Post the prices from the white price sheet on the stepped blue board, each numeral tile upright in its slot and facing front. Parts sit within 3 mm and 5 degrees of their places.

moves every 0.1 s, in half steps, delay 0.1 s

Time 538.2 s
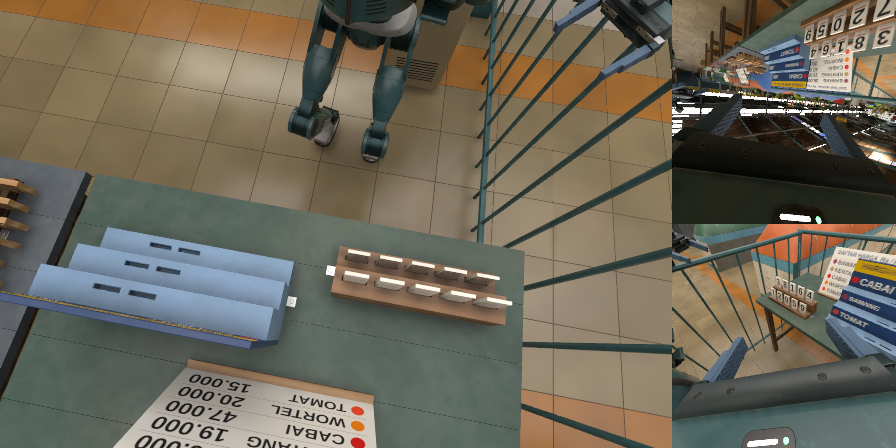C572 R465619409556534425425484436110e393662461 L606623366416535459541493409110e651652447

hold
B502498499
B508494497
B516489494
B525483491
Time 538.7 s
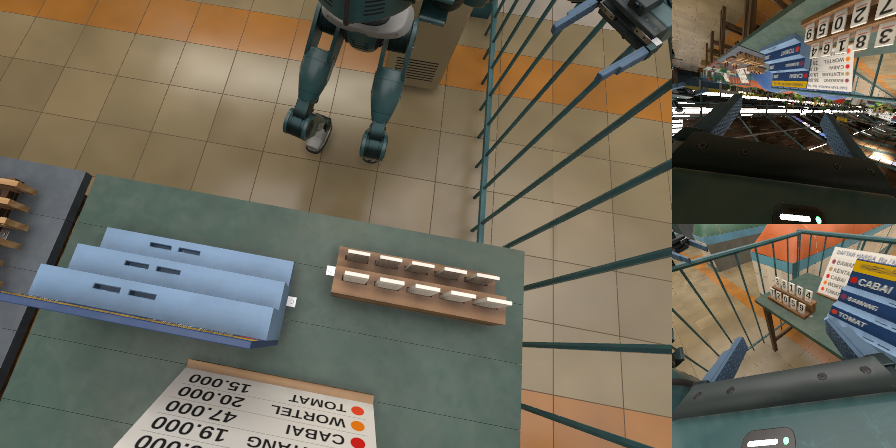C572 R463619408556534425424484437110e392662460 L603623364415535459541493409110e649652446

B532477487
B539472485
B544468483
B548466482
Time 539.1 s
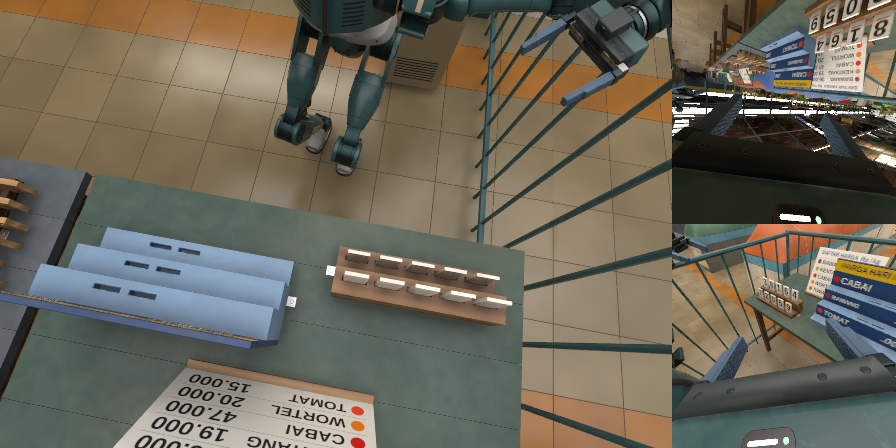C572 R446619400553534423422484439110e379662456 L585623351414535463537493408110e636652433

B552463480
B554461479
B553461479
B552462479
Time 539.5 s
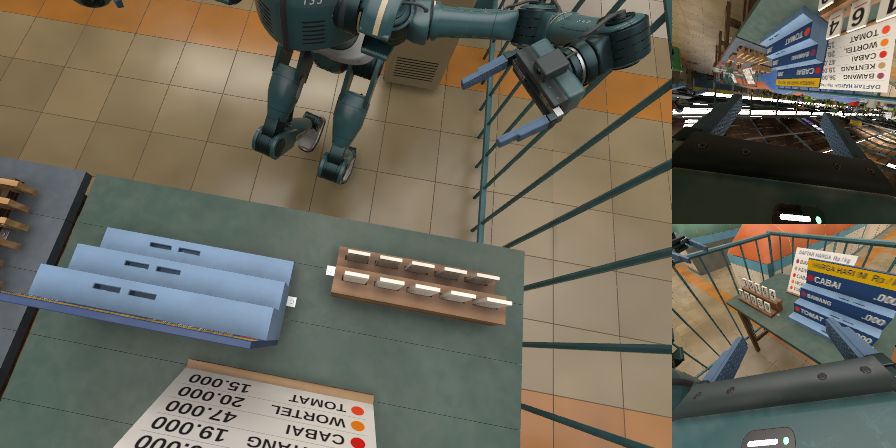C572 R420619389549534420419484444110e356662449 L555623332412535468532493405110e611652411

B551463480
B548466482
B543470484
B536474486
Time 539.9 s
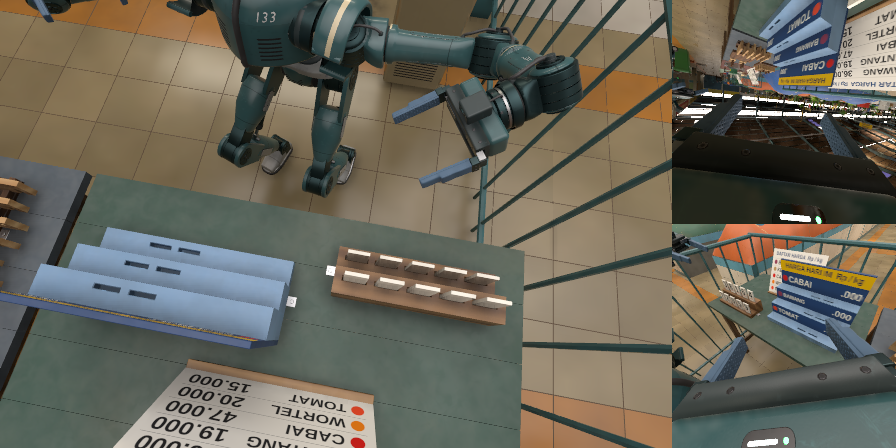C572 R391619379544534417415484449110e328662442 L522623314410535473526493404110e580652387

B529478488
B523484491
B515490494
hold
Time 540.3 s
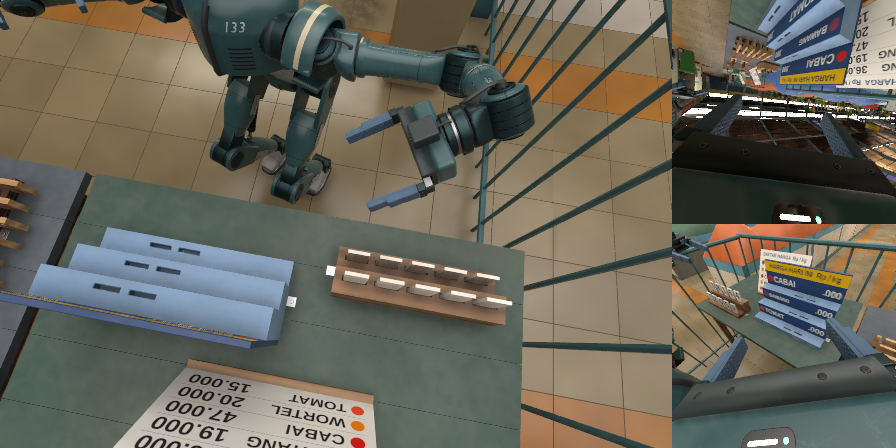C572 R379619376541534416414484451110e319663441 L508623307410535476524493403110e569652379

hold
hold
hold
hold
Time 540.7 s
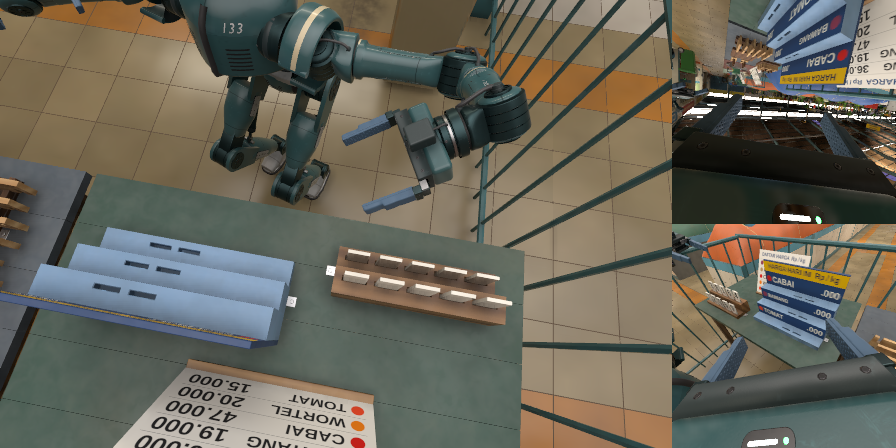C572 R378619376541534416414484452110e317662440 L508623307409535476523493403110e567652378

hold
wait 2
L498496499501500504500
L494486498502498509500
L488476497504498516500
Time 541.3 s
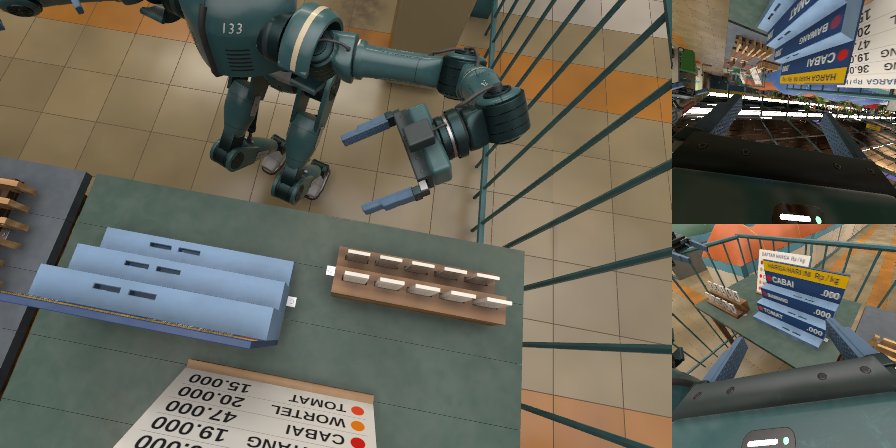C572 R378619376541534416414484452110e317662440 L507623307409533476524494403110e567652378

L484464498506498524500e500498500
L483454495510496532500e501498504
L484444492513494538500e501496504
L487434488517494546500e501498504
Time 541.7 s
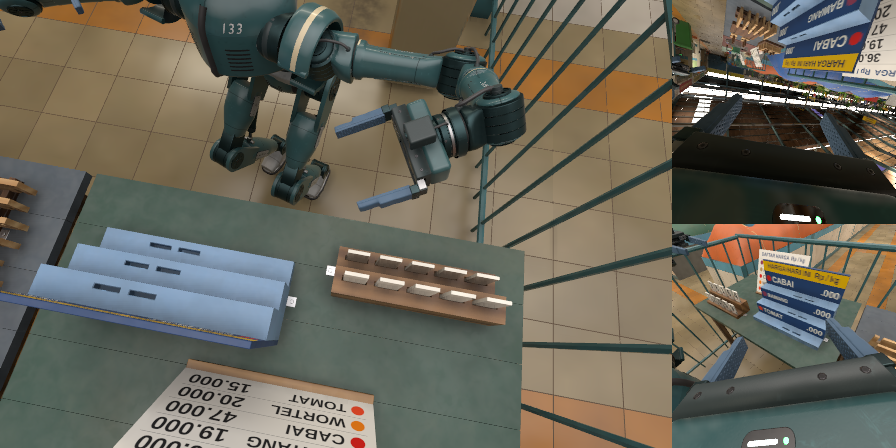C572 R378619376541534416414484452110e317663440 L505616306405520475526502403110e567652378

L493426486521494553500e501502502
L503418482526494559500e502502507
L512416476531492562500e502496509
L525416467538492568500e502498509
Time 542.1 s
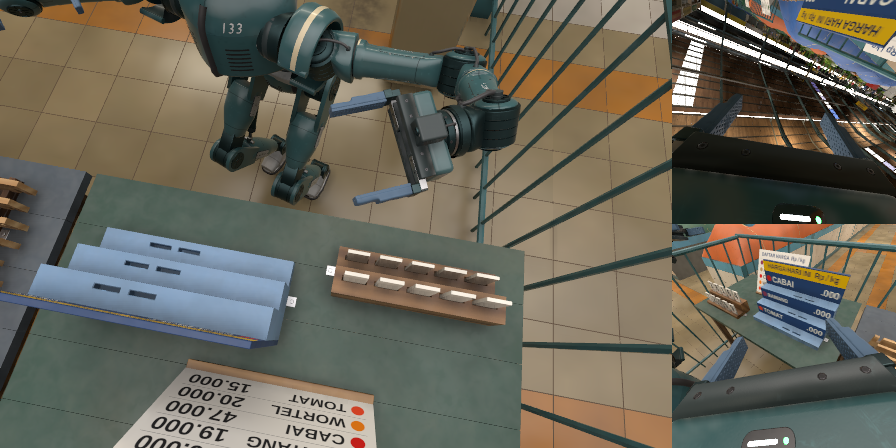C572 R378619376541534416414484452110e317662440 L503601303405489472525525407110e568652379

L538424456545492574500e502502507
L554434444552494578500e502504507
L567452435558494579500e502500507
L578474423563494581500e502502507
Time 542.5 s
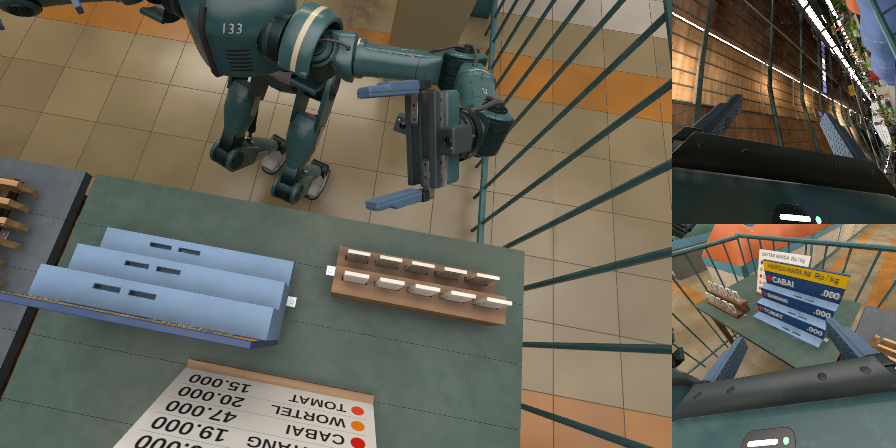C572 R378619376541534416414484452110e317662440 L510585294422454457507562421110e568651380

L588500418567492582500e502502507
L595528413572490581500e503498513
L601558415574486580500
L603586422575484576500
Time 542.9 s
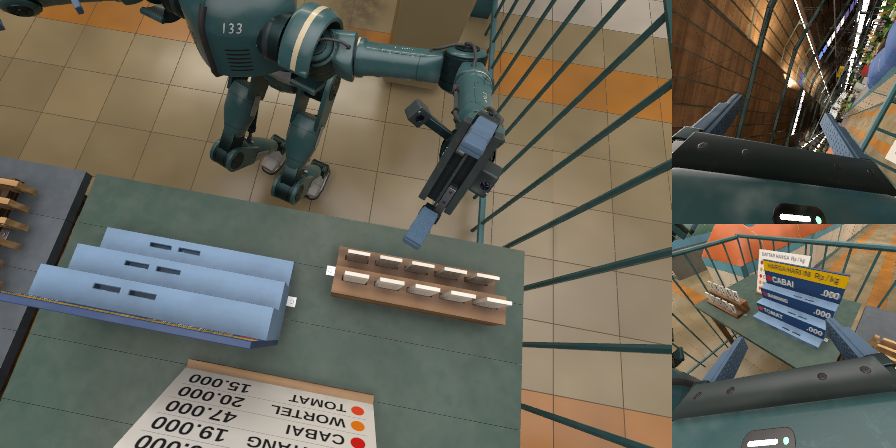C572 R378619376541534416414484452110e317663440 L528584278456445429466583457110e568651382

L606610437573480569500e505502520
L611630455575476561500e505504520
L611644478574474555500e506506524
L611650502573472546500e506502533
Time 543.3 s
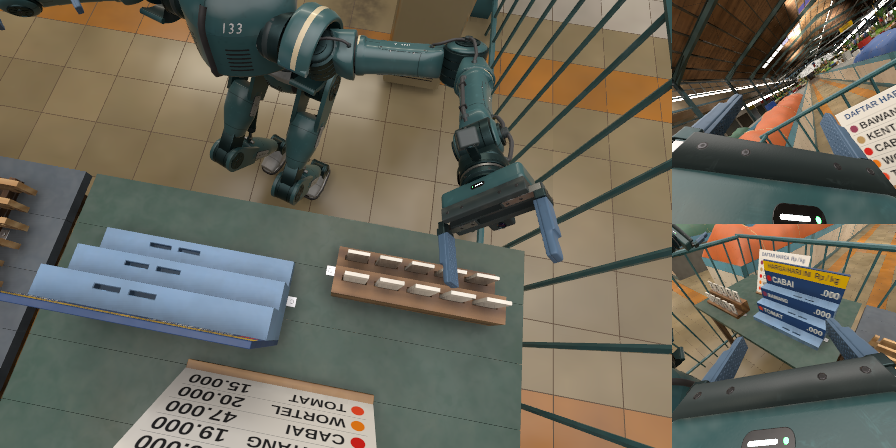C572 R378619376541534416414484452110e317662440 L550606265490477403428569491110e569651385

L610654529572474540500e506504533
L605652550569478535500e505504535
L592644568564482531500e505506536
L578632581559486528500e504508538
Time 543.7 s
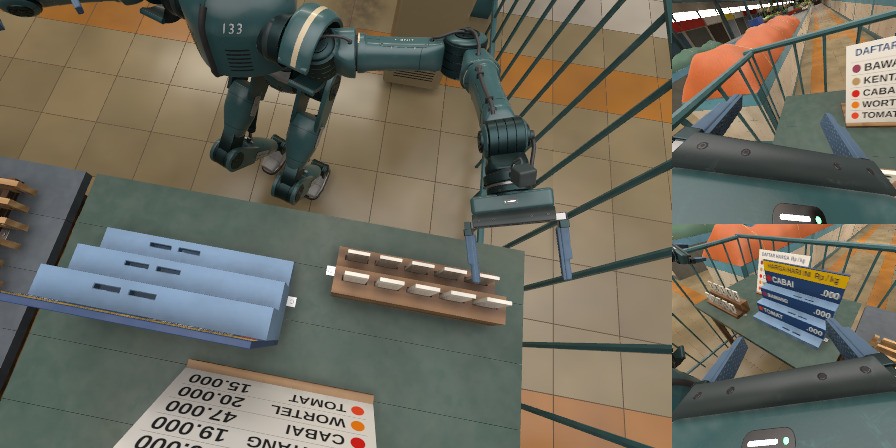C572 R378619376541534416414484452110e317663440 L573638270508527404410544505110e570652393

L564620587555492527500e503510536
L547606589549496525500e502508532
L535592586543500524500e501508529
L523572578534502521500e501506529
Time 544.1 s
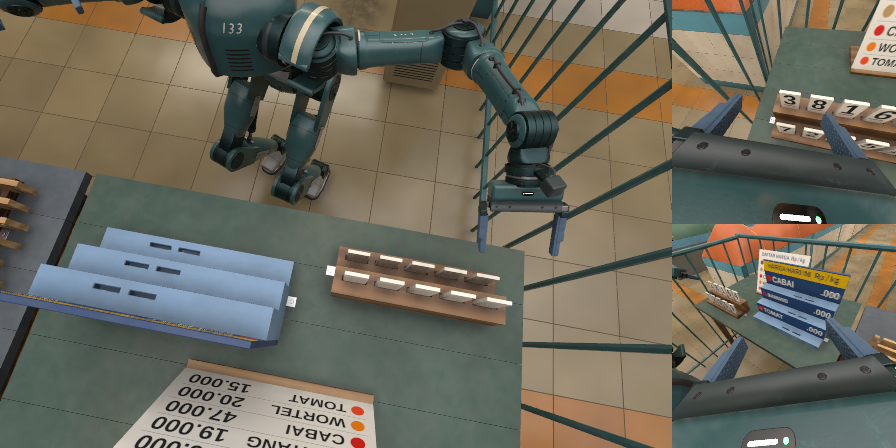C572 R378619376541534416414484452110e317663440 L587665290503566425403519512110e571655402

L513558568528504520500e501510521
L509544554521504516500e500508516
L504532540515504512500
L503520528510502509500
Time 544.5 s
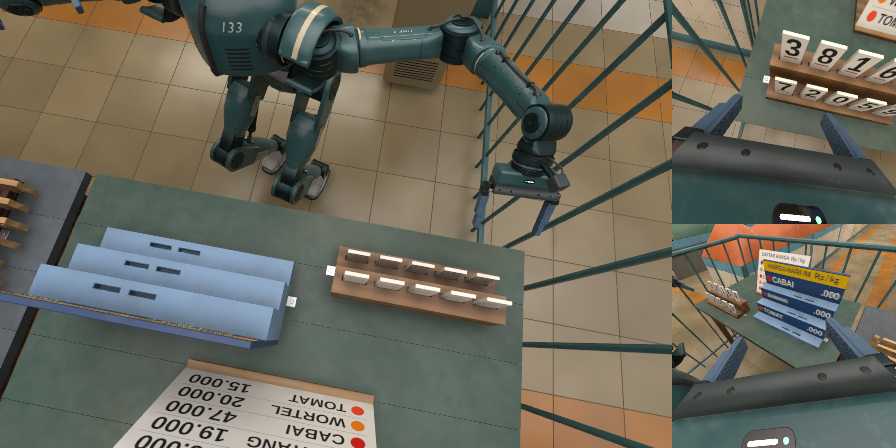C572 R378619376541534416414484452110e317662441 L590676302493577436402505517110e571657406

L501508513
L499502502502500501500
L500500500
hold
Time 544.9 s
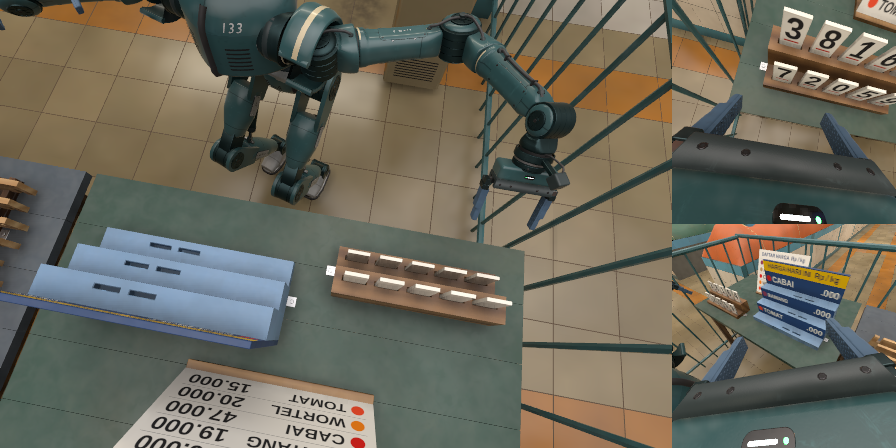C572 R378619376541534416414484452110e317662440 L590678306489579440402500518110e571657407

L500500500
L499502496500500500460
L499506489500500500460
L497514479500500500460
L497524466500500500462
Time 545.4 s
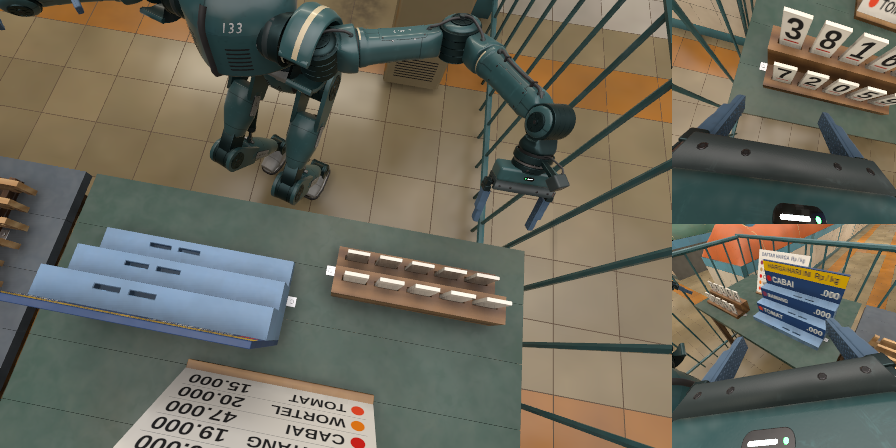C572 R378619376541534416414484452110e317662440 L590679305489579440402500518098e571657406

L494532451
L492540438
L493544434
L493542440
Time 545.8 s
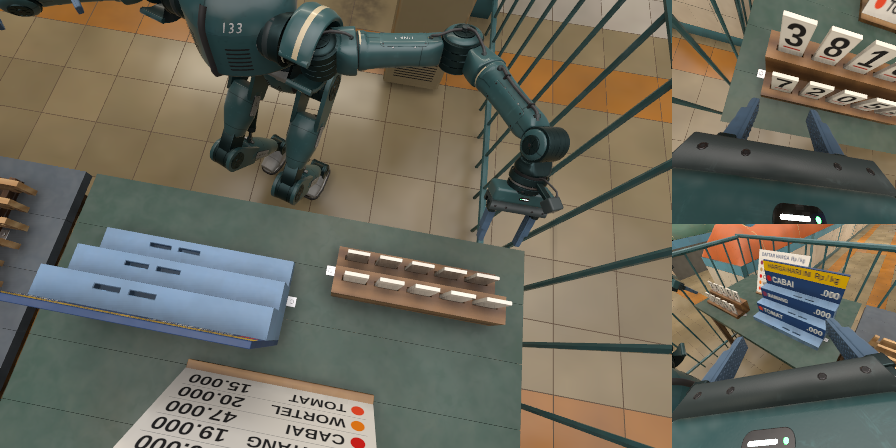C572 R378619376541534416414484452110e317662440 L589685296489579440402500518062e571658399

L496534453
L496526470
L496518482
L498510491
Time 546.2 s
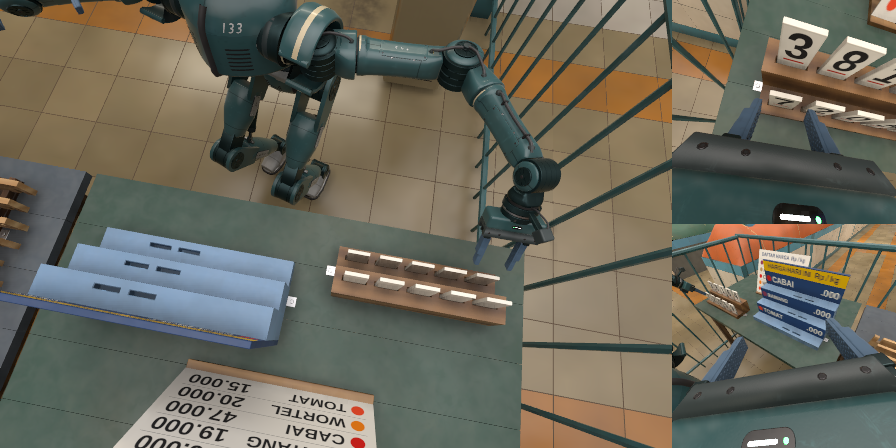C572 R378619376541534416414484452110e317662440 L588693285489579440402500518060e570659390

L499506496
L501502498
hold
L500500500
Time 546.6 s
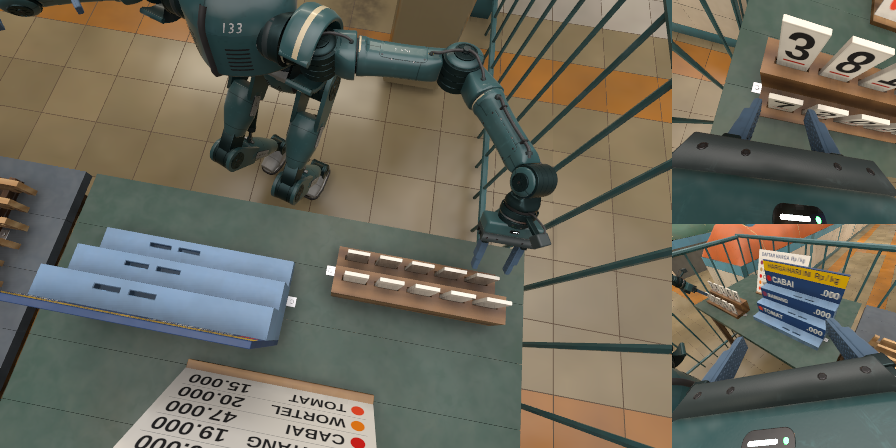C572 R378619376541534416414484452110e317662440 L588694284489579440402500518060e570659389

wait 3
L499504496
L498510491
L495518486
L494524482500502500500
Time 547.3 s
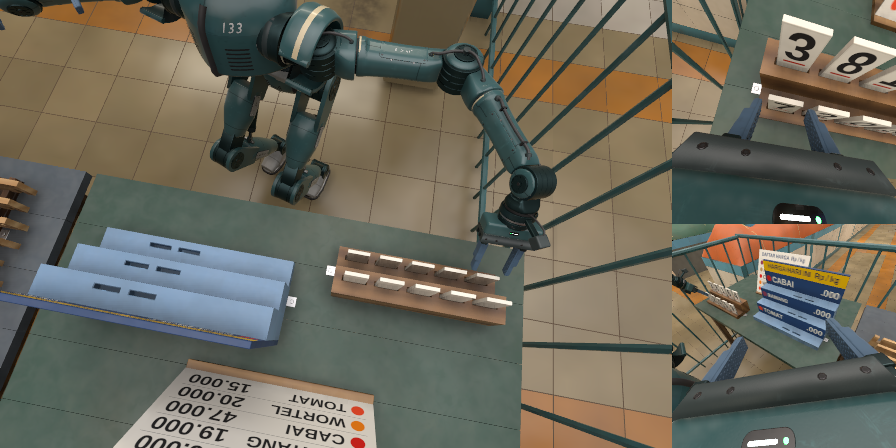C572 R378619376541534416414484452110e317662440 L587695283489579440402500518060e570659388

L495526480
L497524481
L497518487
L498512491
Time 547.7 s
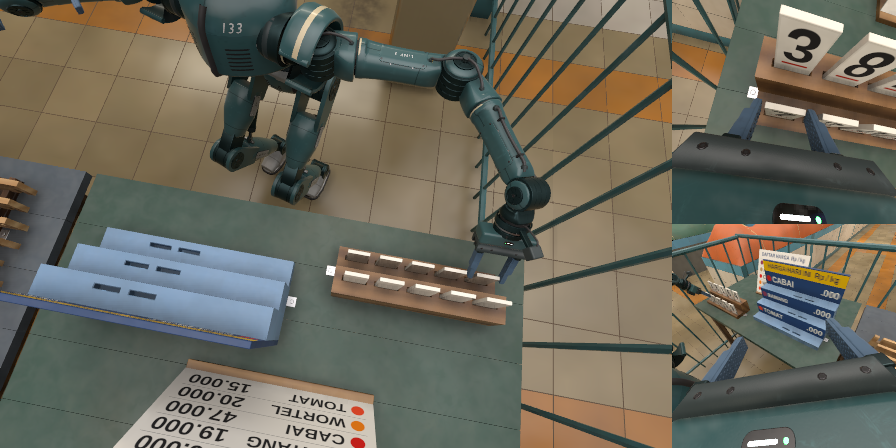C572 R378619376541534416414484452110e317662440 L586700280489579440402500519060e570660385

hold
hold
hold
L500500500500500500470
hold
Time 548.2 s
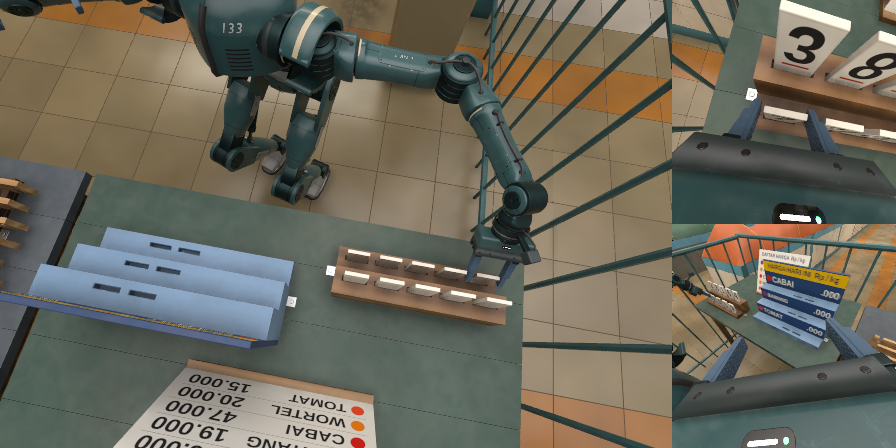C572 R378619376541534416414484452110e317662440 L586702278489579440402500519059e569661384

hold
hold
hold
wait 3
L500490500
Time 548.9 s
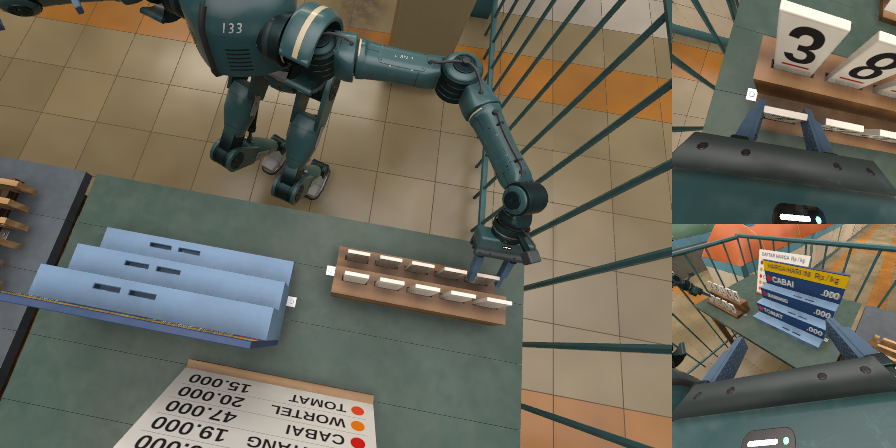C572 R378619376541534416414484452110e317662440 L586702278489579440402500519049e569661384

L500480500
L501466502
L504456509
L508450525
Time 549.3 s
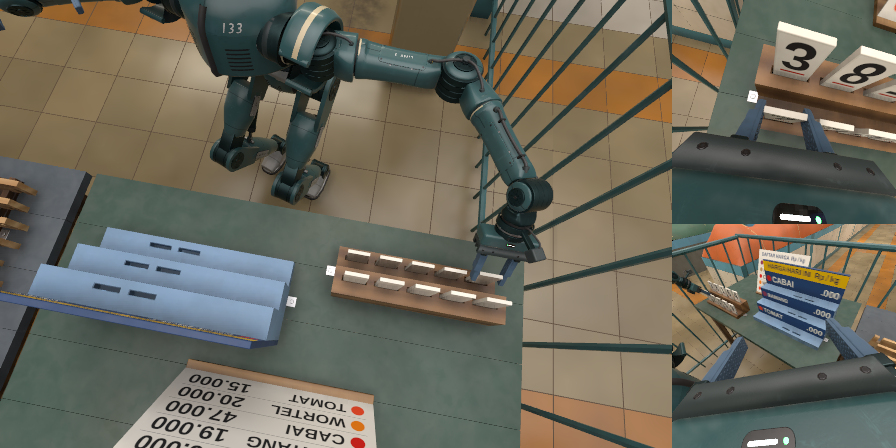C572 R378619376541534416414484452110e317662440 L586697279489579440402500519049e569660383

L506448539
L489448543
L463450540
L432452532
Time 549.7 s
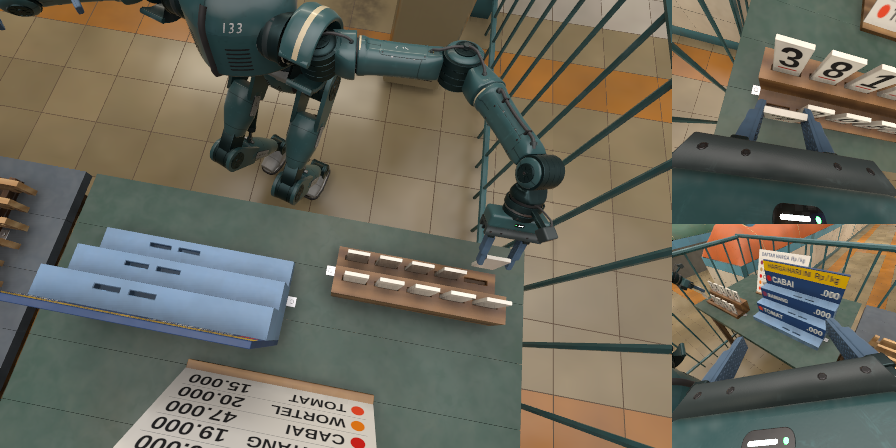C572 R378619376541534416414484452110e317662440 L585686286489579440402500518049e570658389

L411456524
L395460514
L388464508e499494502
L385466505e499496489
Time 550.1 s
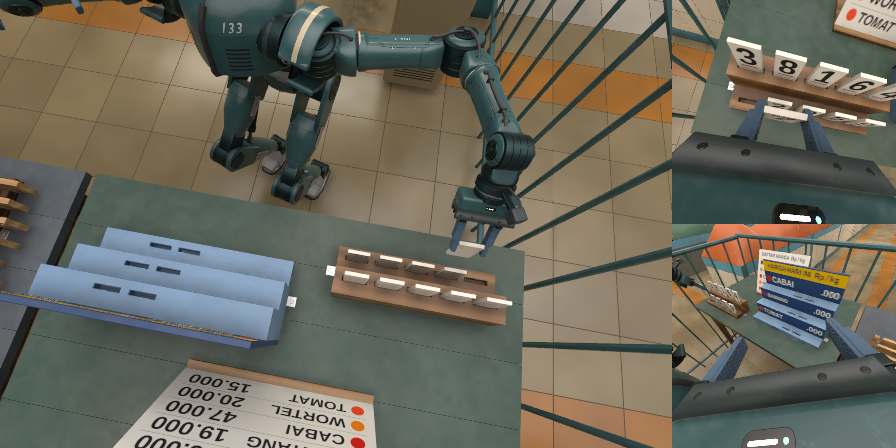C572 R378619376541534416414484452110e317662440 L563676290489579440402501518049e571655396

L386468501
L386470499
L385472499
L385474497
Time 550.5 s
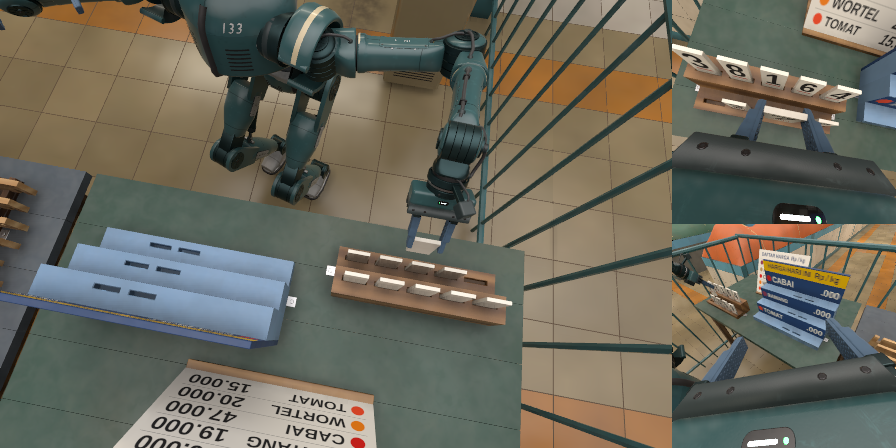C572 R378619376541534416414484452110e317662440 L540670290489579440402500518049e570653390

L385476497
L384476494e479516414
L384478494
L384478492500502500500
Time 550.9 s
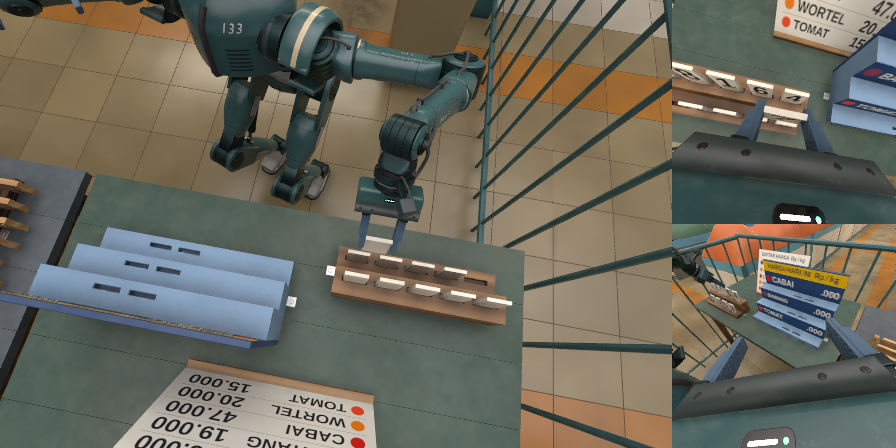C572 R378619376541534416414484452110e317662440 L519665289489579440402500518049e568654378

L384482492
L385482490
L383484488500500500500e411528381
L386482486e402516393
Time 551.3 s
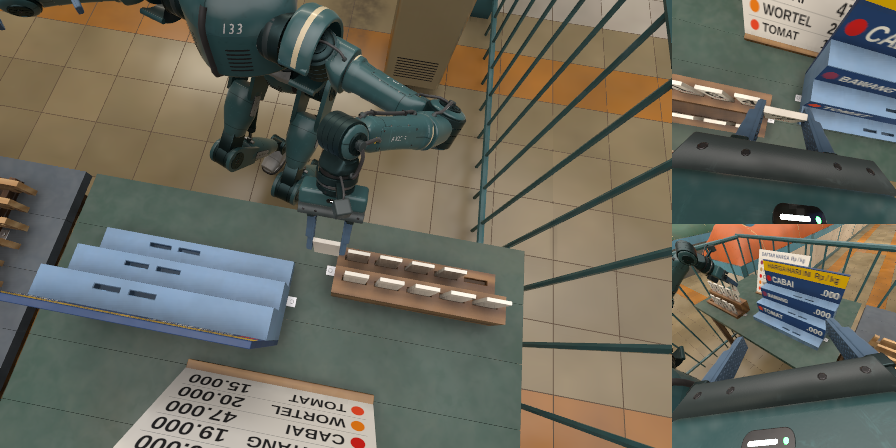C572 R378619376541534416414484452110e317662440 L495661287489579440402500519049e557661354

L384484486e398504409
Re498500499 L384484486502500501500e403484429
L384482486e409464445
L384480484e412456456
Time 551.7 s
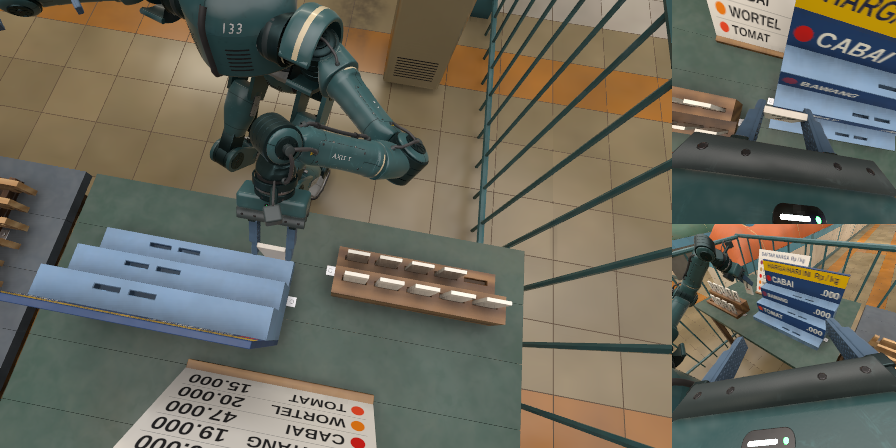C572 R378619376541535416414484452110e317662440 L470658284489580441402500518049e536661335

L384480484e412458464
L384482484e407466469
L386484484e399470475
L384488484
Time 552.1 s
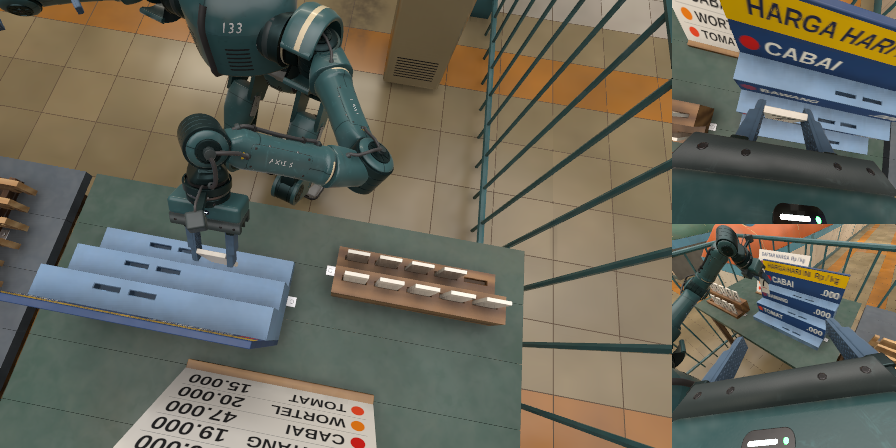C572 R378619376541534416414484452110e317662441 L443653280489580441402500518049e511651325

L385492482
L382496483
L384500484
L384504484
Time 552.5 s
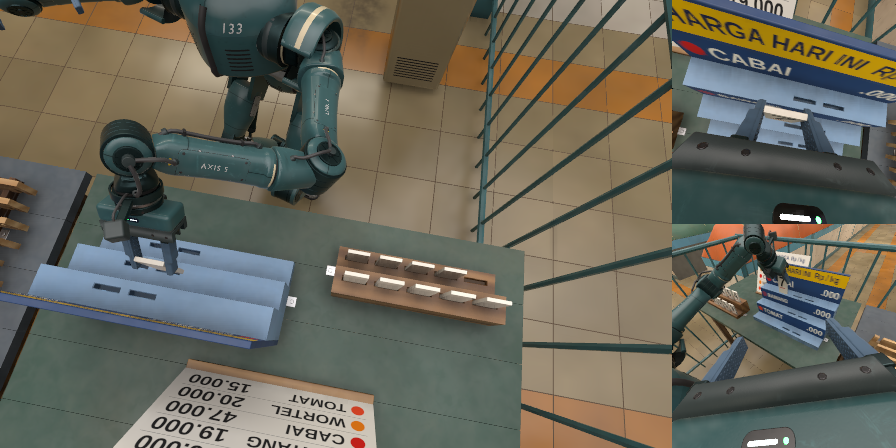C572 R378619376541534416414484452110e317662440 L422652277489580441402500518049e494648323

L389506483
L401508484
L419508485
L441510487
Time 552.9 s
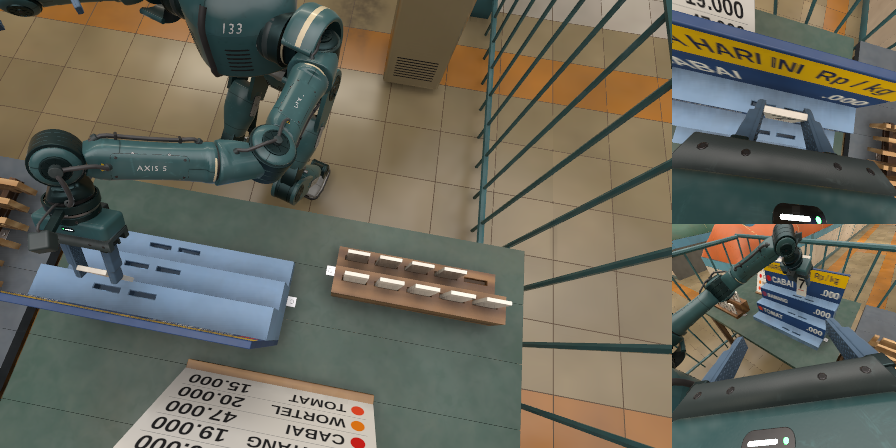C572 R378619376541534416414484452110e317662440 L400653274490580441402501518049e472644327

L460508487
L476508490
L487506494
L495504497
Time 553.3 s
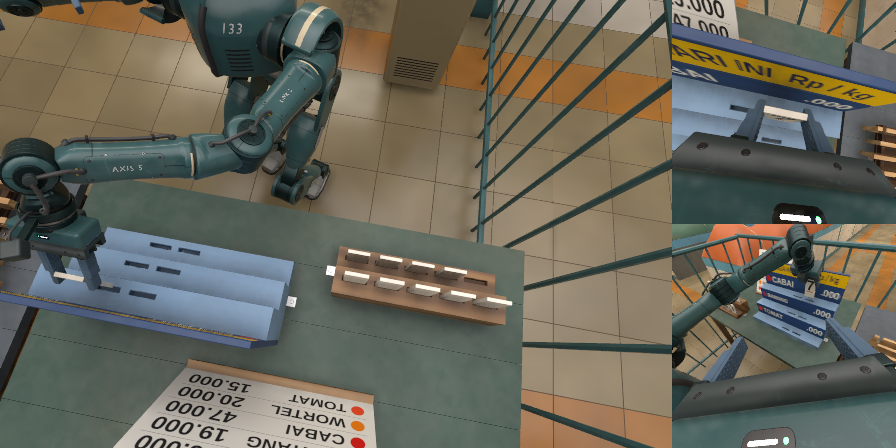C572 R378619376541534416414484452110e317662440 L393655271489580441402500518049e462643331

L499502498
hold
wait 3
L501508498
L501516496
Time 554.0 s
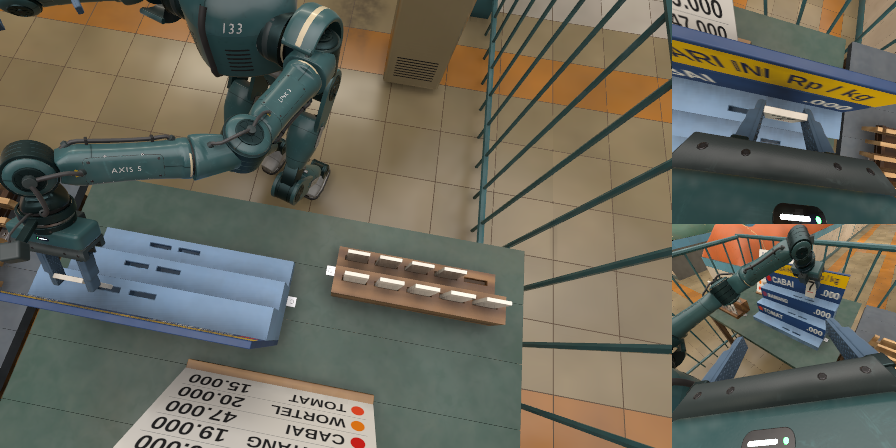C572 R378619376541534416414484452110e317662440 L392655271489580441402500519049e461643331

L503522495
L503520495500498500500e510506494
L503520497
L500518500
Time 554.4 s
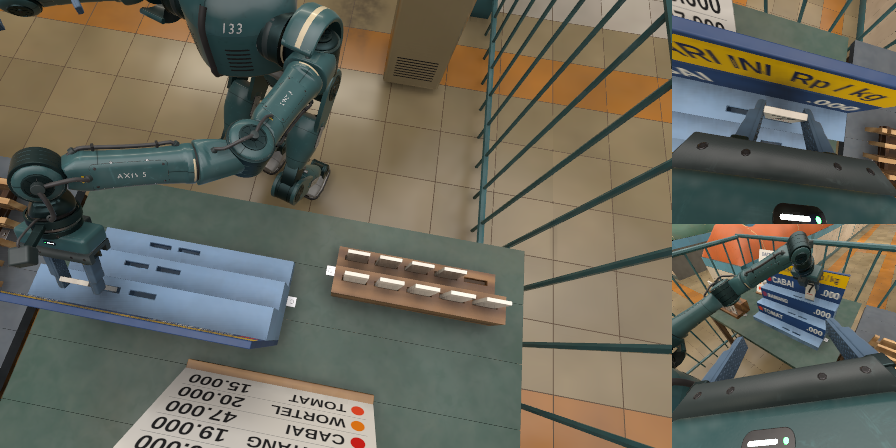C572 R378619376541534416414484452110e317662440 L393659270489580440402500518049e463645330

L500522500
L500522500
L500518500
L500514500
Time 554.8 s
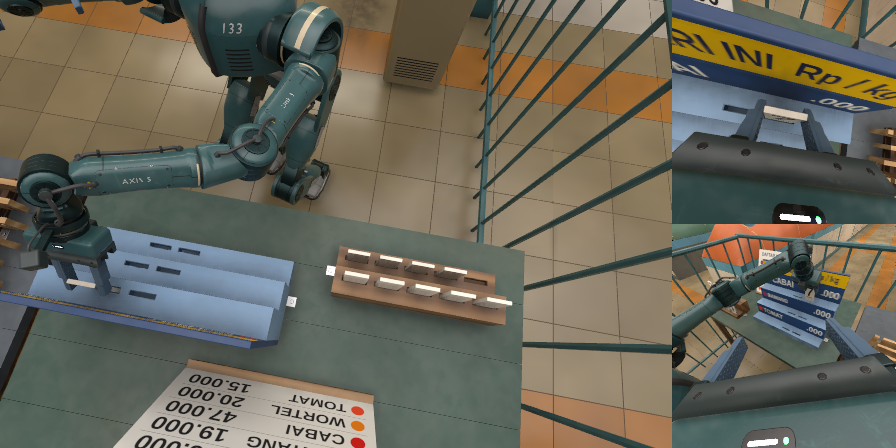C572 R378619376541534416414484452110e317662440 L393664270489580441402500518049e464648329

L500510500
hold
hold
L500502500500500500510
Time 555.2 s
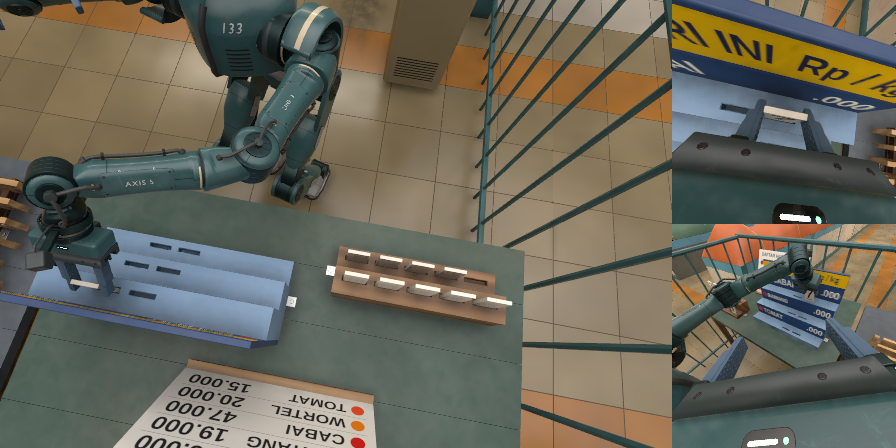C572 R378619376541534416414484452110e317662440 L393665270489580440402500518049e464649329

L500502500500500500509
hold
hold
L501498504
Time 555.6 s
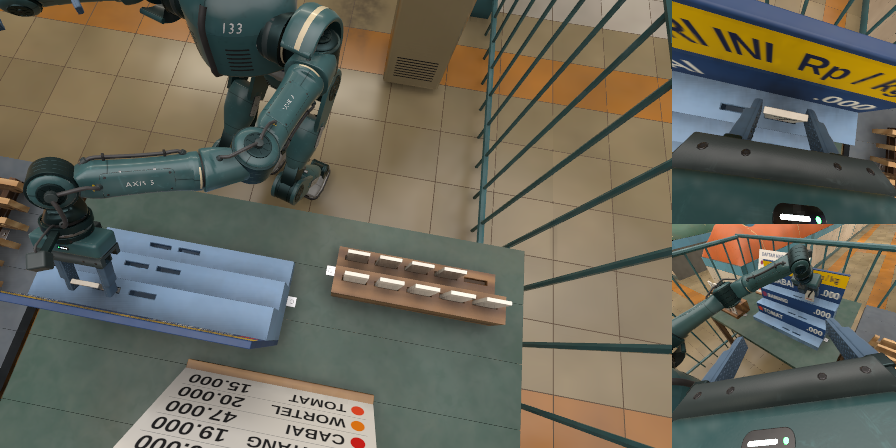C572 R378619376541534416414484452110e317662440 L393666270489580440402500518058e465649329

L503496511
L504490524
L506486539
L514484543
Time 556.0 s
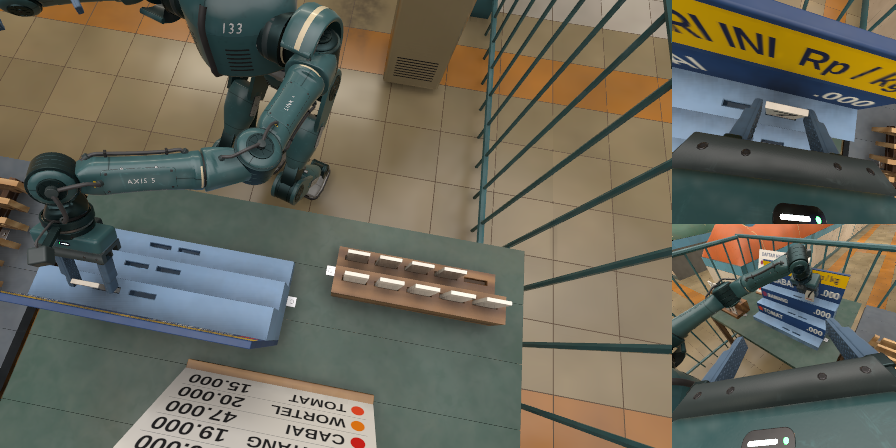C572 R378619376541534416414484452110e317662440 L393665273489579440402500518058e466649328

L526488534
L546494522
L566498515
L586500510e584510479
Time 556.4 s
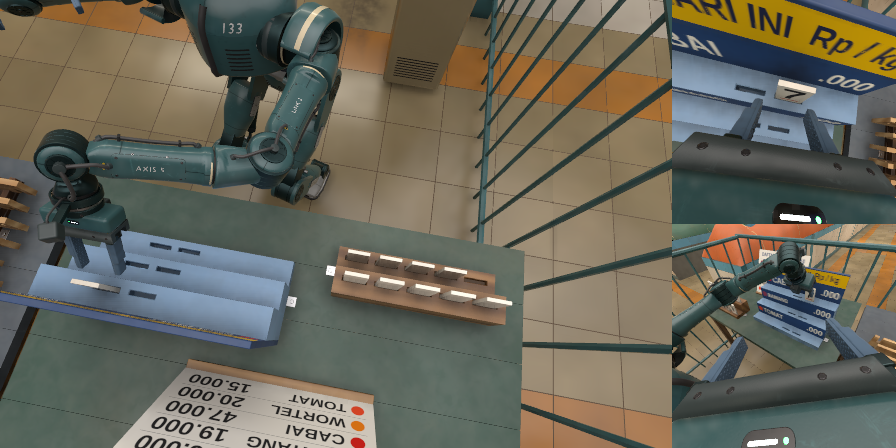C572 R378619376541534416414484452110e317662440 L399662280489579440402500518058e472650326

L602502506502500499500e598512482
L612504507e604514488
L616504506
L619502504502500499500
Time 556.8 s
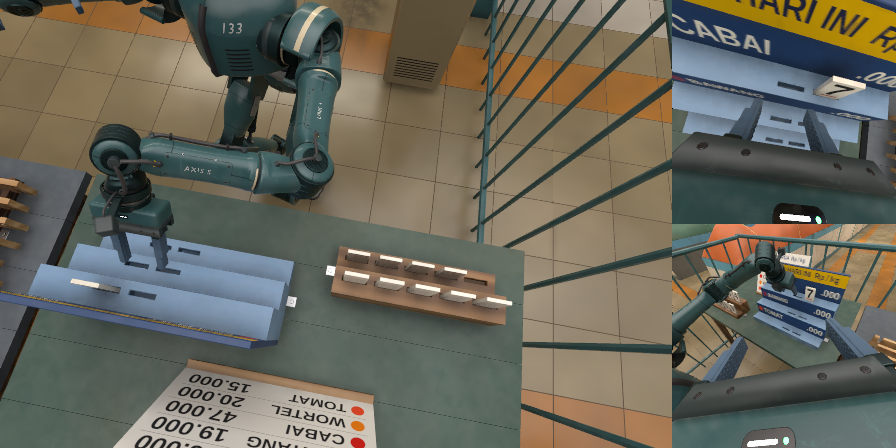C572 R378619376541534416414484452110e317663440 L422662282489580440402500518058e497653322

L619502504
L619504504504500499500
L617506504
L617508502502500499500
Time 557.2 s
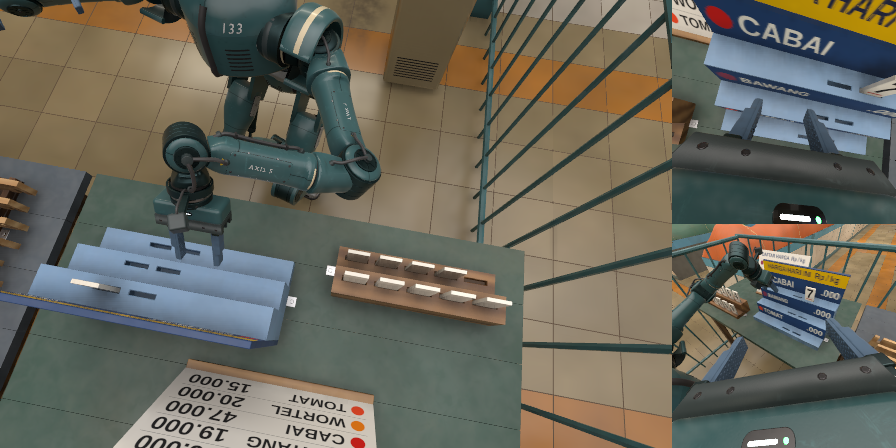C572 R378619376541534416414484451110e317662440 L446663284489581442402500518058e519657326

L617510504502500499500
L615516503e602508554
L614524501502500499500
L614528499
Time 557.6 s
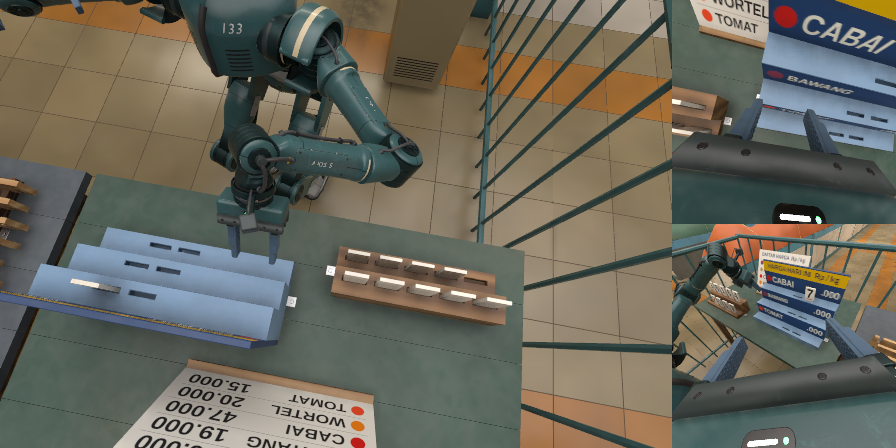C572 R378619376541534416414484451110e317662441 L470665284489581443402500518058e541660338

L615530497
L613530497
L611530496
L600528495
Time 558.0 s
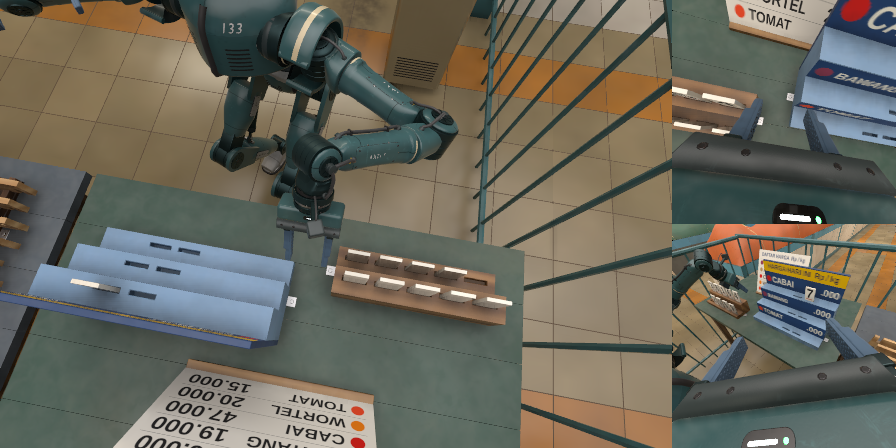C572 R378619376541534416414484452110e317662441 L491671284490582443402500518058e554661351

L588528494
L567524495
L547518494
L530514496
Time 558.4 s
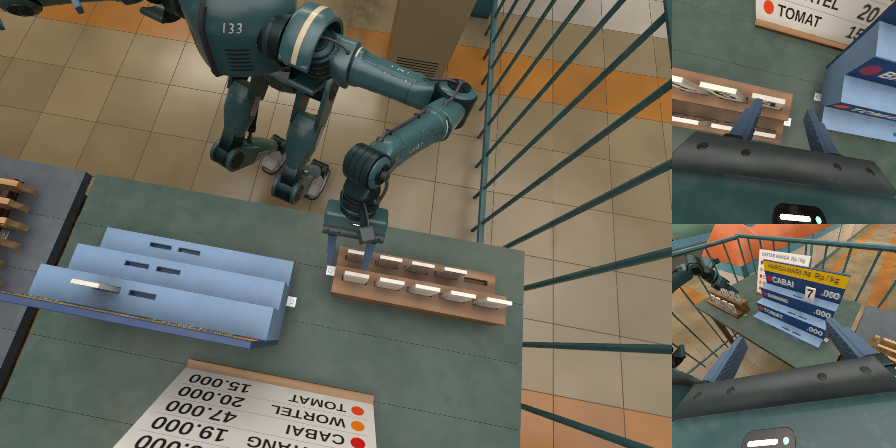C572 R378619376541534416414484452110e317662441 L509677283490582443402500519058e564658366

L516510496
L507506498
hold
hold
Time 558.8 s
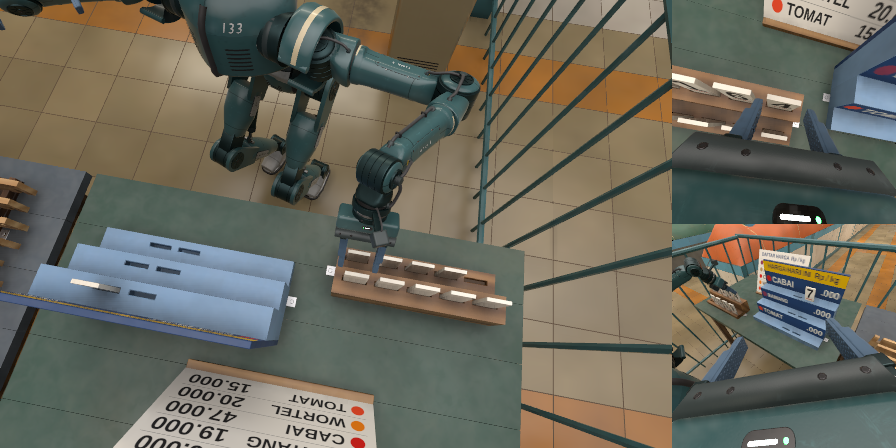C572 R378619376541534416414484452110e317662441 L514679283490582443402500519058e565658370

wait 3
L499504496
L498510491
L497520487
L496526482
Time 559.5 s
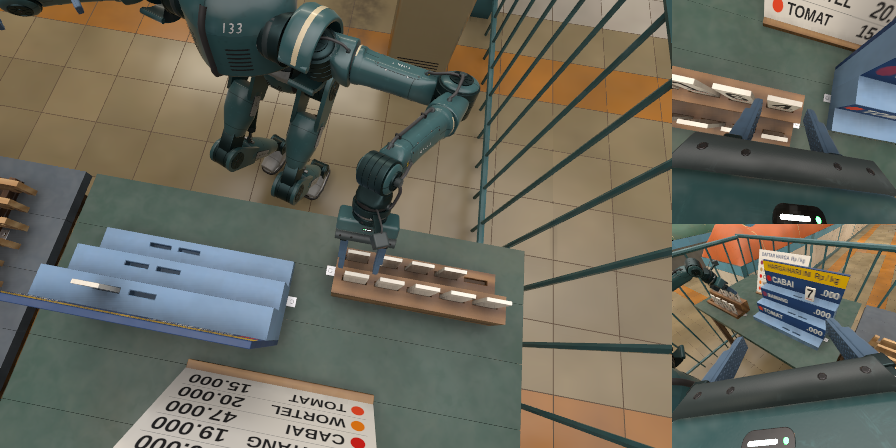C572 R378619376541534416414484452110e317662441 L514680282490582443402500518058e565658369

L497528481
L496524482
L497518489
L500512494
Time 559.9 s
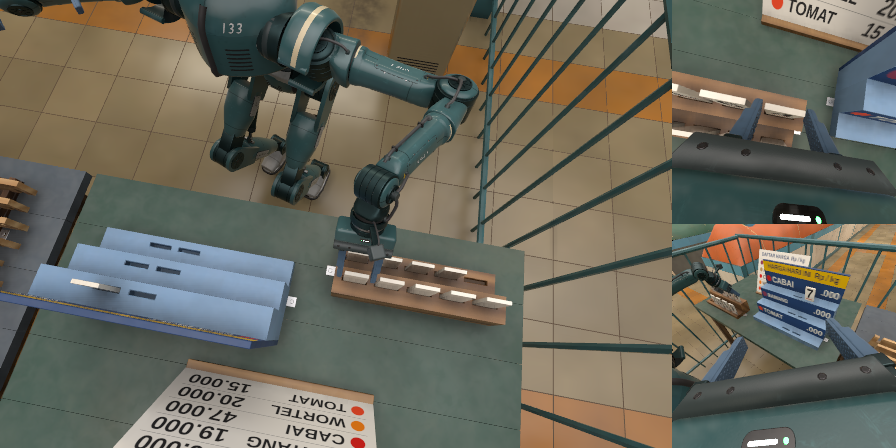C572 R378619376541534416414484452110e317662441 L513686278490582444402500519058e564658367

hold
L501500498
L500498500500500500472
hold
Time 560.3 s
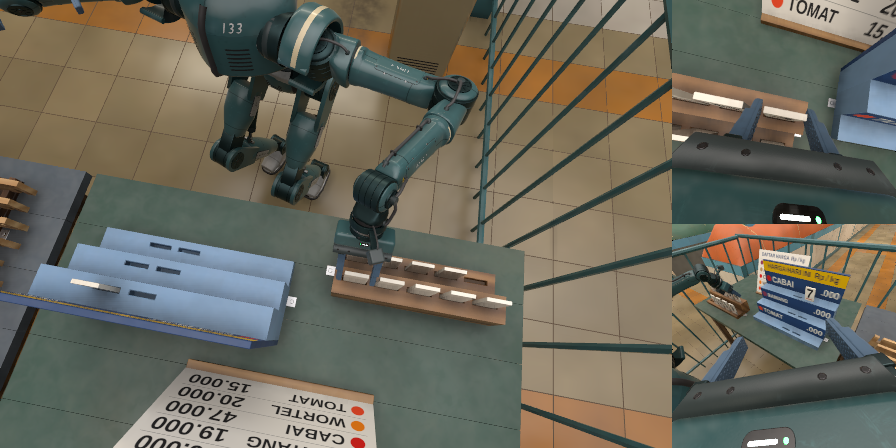C572 R378619376541534416414484452110e317662441 L513687277490582444402500518058e564658367

L500500500
hold
hold
hold
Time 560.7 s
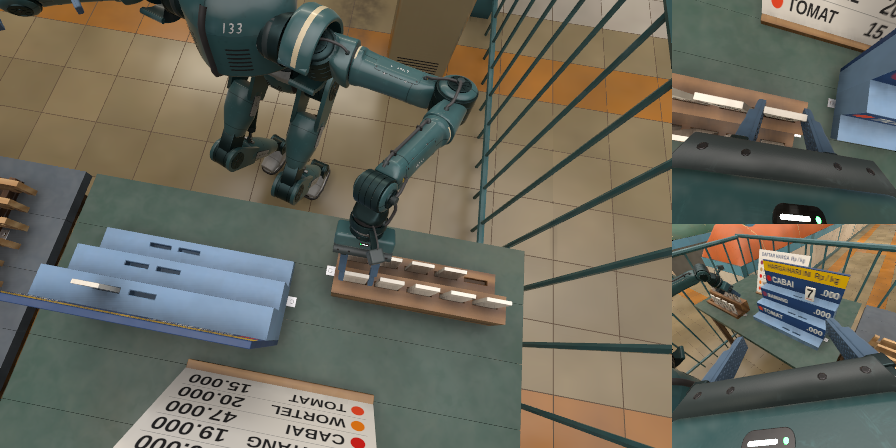C572 R378619376541534416414484452110e317662441 L513687277490582444402500519049e564658367

L500492500
L500482500
L498468501
L493458504
L475456508
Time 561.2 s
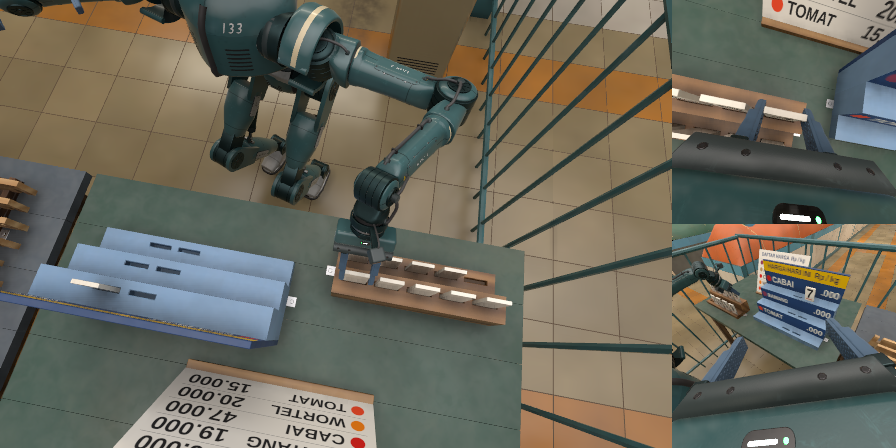C572 R378619376541534416414484452110e317662441 L513682277490582444402500518049e563658365

L458456512
L434454516
L418452520
L406450519
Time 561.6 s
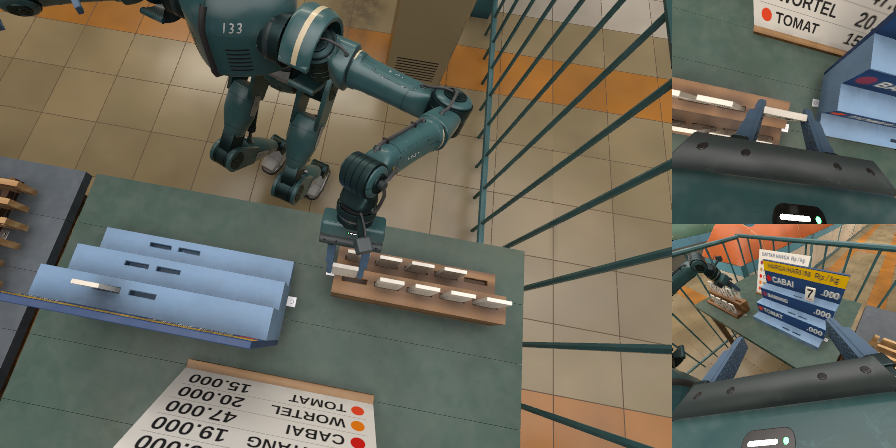C572 R378619376541534416414484452110e317662441 L502672280490582443402500518049e557660355

Re498500499 L402450518e434496422
L399452515e424488426
L396456512e416482428
L391462504
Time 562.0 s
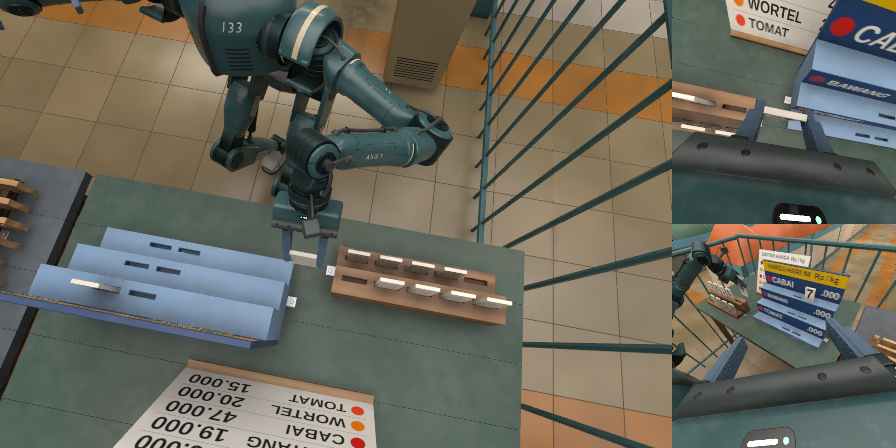C572 R378619376541534416414484452110e317662440 L484663283490582443402500518049e547659343

L390466500
L389472496e410462456
L389476491e416452467
L390478485e413452475
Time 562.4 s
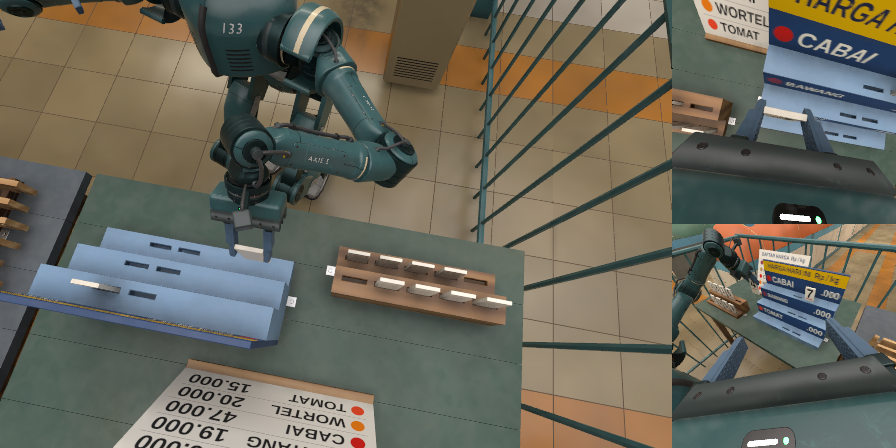C572 R378619376541534416414484452110e317663440 L459655283490582443402501518049e523651328

L389484481e406462479
L389492475
L390498471499500502500
L395504466
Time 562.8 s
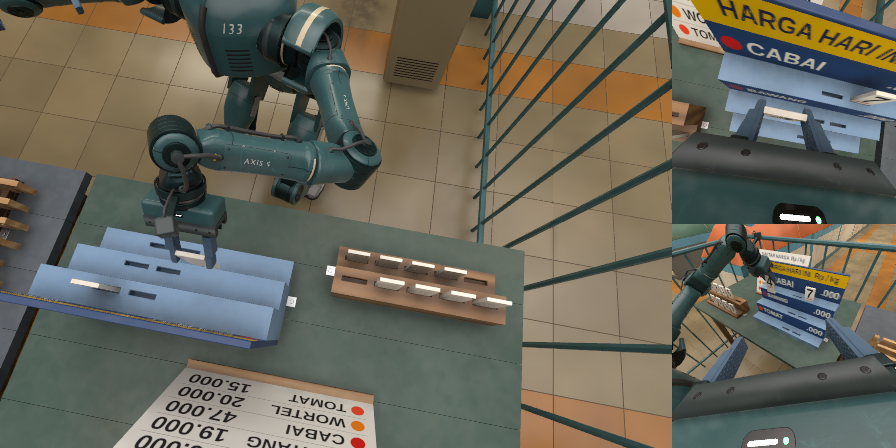C572 R378619376541534416414484452110e317663440 L438652279491582444402501518049e507646325

L400508463
L417512464
L432514468
L453512473
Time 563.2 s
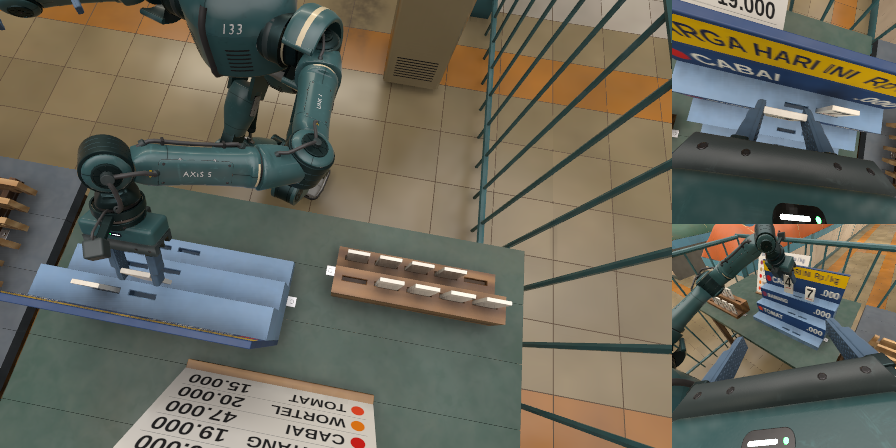C572 R378619376541534416414484452110e317663440 L418654272490582444402501518049e487643324

L468512479
L483508485
L492506492
hold
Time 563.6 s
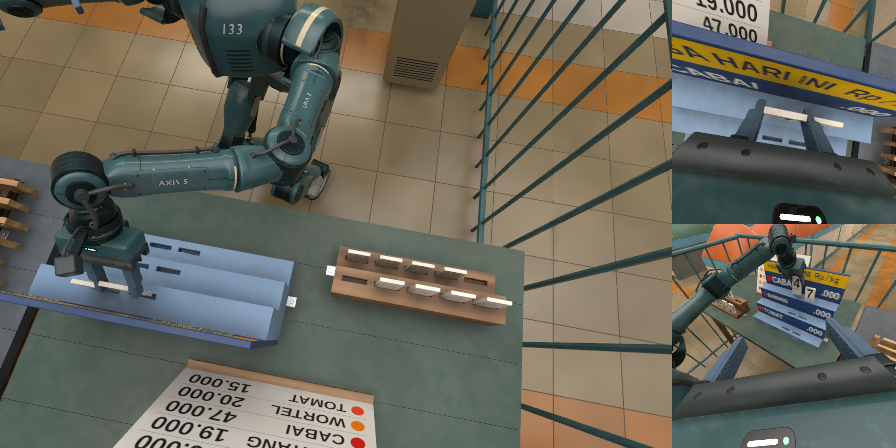C572 R378619376541534416414484452110e317663440 L410656268490582443402501518049e479643326

L499502498
hold
hold
hold
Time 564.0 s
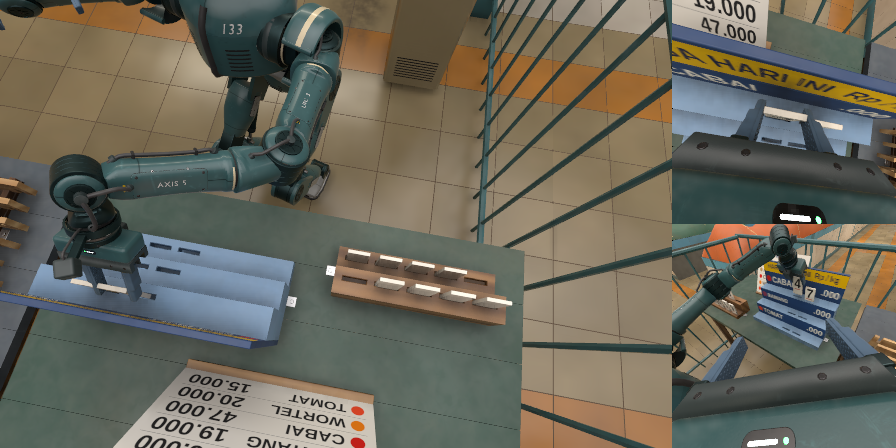C572 R378619376541534416414484452110e317663440 L410656267490582443402500518049e478644326

L502506501
L502512499
L501516498502500499500
L501516498
L500516500
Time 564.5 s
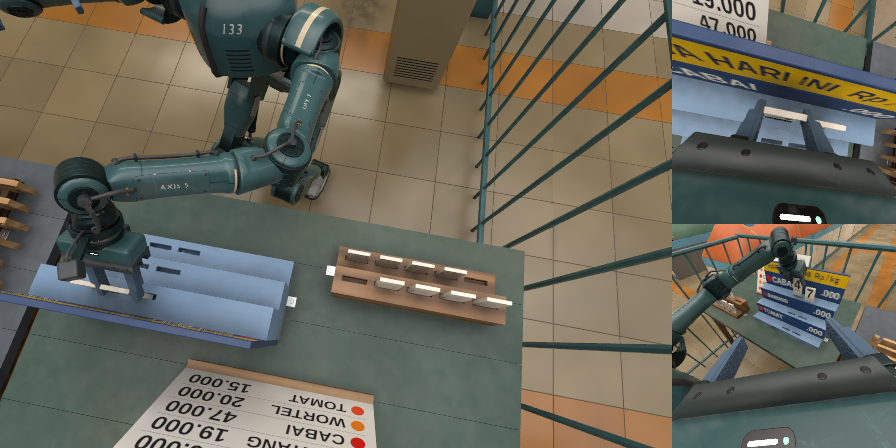C572 R378619376541534416414484452110e317663440 L410658267490582444402501518049e479645325

L500516500e509500498
L500520500e509504496
L500520500
L500520500
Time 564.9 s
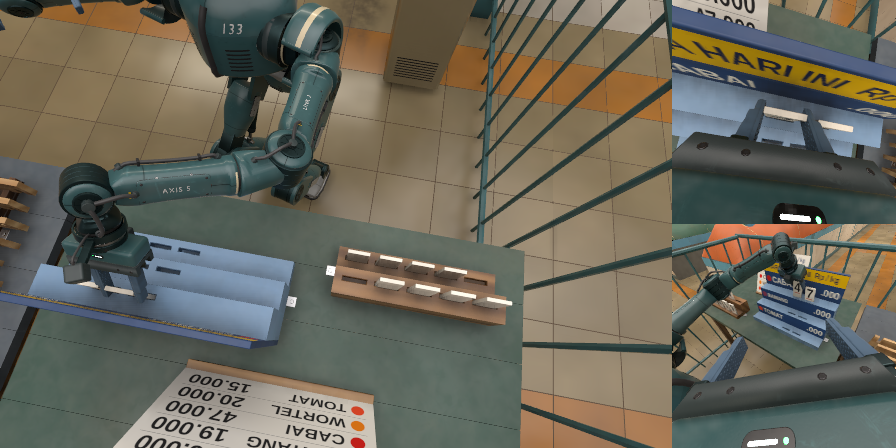C572 R378619376541534416414484452110e317663440 L410662267490582444402501518049e480646325

L500516500
hold
L501504498
hold
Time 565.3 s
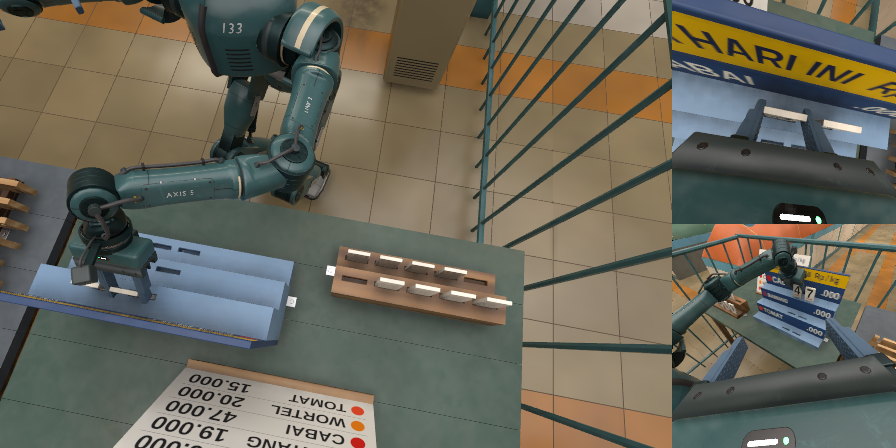C572 R378619376541534416414484452110e317663440 L410665267490582444402501518049e481648324

hold
L500504500500500500510
L500504500500500500509
L501502498
hold
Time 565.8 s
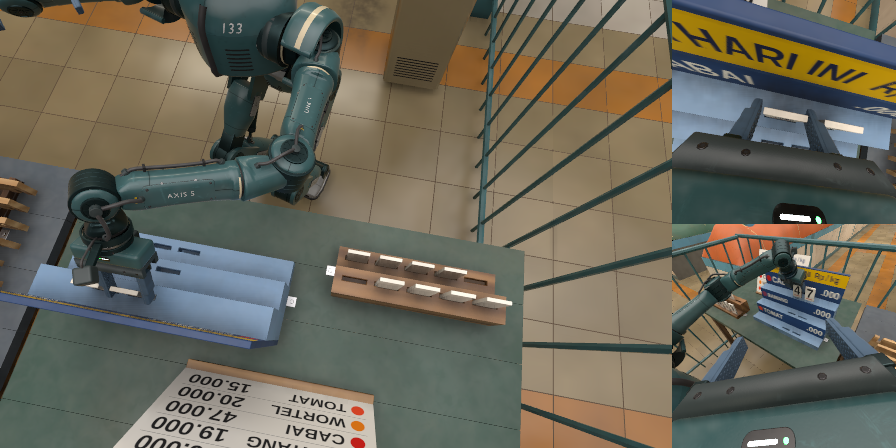C572 R378619376541534416414484452110e317663440 L410666267490582444402501518058e481648324

L501496504
L503494513
L505490526
L506486539
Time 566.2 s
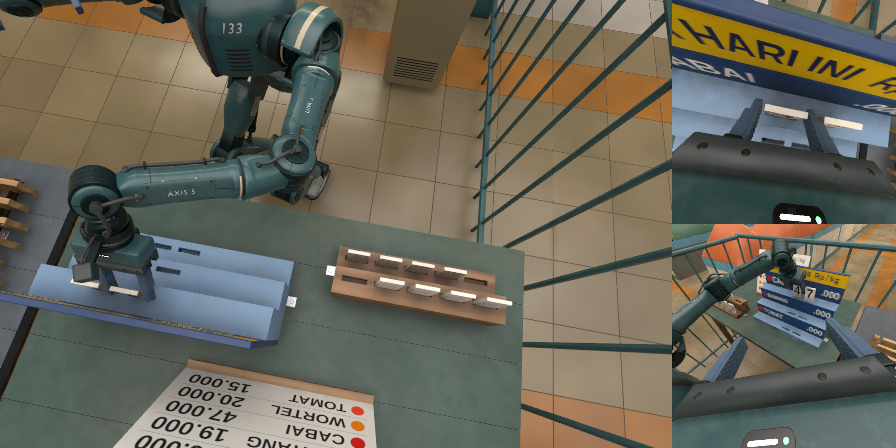C572 R378619376541534416414484452110e317663440 L411665269490582444402501518058e481648324

L514486543
L526488536
L547494525
L567498520
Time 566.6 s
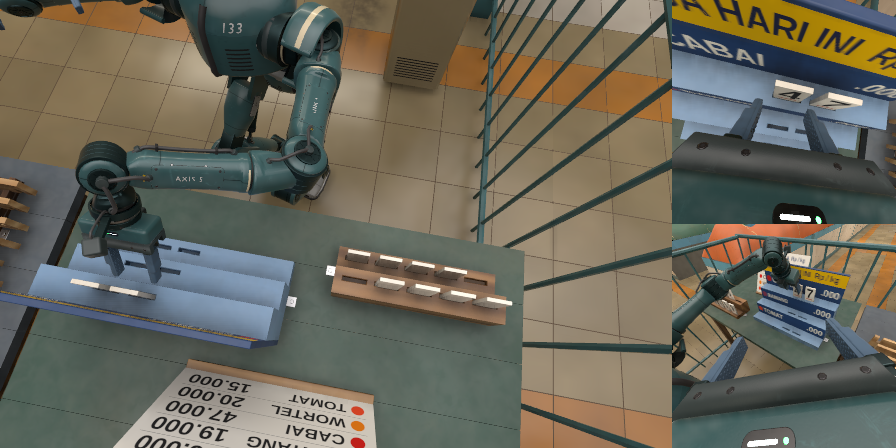C572 R378619376541534416414484452110e317663440 L414662276490582444402501518058e486648324

L587502517
L604502515e600512504
L612506513e607510512
L616504514
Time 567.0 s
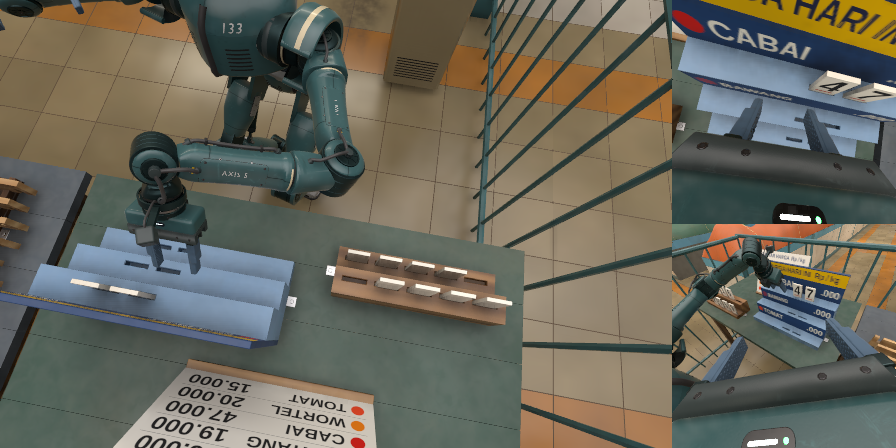C572 R378619376541534416414484451110e317663440 L433662280490582444402500518058e503650323

L616506514
L619506513
L617506510
L616506508500500500500
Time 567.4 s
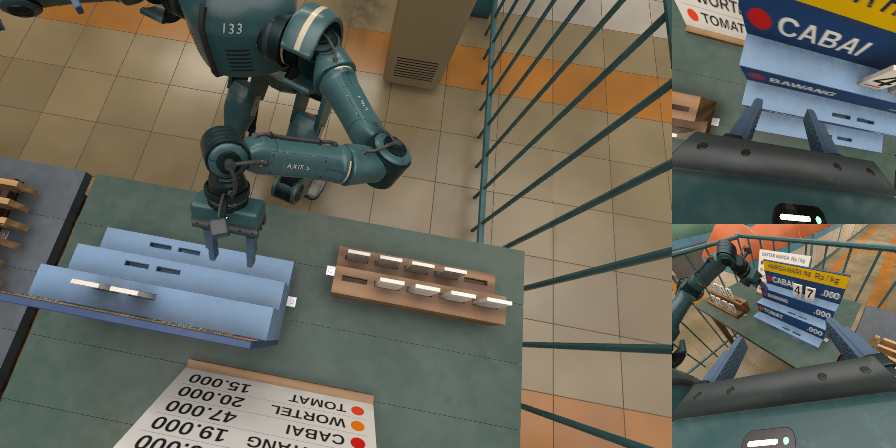C572 R378619376541534416414484451110e317663440 L458663283490582444402500518058e525654329

L616508506
L617510502
L616514498
L615520495498500499500
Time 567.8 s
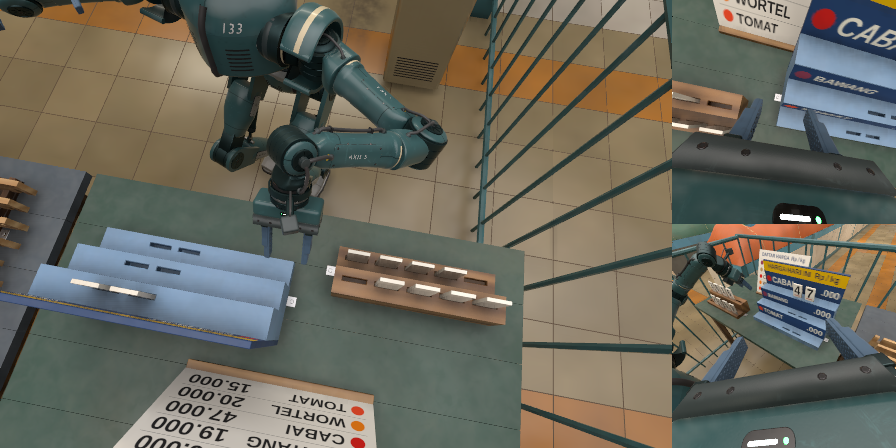C572 R378619376541534416414484451110e317663440 L482665284490582444402500518058e545658342

L614524493
L614526491
L611528488
L609530487
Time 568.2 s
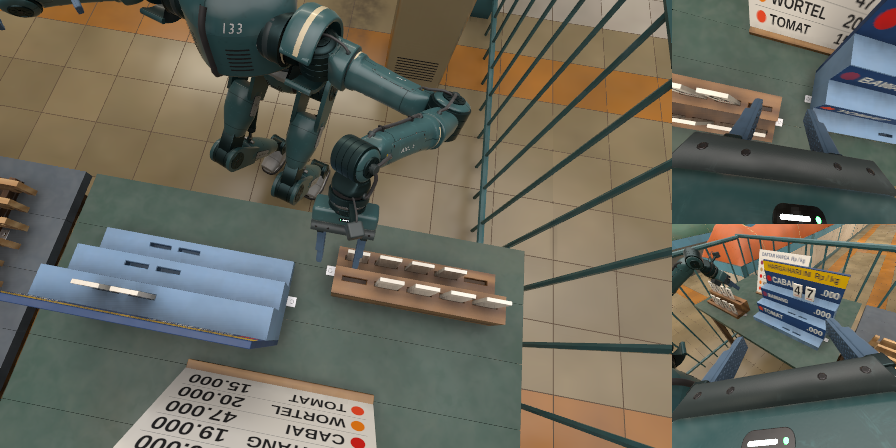C572 R378619376541534416414484452110e317663440 L509671283490581443402501519058e562660363

L602530490e532506560
L587526490
L567522489
L546518489
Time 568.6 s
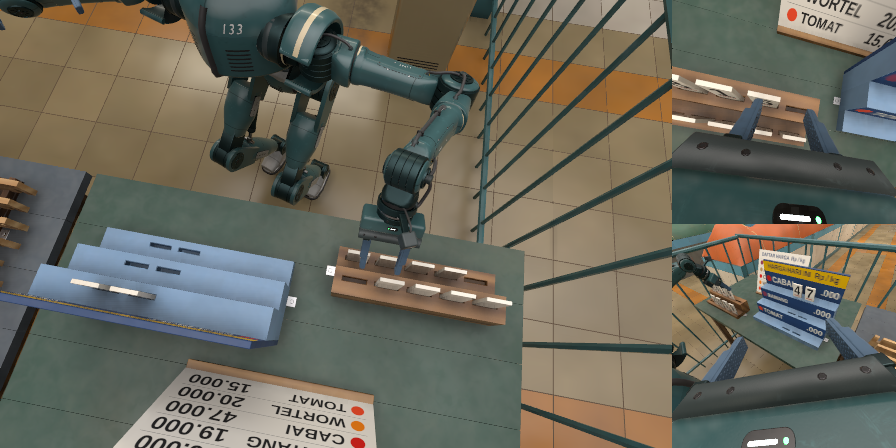C572 R378619376541534416414484452110e317663440 L526676281490582443402500519058e566661372

L531514494
L516510496
L507506498
hold
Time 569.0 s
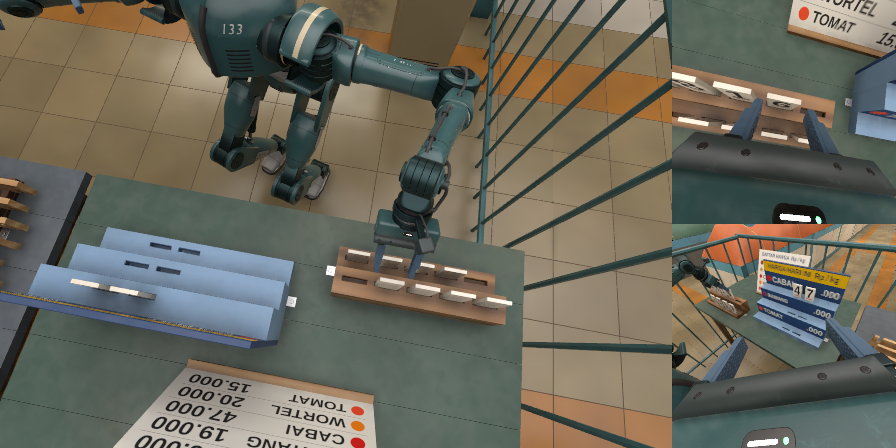C572 R378619376541534416414484452110e317663440 L531679280490582443402501519058e567660375

hold
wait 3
L499504496
L498510491
L498520485
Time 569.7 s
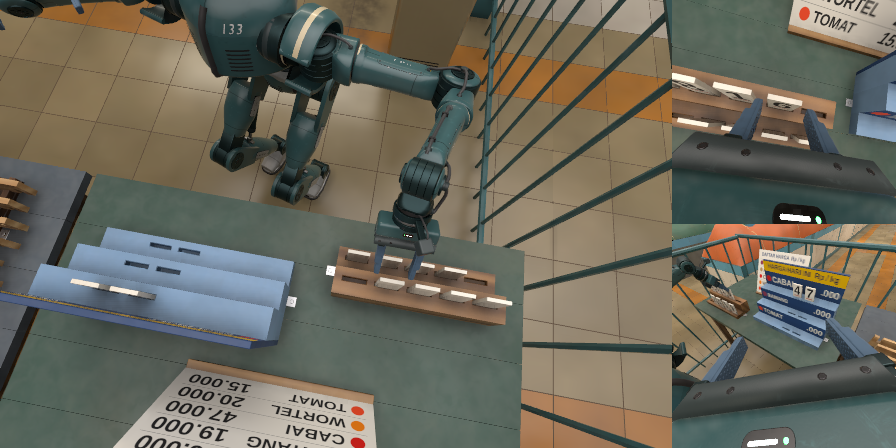C572 R378619376541534416414484452110e317663440 L531680279490582443402501519058e567660375

L497526481500498500500
L497528481
L496524482
L497518489
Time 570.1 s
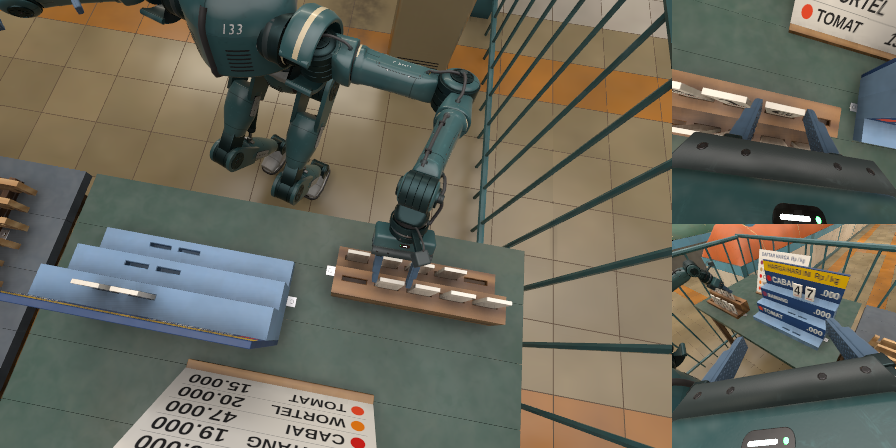C572 R378619376541534416414484452110e317663440 L531685275490582443402501518058e566660373

L498510491
L501504496
hold
hold
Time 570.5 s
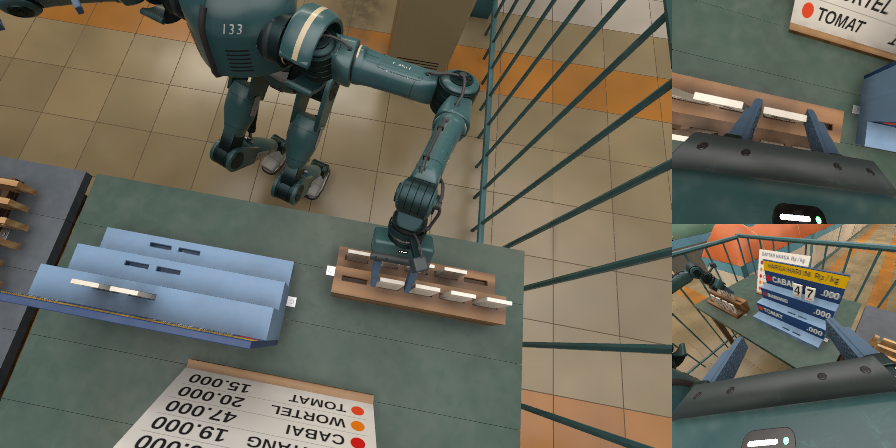C572 R378619376541534416414484452110e317663440 L530687274490582443402501518058e566660372

L500500500498500499472
hold
hold
hold
hold
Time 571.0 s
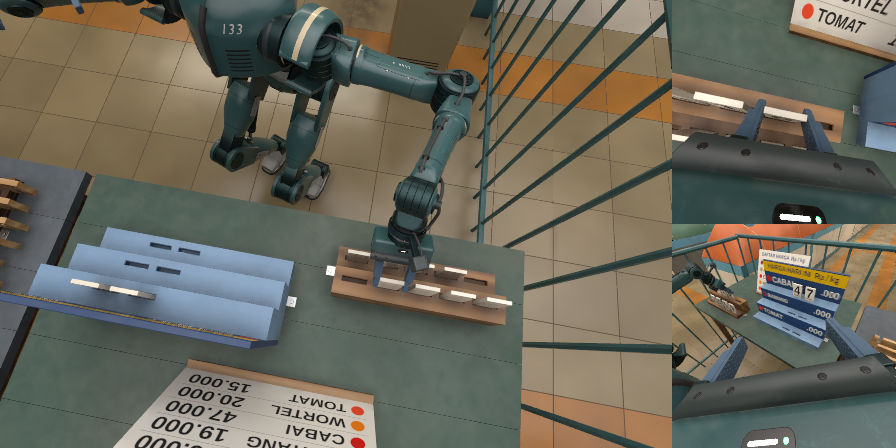C572 R378619376541534416414484452110e317663440 L530687274490581443402501518050e566660372

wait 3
L500492500
L500482500
L498468501
L493462504
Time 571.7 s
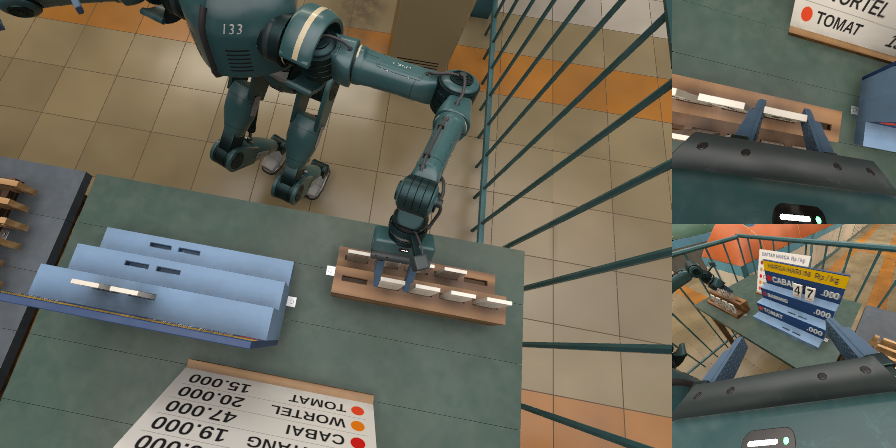C572 R378619376541534416414484452110e317663440 L530684274490581443402501518049e566660372

L474468505
L452476508
L429482512
L413482516502500501500
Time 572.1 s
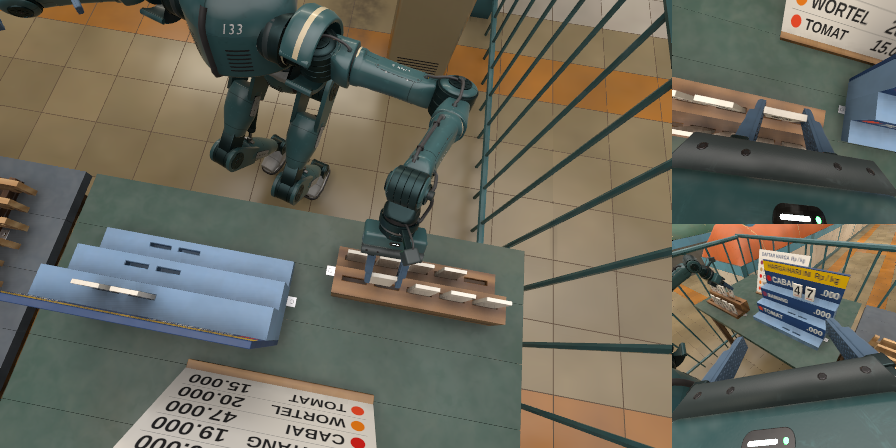C572 R378619376541534416414484452110e317663440 L524678275491581442402501518049e565660369

L398482517
L390484517
L386486517
L386486517e451494435
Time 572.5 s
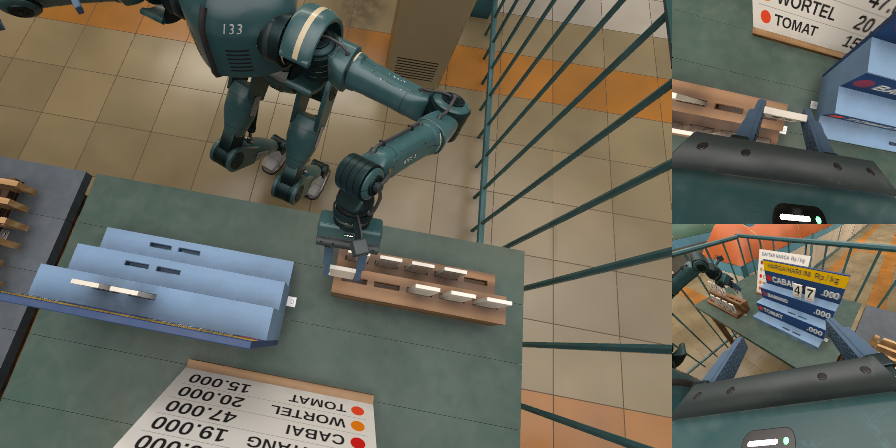C572 R378619376541534416414484452110e317663440 L502674278491582443402501517049e559660359

L386486517e441490433
L386486517e435488433
L386486517e427490433
L386486517e416488434
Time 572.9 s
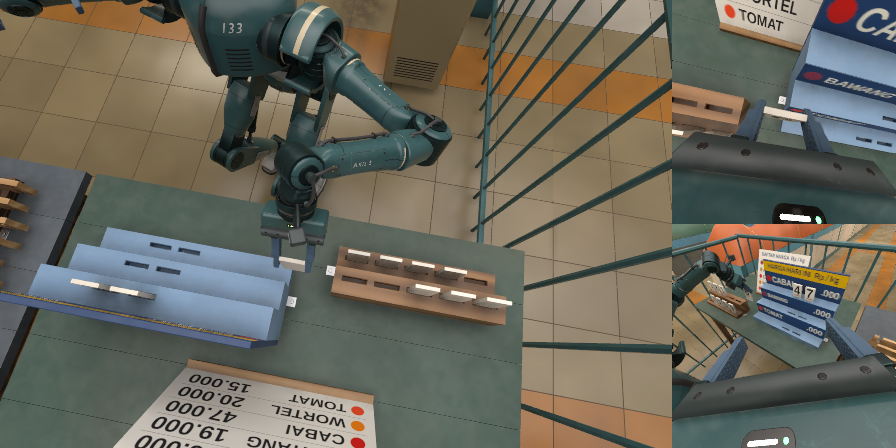C572 R378619376541534416414484452110e317663440 L478671282491581443402501517049e548659344

L386486516e414482442
L386486516e405482446
L385486513500502500500e401482453
L385490511e401484461
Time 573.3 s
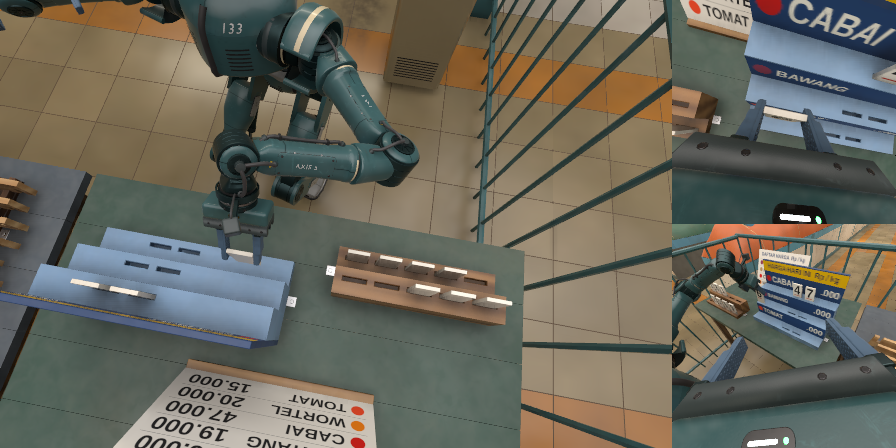C572 R378619376541534416414484452110e317663440 L454668285491582443402501517049e530656331

L384498507e399488469
L385504505e396486477
L385512503
L385512503
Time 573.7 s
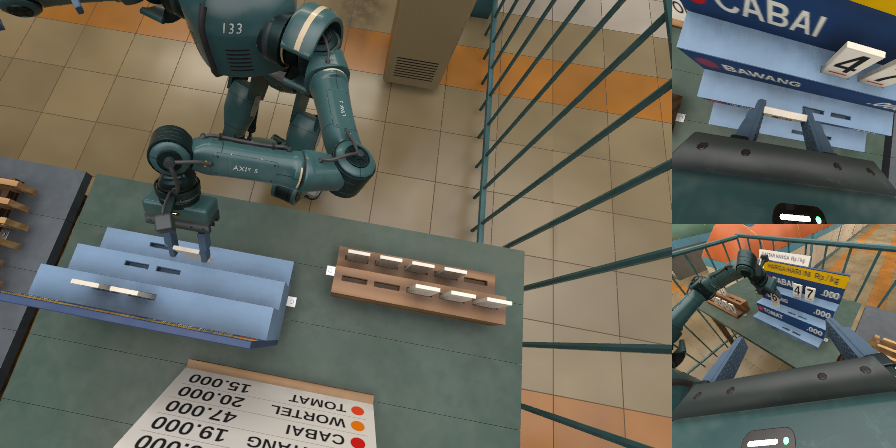C572 R378619376541534416414484452110e317663440 L431668286491582443402501518049e508652324

L386516501
L392516501
L407516498
L424514499
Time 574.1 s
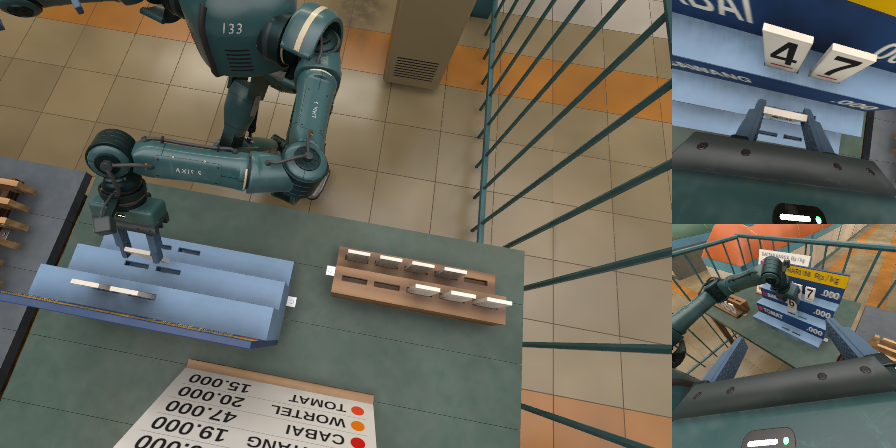C572 R378619376541534416414484452110e317663440 L405672286490582443402501518049e482651323

L443514495
L460510494
L479508494
L488504497
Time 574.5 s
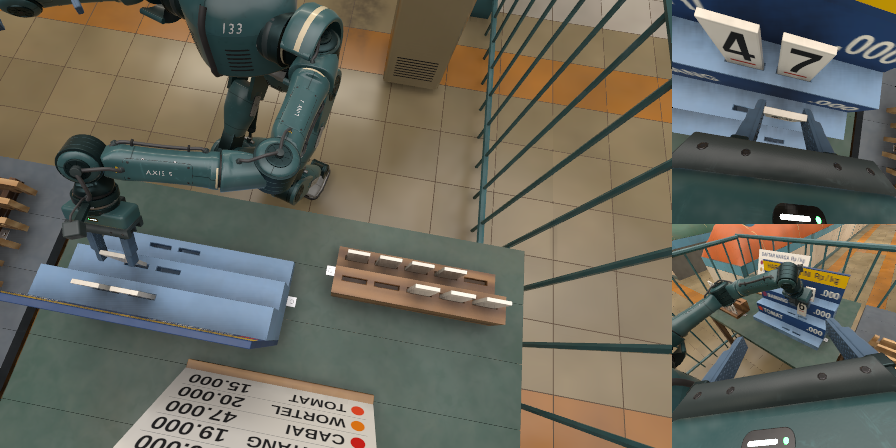C572 R378619376541534416414484452110e317663440 L396674285490582443402501518049e474652325

hold
hold
L501502498
hold
L500500500
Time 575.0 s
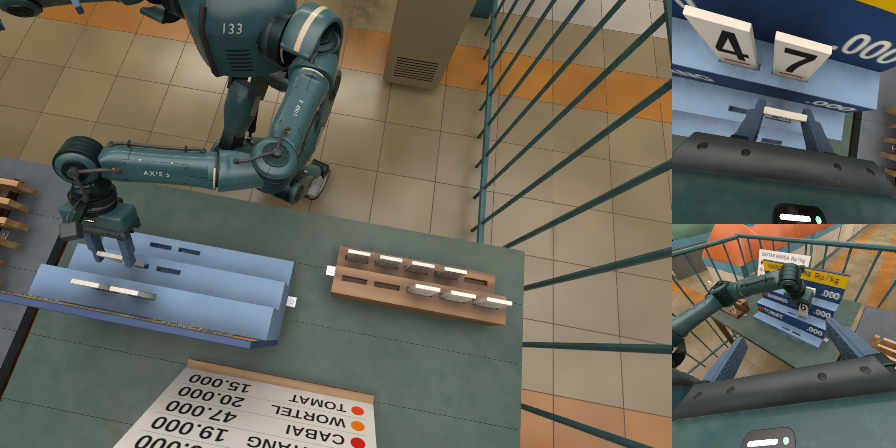C572 R378619376541534416414484452110e317663440 L395674285490581443402501518049e473652325

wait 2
L500500500
L500502500
L502510501500498500500e504498499
L501518502
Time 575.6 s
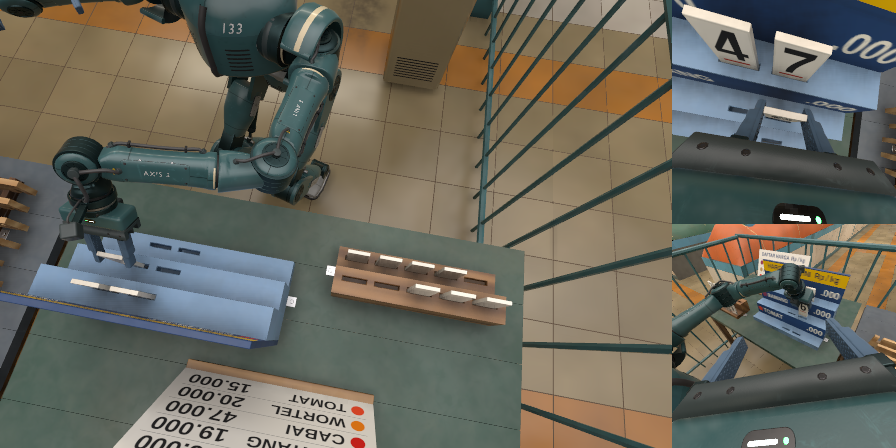C572 R378619376541534416414484452110e317663440 L395675285490582443402501518049e473652325

L501520502
L499520502
L500522500
L500524500
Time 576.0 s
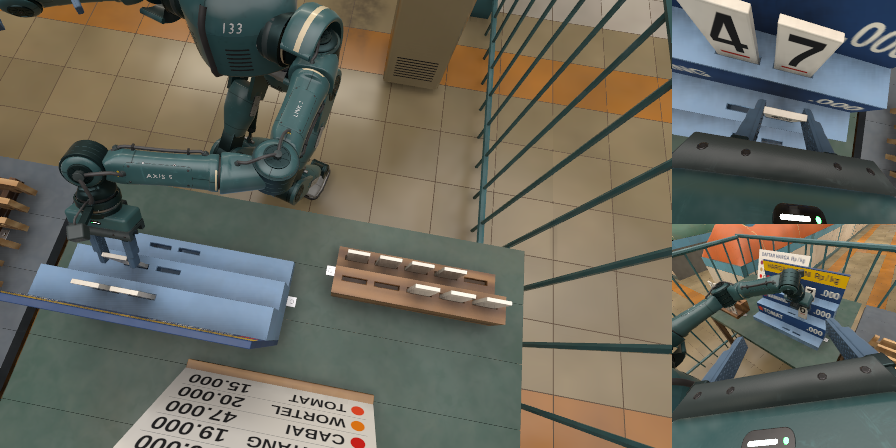C572 R378619376541534416414484452110e317663440 L396678285490581443402501517049e474653325

L500520500502500499500
L500512500
L499508502
L499506502
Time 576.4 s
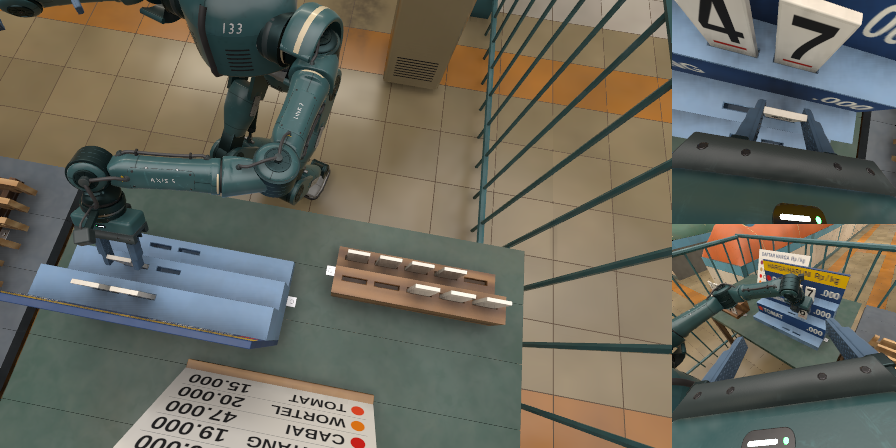C572 R378619376541534416414484452110e317663440 L396682285491582443402501518049e474656325

hold
hold
hold
L502500501500500500510
L502500501500500500509
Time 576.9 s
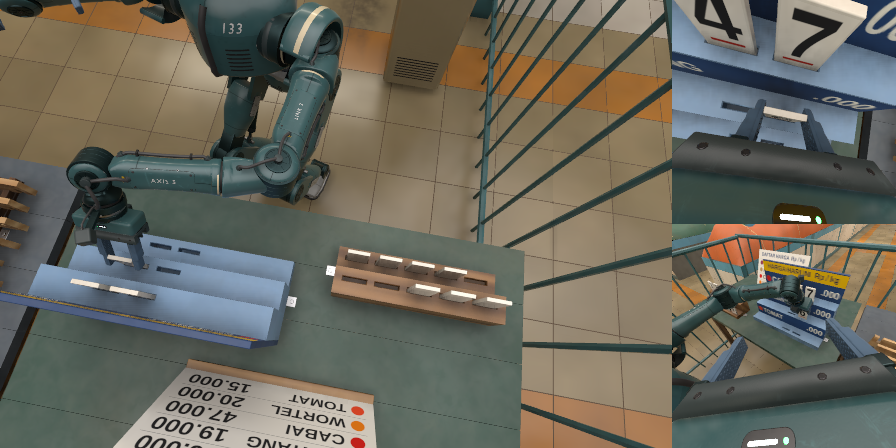C572 R378619376541534416414484452110e317663440 L396683285491582443402501518049e474656325

hold
L500500500
L499498504
L501496513
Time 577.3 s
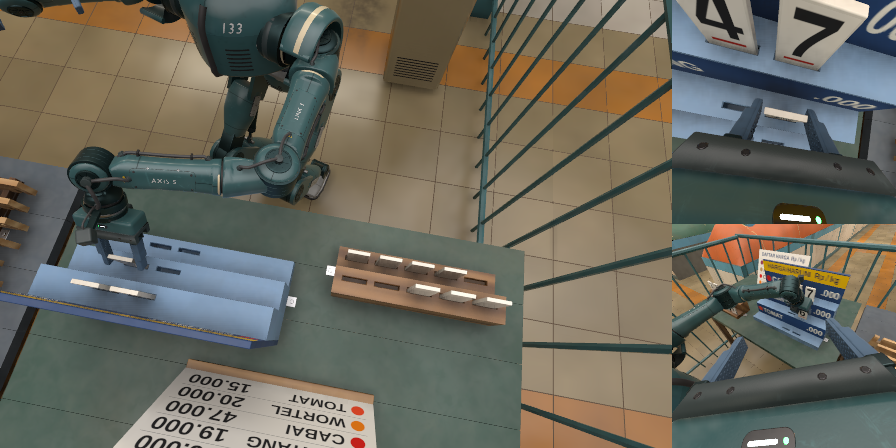C572 R378619376541534416414484452110e317663440 L396683285491582443402501518058e474656324

L504492524
L509486537
L515484539
L525486531
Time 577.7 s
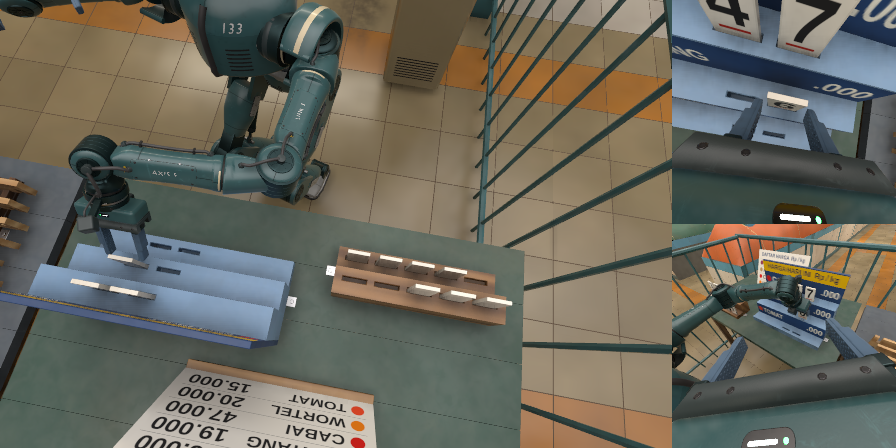C572 R378619376541534416414484452110e317663440 L397681291491582443402501518058e475655324

L541492519
L560496509e556496490
L582496503
L600496497
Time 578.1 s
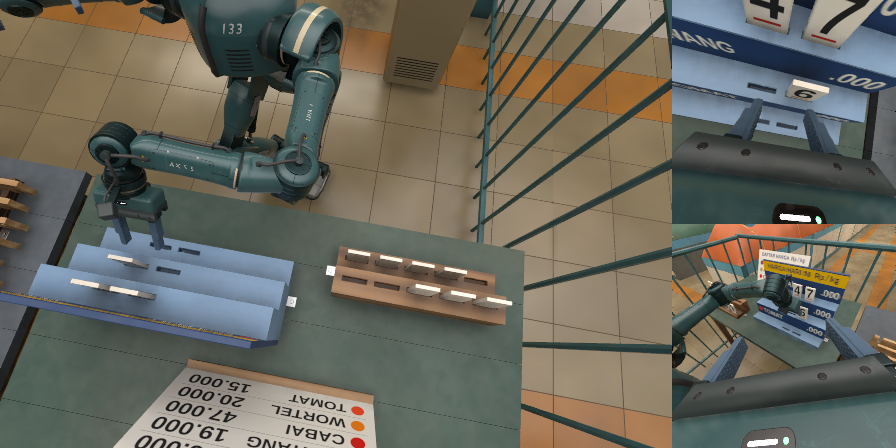C572 R378619376541534416414484452110e317663440 L409679295491582443402501518058e487655322

L611496496
L615498495
L615498495
L616498493500500500500e612508523
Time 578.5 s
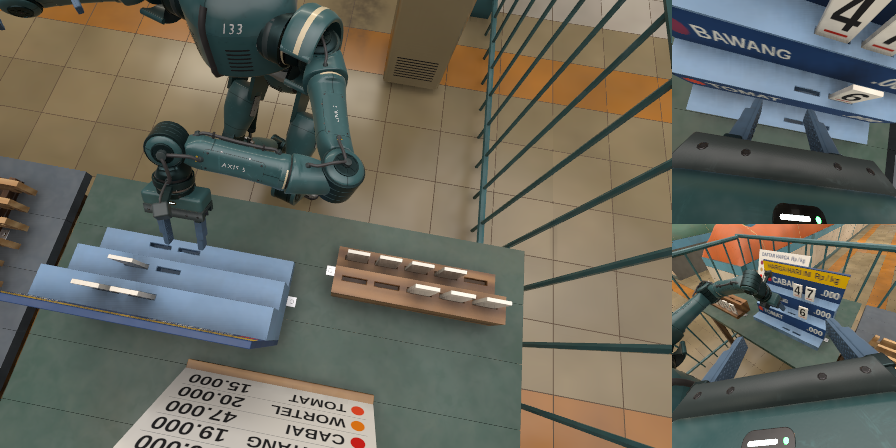C572 R378619376541534416414484451110e317663440 L430678294490582443402501518058e504657323

L616498493e611502533
L616498493
L616498493
L616498491498500499500
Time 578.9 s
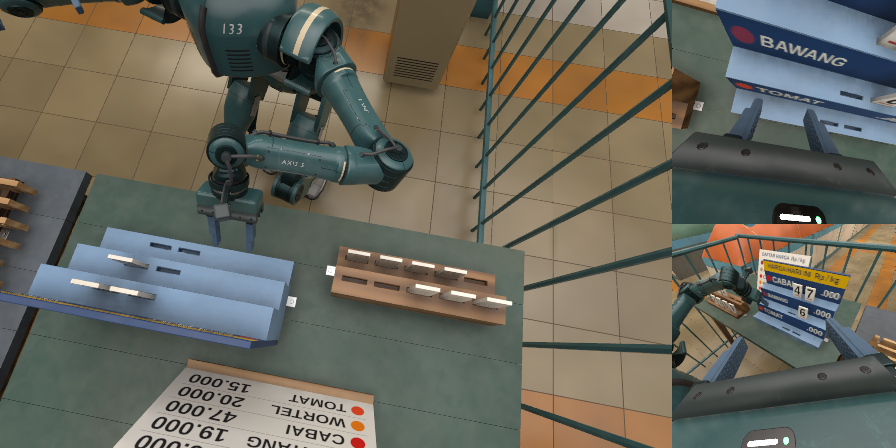C572 R378619376541534416414484452110e317663440 L457678293490581443402500518058e533659333

L616498491
L616498493
L616496491
L616498491
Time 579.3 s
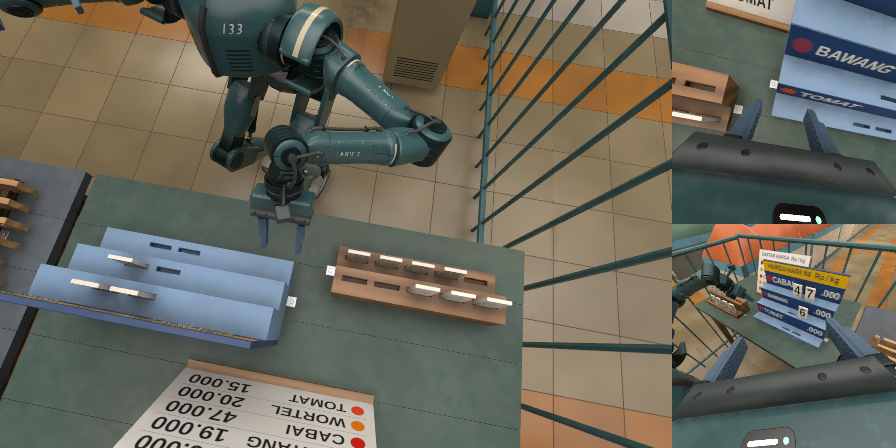C572 R378619376541534416414484451110e317663440 L478677292490581442402501518058e548660345

L616498493498500499500
L613496495
L615496495
L615496497500498500500
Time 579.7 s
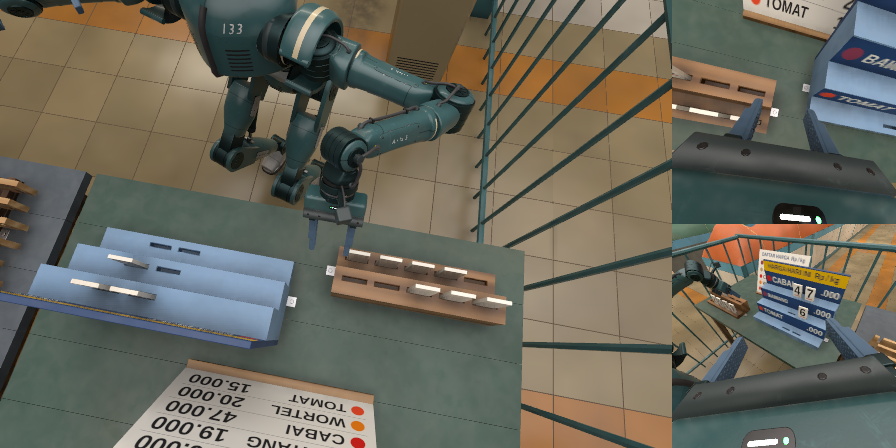C572 R378619376541534416414484451110e317663440 L502677291490580441402501518058e562660364

L616496500e531506579
L616494498498500499500e523508570
L616496491e516510556
L614498484
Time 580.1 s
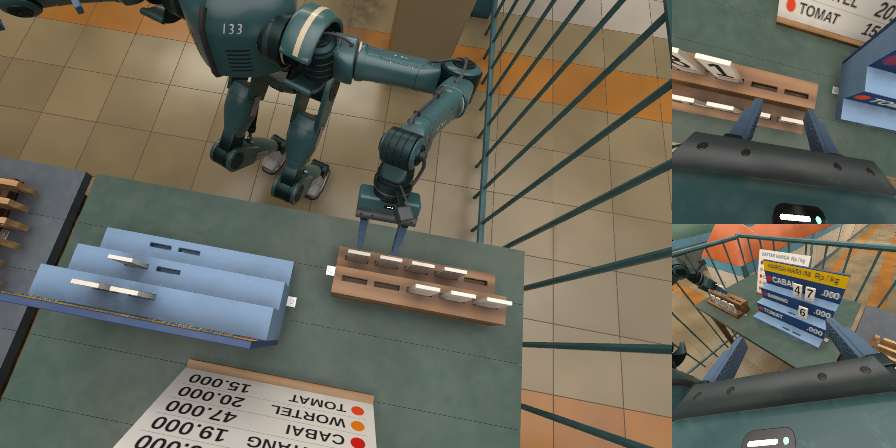C572 R378619376541534416414484451110e317663440 L526676291490580441402501518058e569661381

L612500476500498500500
L612500467
L611502463498500499500
L608504460
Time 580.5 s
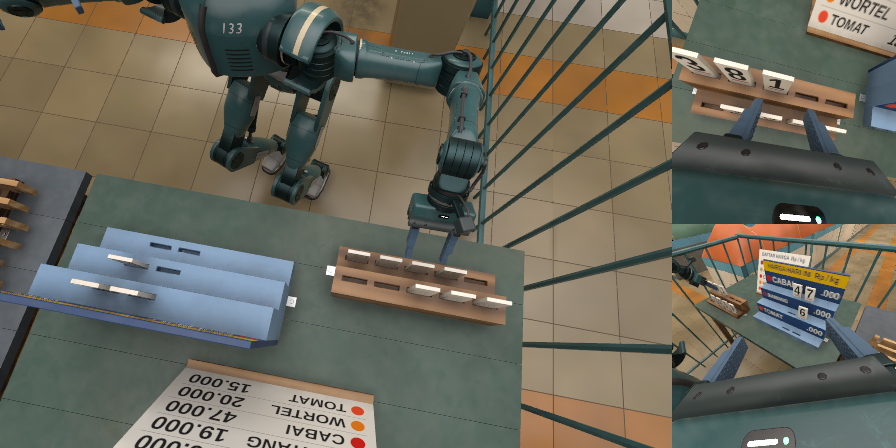C572 R378619376541534416414484452110e317663440 L550676285490580441402500518058e570661386

L606504458
L600506456e491504456
L592506456
L579506461
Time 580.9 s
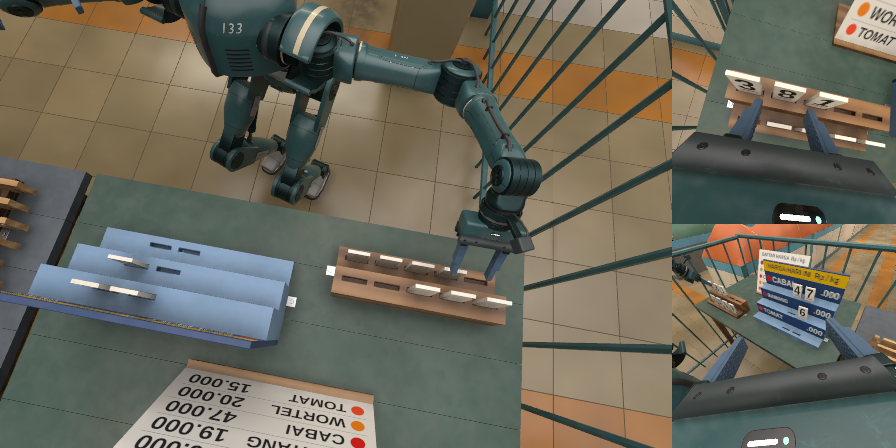C572 R378619376541534416414484452110e317663440 L574677276489580441402500518058e568661378

L560506468
L542508474
L524506481
L513504489
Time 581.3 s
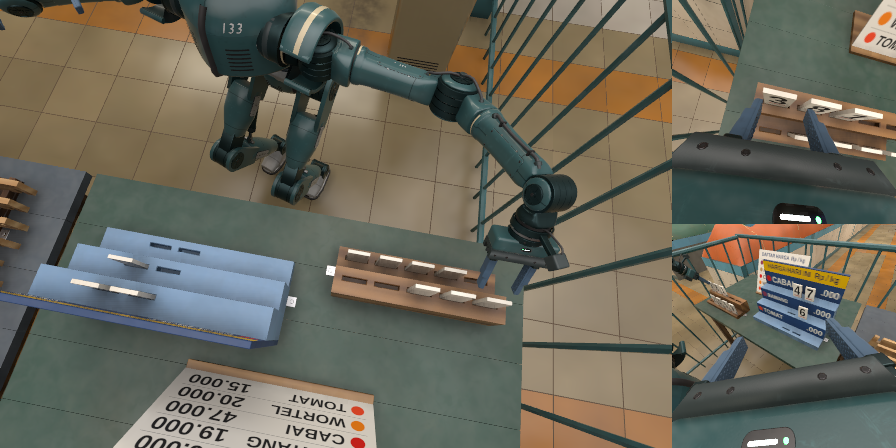C572 R378619376541534416414484452110e317663440 L583678271489580441402500518058e566661371

L506502493
hold
hold
L500500500
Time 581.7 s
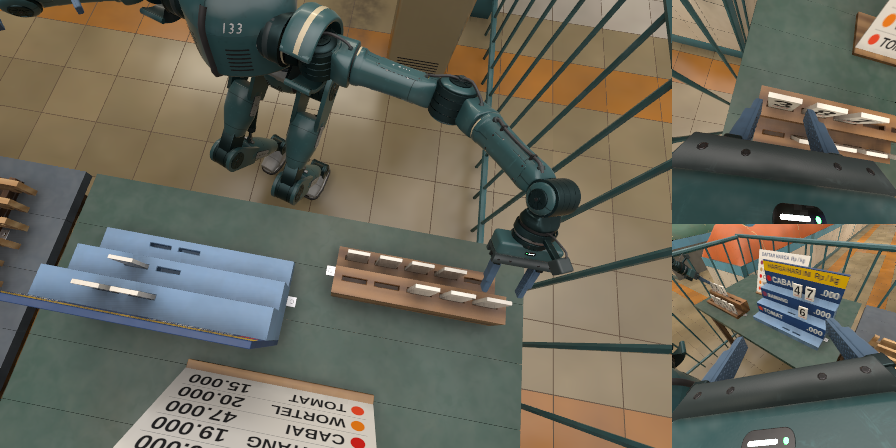C572 R378619376541534416414484452110e317663440 L584679270490580441402501518058e565661369

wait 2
L499504496
L498510491
L496518482
L495524478
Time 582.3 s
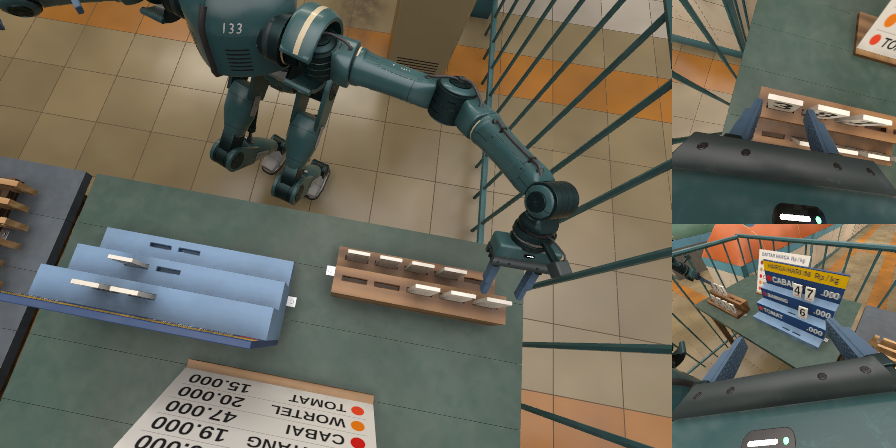C572 R378619376541534416414484452110e317663440 L584680269490580441402501518058e565661369

L495528478
L496526482502498501500
L497518487
L498510491500500500500
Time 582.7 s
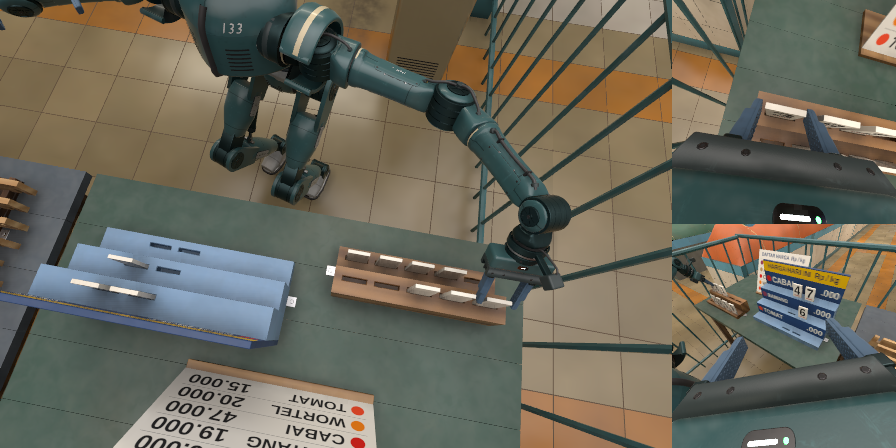C572 R378619376541534416414484452110e317663440 L583686264490580441402500518058e563661366

L501504496
hold
hold
L500500500500500500472
hold
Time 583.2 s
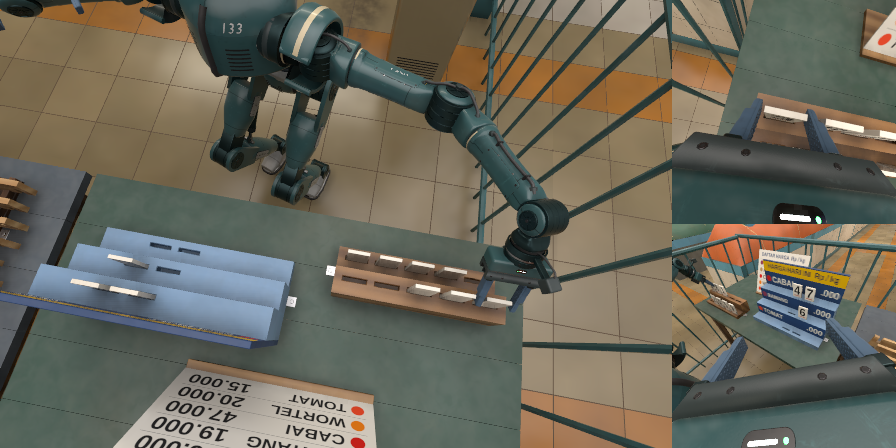C572 R378619376541534416414484452110e317663440 L583687264490580441402501518058e563661365

hold
hold
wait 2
L500492500
L500482500
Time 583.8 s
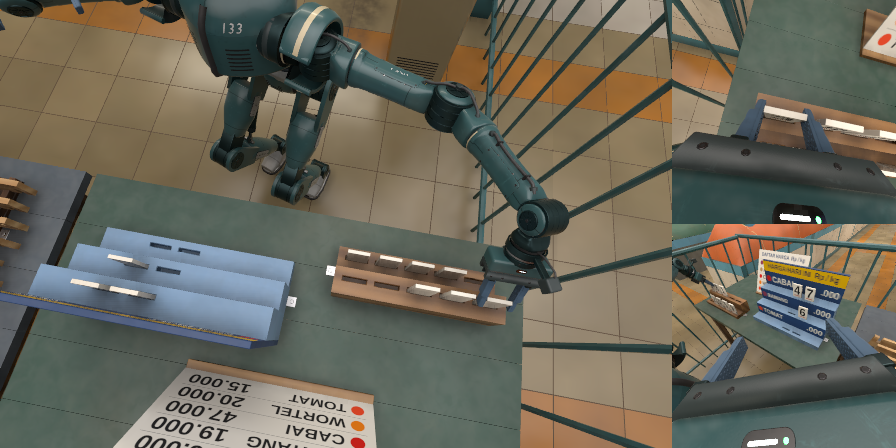C572 R378619376541534416414484452110e317663440 L583687264490580441402501518049e563661365

L501466502
L502456507
L507452522
L506454539
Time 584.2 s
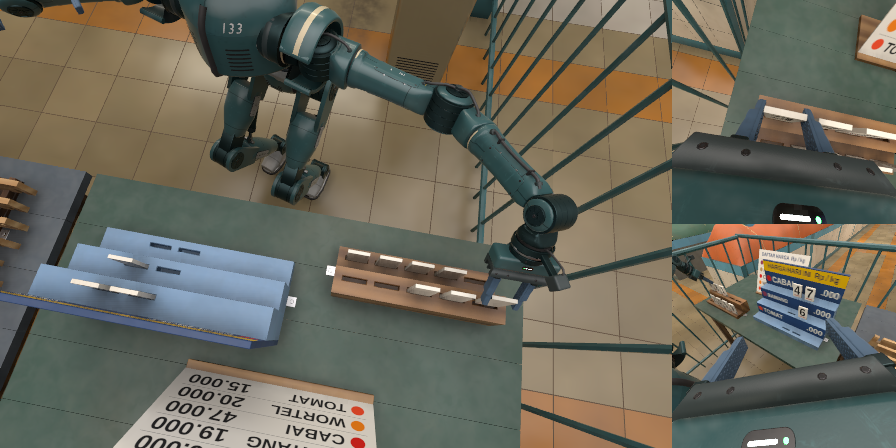C572 R378619376541534416414484452110e317663440 L584679265490580441402500518049e562660364

L490456547
L463462546
L434470540
L410476534e517508538
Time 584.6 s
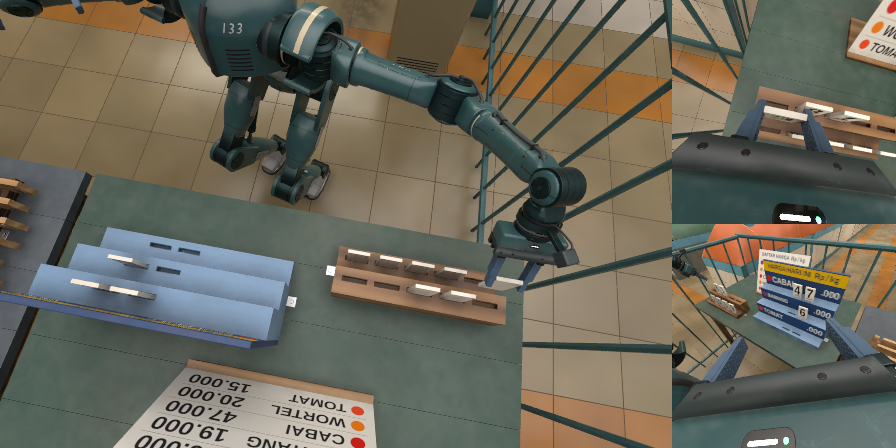C572 R378619376541534416414484452110e317663440 L581671273490580441402501517049e565660370

L393482528e512510526
L387486522
L381490518
L380490514
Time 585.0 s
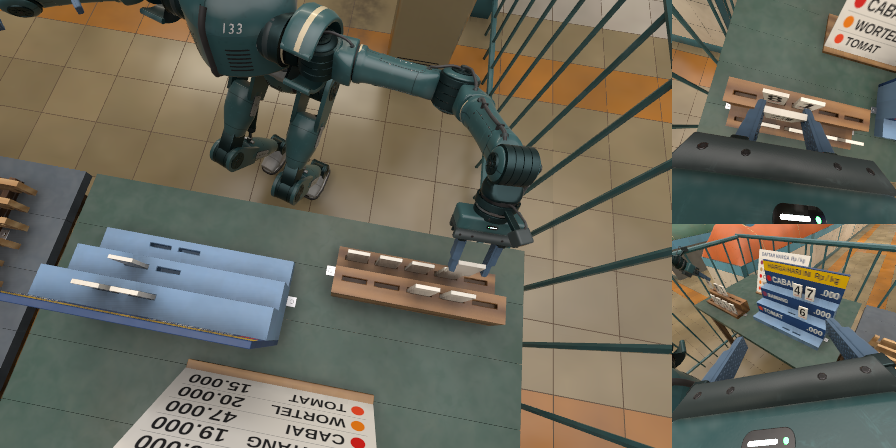C572 R378619376541534416414484452110e317663440 L561667279491580440401501517049e568662377

L381492512
L382494510
L382496508
L382498508
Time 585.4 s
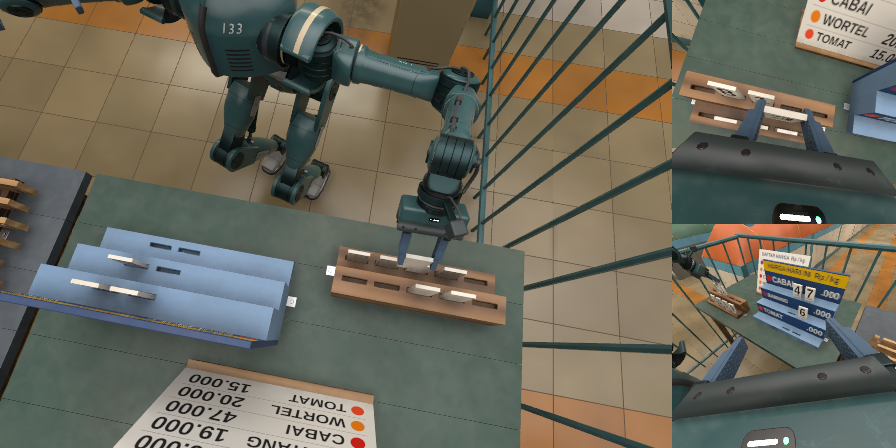C572 R378619376541534416414484452110e317663440 L537665281491580440401501517049e567661374

L383502506
L383502504
L382504502
L384506502
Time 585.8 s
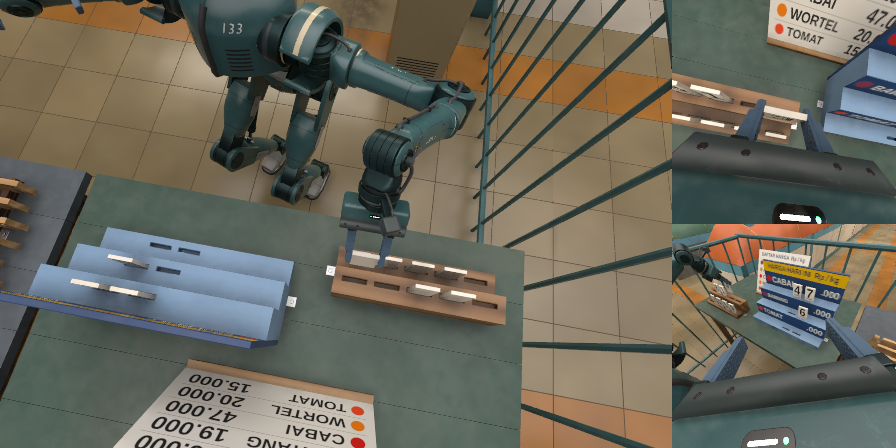C572 R378619376541534416414484452110e317663440 L512665282490580440401501517049e562660363

L384506500
L385508499e438492430
L384508500e432488430
L382504502500502500500e425486433
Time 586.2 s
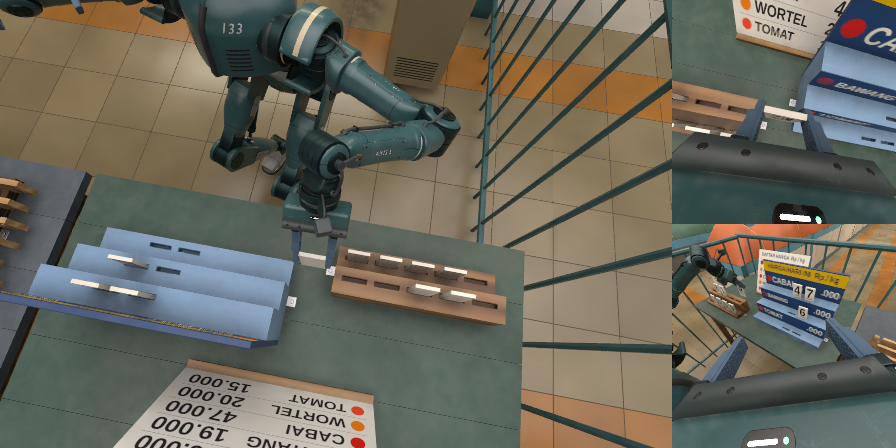C572 R378619376541534416414484452110e317663440 L488666282490580440401501517049e551659348

L383504504
L385502505
L385504505
L383506504
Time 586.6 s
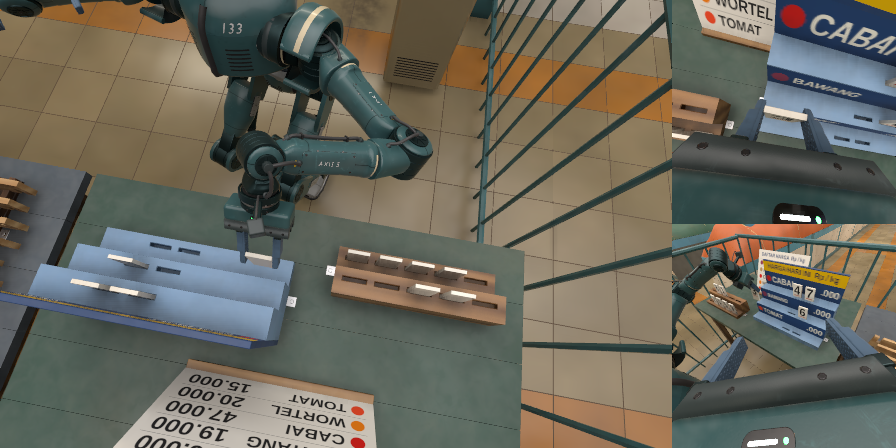C572 R378619376541534416414484452110e317663440 L464667283490580440402501518049e535657334

L383510504
L385512505500500500500e400486470
L385512503
L390512502
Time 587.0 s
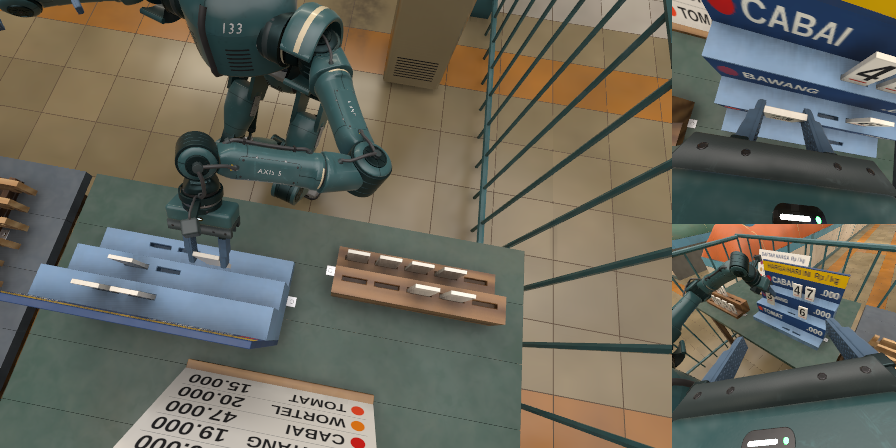C572 R378619376541534416414484452110e317663440 L436669283490580441402501518049e509654324

L402516501
L421516500
L443512497
L460510496
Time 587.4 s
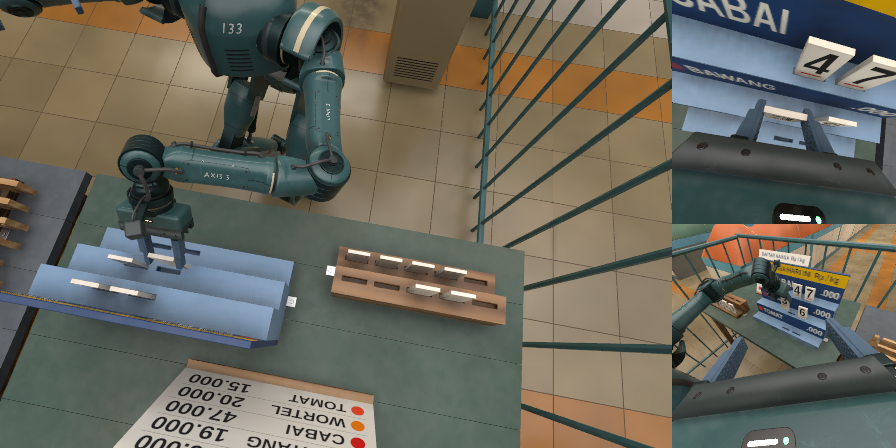C572 R378619376541534416414484452110e317663440 L419672283490580441402501518049e495654322

L476508496
L488506497
L497502497
hold
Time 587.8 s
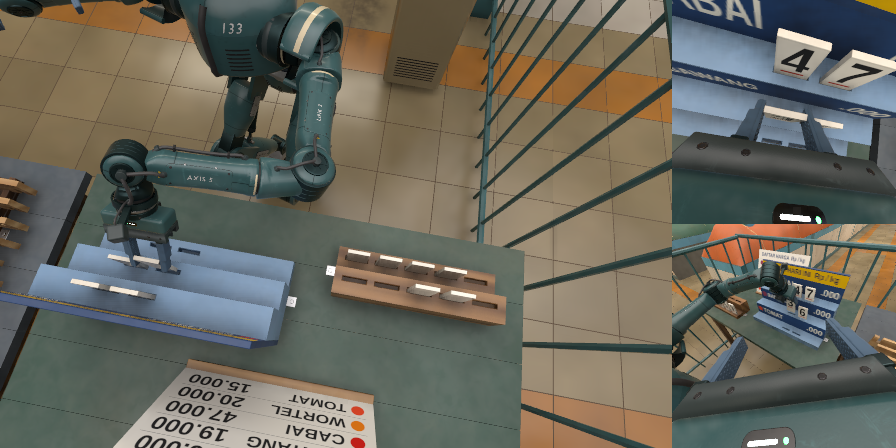C572 R378619376541534416414484452110e317663440 L413674283490580441402501518049e490655322

hold
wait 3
L501506498
L501512498
L501516498502500501500
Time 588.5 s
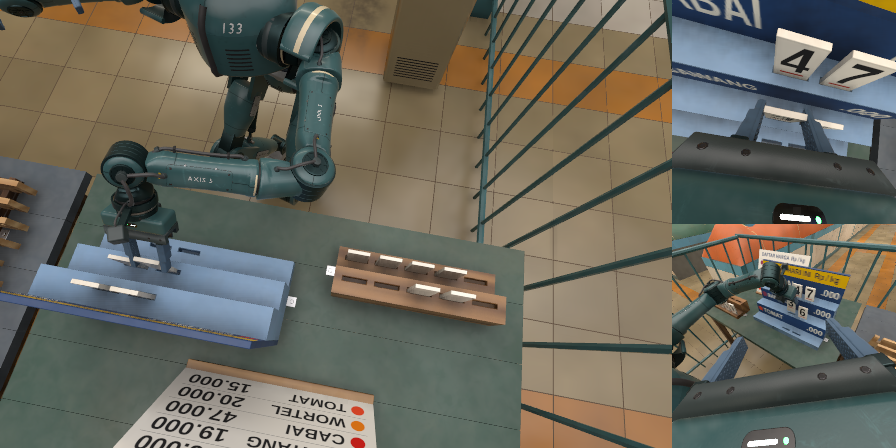C572 R378619376541534416414484452110e317663440 L413675282490580441402501518049e490655322

L501516498
L501516498
L501518498
L500520500
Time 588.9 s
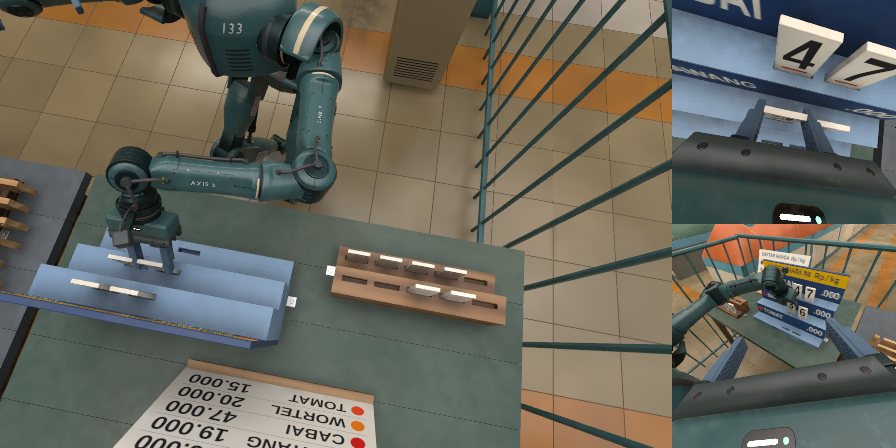C572 R378619376541534416414484452110e317663440 L413678282490580441402500518049e491657322

L500522500
L500520500e504502499
L500514500
L500508500
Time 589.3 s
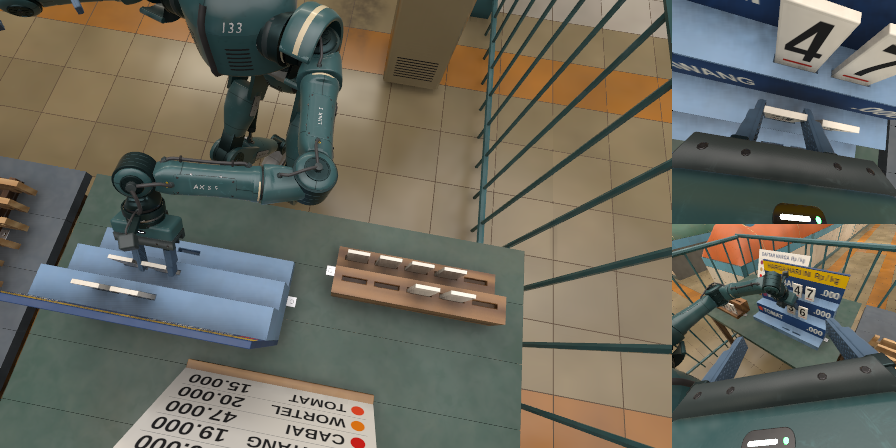C572 R378619376541534416414484452110e317662440 L413682282489580441402500518049e491658322

L500506500
hold
hold
L500502500500500500510
L500502500500500500509
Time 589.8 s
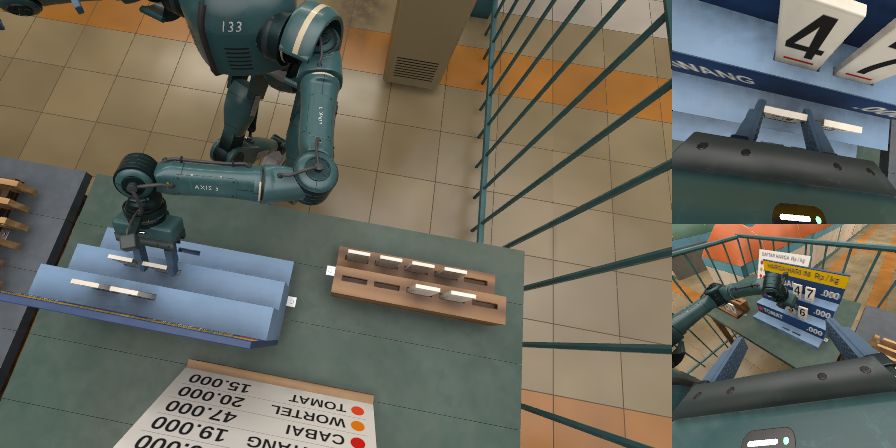C572 R378619376541534416414484452110e317662441 L413683282489580441402500518049e492658322

hold
hold
L501498504
L503494511
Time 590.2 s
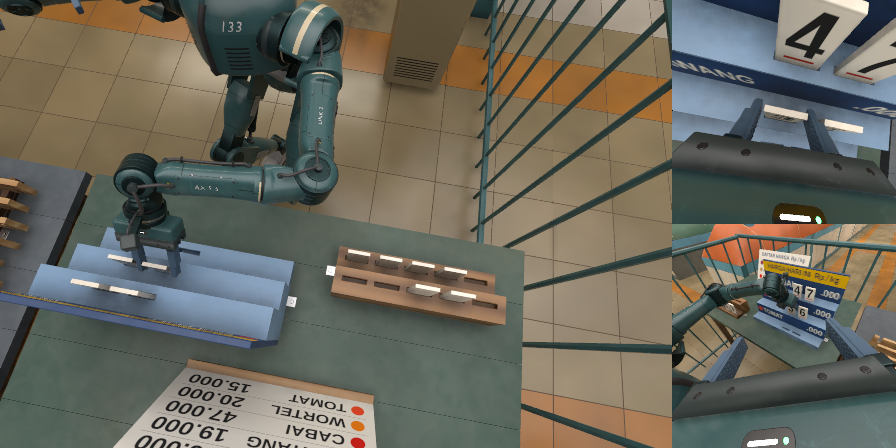C572 R378619376541534416414484452110e317662441 L413683282489580441402500518058e492659322

L504490524
L506484539
L515484543
L526488534
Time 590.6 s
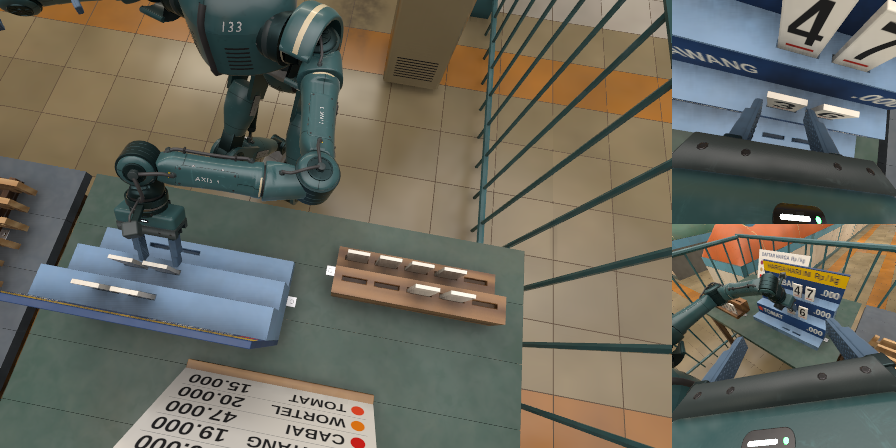C572 R378619376541534416414484452110e317662441 L414681288489580441402500518058e493658322

L544494522
L564496515
L586498512
L603500511502500499500
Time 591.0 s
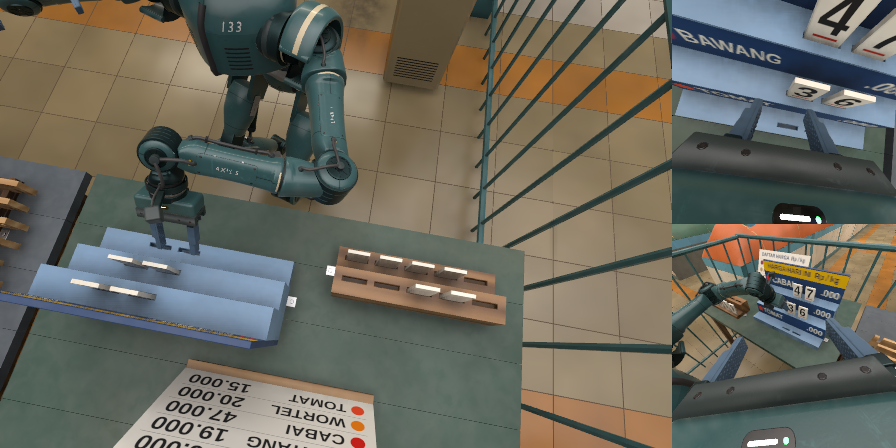C572 R378619376541534416414484452110e317662441 L425679292489580441402500518058e501658322

L611500509e607502524
L616502508502498499500e615502534
L616502506502498499500e612502544
L617502504504500499500
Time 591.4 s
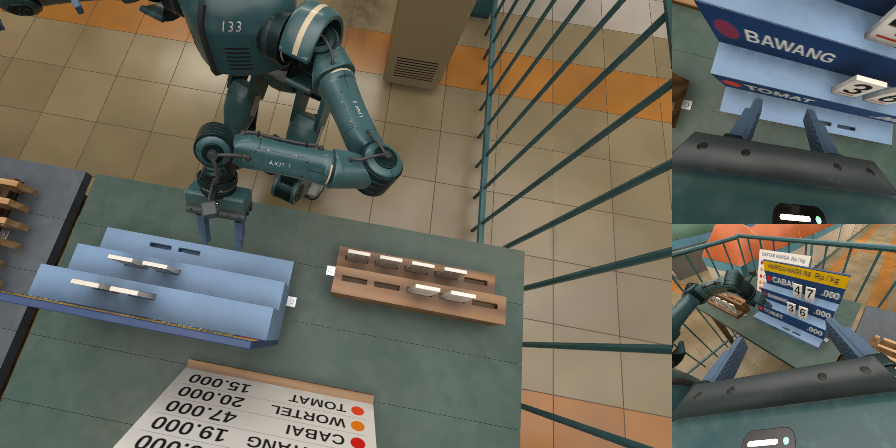C572 R378619376541534416414484452110e317662441 L448679295490581442402500518058e523659328

L617500504
L619500504504500499500
L614502505
L615504503
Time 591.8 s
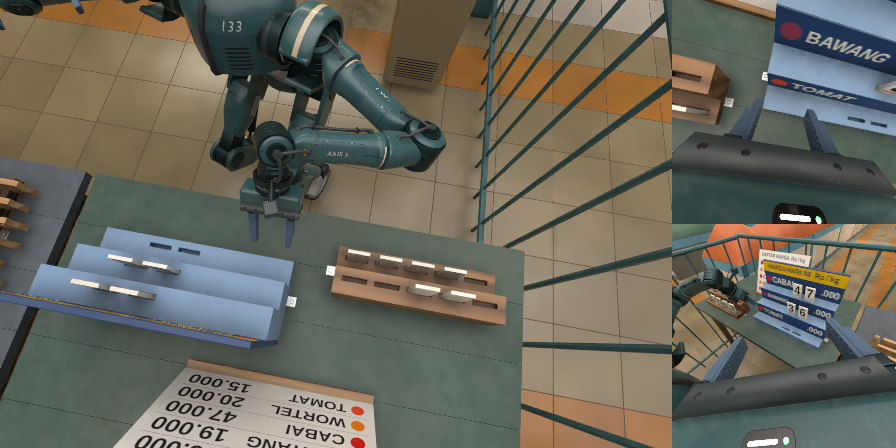C572 R378619376541534416414484452110e317662441 L473679296490582444402500518058e545660341

L616508500502500499500
L616514498
L615520497502498499500e556496600
L613526495
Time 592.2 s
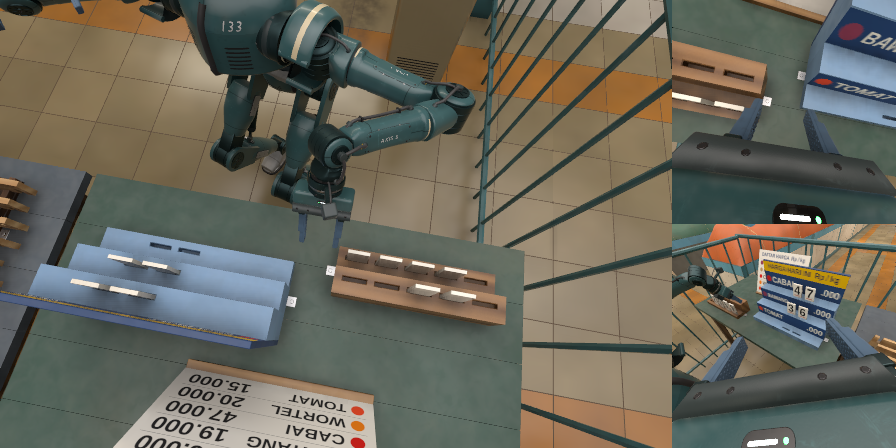C572 R378619376541534416414484452110e317662441 L497682296490583445402500518058e562658363

L611528494502500501500
L612530492
L599528493
L587528492
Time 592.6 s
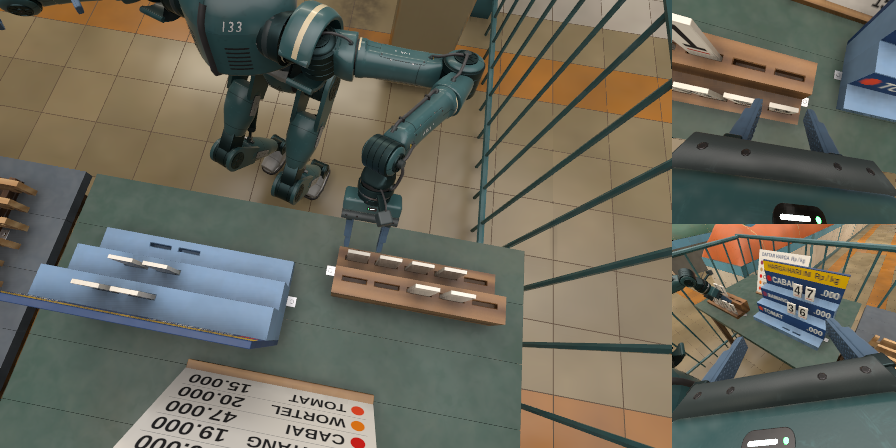C572 R378619376541534416414484452110e317662441 L520688295490584446402500518058e569657383

L566526493
L548520492e505506522
L528514495
L516508496
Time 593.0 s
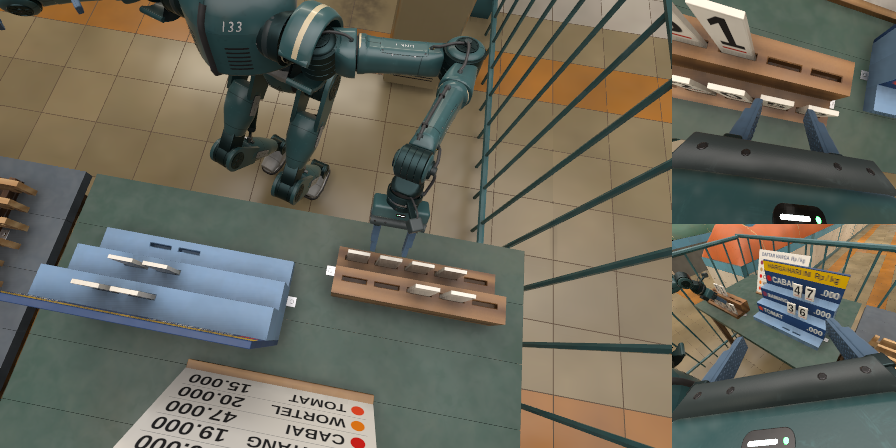C572 R378619376541534416414484452110e317662441 L532693294490584446402500518058e571657391

L507506498
hold
hold
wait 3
L499506498
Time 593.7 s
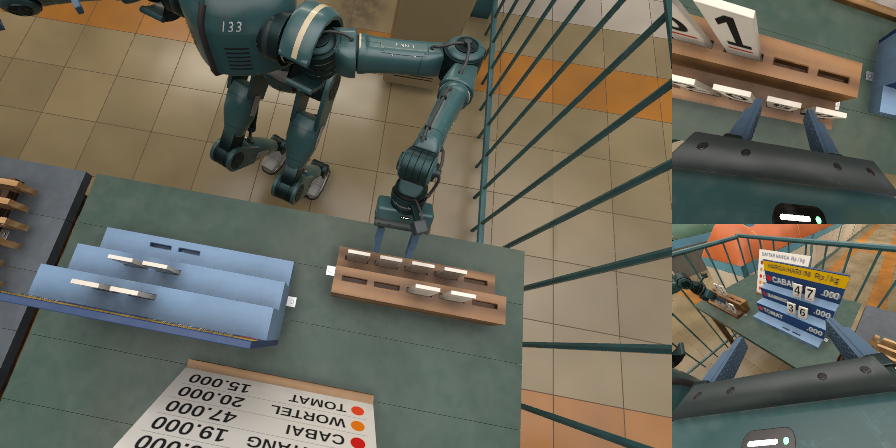C572 R378619376541534416414484452110e317662441 L534694293491584446402500518058e571657391

L500512494
L499522489
L498528485
L498528483498500499500
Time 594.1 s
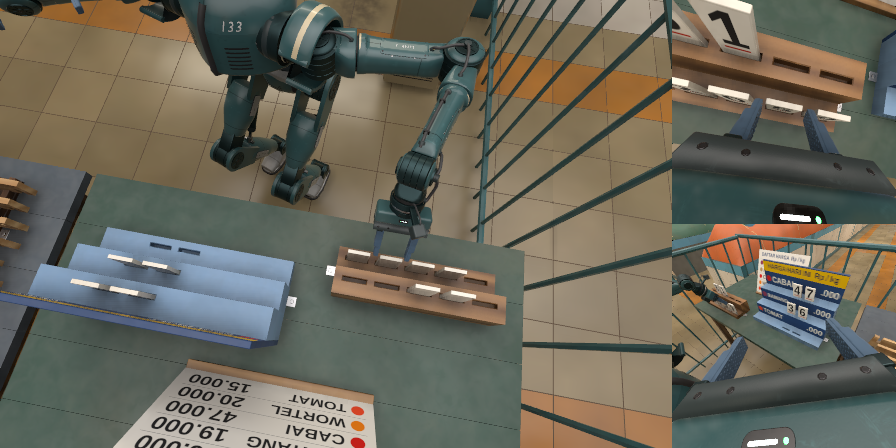C572 R378619376541534416414484452110e317662441 L534697292490584446402500518058e570657390

L498524485
L497518489
L500512494
L501506496
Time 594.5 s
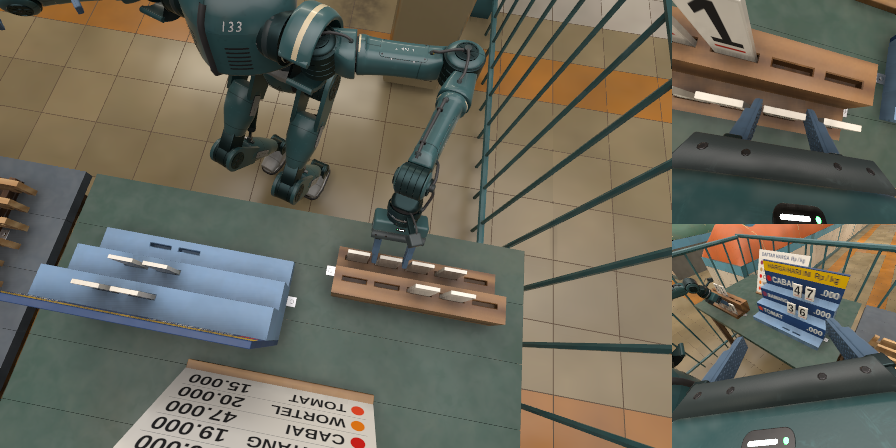C572 R378619376541534416414484452110e317662441 L533701289491583445402501518058e570657388

hold
hold
L500498500500500500472
hold
hold
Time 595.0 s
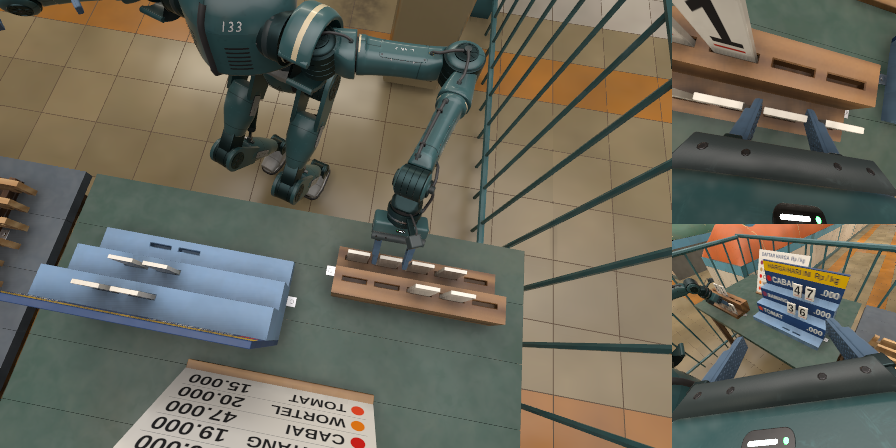C572 R378619376541534416414484452110e317662441 L533702289491583445402501518054e570657388

hold
hold
hold
L500492500
L500482500
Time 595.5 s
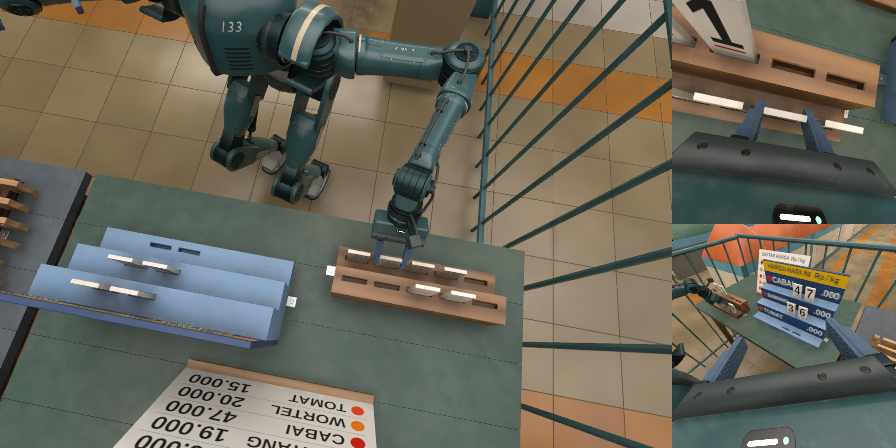C572 R378619376541534416414484452110e317662441 L533702289491583445402501518049e570657388

L499470502
L500460506
L502458523
L503462544e504506532
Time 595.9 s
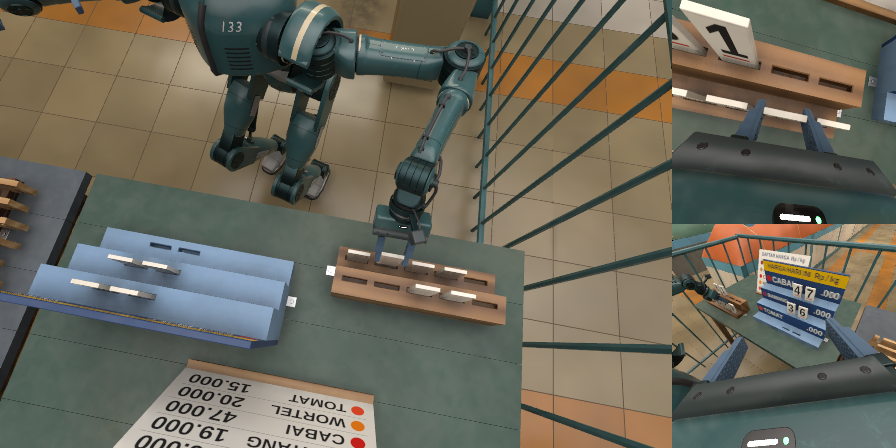C572 R378619376541534416414484452110e317662441 L533694291491583445402501518049e570657389

L494466561
L481470565
L458474559
L433478549
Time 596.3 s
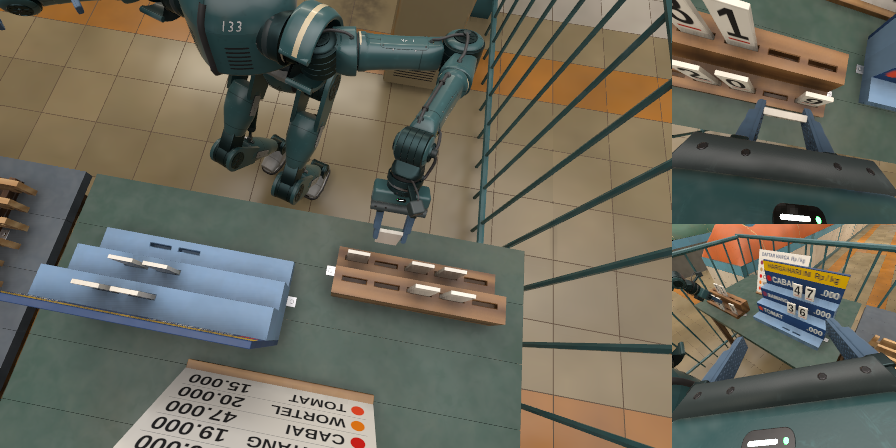C572 R378619376541534416414484452110e317662441 L529687303491583445402501518049e571658398

L410484534
L396488524e491498433
L391492515502500501500e487504410
L388494510e477504392
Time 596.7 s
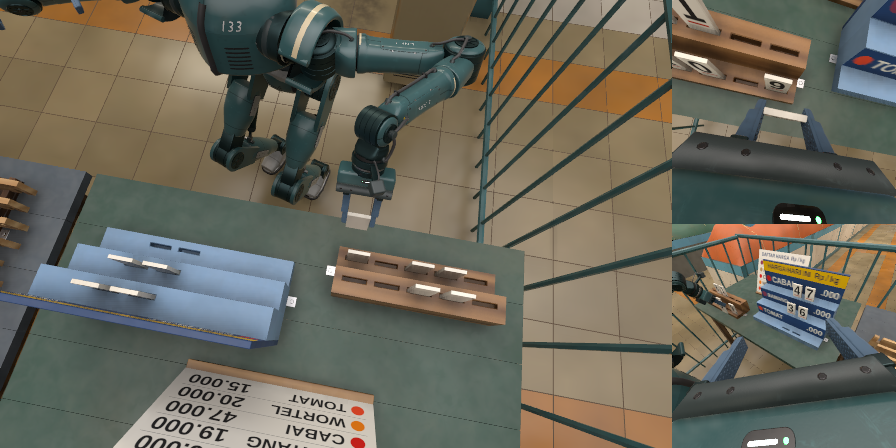C572 R378619376541534416414484452110e317662441 L512684308491583445402501518049e571657391

L386498507e463504381
L387498505
L389500504
L387500503500502500500
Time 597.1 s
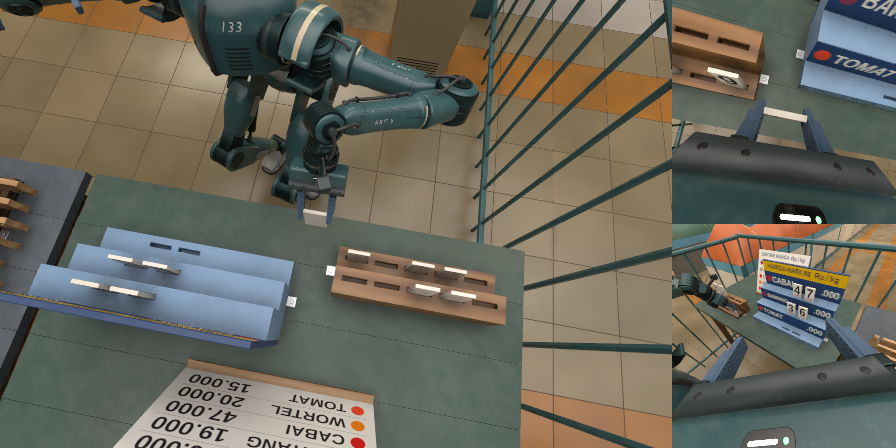C572 R378619376541534416414484452110e317662441 L488684310491583446402501517049e564658367

L385502503
L387504503e392510391
L388504501e388504406
L386504499
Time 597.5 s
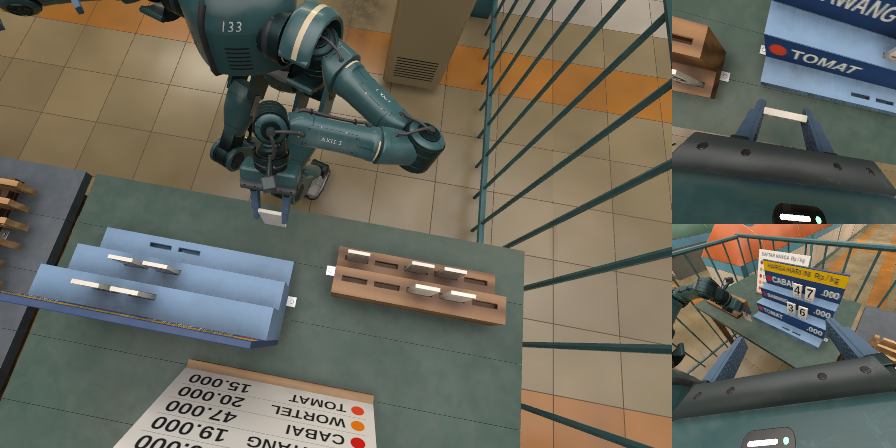C572 R378619376541534416414484452110e317662441 L465684310491583446402501518049e545661341

L385506497
Re500498500 L388504495e387486450
L389504491e394478464
L387506489e395470474
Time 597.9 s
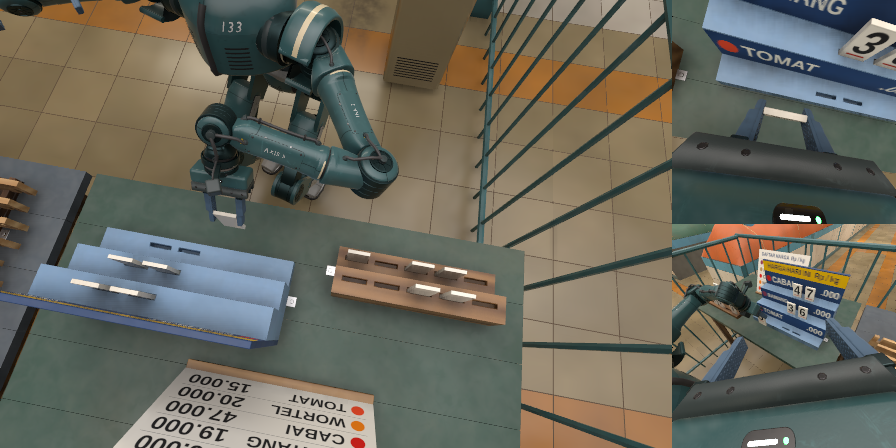C572 R378619376541534416414484452110e317662441 L438685308491583445402501518049e515660325

L390510487e401478482
L391508484e399482490
L393512482e400494496
L400514480e406500502
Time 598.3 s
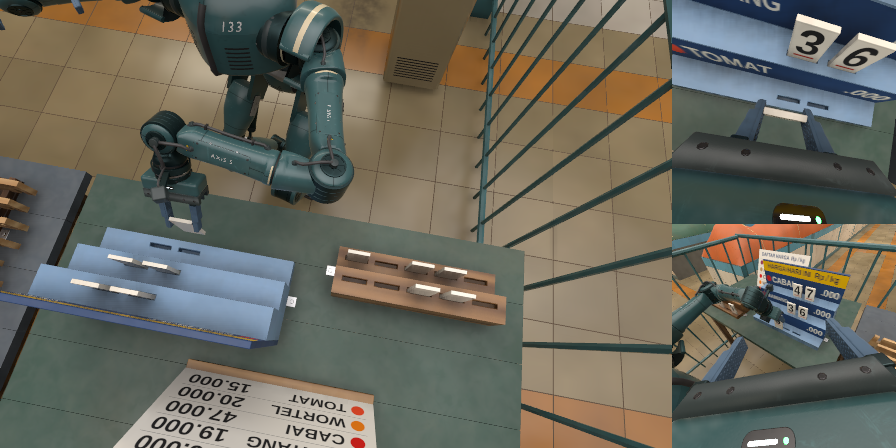C572 R378619376541534416414484452110e317662441 L415687305491583446402501518049e494656322

L416518480e426506505
L430516482e440506507
L451514483e461502506
L469512486e472500505
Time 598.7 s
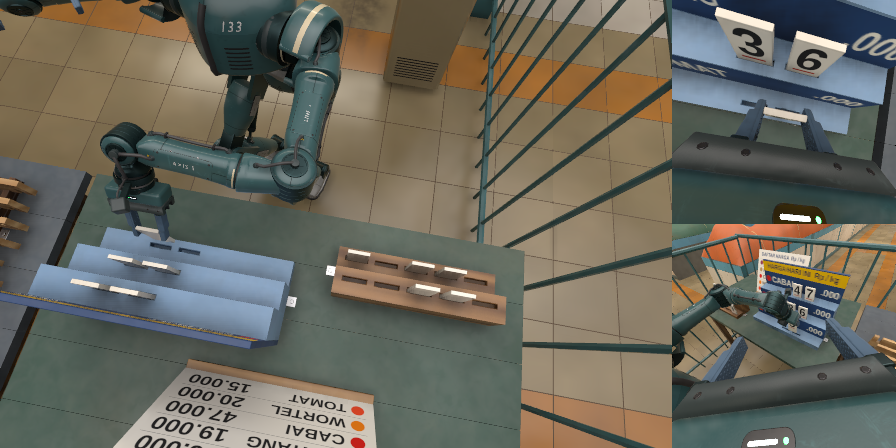C572 R378619376541534416414484452110e317662441 L401690302491583445402501518049e482657323

L484510490e491504502
L493506494
hold
hold
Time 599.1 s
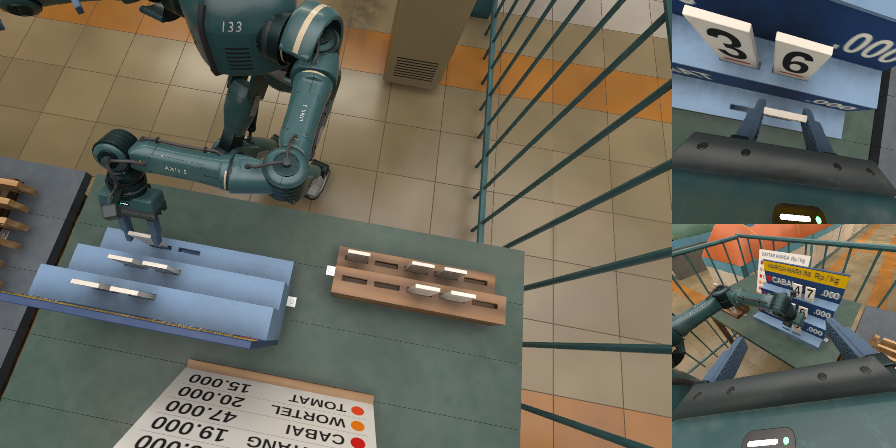C572 R378619376541534416414484452110e317662441 L398692300490583445402501518049e479657323

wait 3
L501506498
L499512498502500501500
L501516498
L500516500502500501500
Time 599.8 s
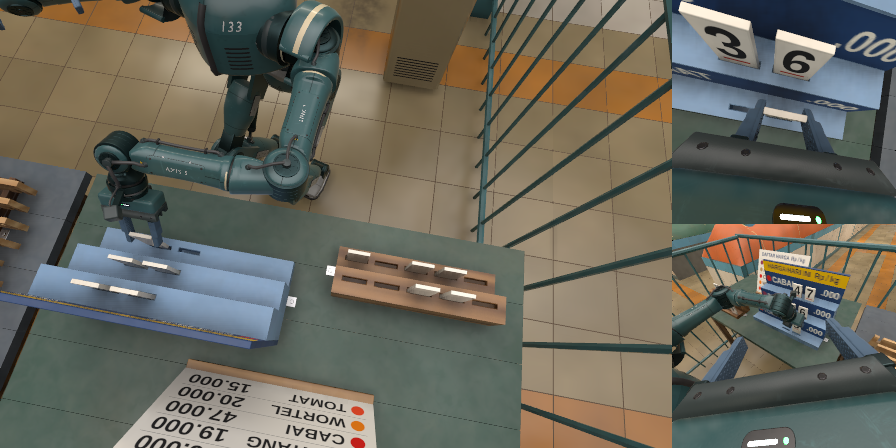C572 R378619376541534416414484452110e317662441 L398693300490583446402500518049e479658323

L500516500
L500518500
L500520500
L500522500
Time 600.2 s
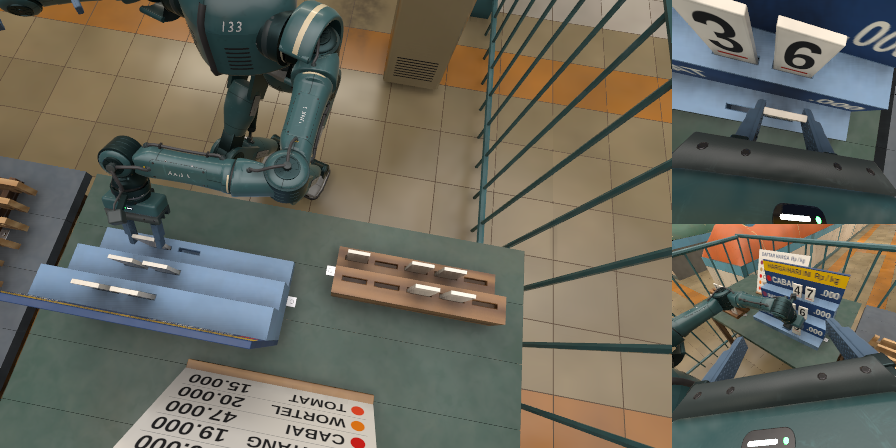C572 R378619376541534416414484452110e317662441 L398697300490584446402500518049e479660323

L500520500
L500514500
L500508500
hold
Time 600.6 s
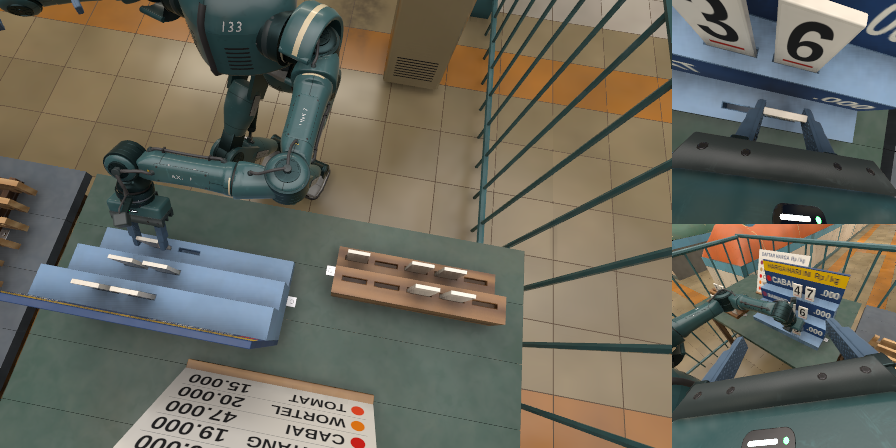C572 R378619376541534416414484452110e317662441 L398701300490584446402500518049e479662323

L500502500
hold
hold
L500502500500500500510
L500502500500500500509
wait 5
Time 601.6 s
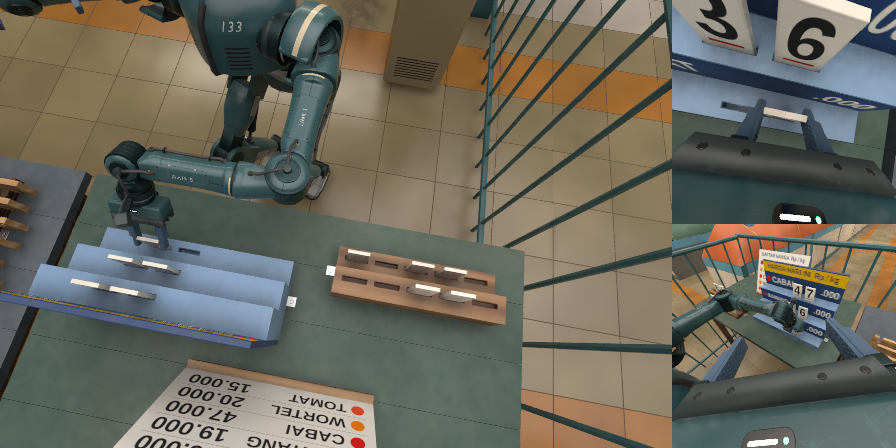C572 R378619376541534416414484452110e317662441 L398701300490584446402500518057e479662323

hold
L501498504
L503496511
L504490524
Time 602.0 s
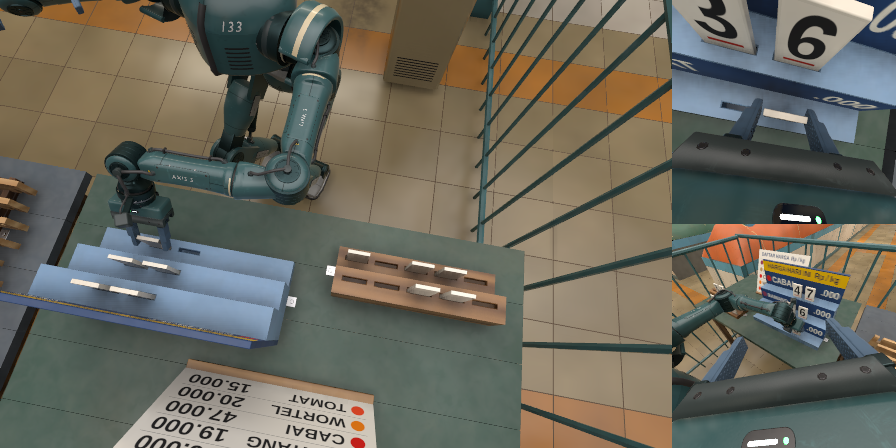C572 R378619376541534416414484452110e317662441 L399701300490584446402500518058e479662323

L507484537
L514484541
L525486531
L541488517
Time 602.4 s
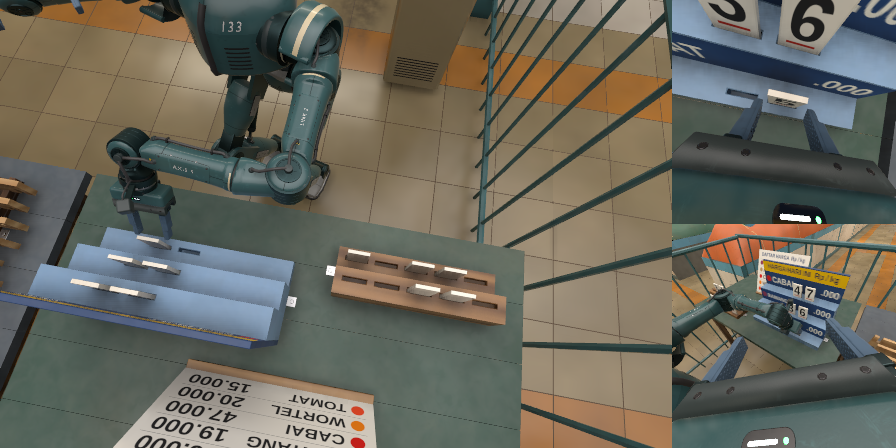C572 R378619376541534416414484452110e317662441 L401698308490584446402500518058e481661323

L560488508e553490493
L581486501
L599486495
L612486492
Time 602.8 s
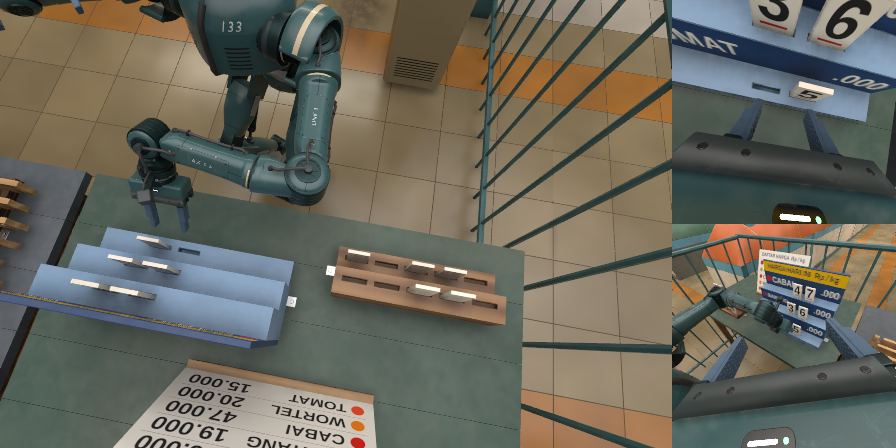C572 R378619376541534416414484452110e317662441 L412696309490584446402500518058e491660322

L614486493
L614484491
L615486489e619492534
L615486489
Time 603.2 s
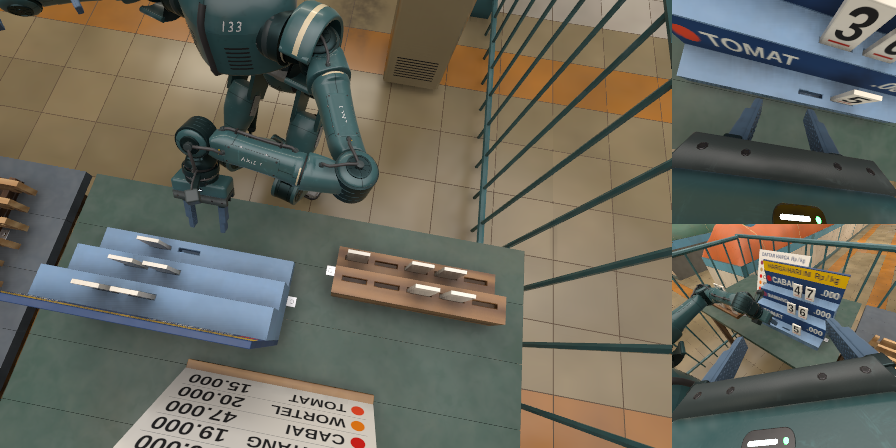C572 R378619376541534416414484451110e317662441 L435693308490584446402500518058e515660325

L615486489499498498500
L617486487
L615484487
L613484486500500500500
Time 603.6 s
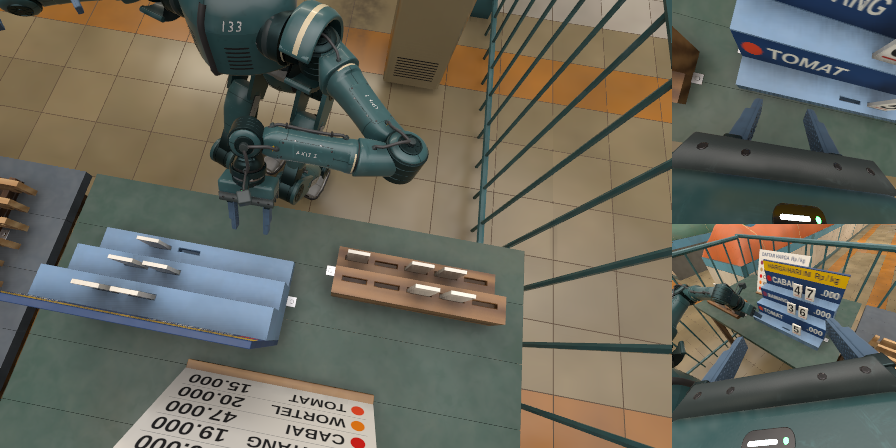C572 R378619376541534416414484452110e317662441 L459690305491583445402501518058e539660336

L612484484
L612484482498500499500
L615484481
L612486474
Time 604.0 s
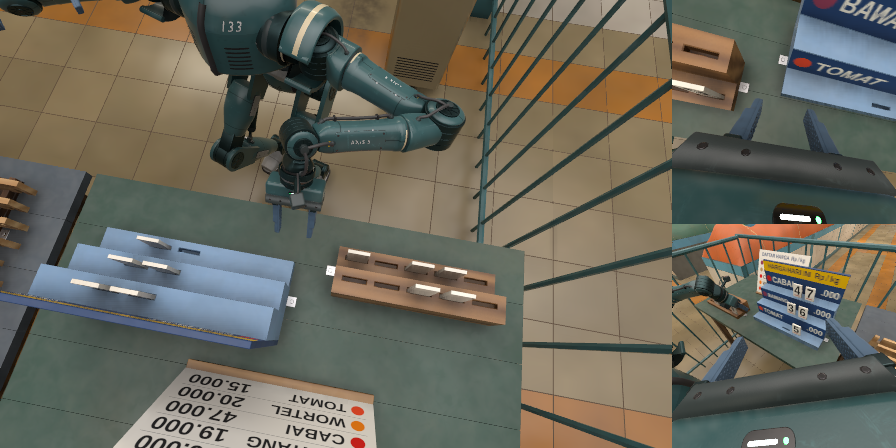C572 R378619376541534416414484451110e317662441 L483686303490583445402501518058e558659356

L609486465e542506577
L606486458e527510561
L607486456498500501500
L605486453
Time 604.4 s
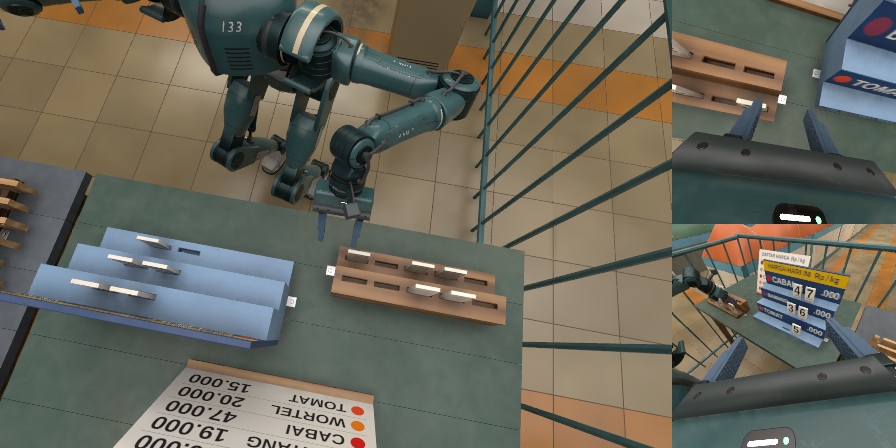C572 R378619376541534416414484452110e317662440 L509683295490583445402501518058e567660376

L605484453
L603486453
L602486452e502504501
L593488454e498506491
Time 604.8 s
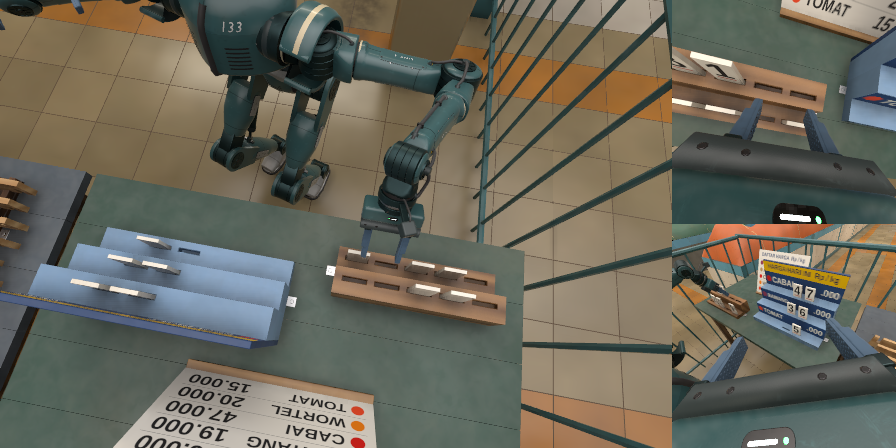C572 R378619376541534416414484452110e317662440 L528680287490583445402500518058e569660380

L579492461
L562496469
L544498474
L525500482
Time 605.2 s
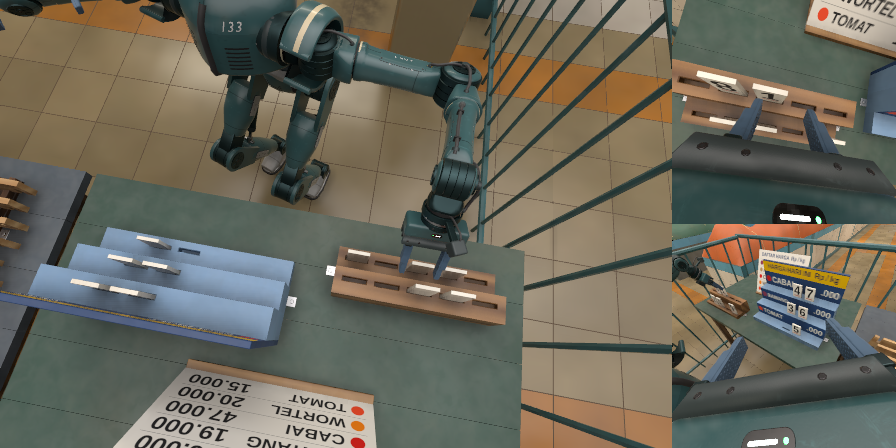C572 R378619376541534416414484452110e317662441 L545678279490583445402500518058e568661378

L513502489
L507502496
L502502499
hold
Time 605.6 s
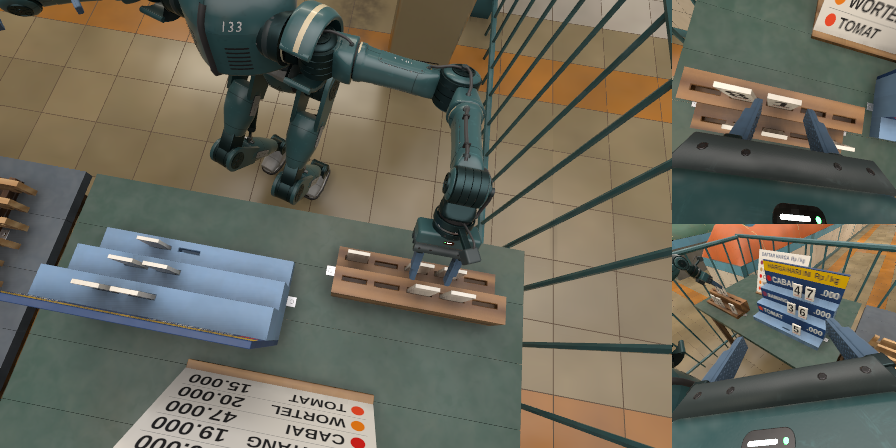C572 R378619376541534416414484452110e317662441 L549679276490583445402500518058e568660376

hold
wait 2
L499504496
L498510491
L496520484
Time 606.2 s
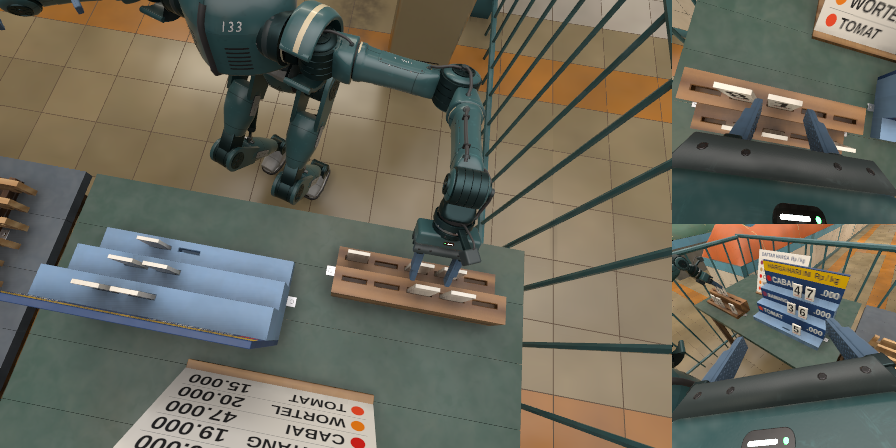C572 R378619376541534416414484452110e317662441 L549680275490583444402501518058e567660376

L496526482
L497526481
L496524482499498498500
L497518487
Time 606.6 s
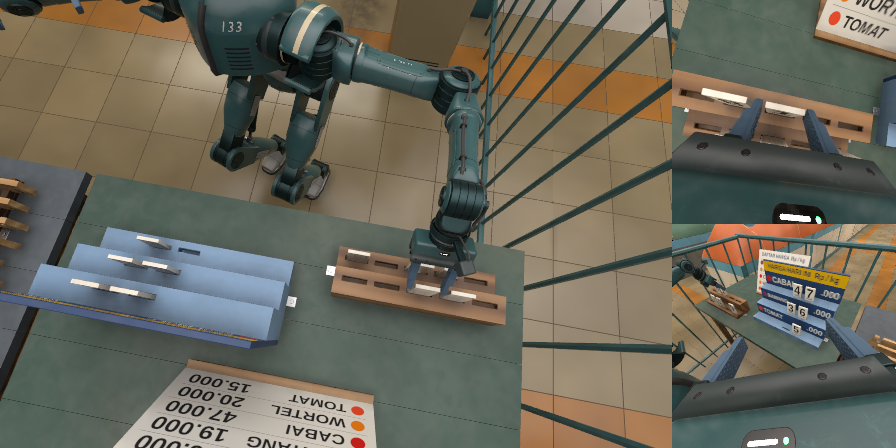C572 R378619376541534416414484452110e317662441 L548685271491583444402501518058e567660374

L498512493500500500500
hold
hold
hold
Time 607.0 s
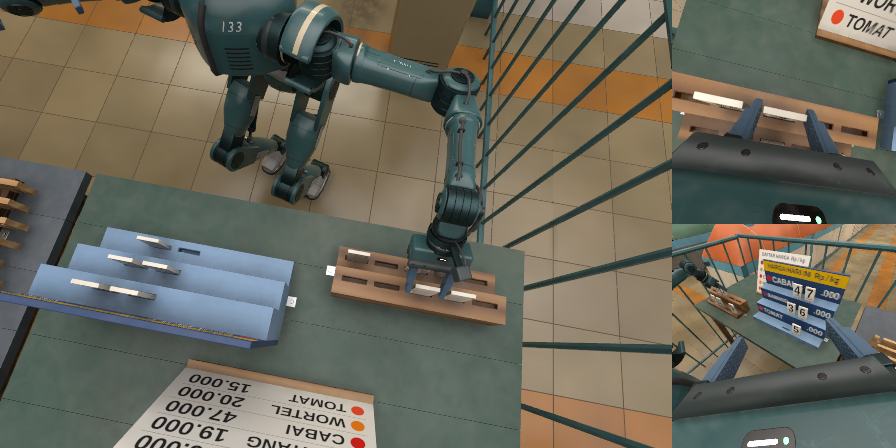C572 R378619376541534416414484452110e317662441 L548687271491583444402501518058e567660374

L500500500500500500472
hold
hold
hold
hold
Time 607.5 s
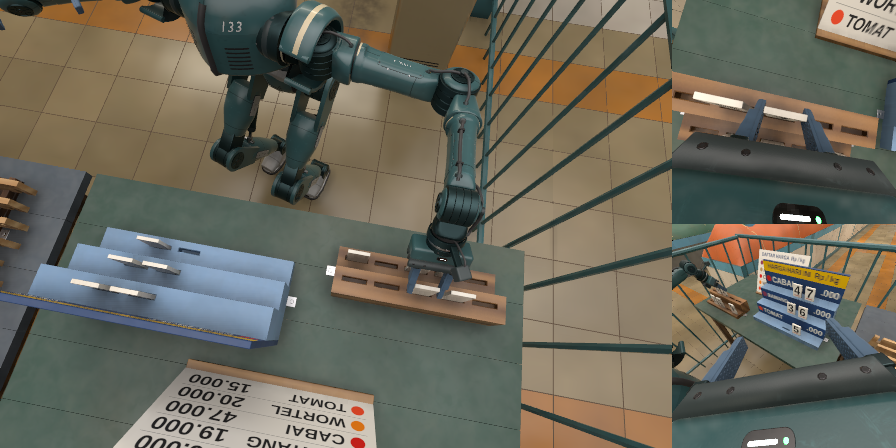C572 R378619376541534416414484452110e317662441 L548687271491583444402501518049e567660374

hold
L500492500
L500482500
L498468499
L493462502
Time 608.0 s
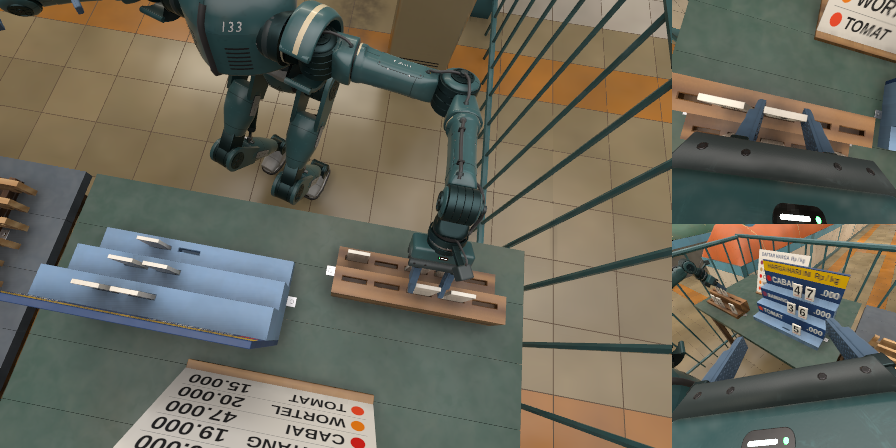C572 R378619376541534416414484452110e317662441 L548684271491583444402501518049e566660373

L475466508
L455476515
L431482519
L413484523
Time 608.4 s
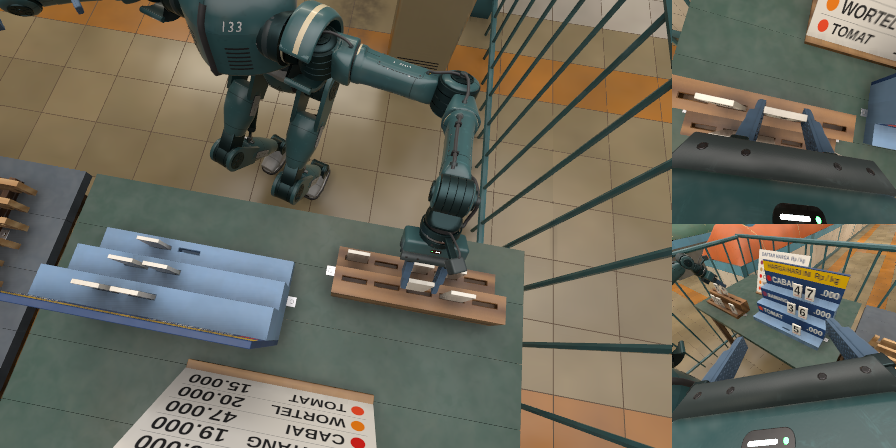C572 R378619376541534416414484452110e317662441 L541678273491582444402501517049e566660372

L398484525
L391486527
L388490526
L388494526
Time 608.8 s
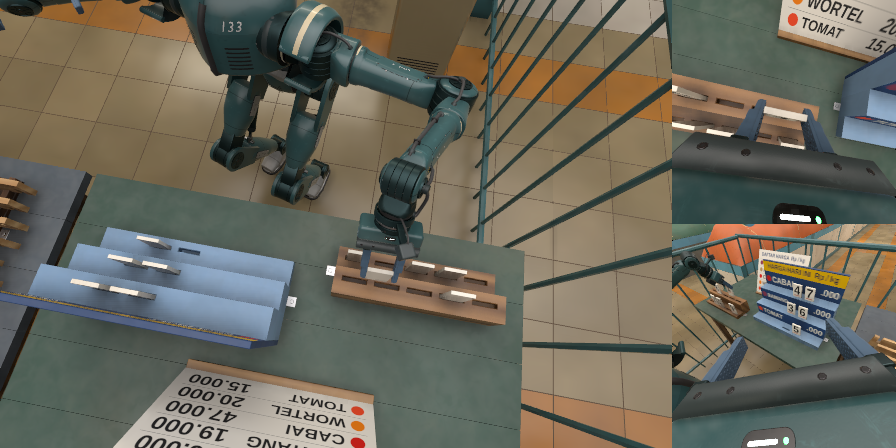C572 R378619376541534416414484452110e317662441 L520675278491582444402501517049e564659368

L388498526
L388504526
L388514526
L388522524502500501500e455496443
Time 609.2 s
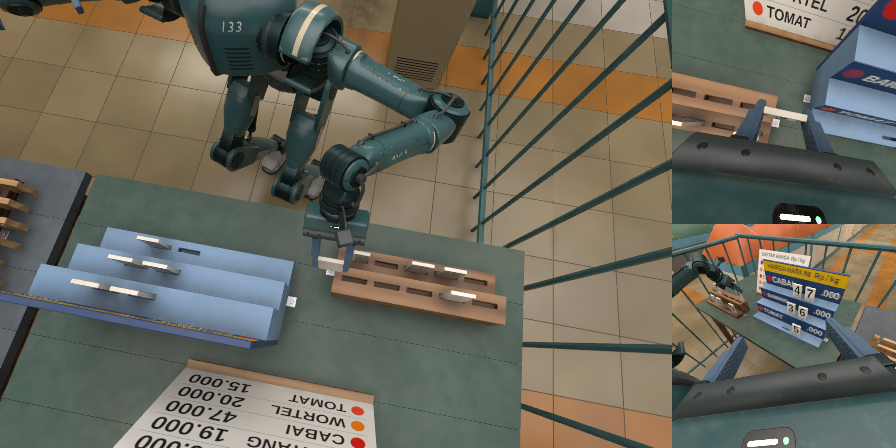C572 R378619376541534416414484452110e317662441 L497675283491582444402501517049e558659357

L389524522e447494441
L389522522e440494439
L391522523
L389520522
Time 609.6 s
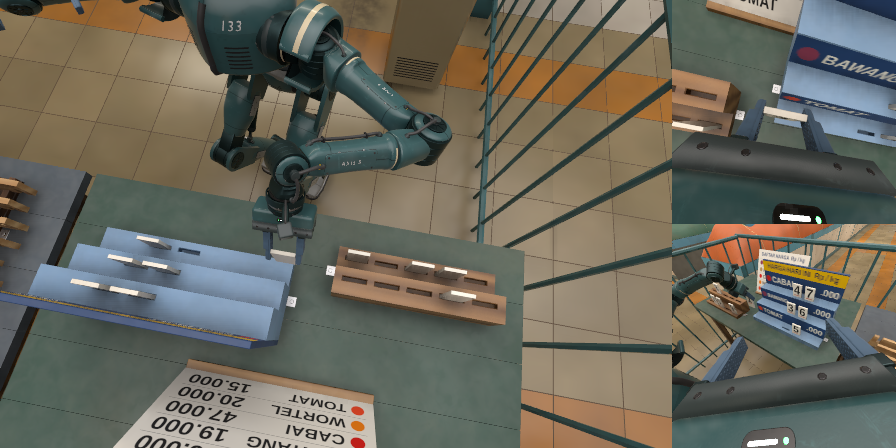C572 R378619376541534416414484452110e317662441 L473680287491583444401501517049e548658344

L388522524
L389524522
L389522522
L387520520499502502500e403500460
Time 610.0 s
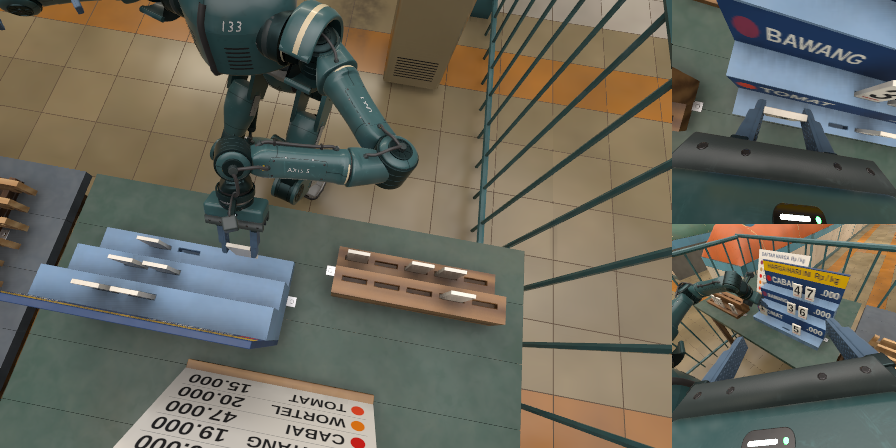C572 R378619376541534416414484452110e317662441 L450684292491583444401501517049e530659331

L391522521e403498468
L395522520e401500476
L409520515e413504483
L425518511e426504491
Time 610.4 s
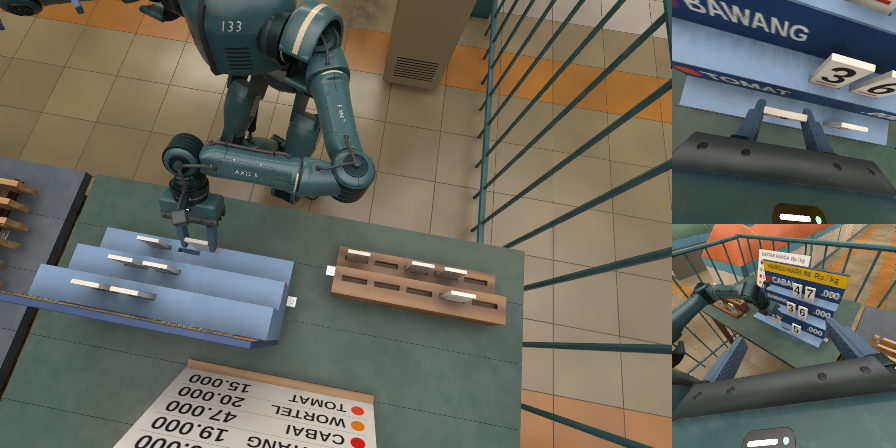C572 R378619376541534416414484452110e317662441 L427689296490583444402500518049e509659324

L445514506e445500496
L462512504
L477506500
L488504499
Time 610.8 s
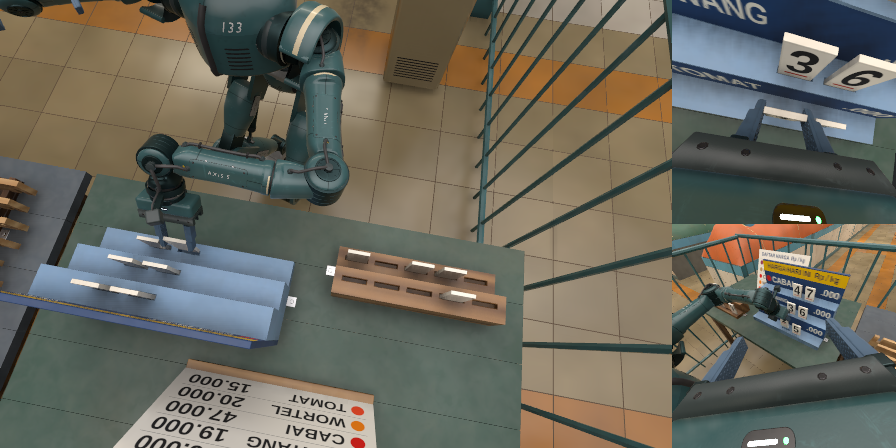C572 R378619376541534416414484452110e317662440 L416692297490583444402500518049e496659322

hold
L498502499
hold
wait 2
L500506500
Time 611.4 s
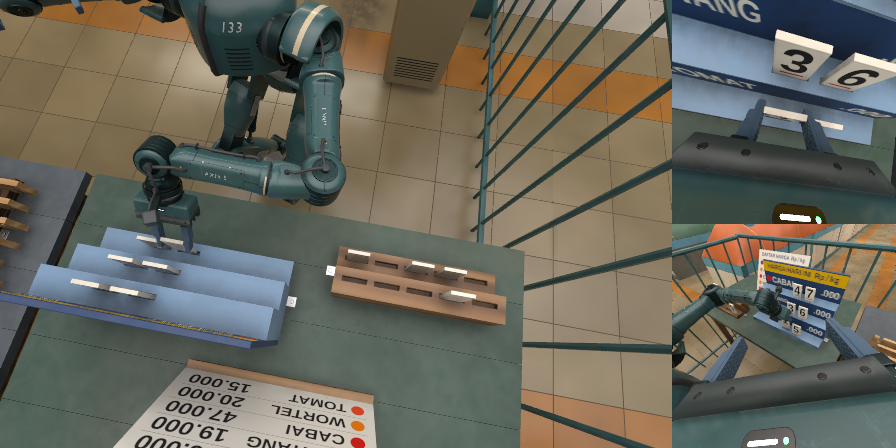C572 R378619376541534416414484452110e317662440 L416692297490582444402500518049e496660322

L501512498502500499500
L501516498
L500516500
L500516500
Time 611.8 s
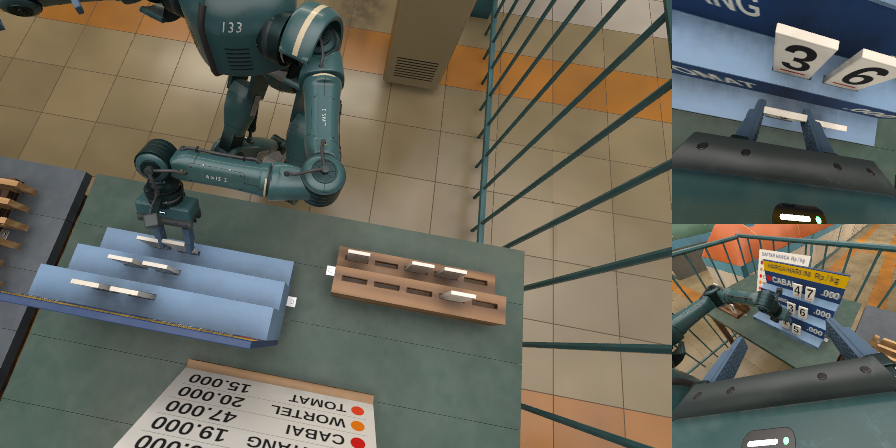C572 R378619376541534416414484452110e317662440 L416695297490583445402501518049e496661322

L500516500
L500520500
L500522500
L500520500
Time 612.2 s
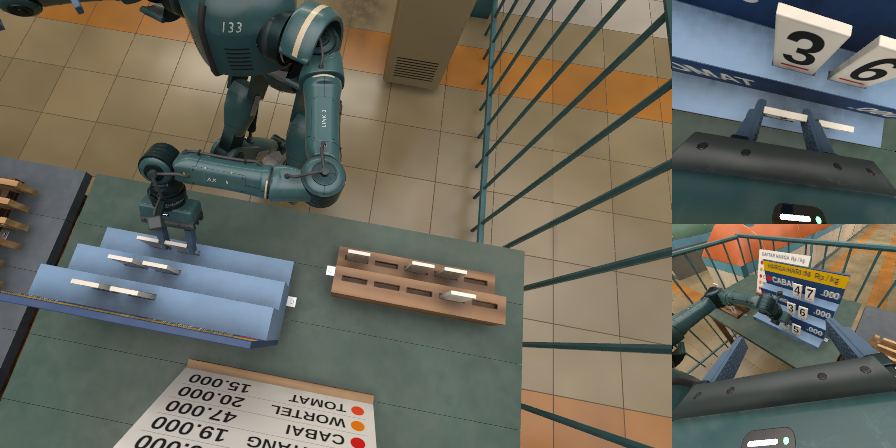C572 R378619376541534416414484452110e317662440 L415699297490583445402500518049e496662322

L500514500
L500508500
L500504500
hold
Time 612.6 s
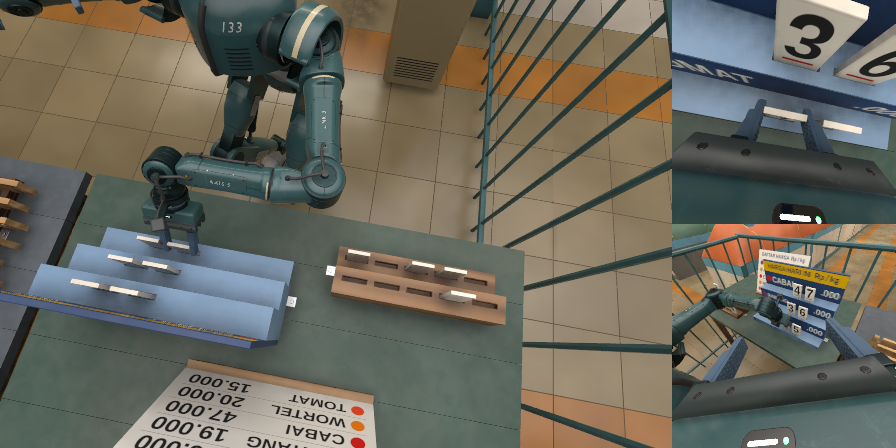C572 R378619376541534416414484452110e317662440 L415701297490583445402500518049e496664322

hold
L500502500500500500510
L500502500500500500509
L500502500
hold
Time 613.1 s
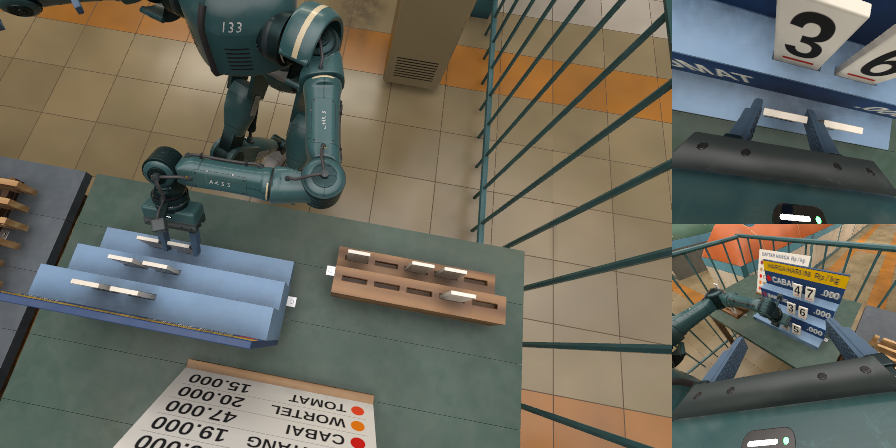C572 R378619376541534416414484452110e317662440 L416701297490583445402501518058e496664322

L501498502
L503496511
L505488522
L507482535
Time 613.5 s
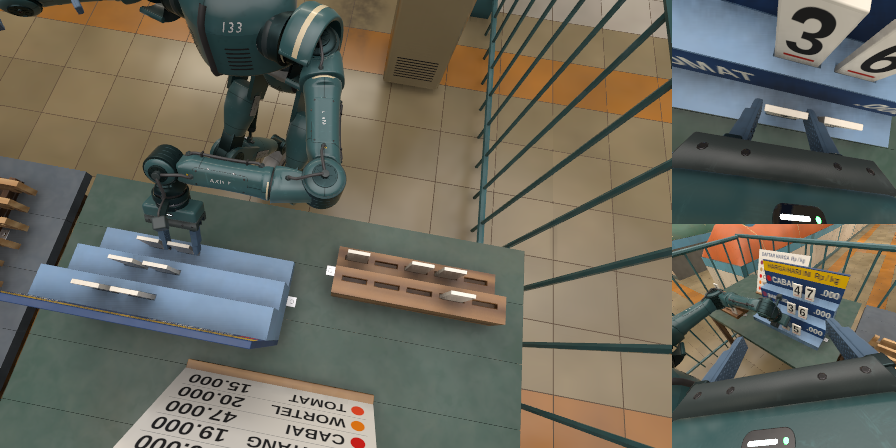C572 R378619376541534416414484452110e317662440 L416701298490583445402500518058e496664322

L509466546
L511448553
L510424550501500498522e496442501
L506408539e497412505
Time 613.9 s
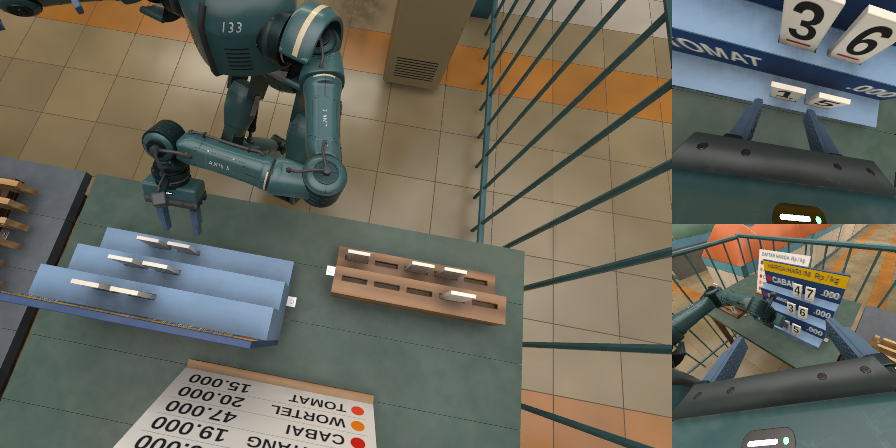C572 R378619376541534416414484452110e317662440 L418692308490583445402500518058e496661322

L504396526e503392513
L502396517502500501500e503400519
L502404509e504412524
L501422502e503436519
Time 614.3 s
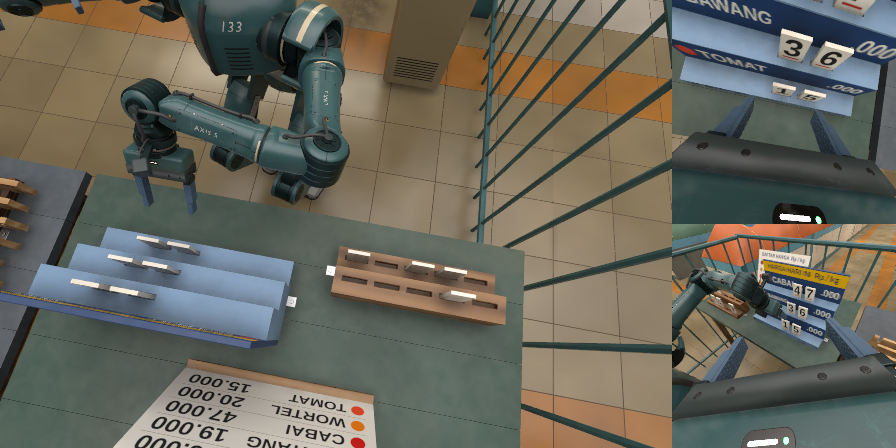C572 R378619376541534416414484452110e317662441 L419671313491583445402501518080e496642324

L500440500e500458515
L500458500e499470512
L498474499e501476511
L498486499e502480509
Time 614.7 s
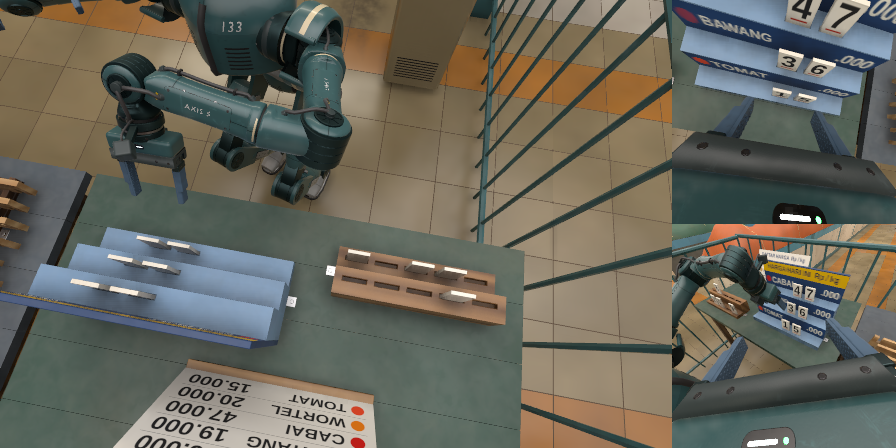C572 R378619376541534416414484452110e317662441 L419660313491583446402501518080e496631328

L501494498e503488505
L501498498
hold
L500498500
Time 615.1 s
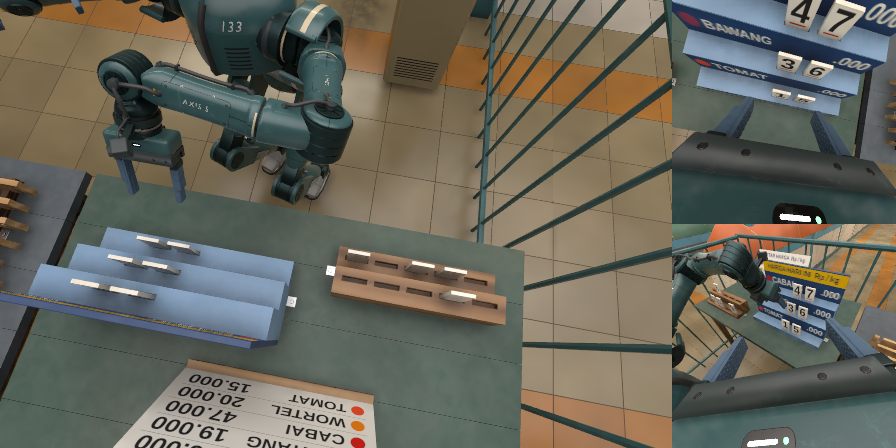C572 R378619376541534416414484452110e317662441 L419659313491583445402501518080e497628329

hold
hold
hold
hold
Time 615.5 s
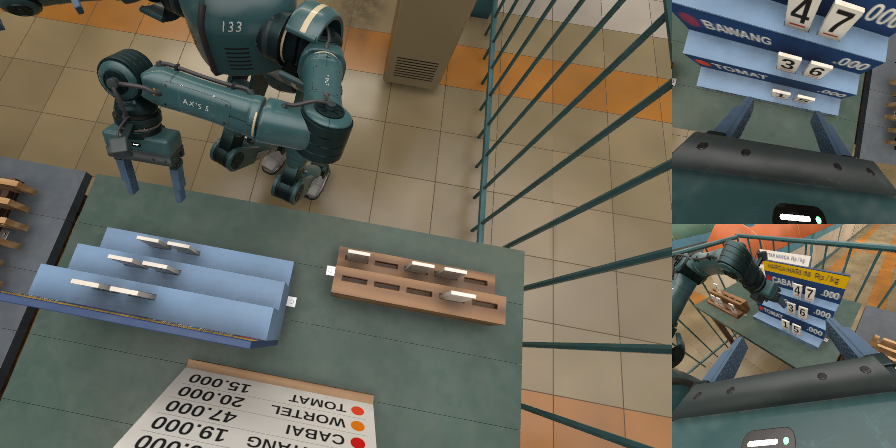C572 R378619376541534416414484452110e317662441 L419658313491583445402501518080e497628329

hold
hold
hold
hold
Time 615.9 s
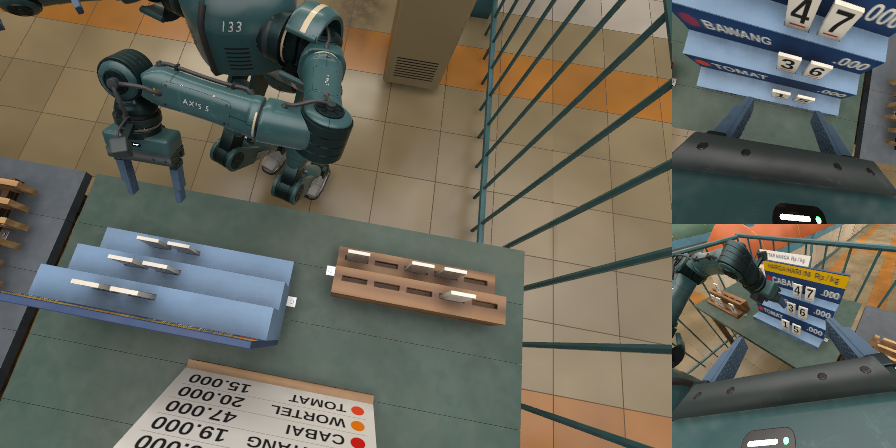C572 R378619376541534416414484452110e317662441 L419658313491583445402501518080e497628329

done
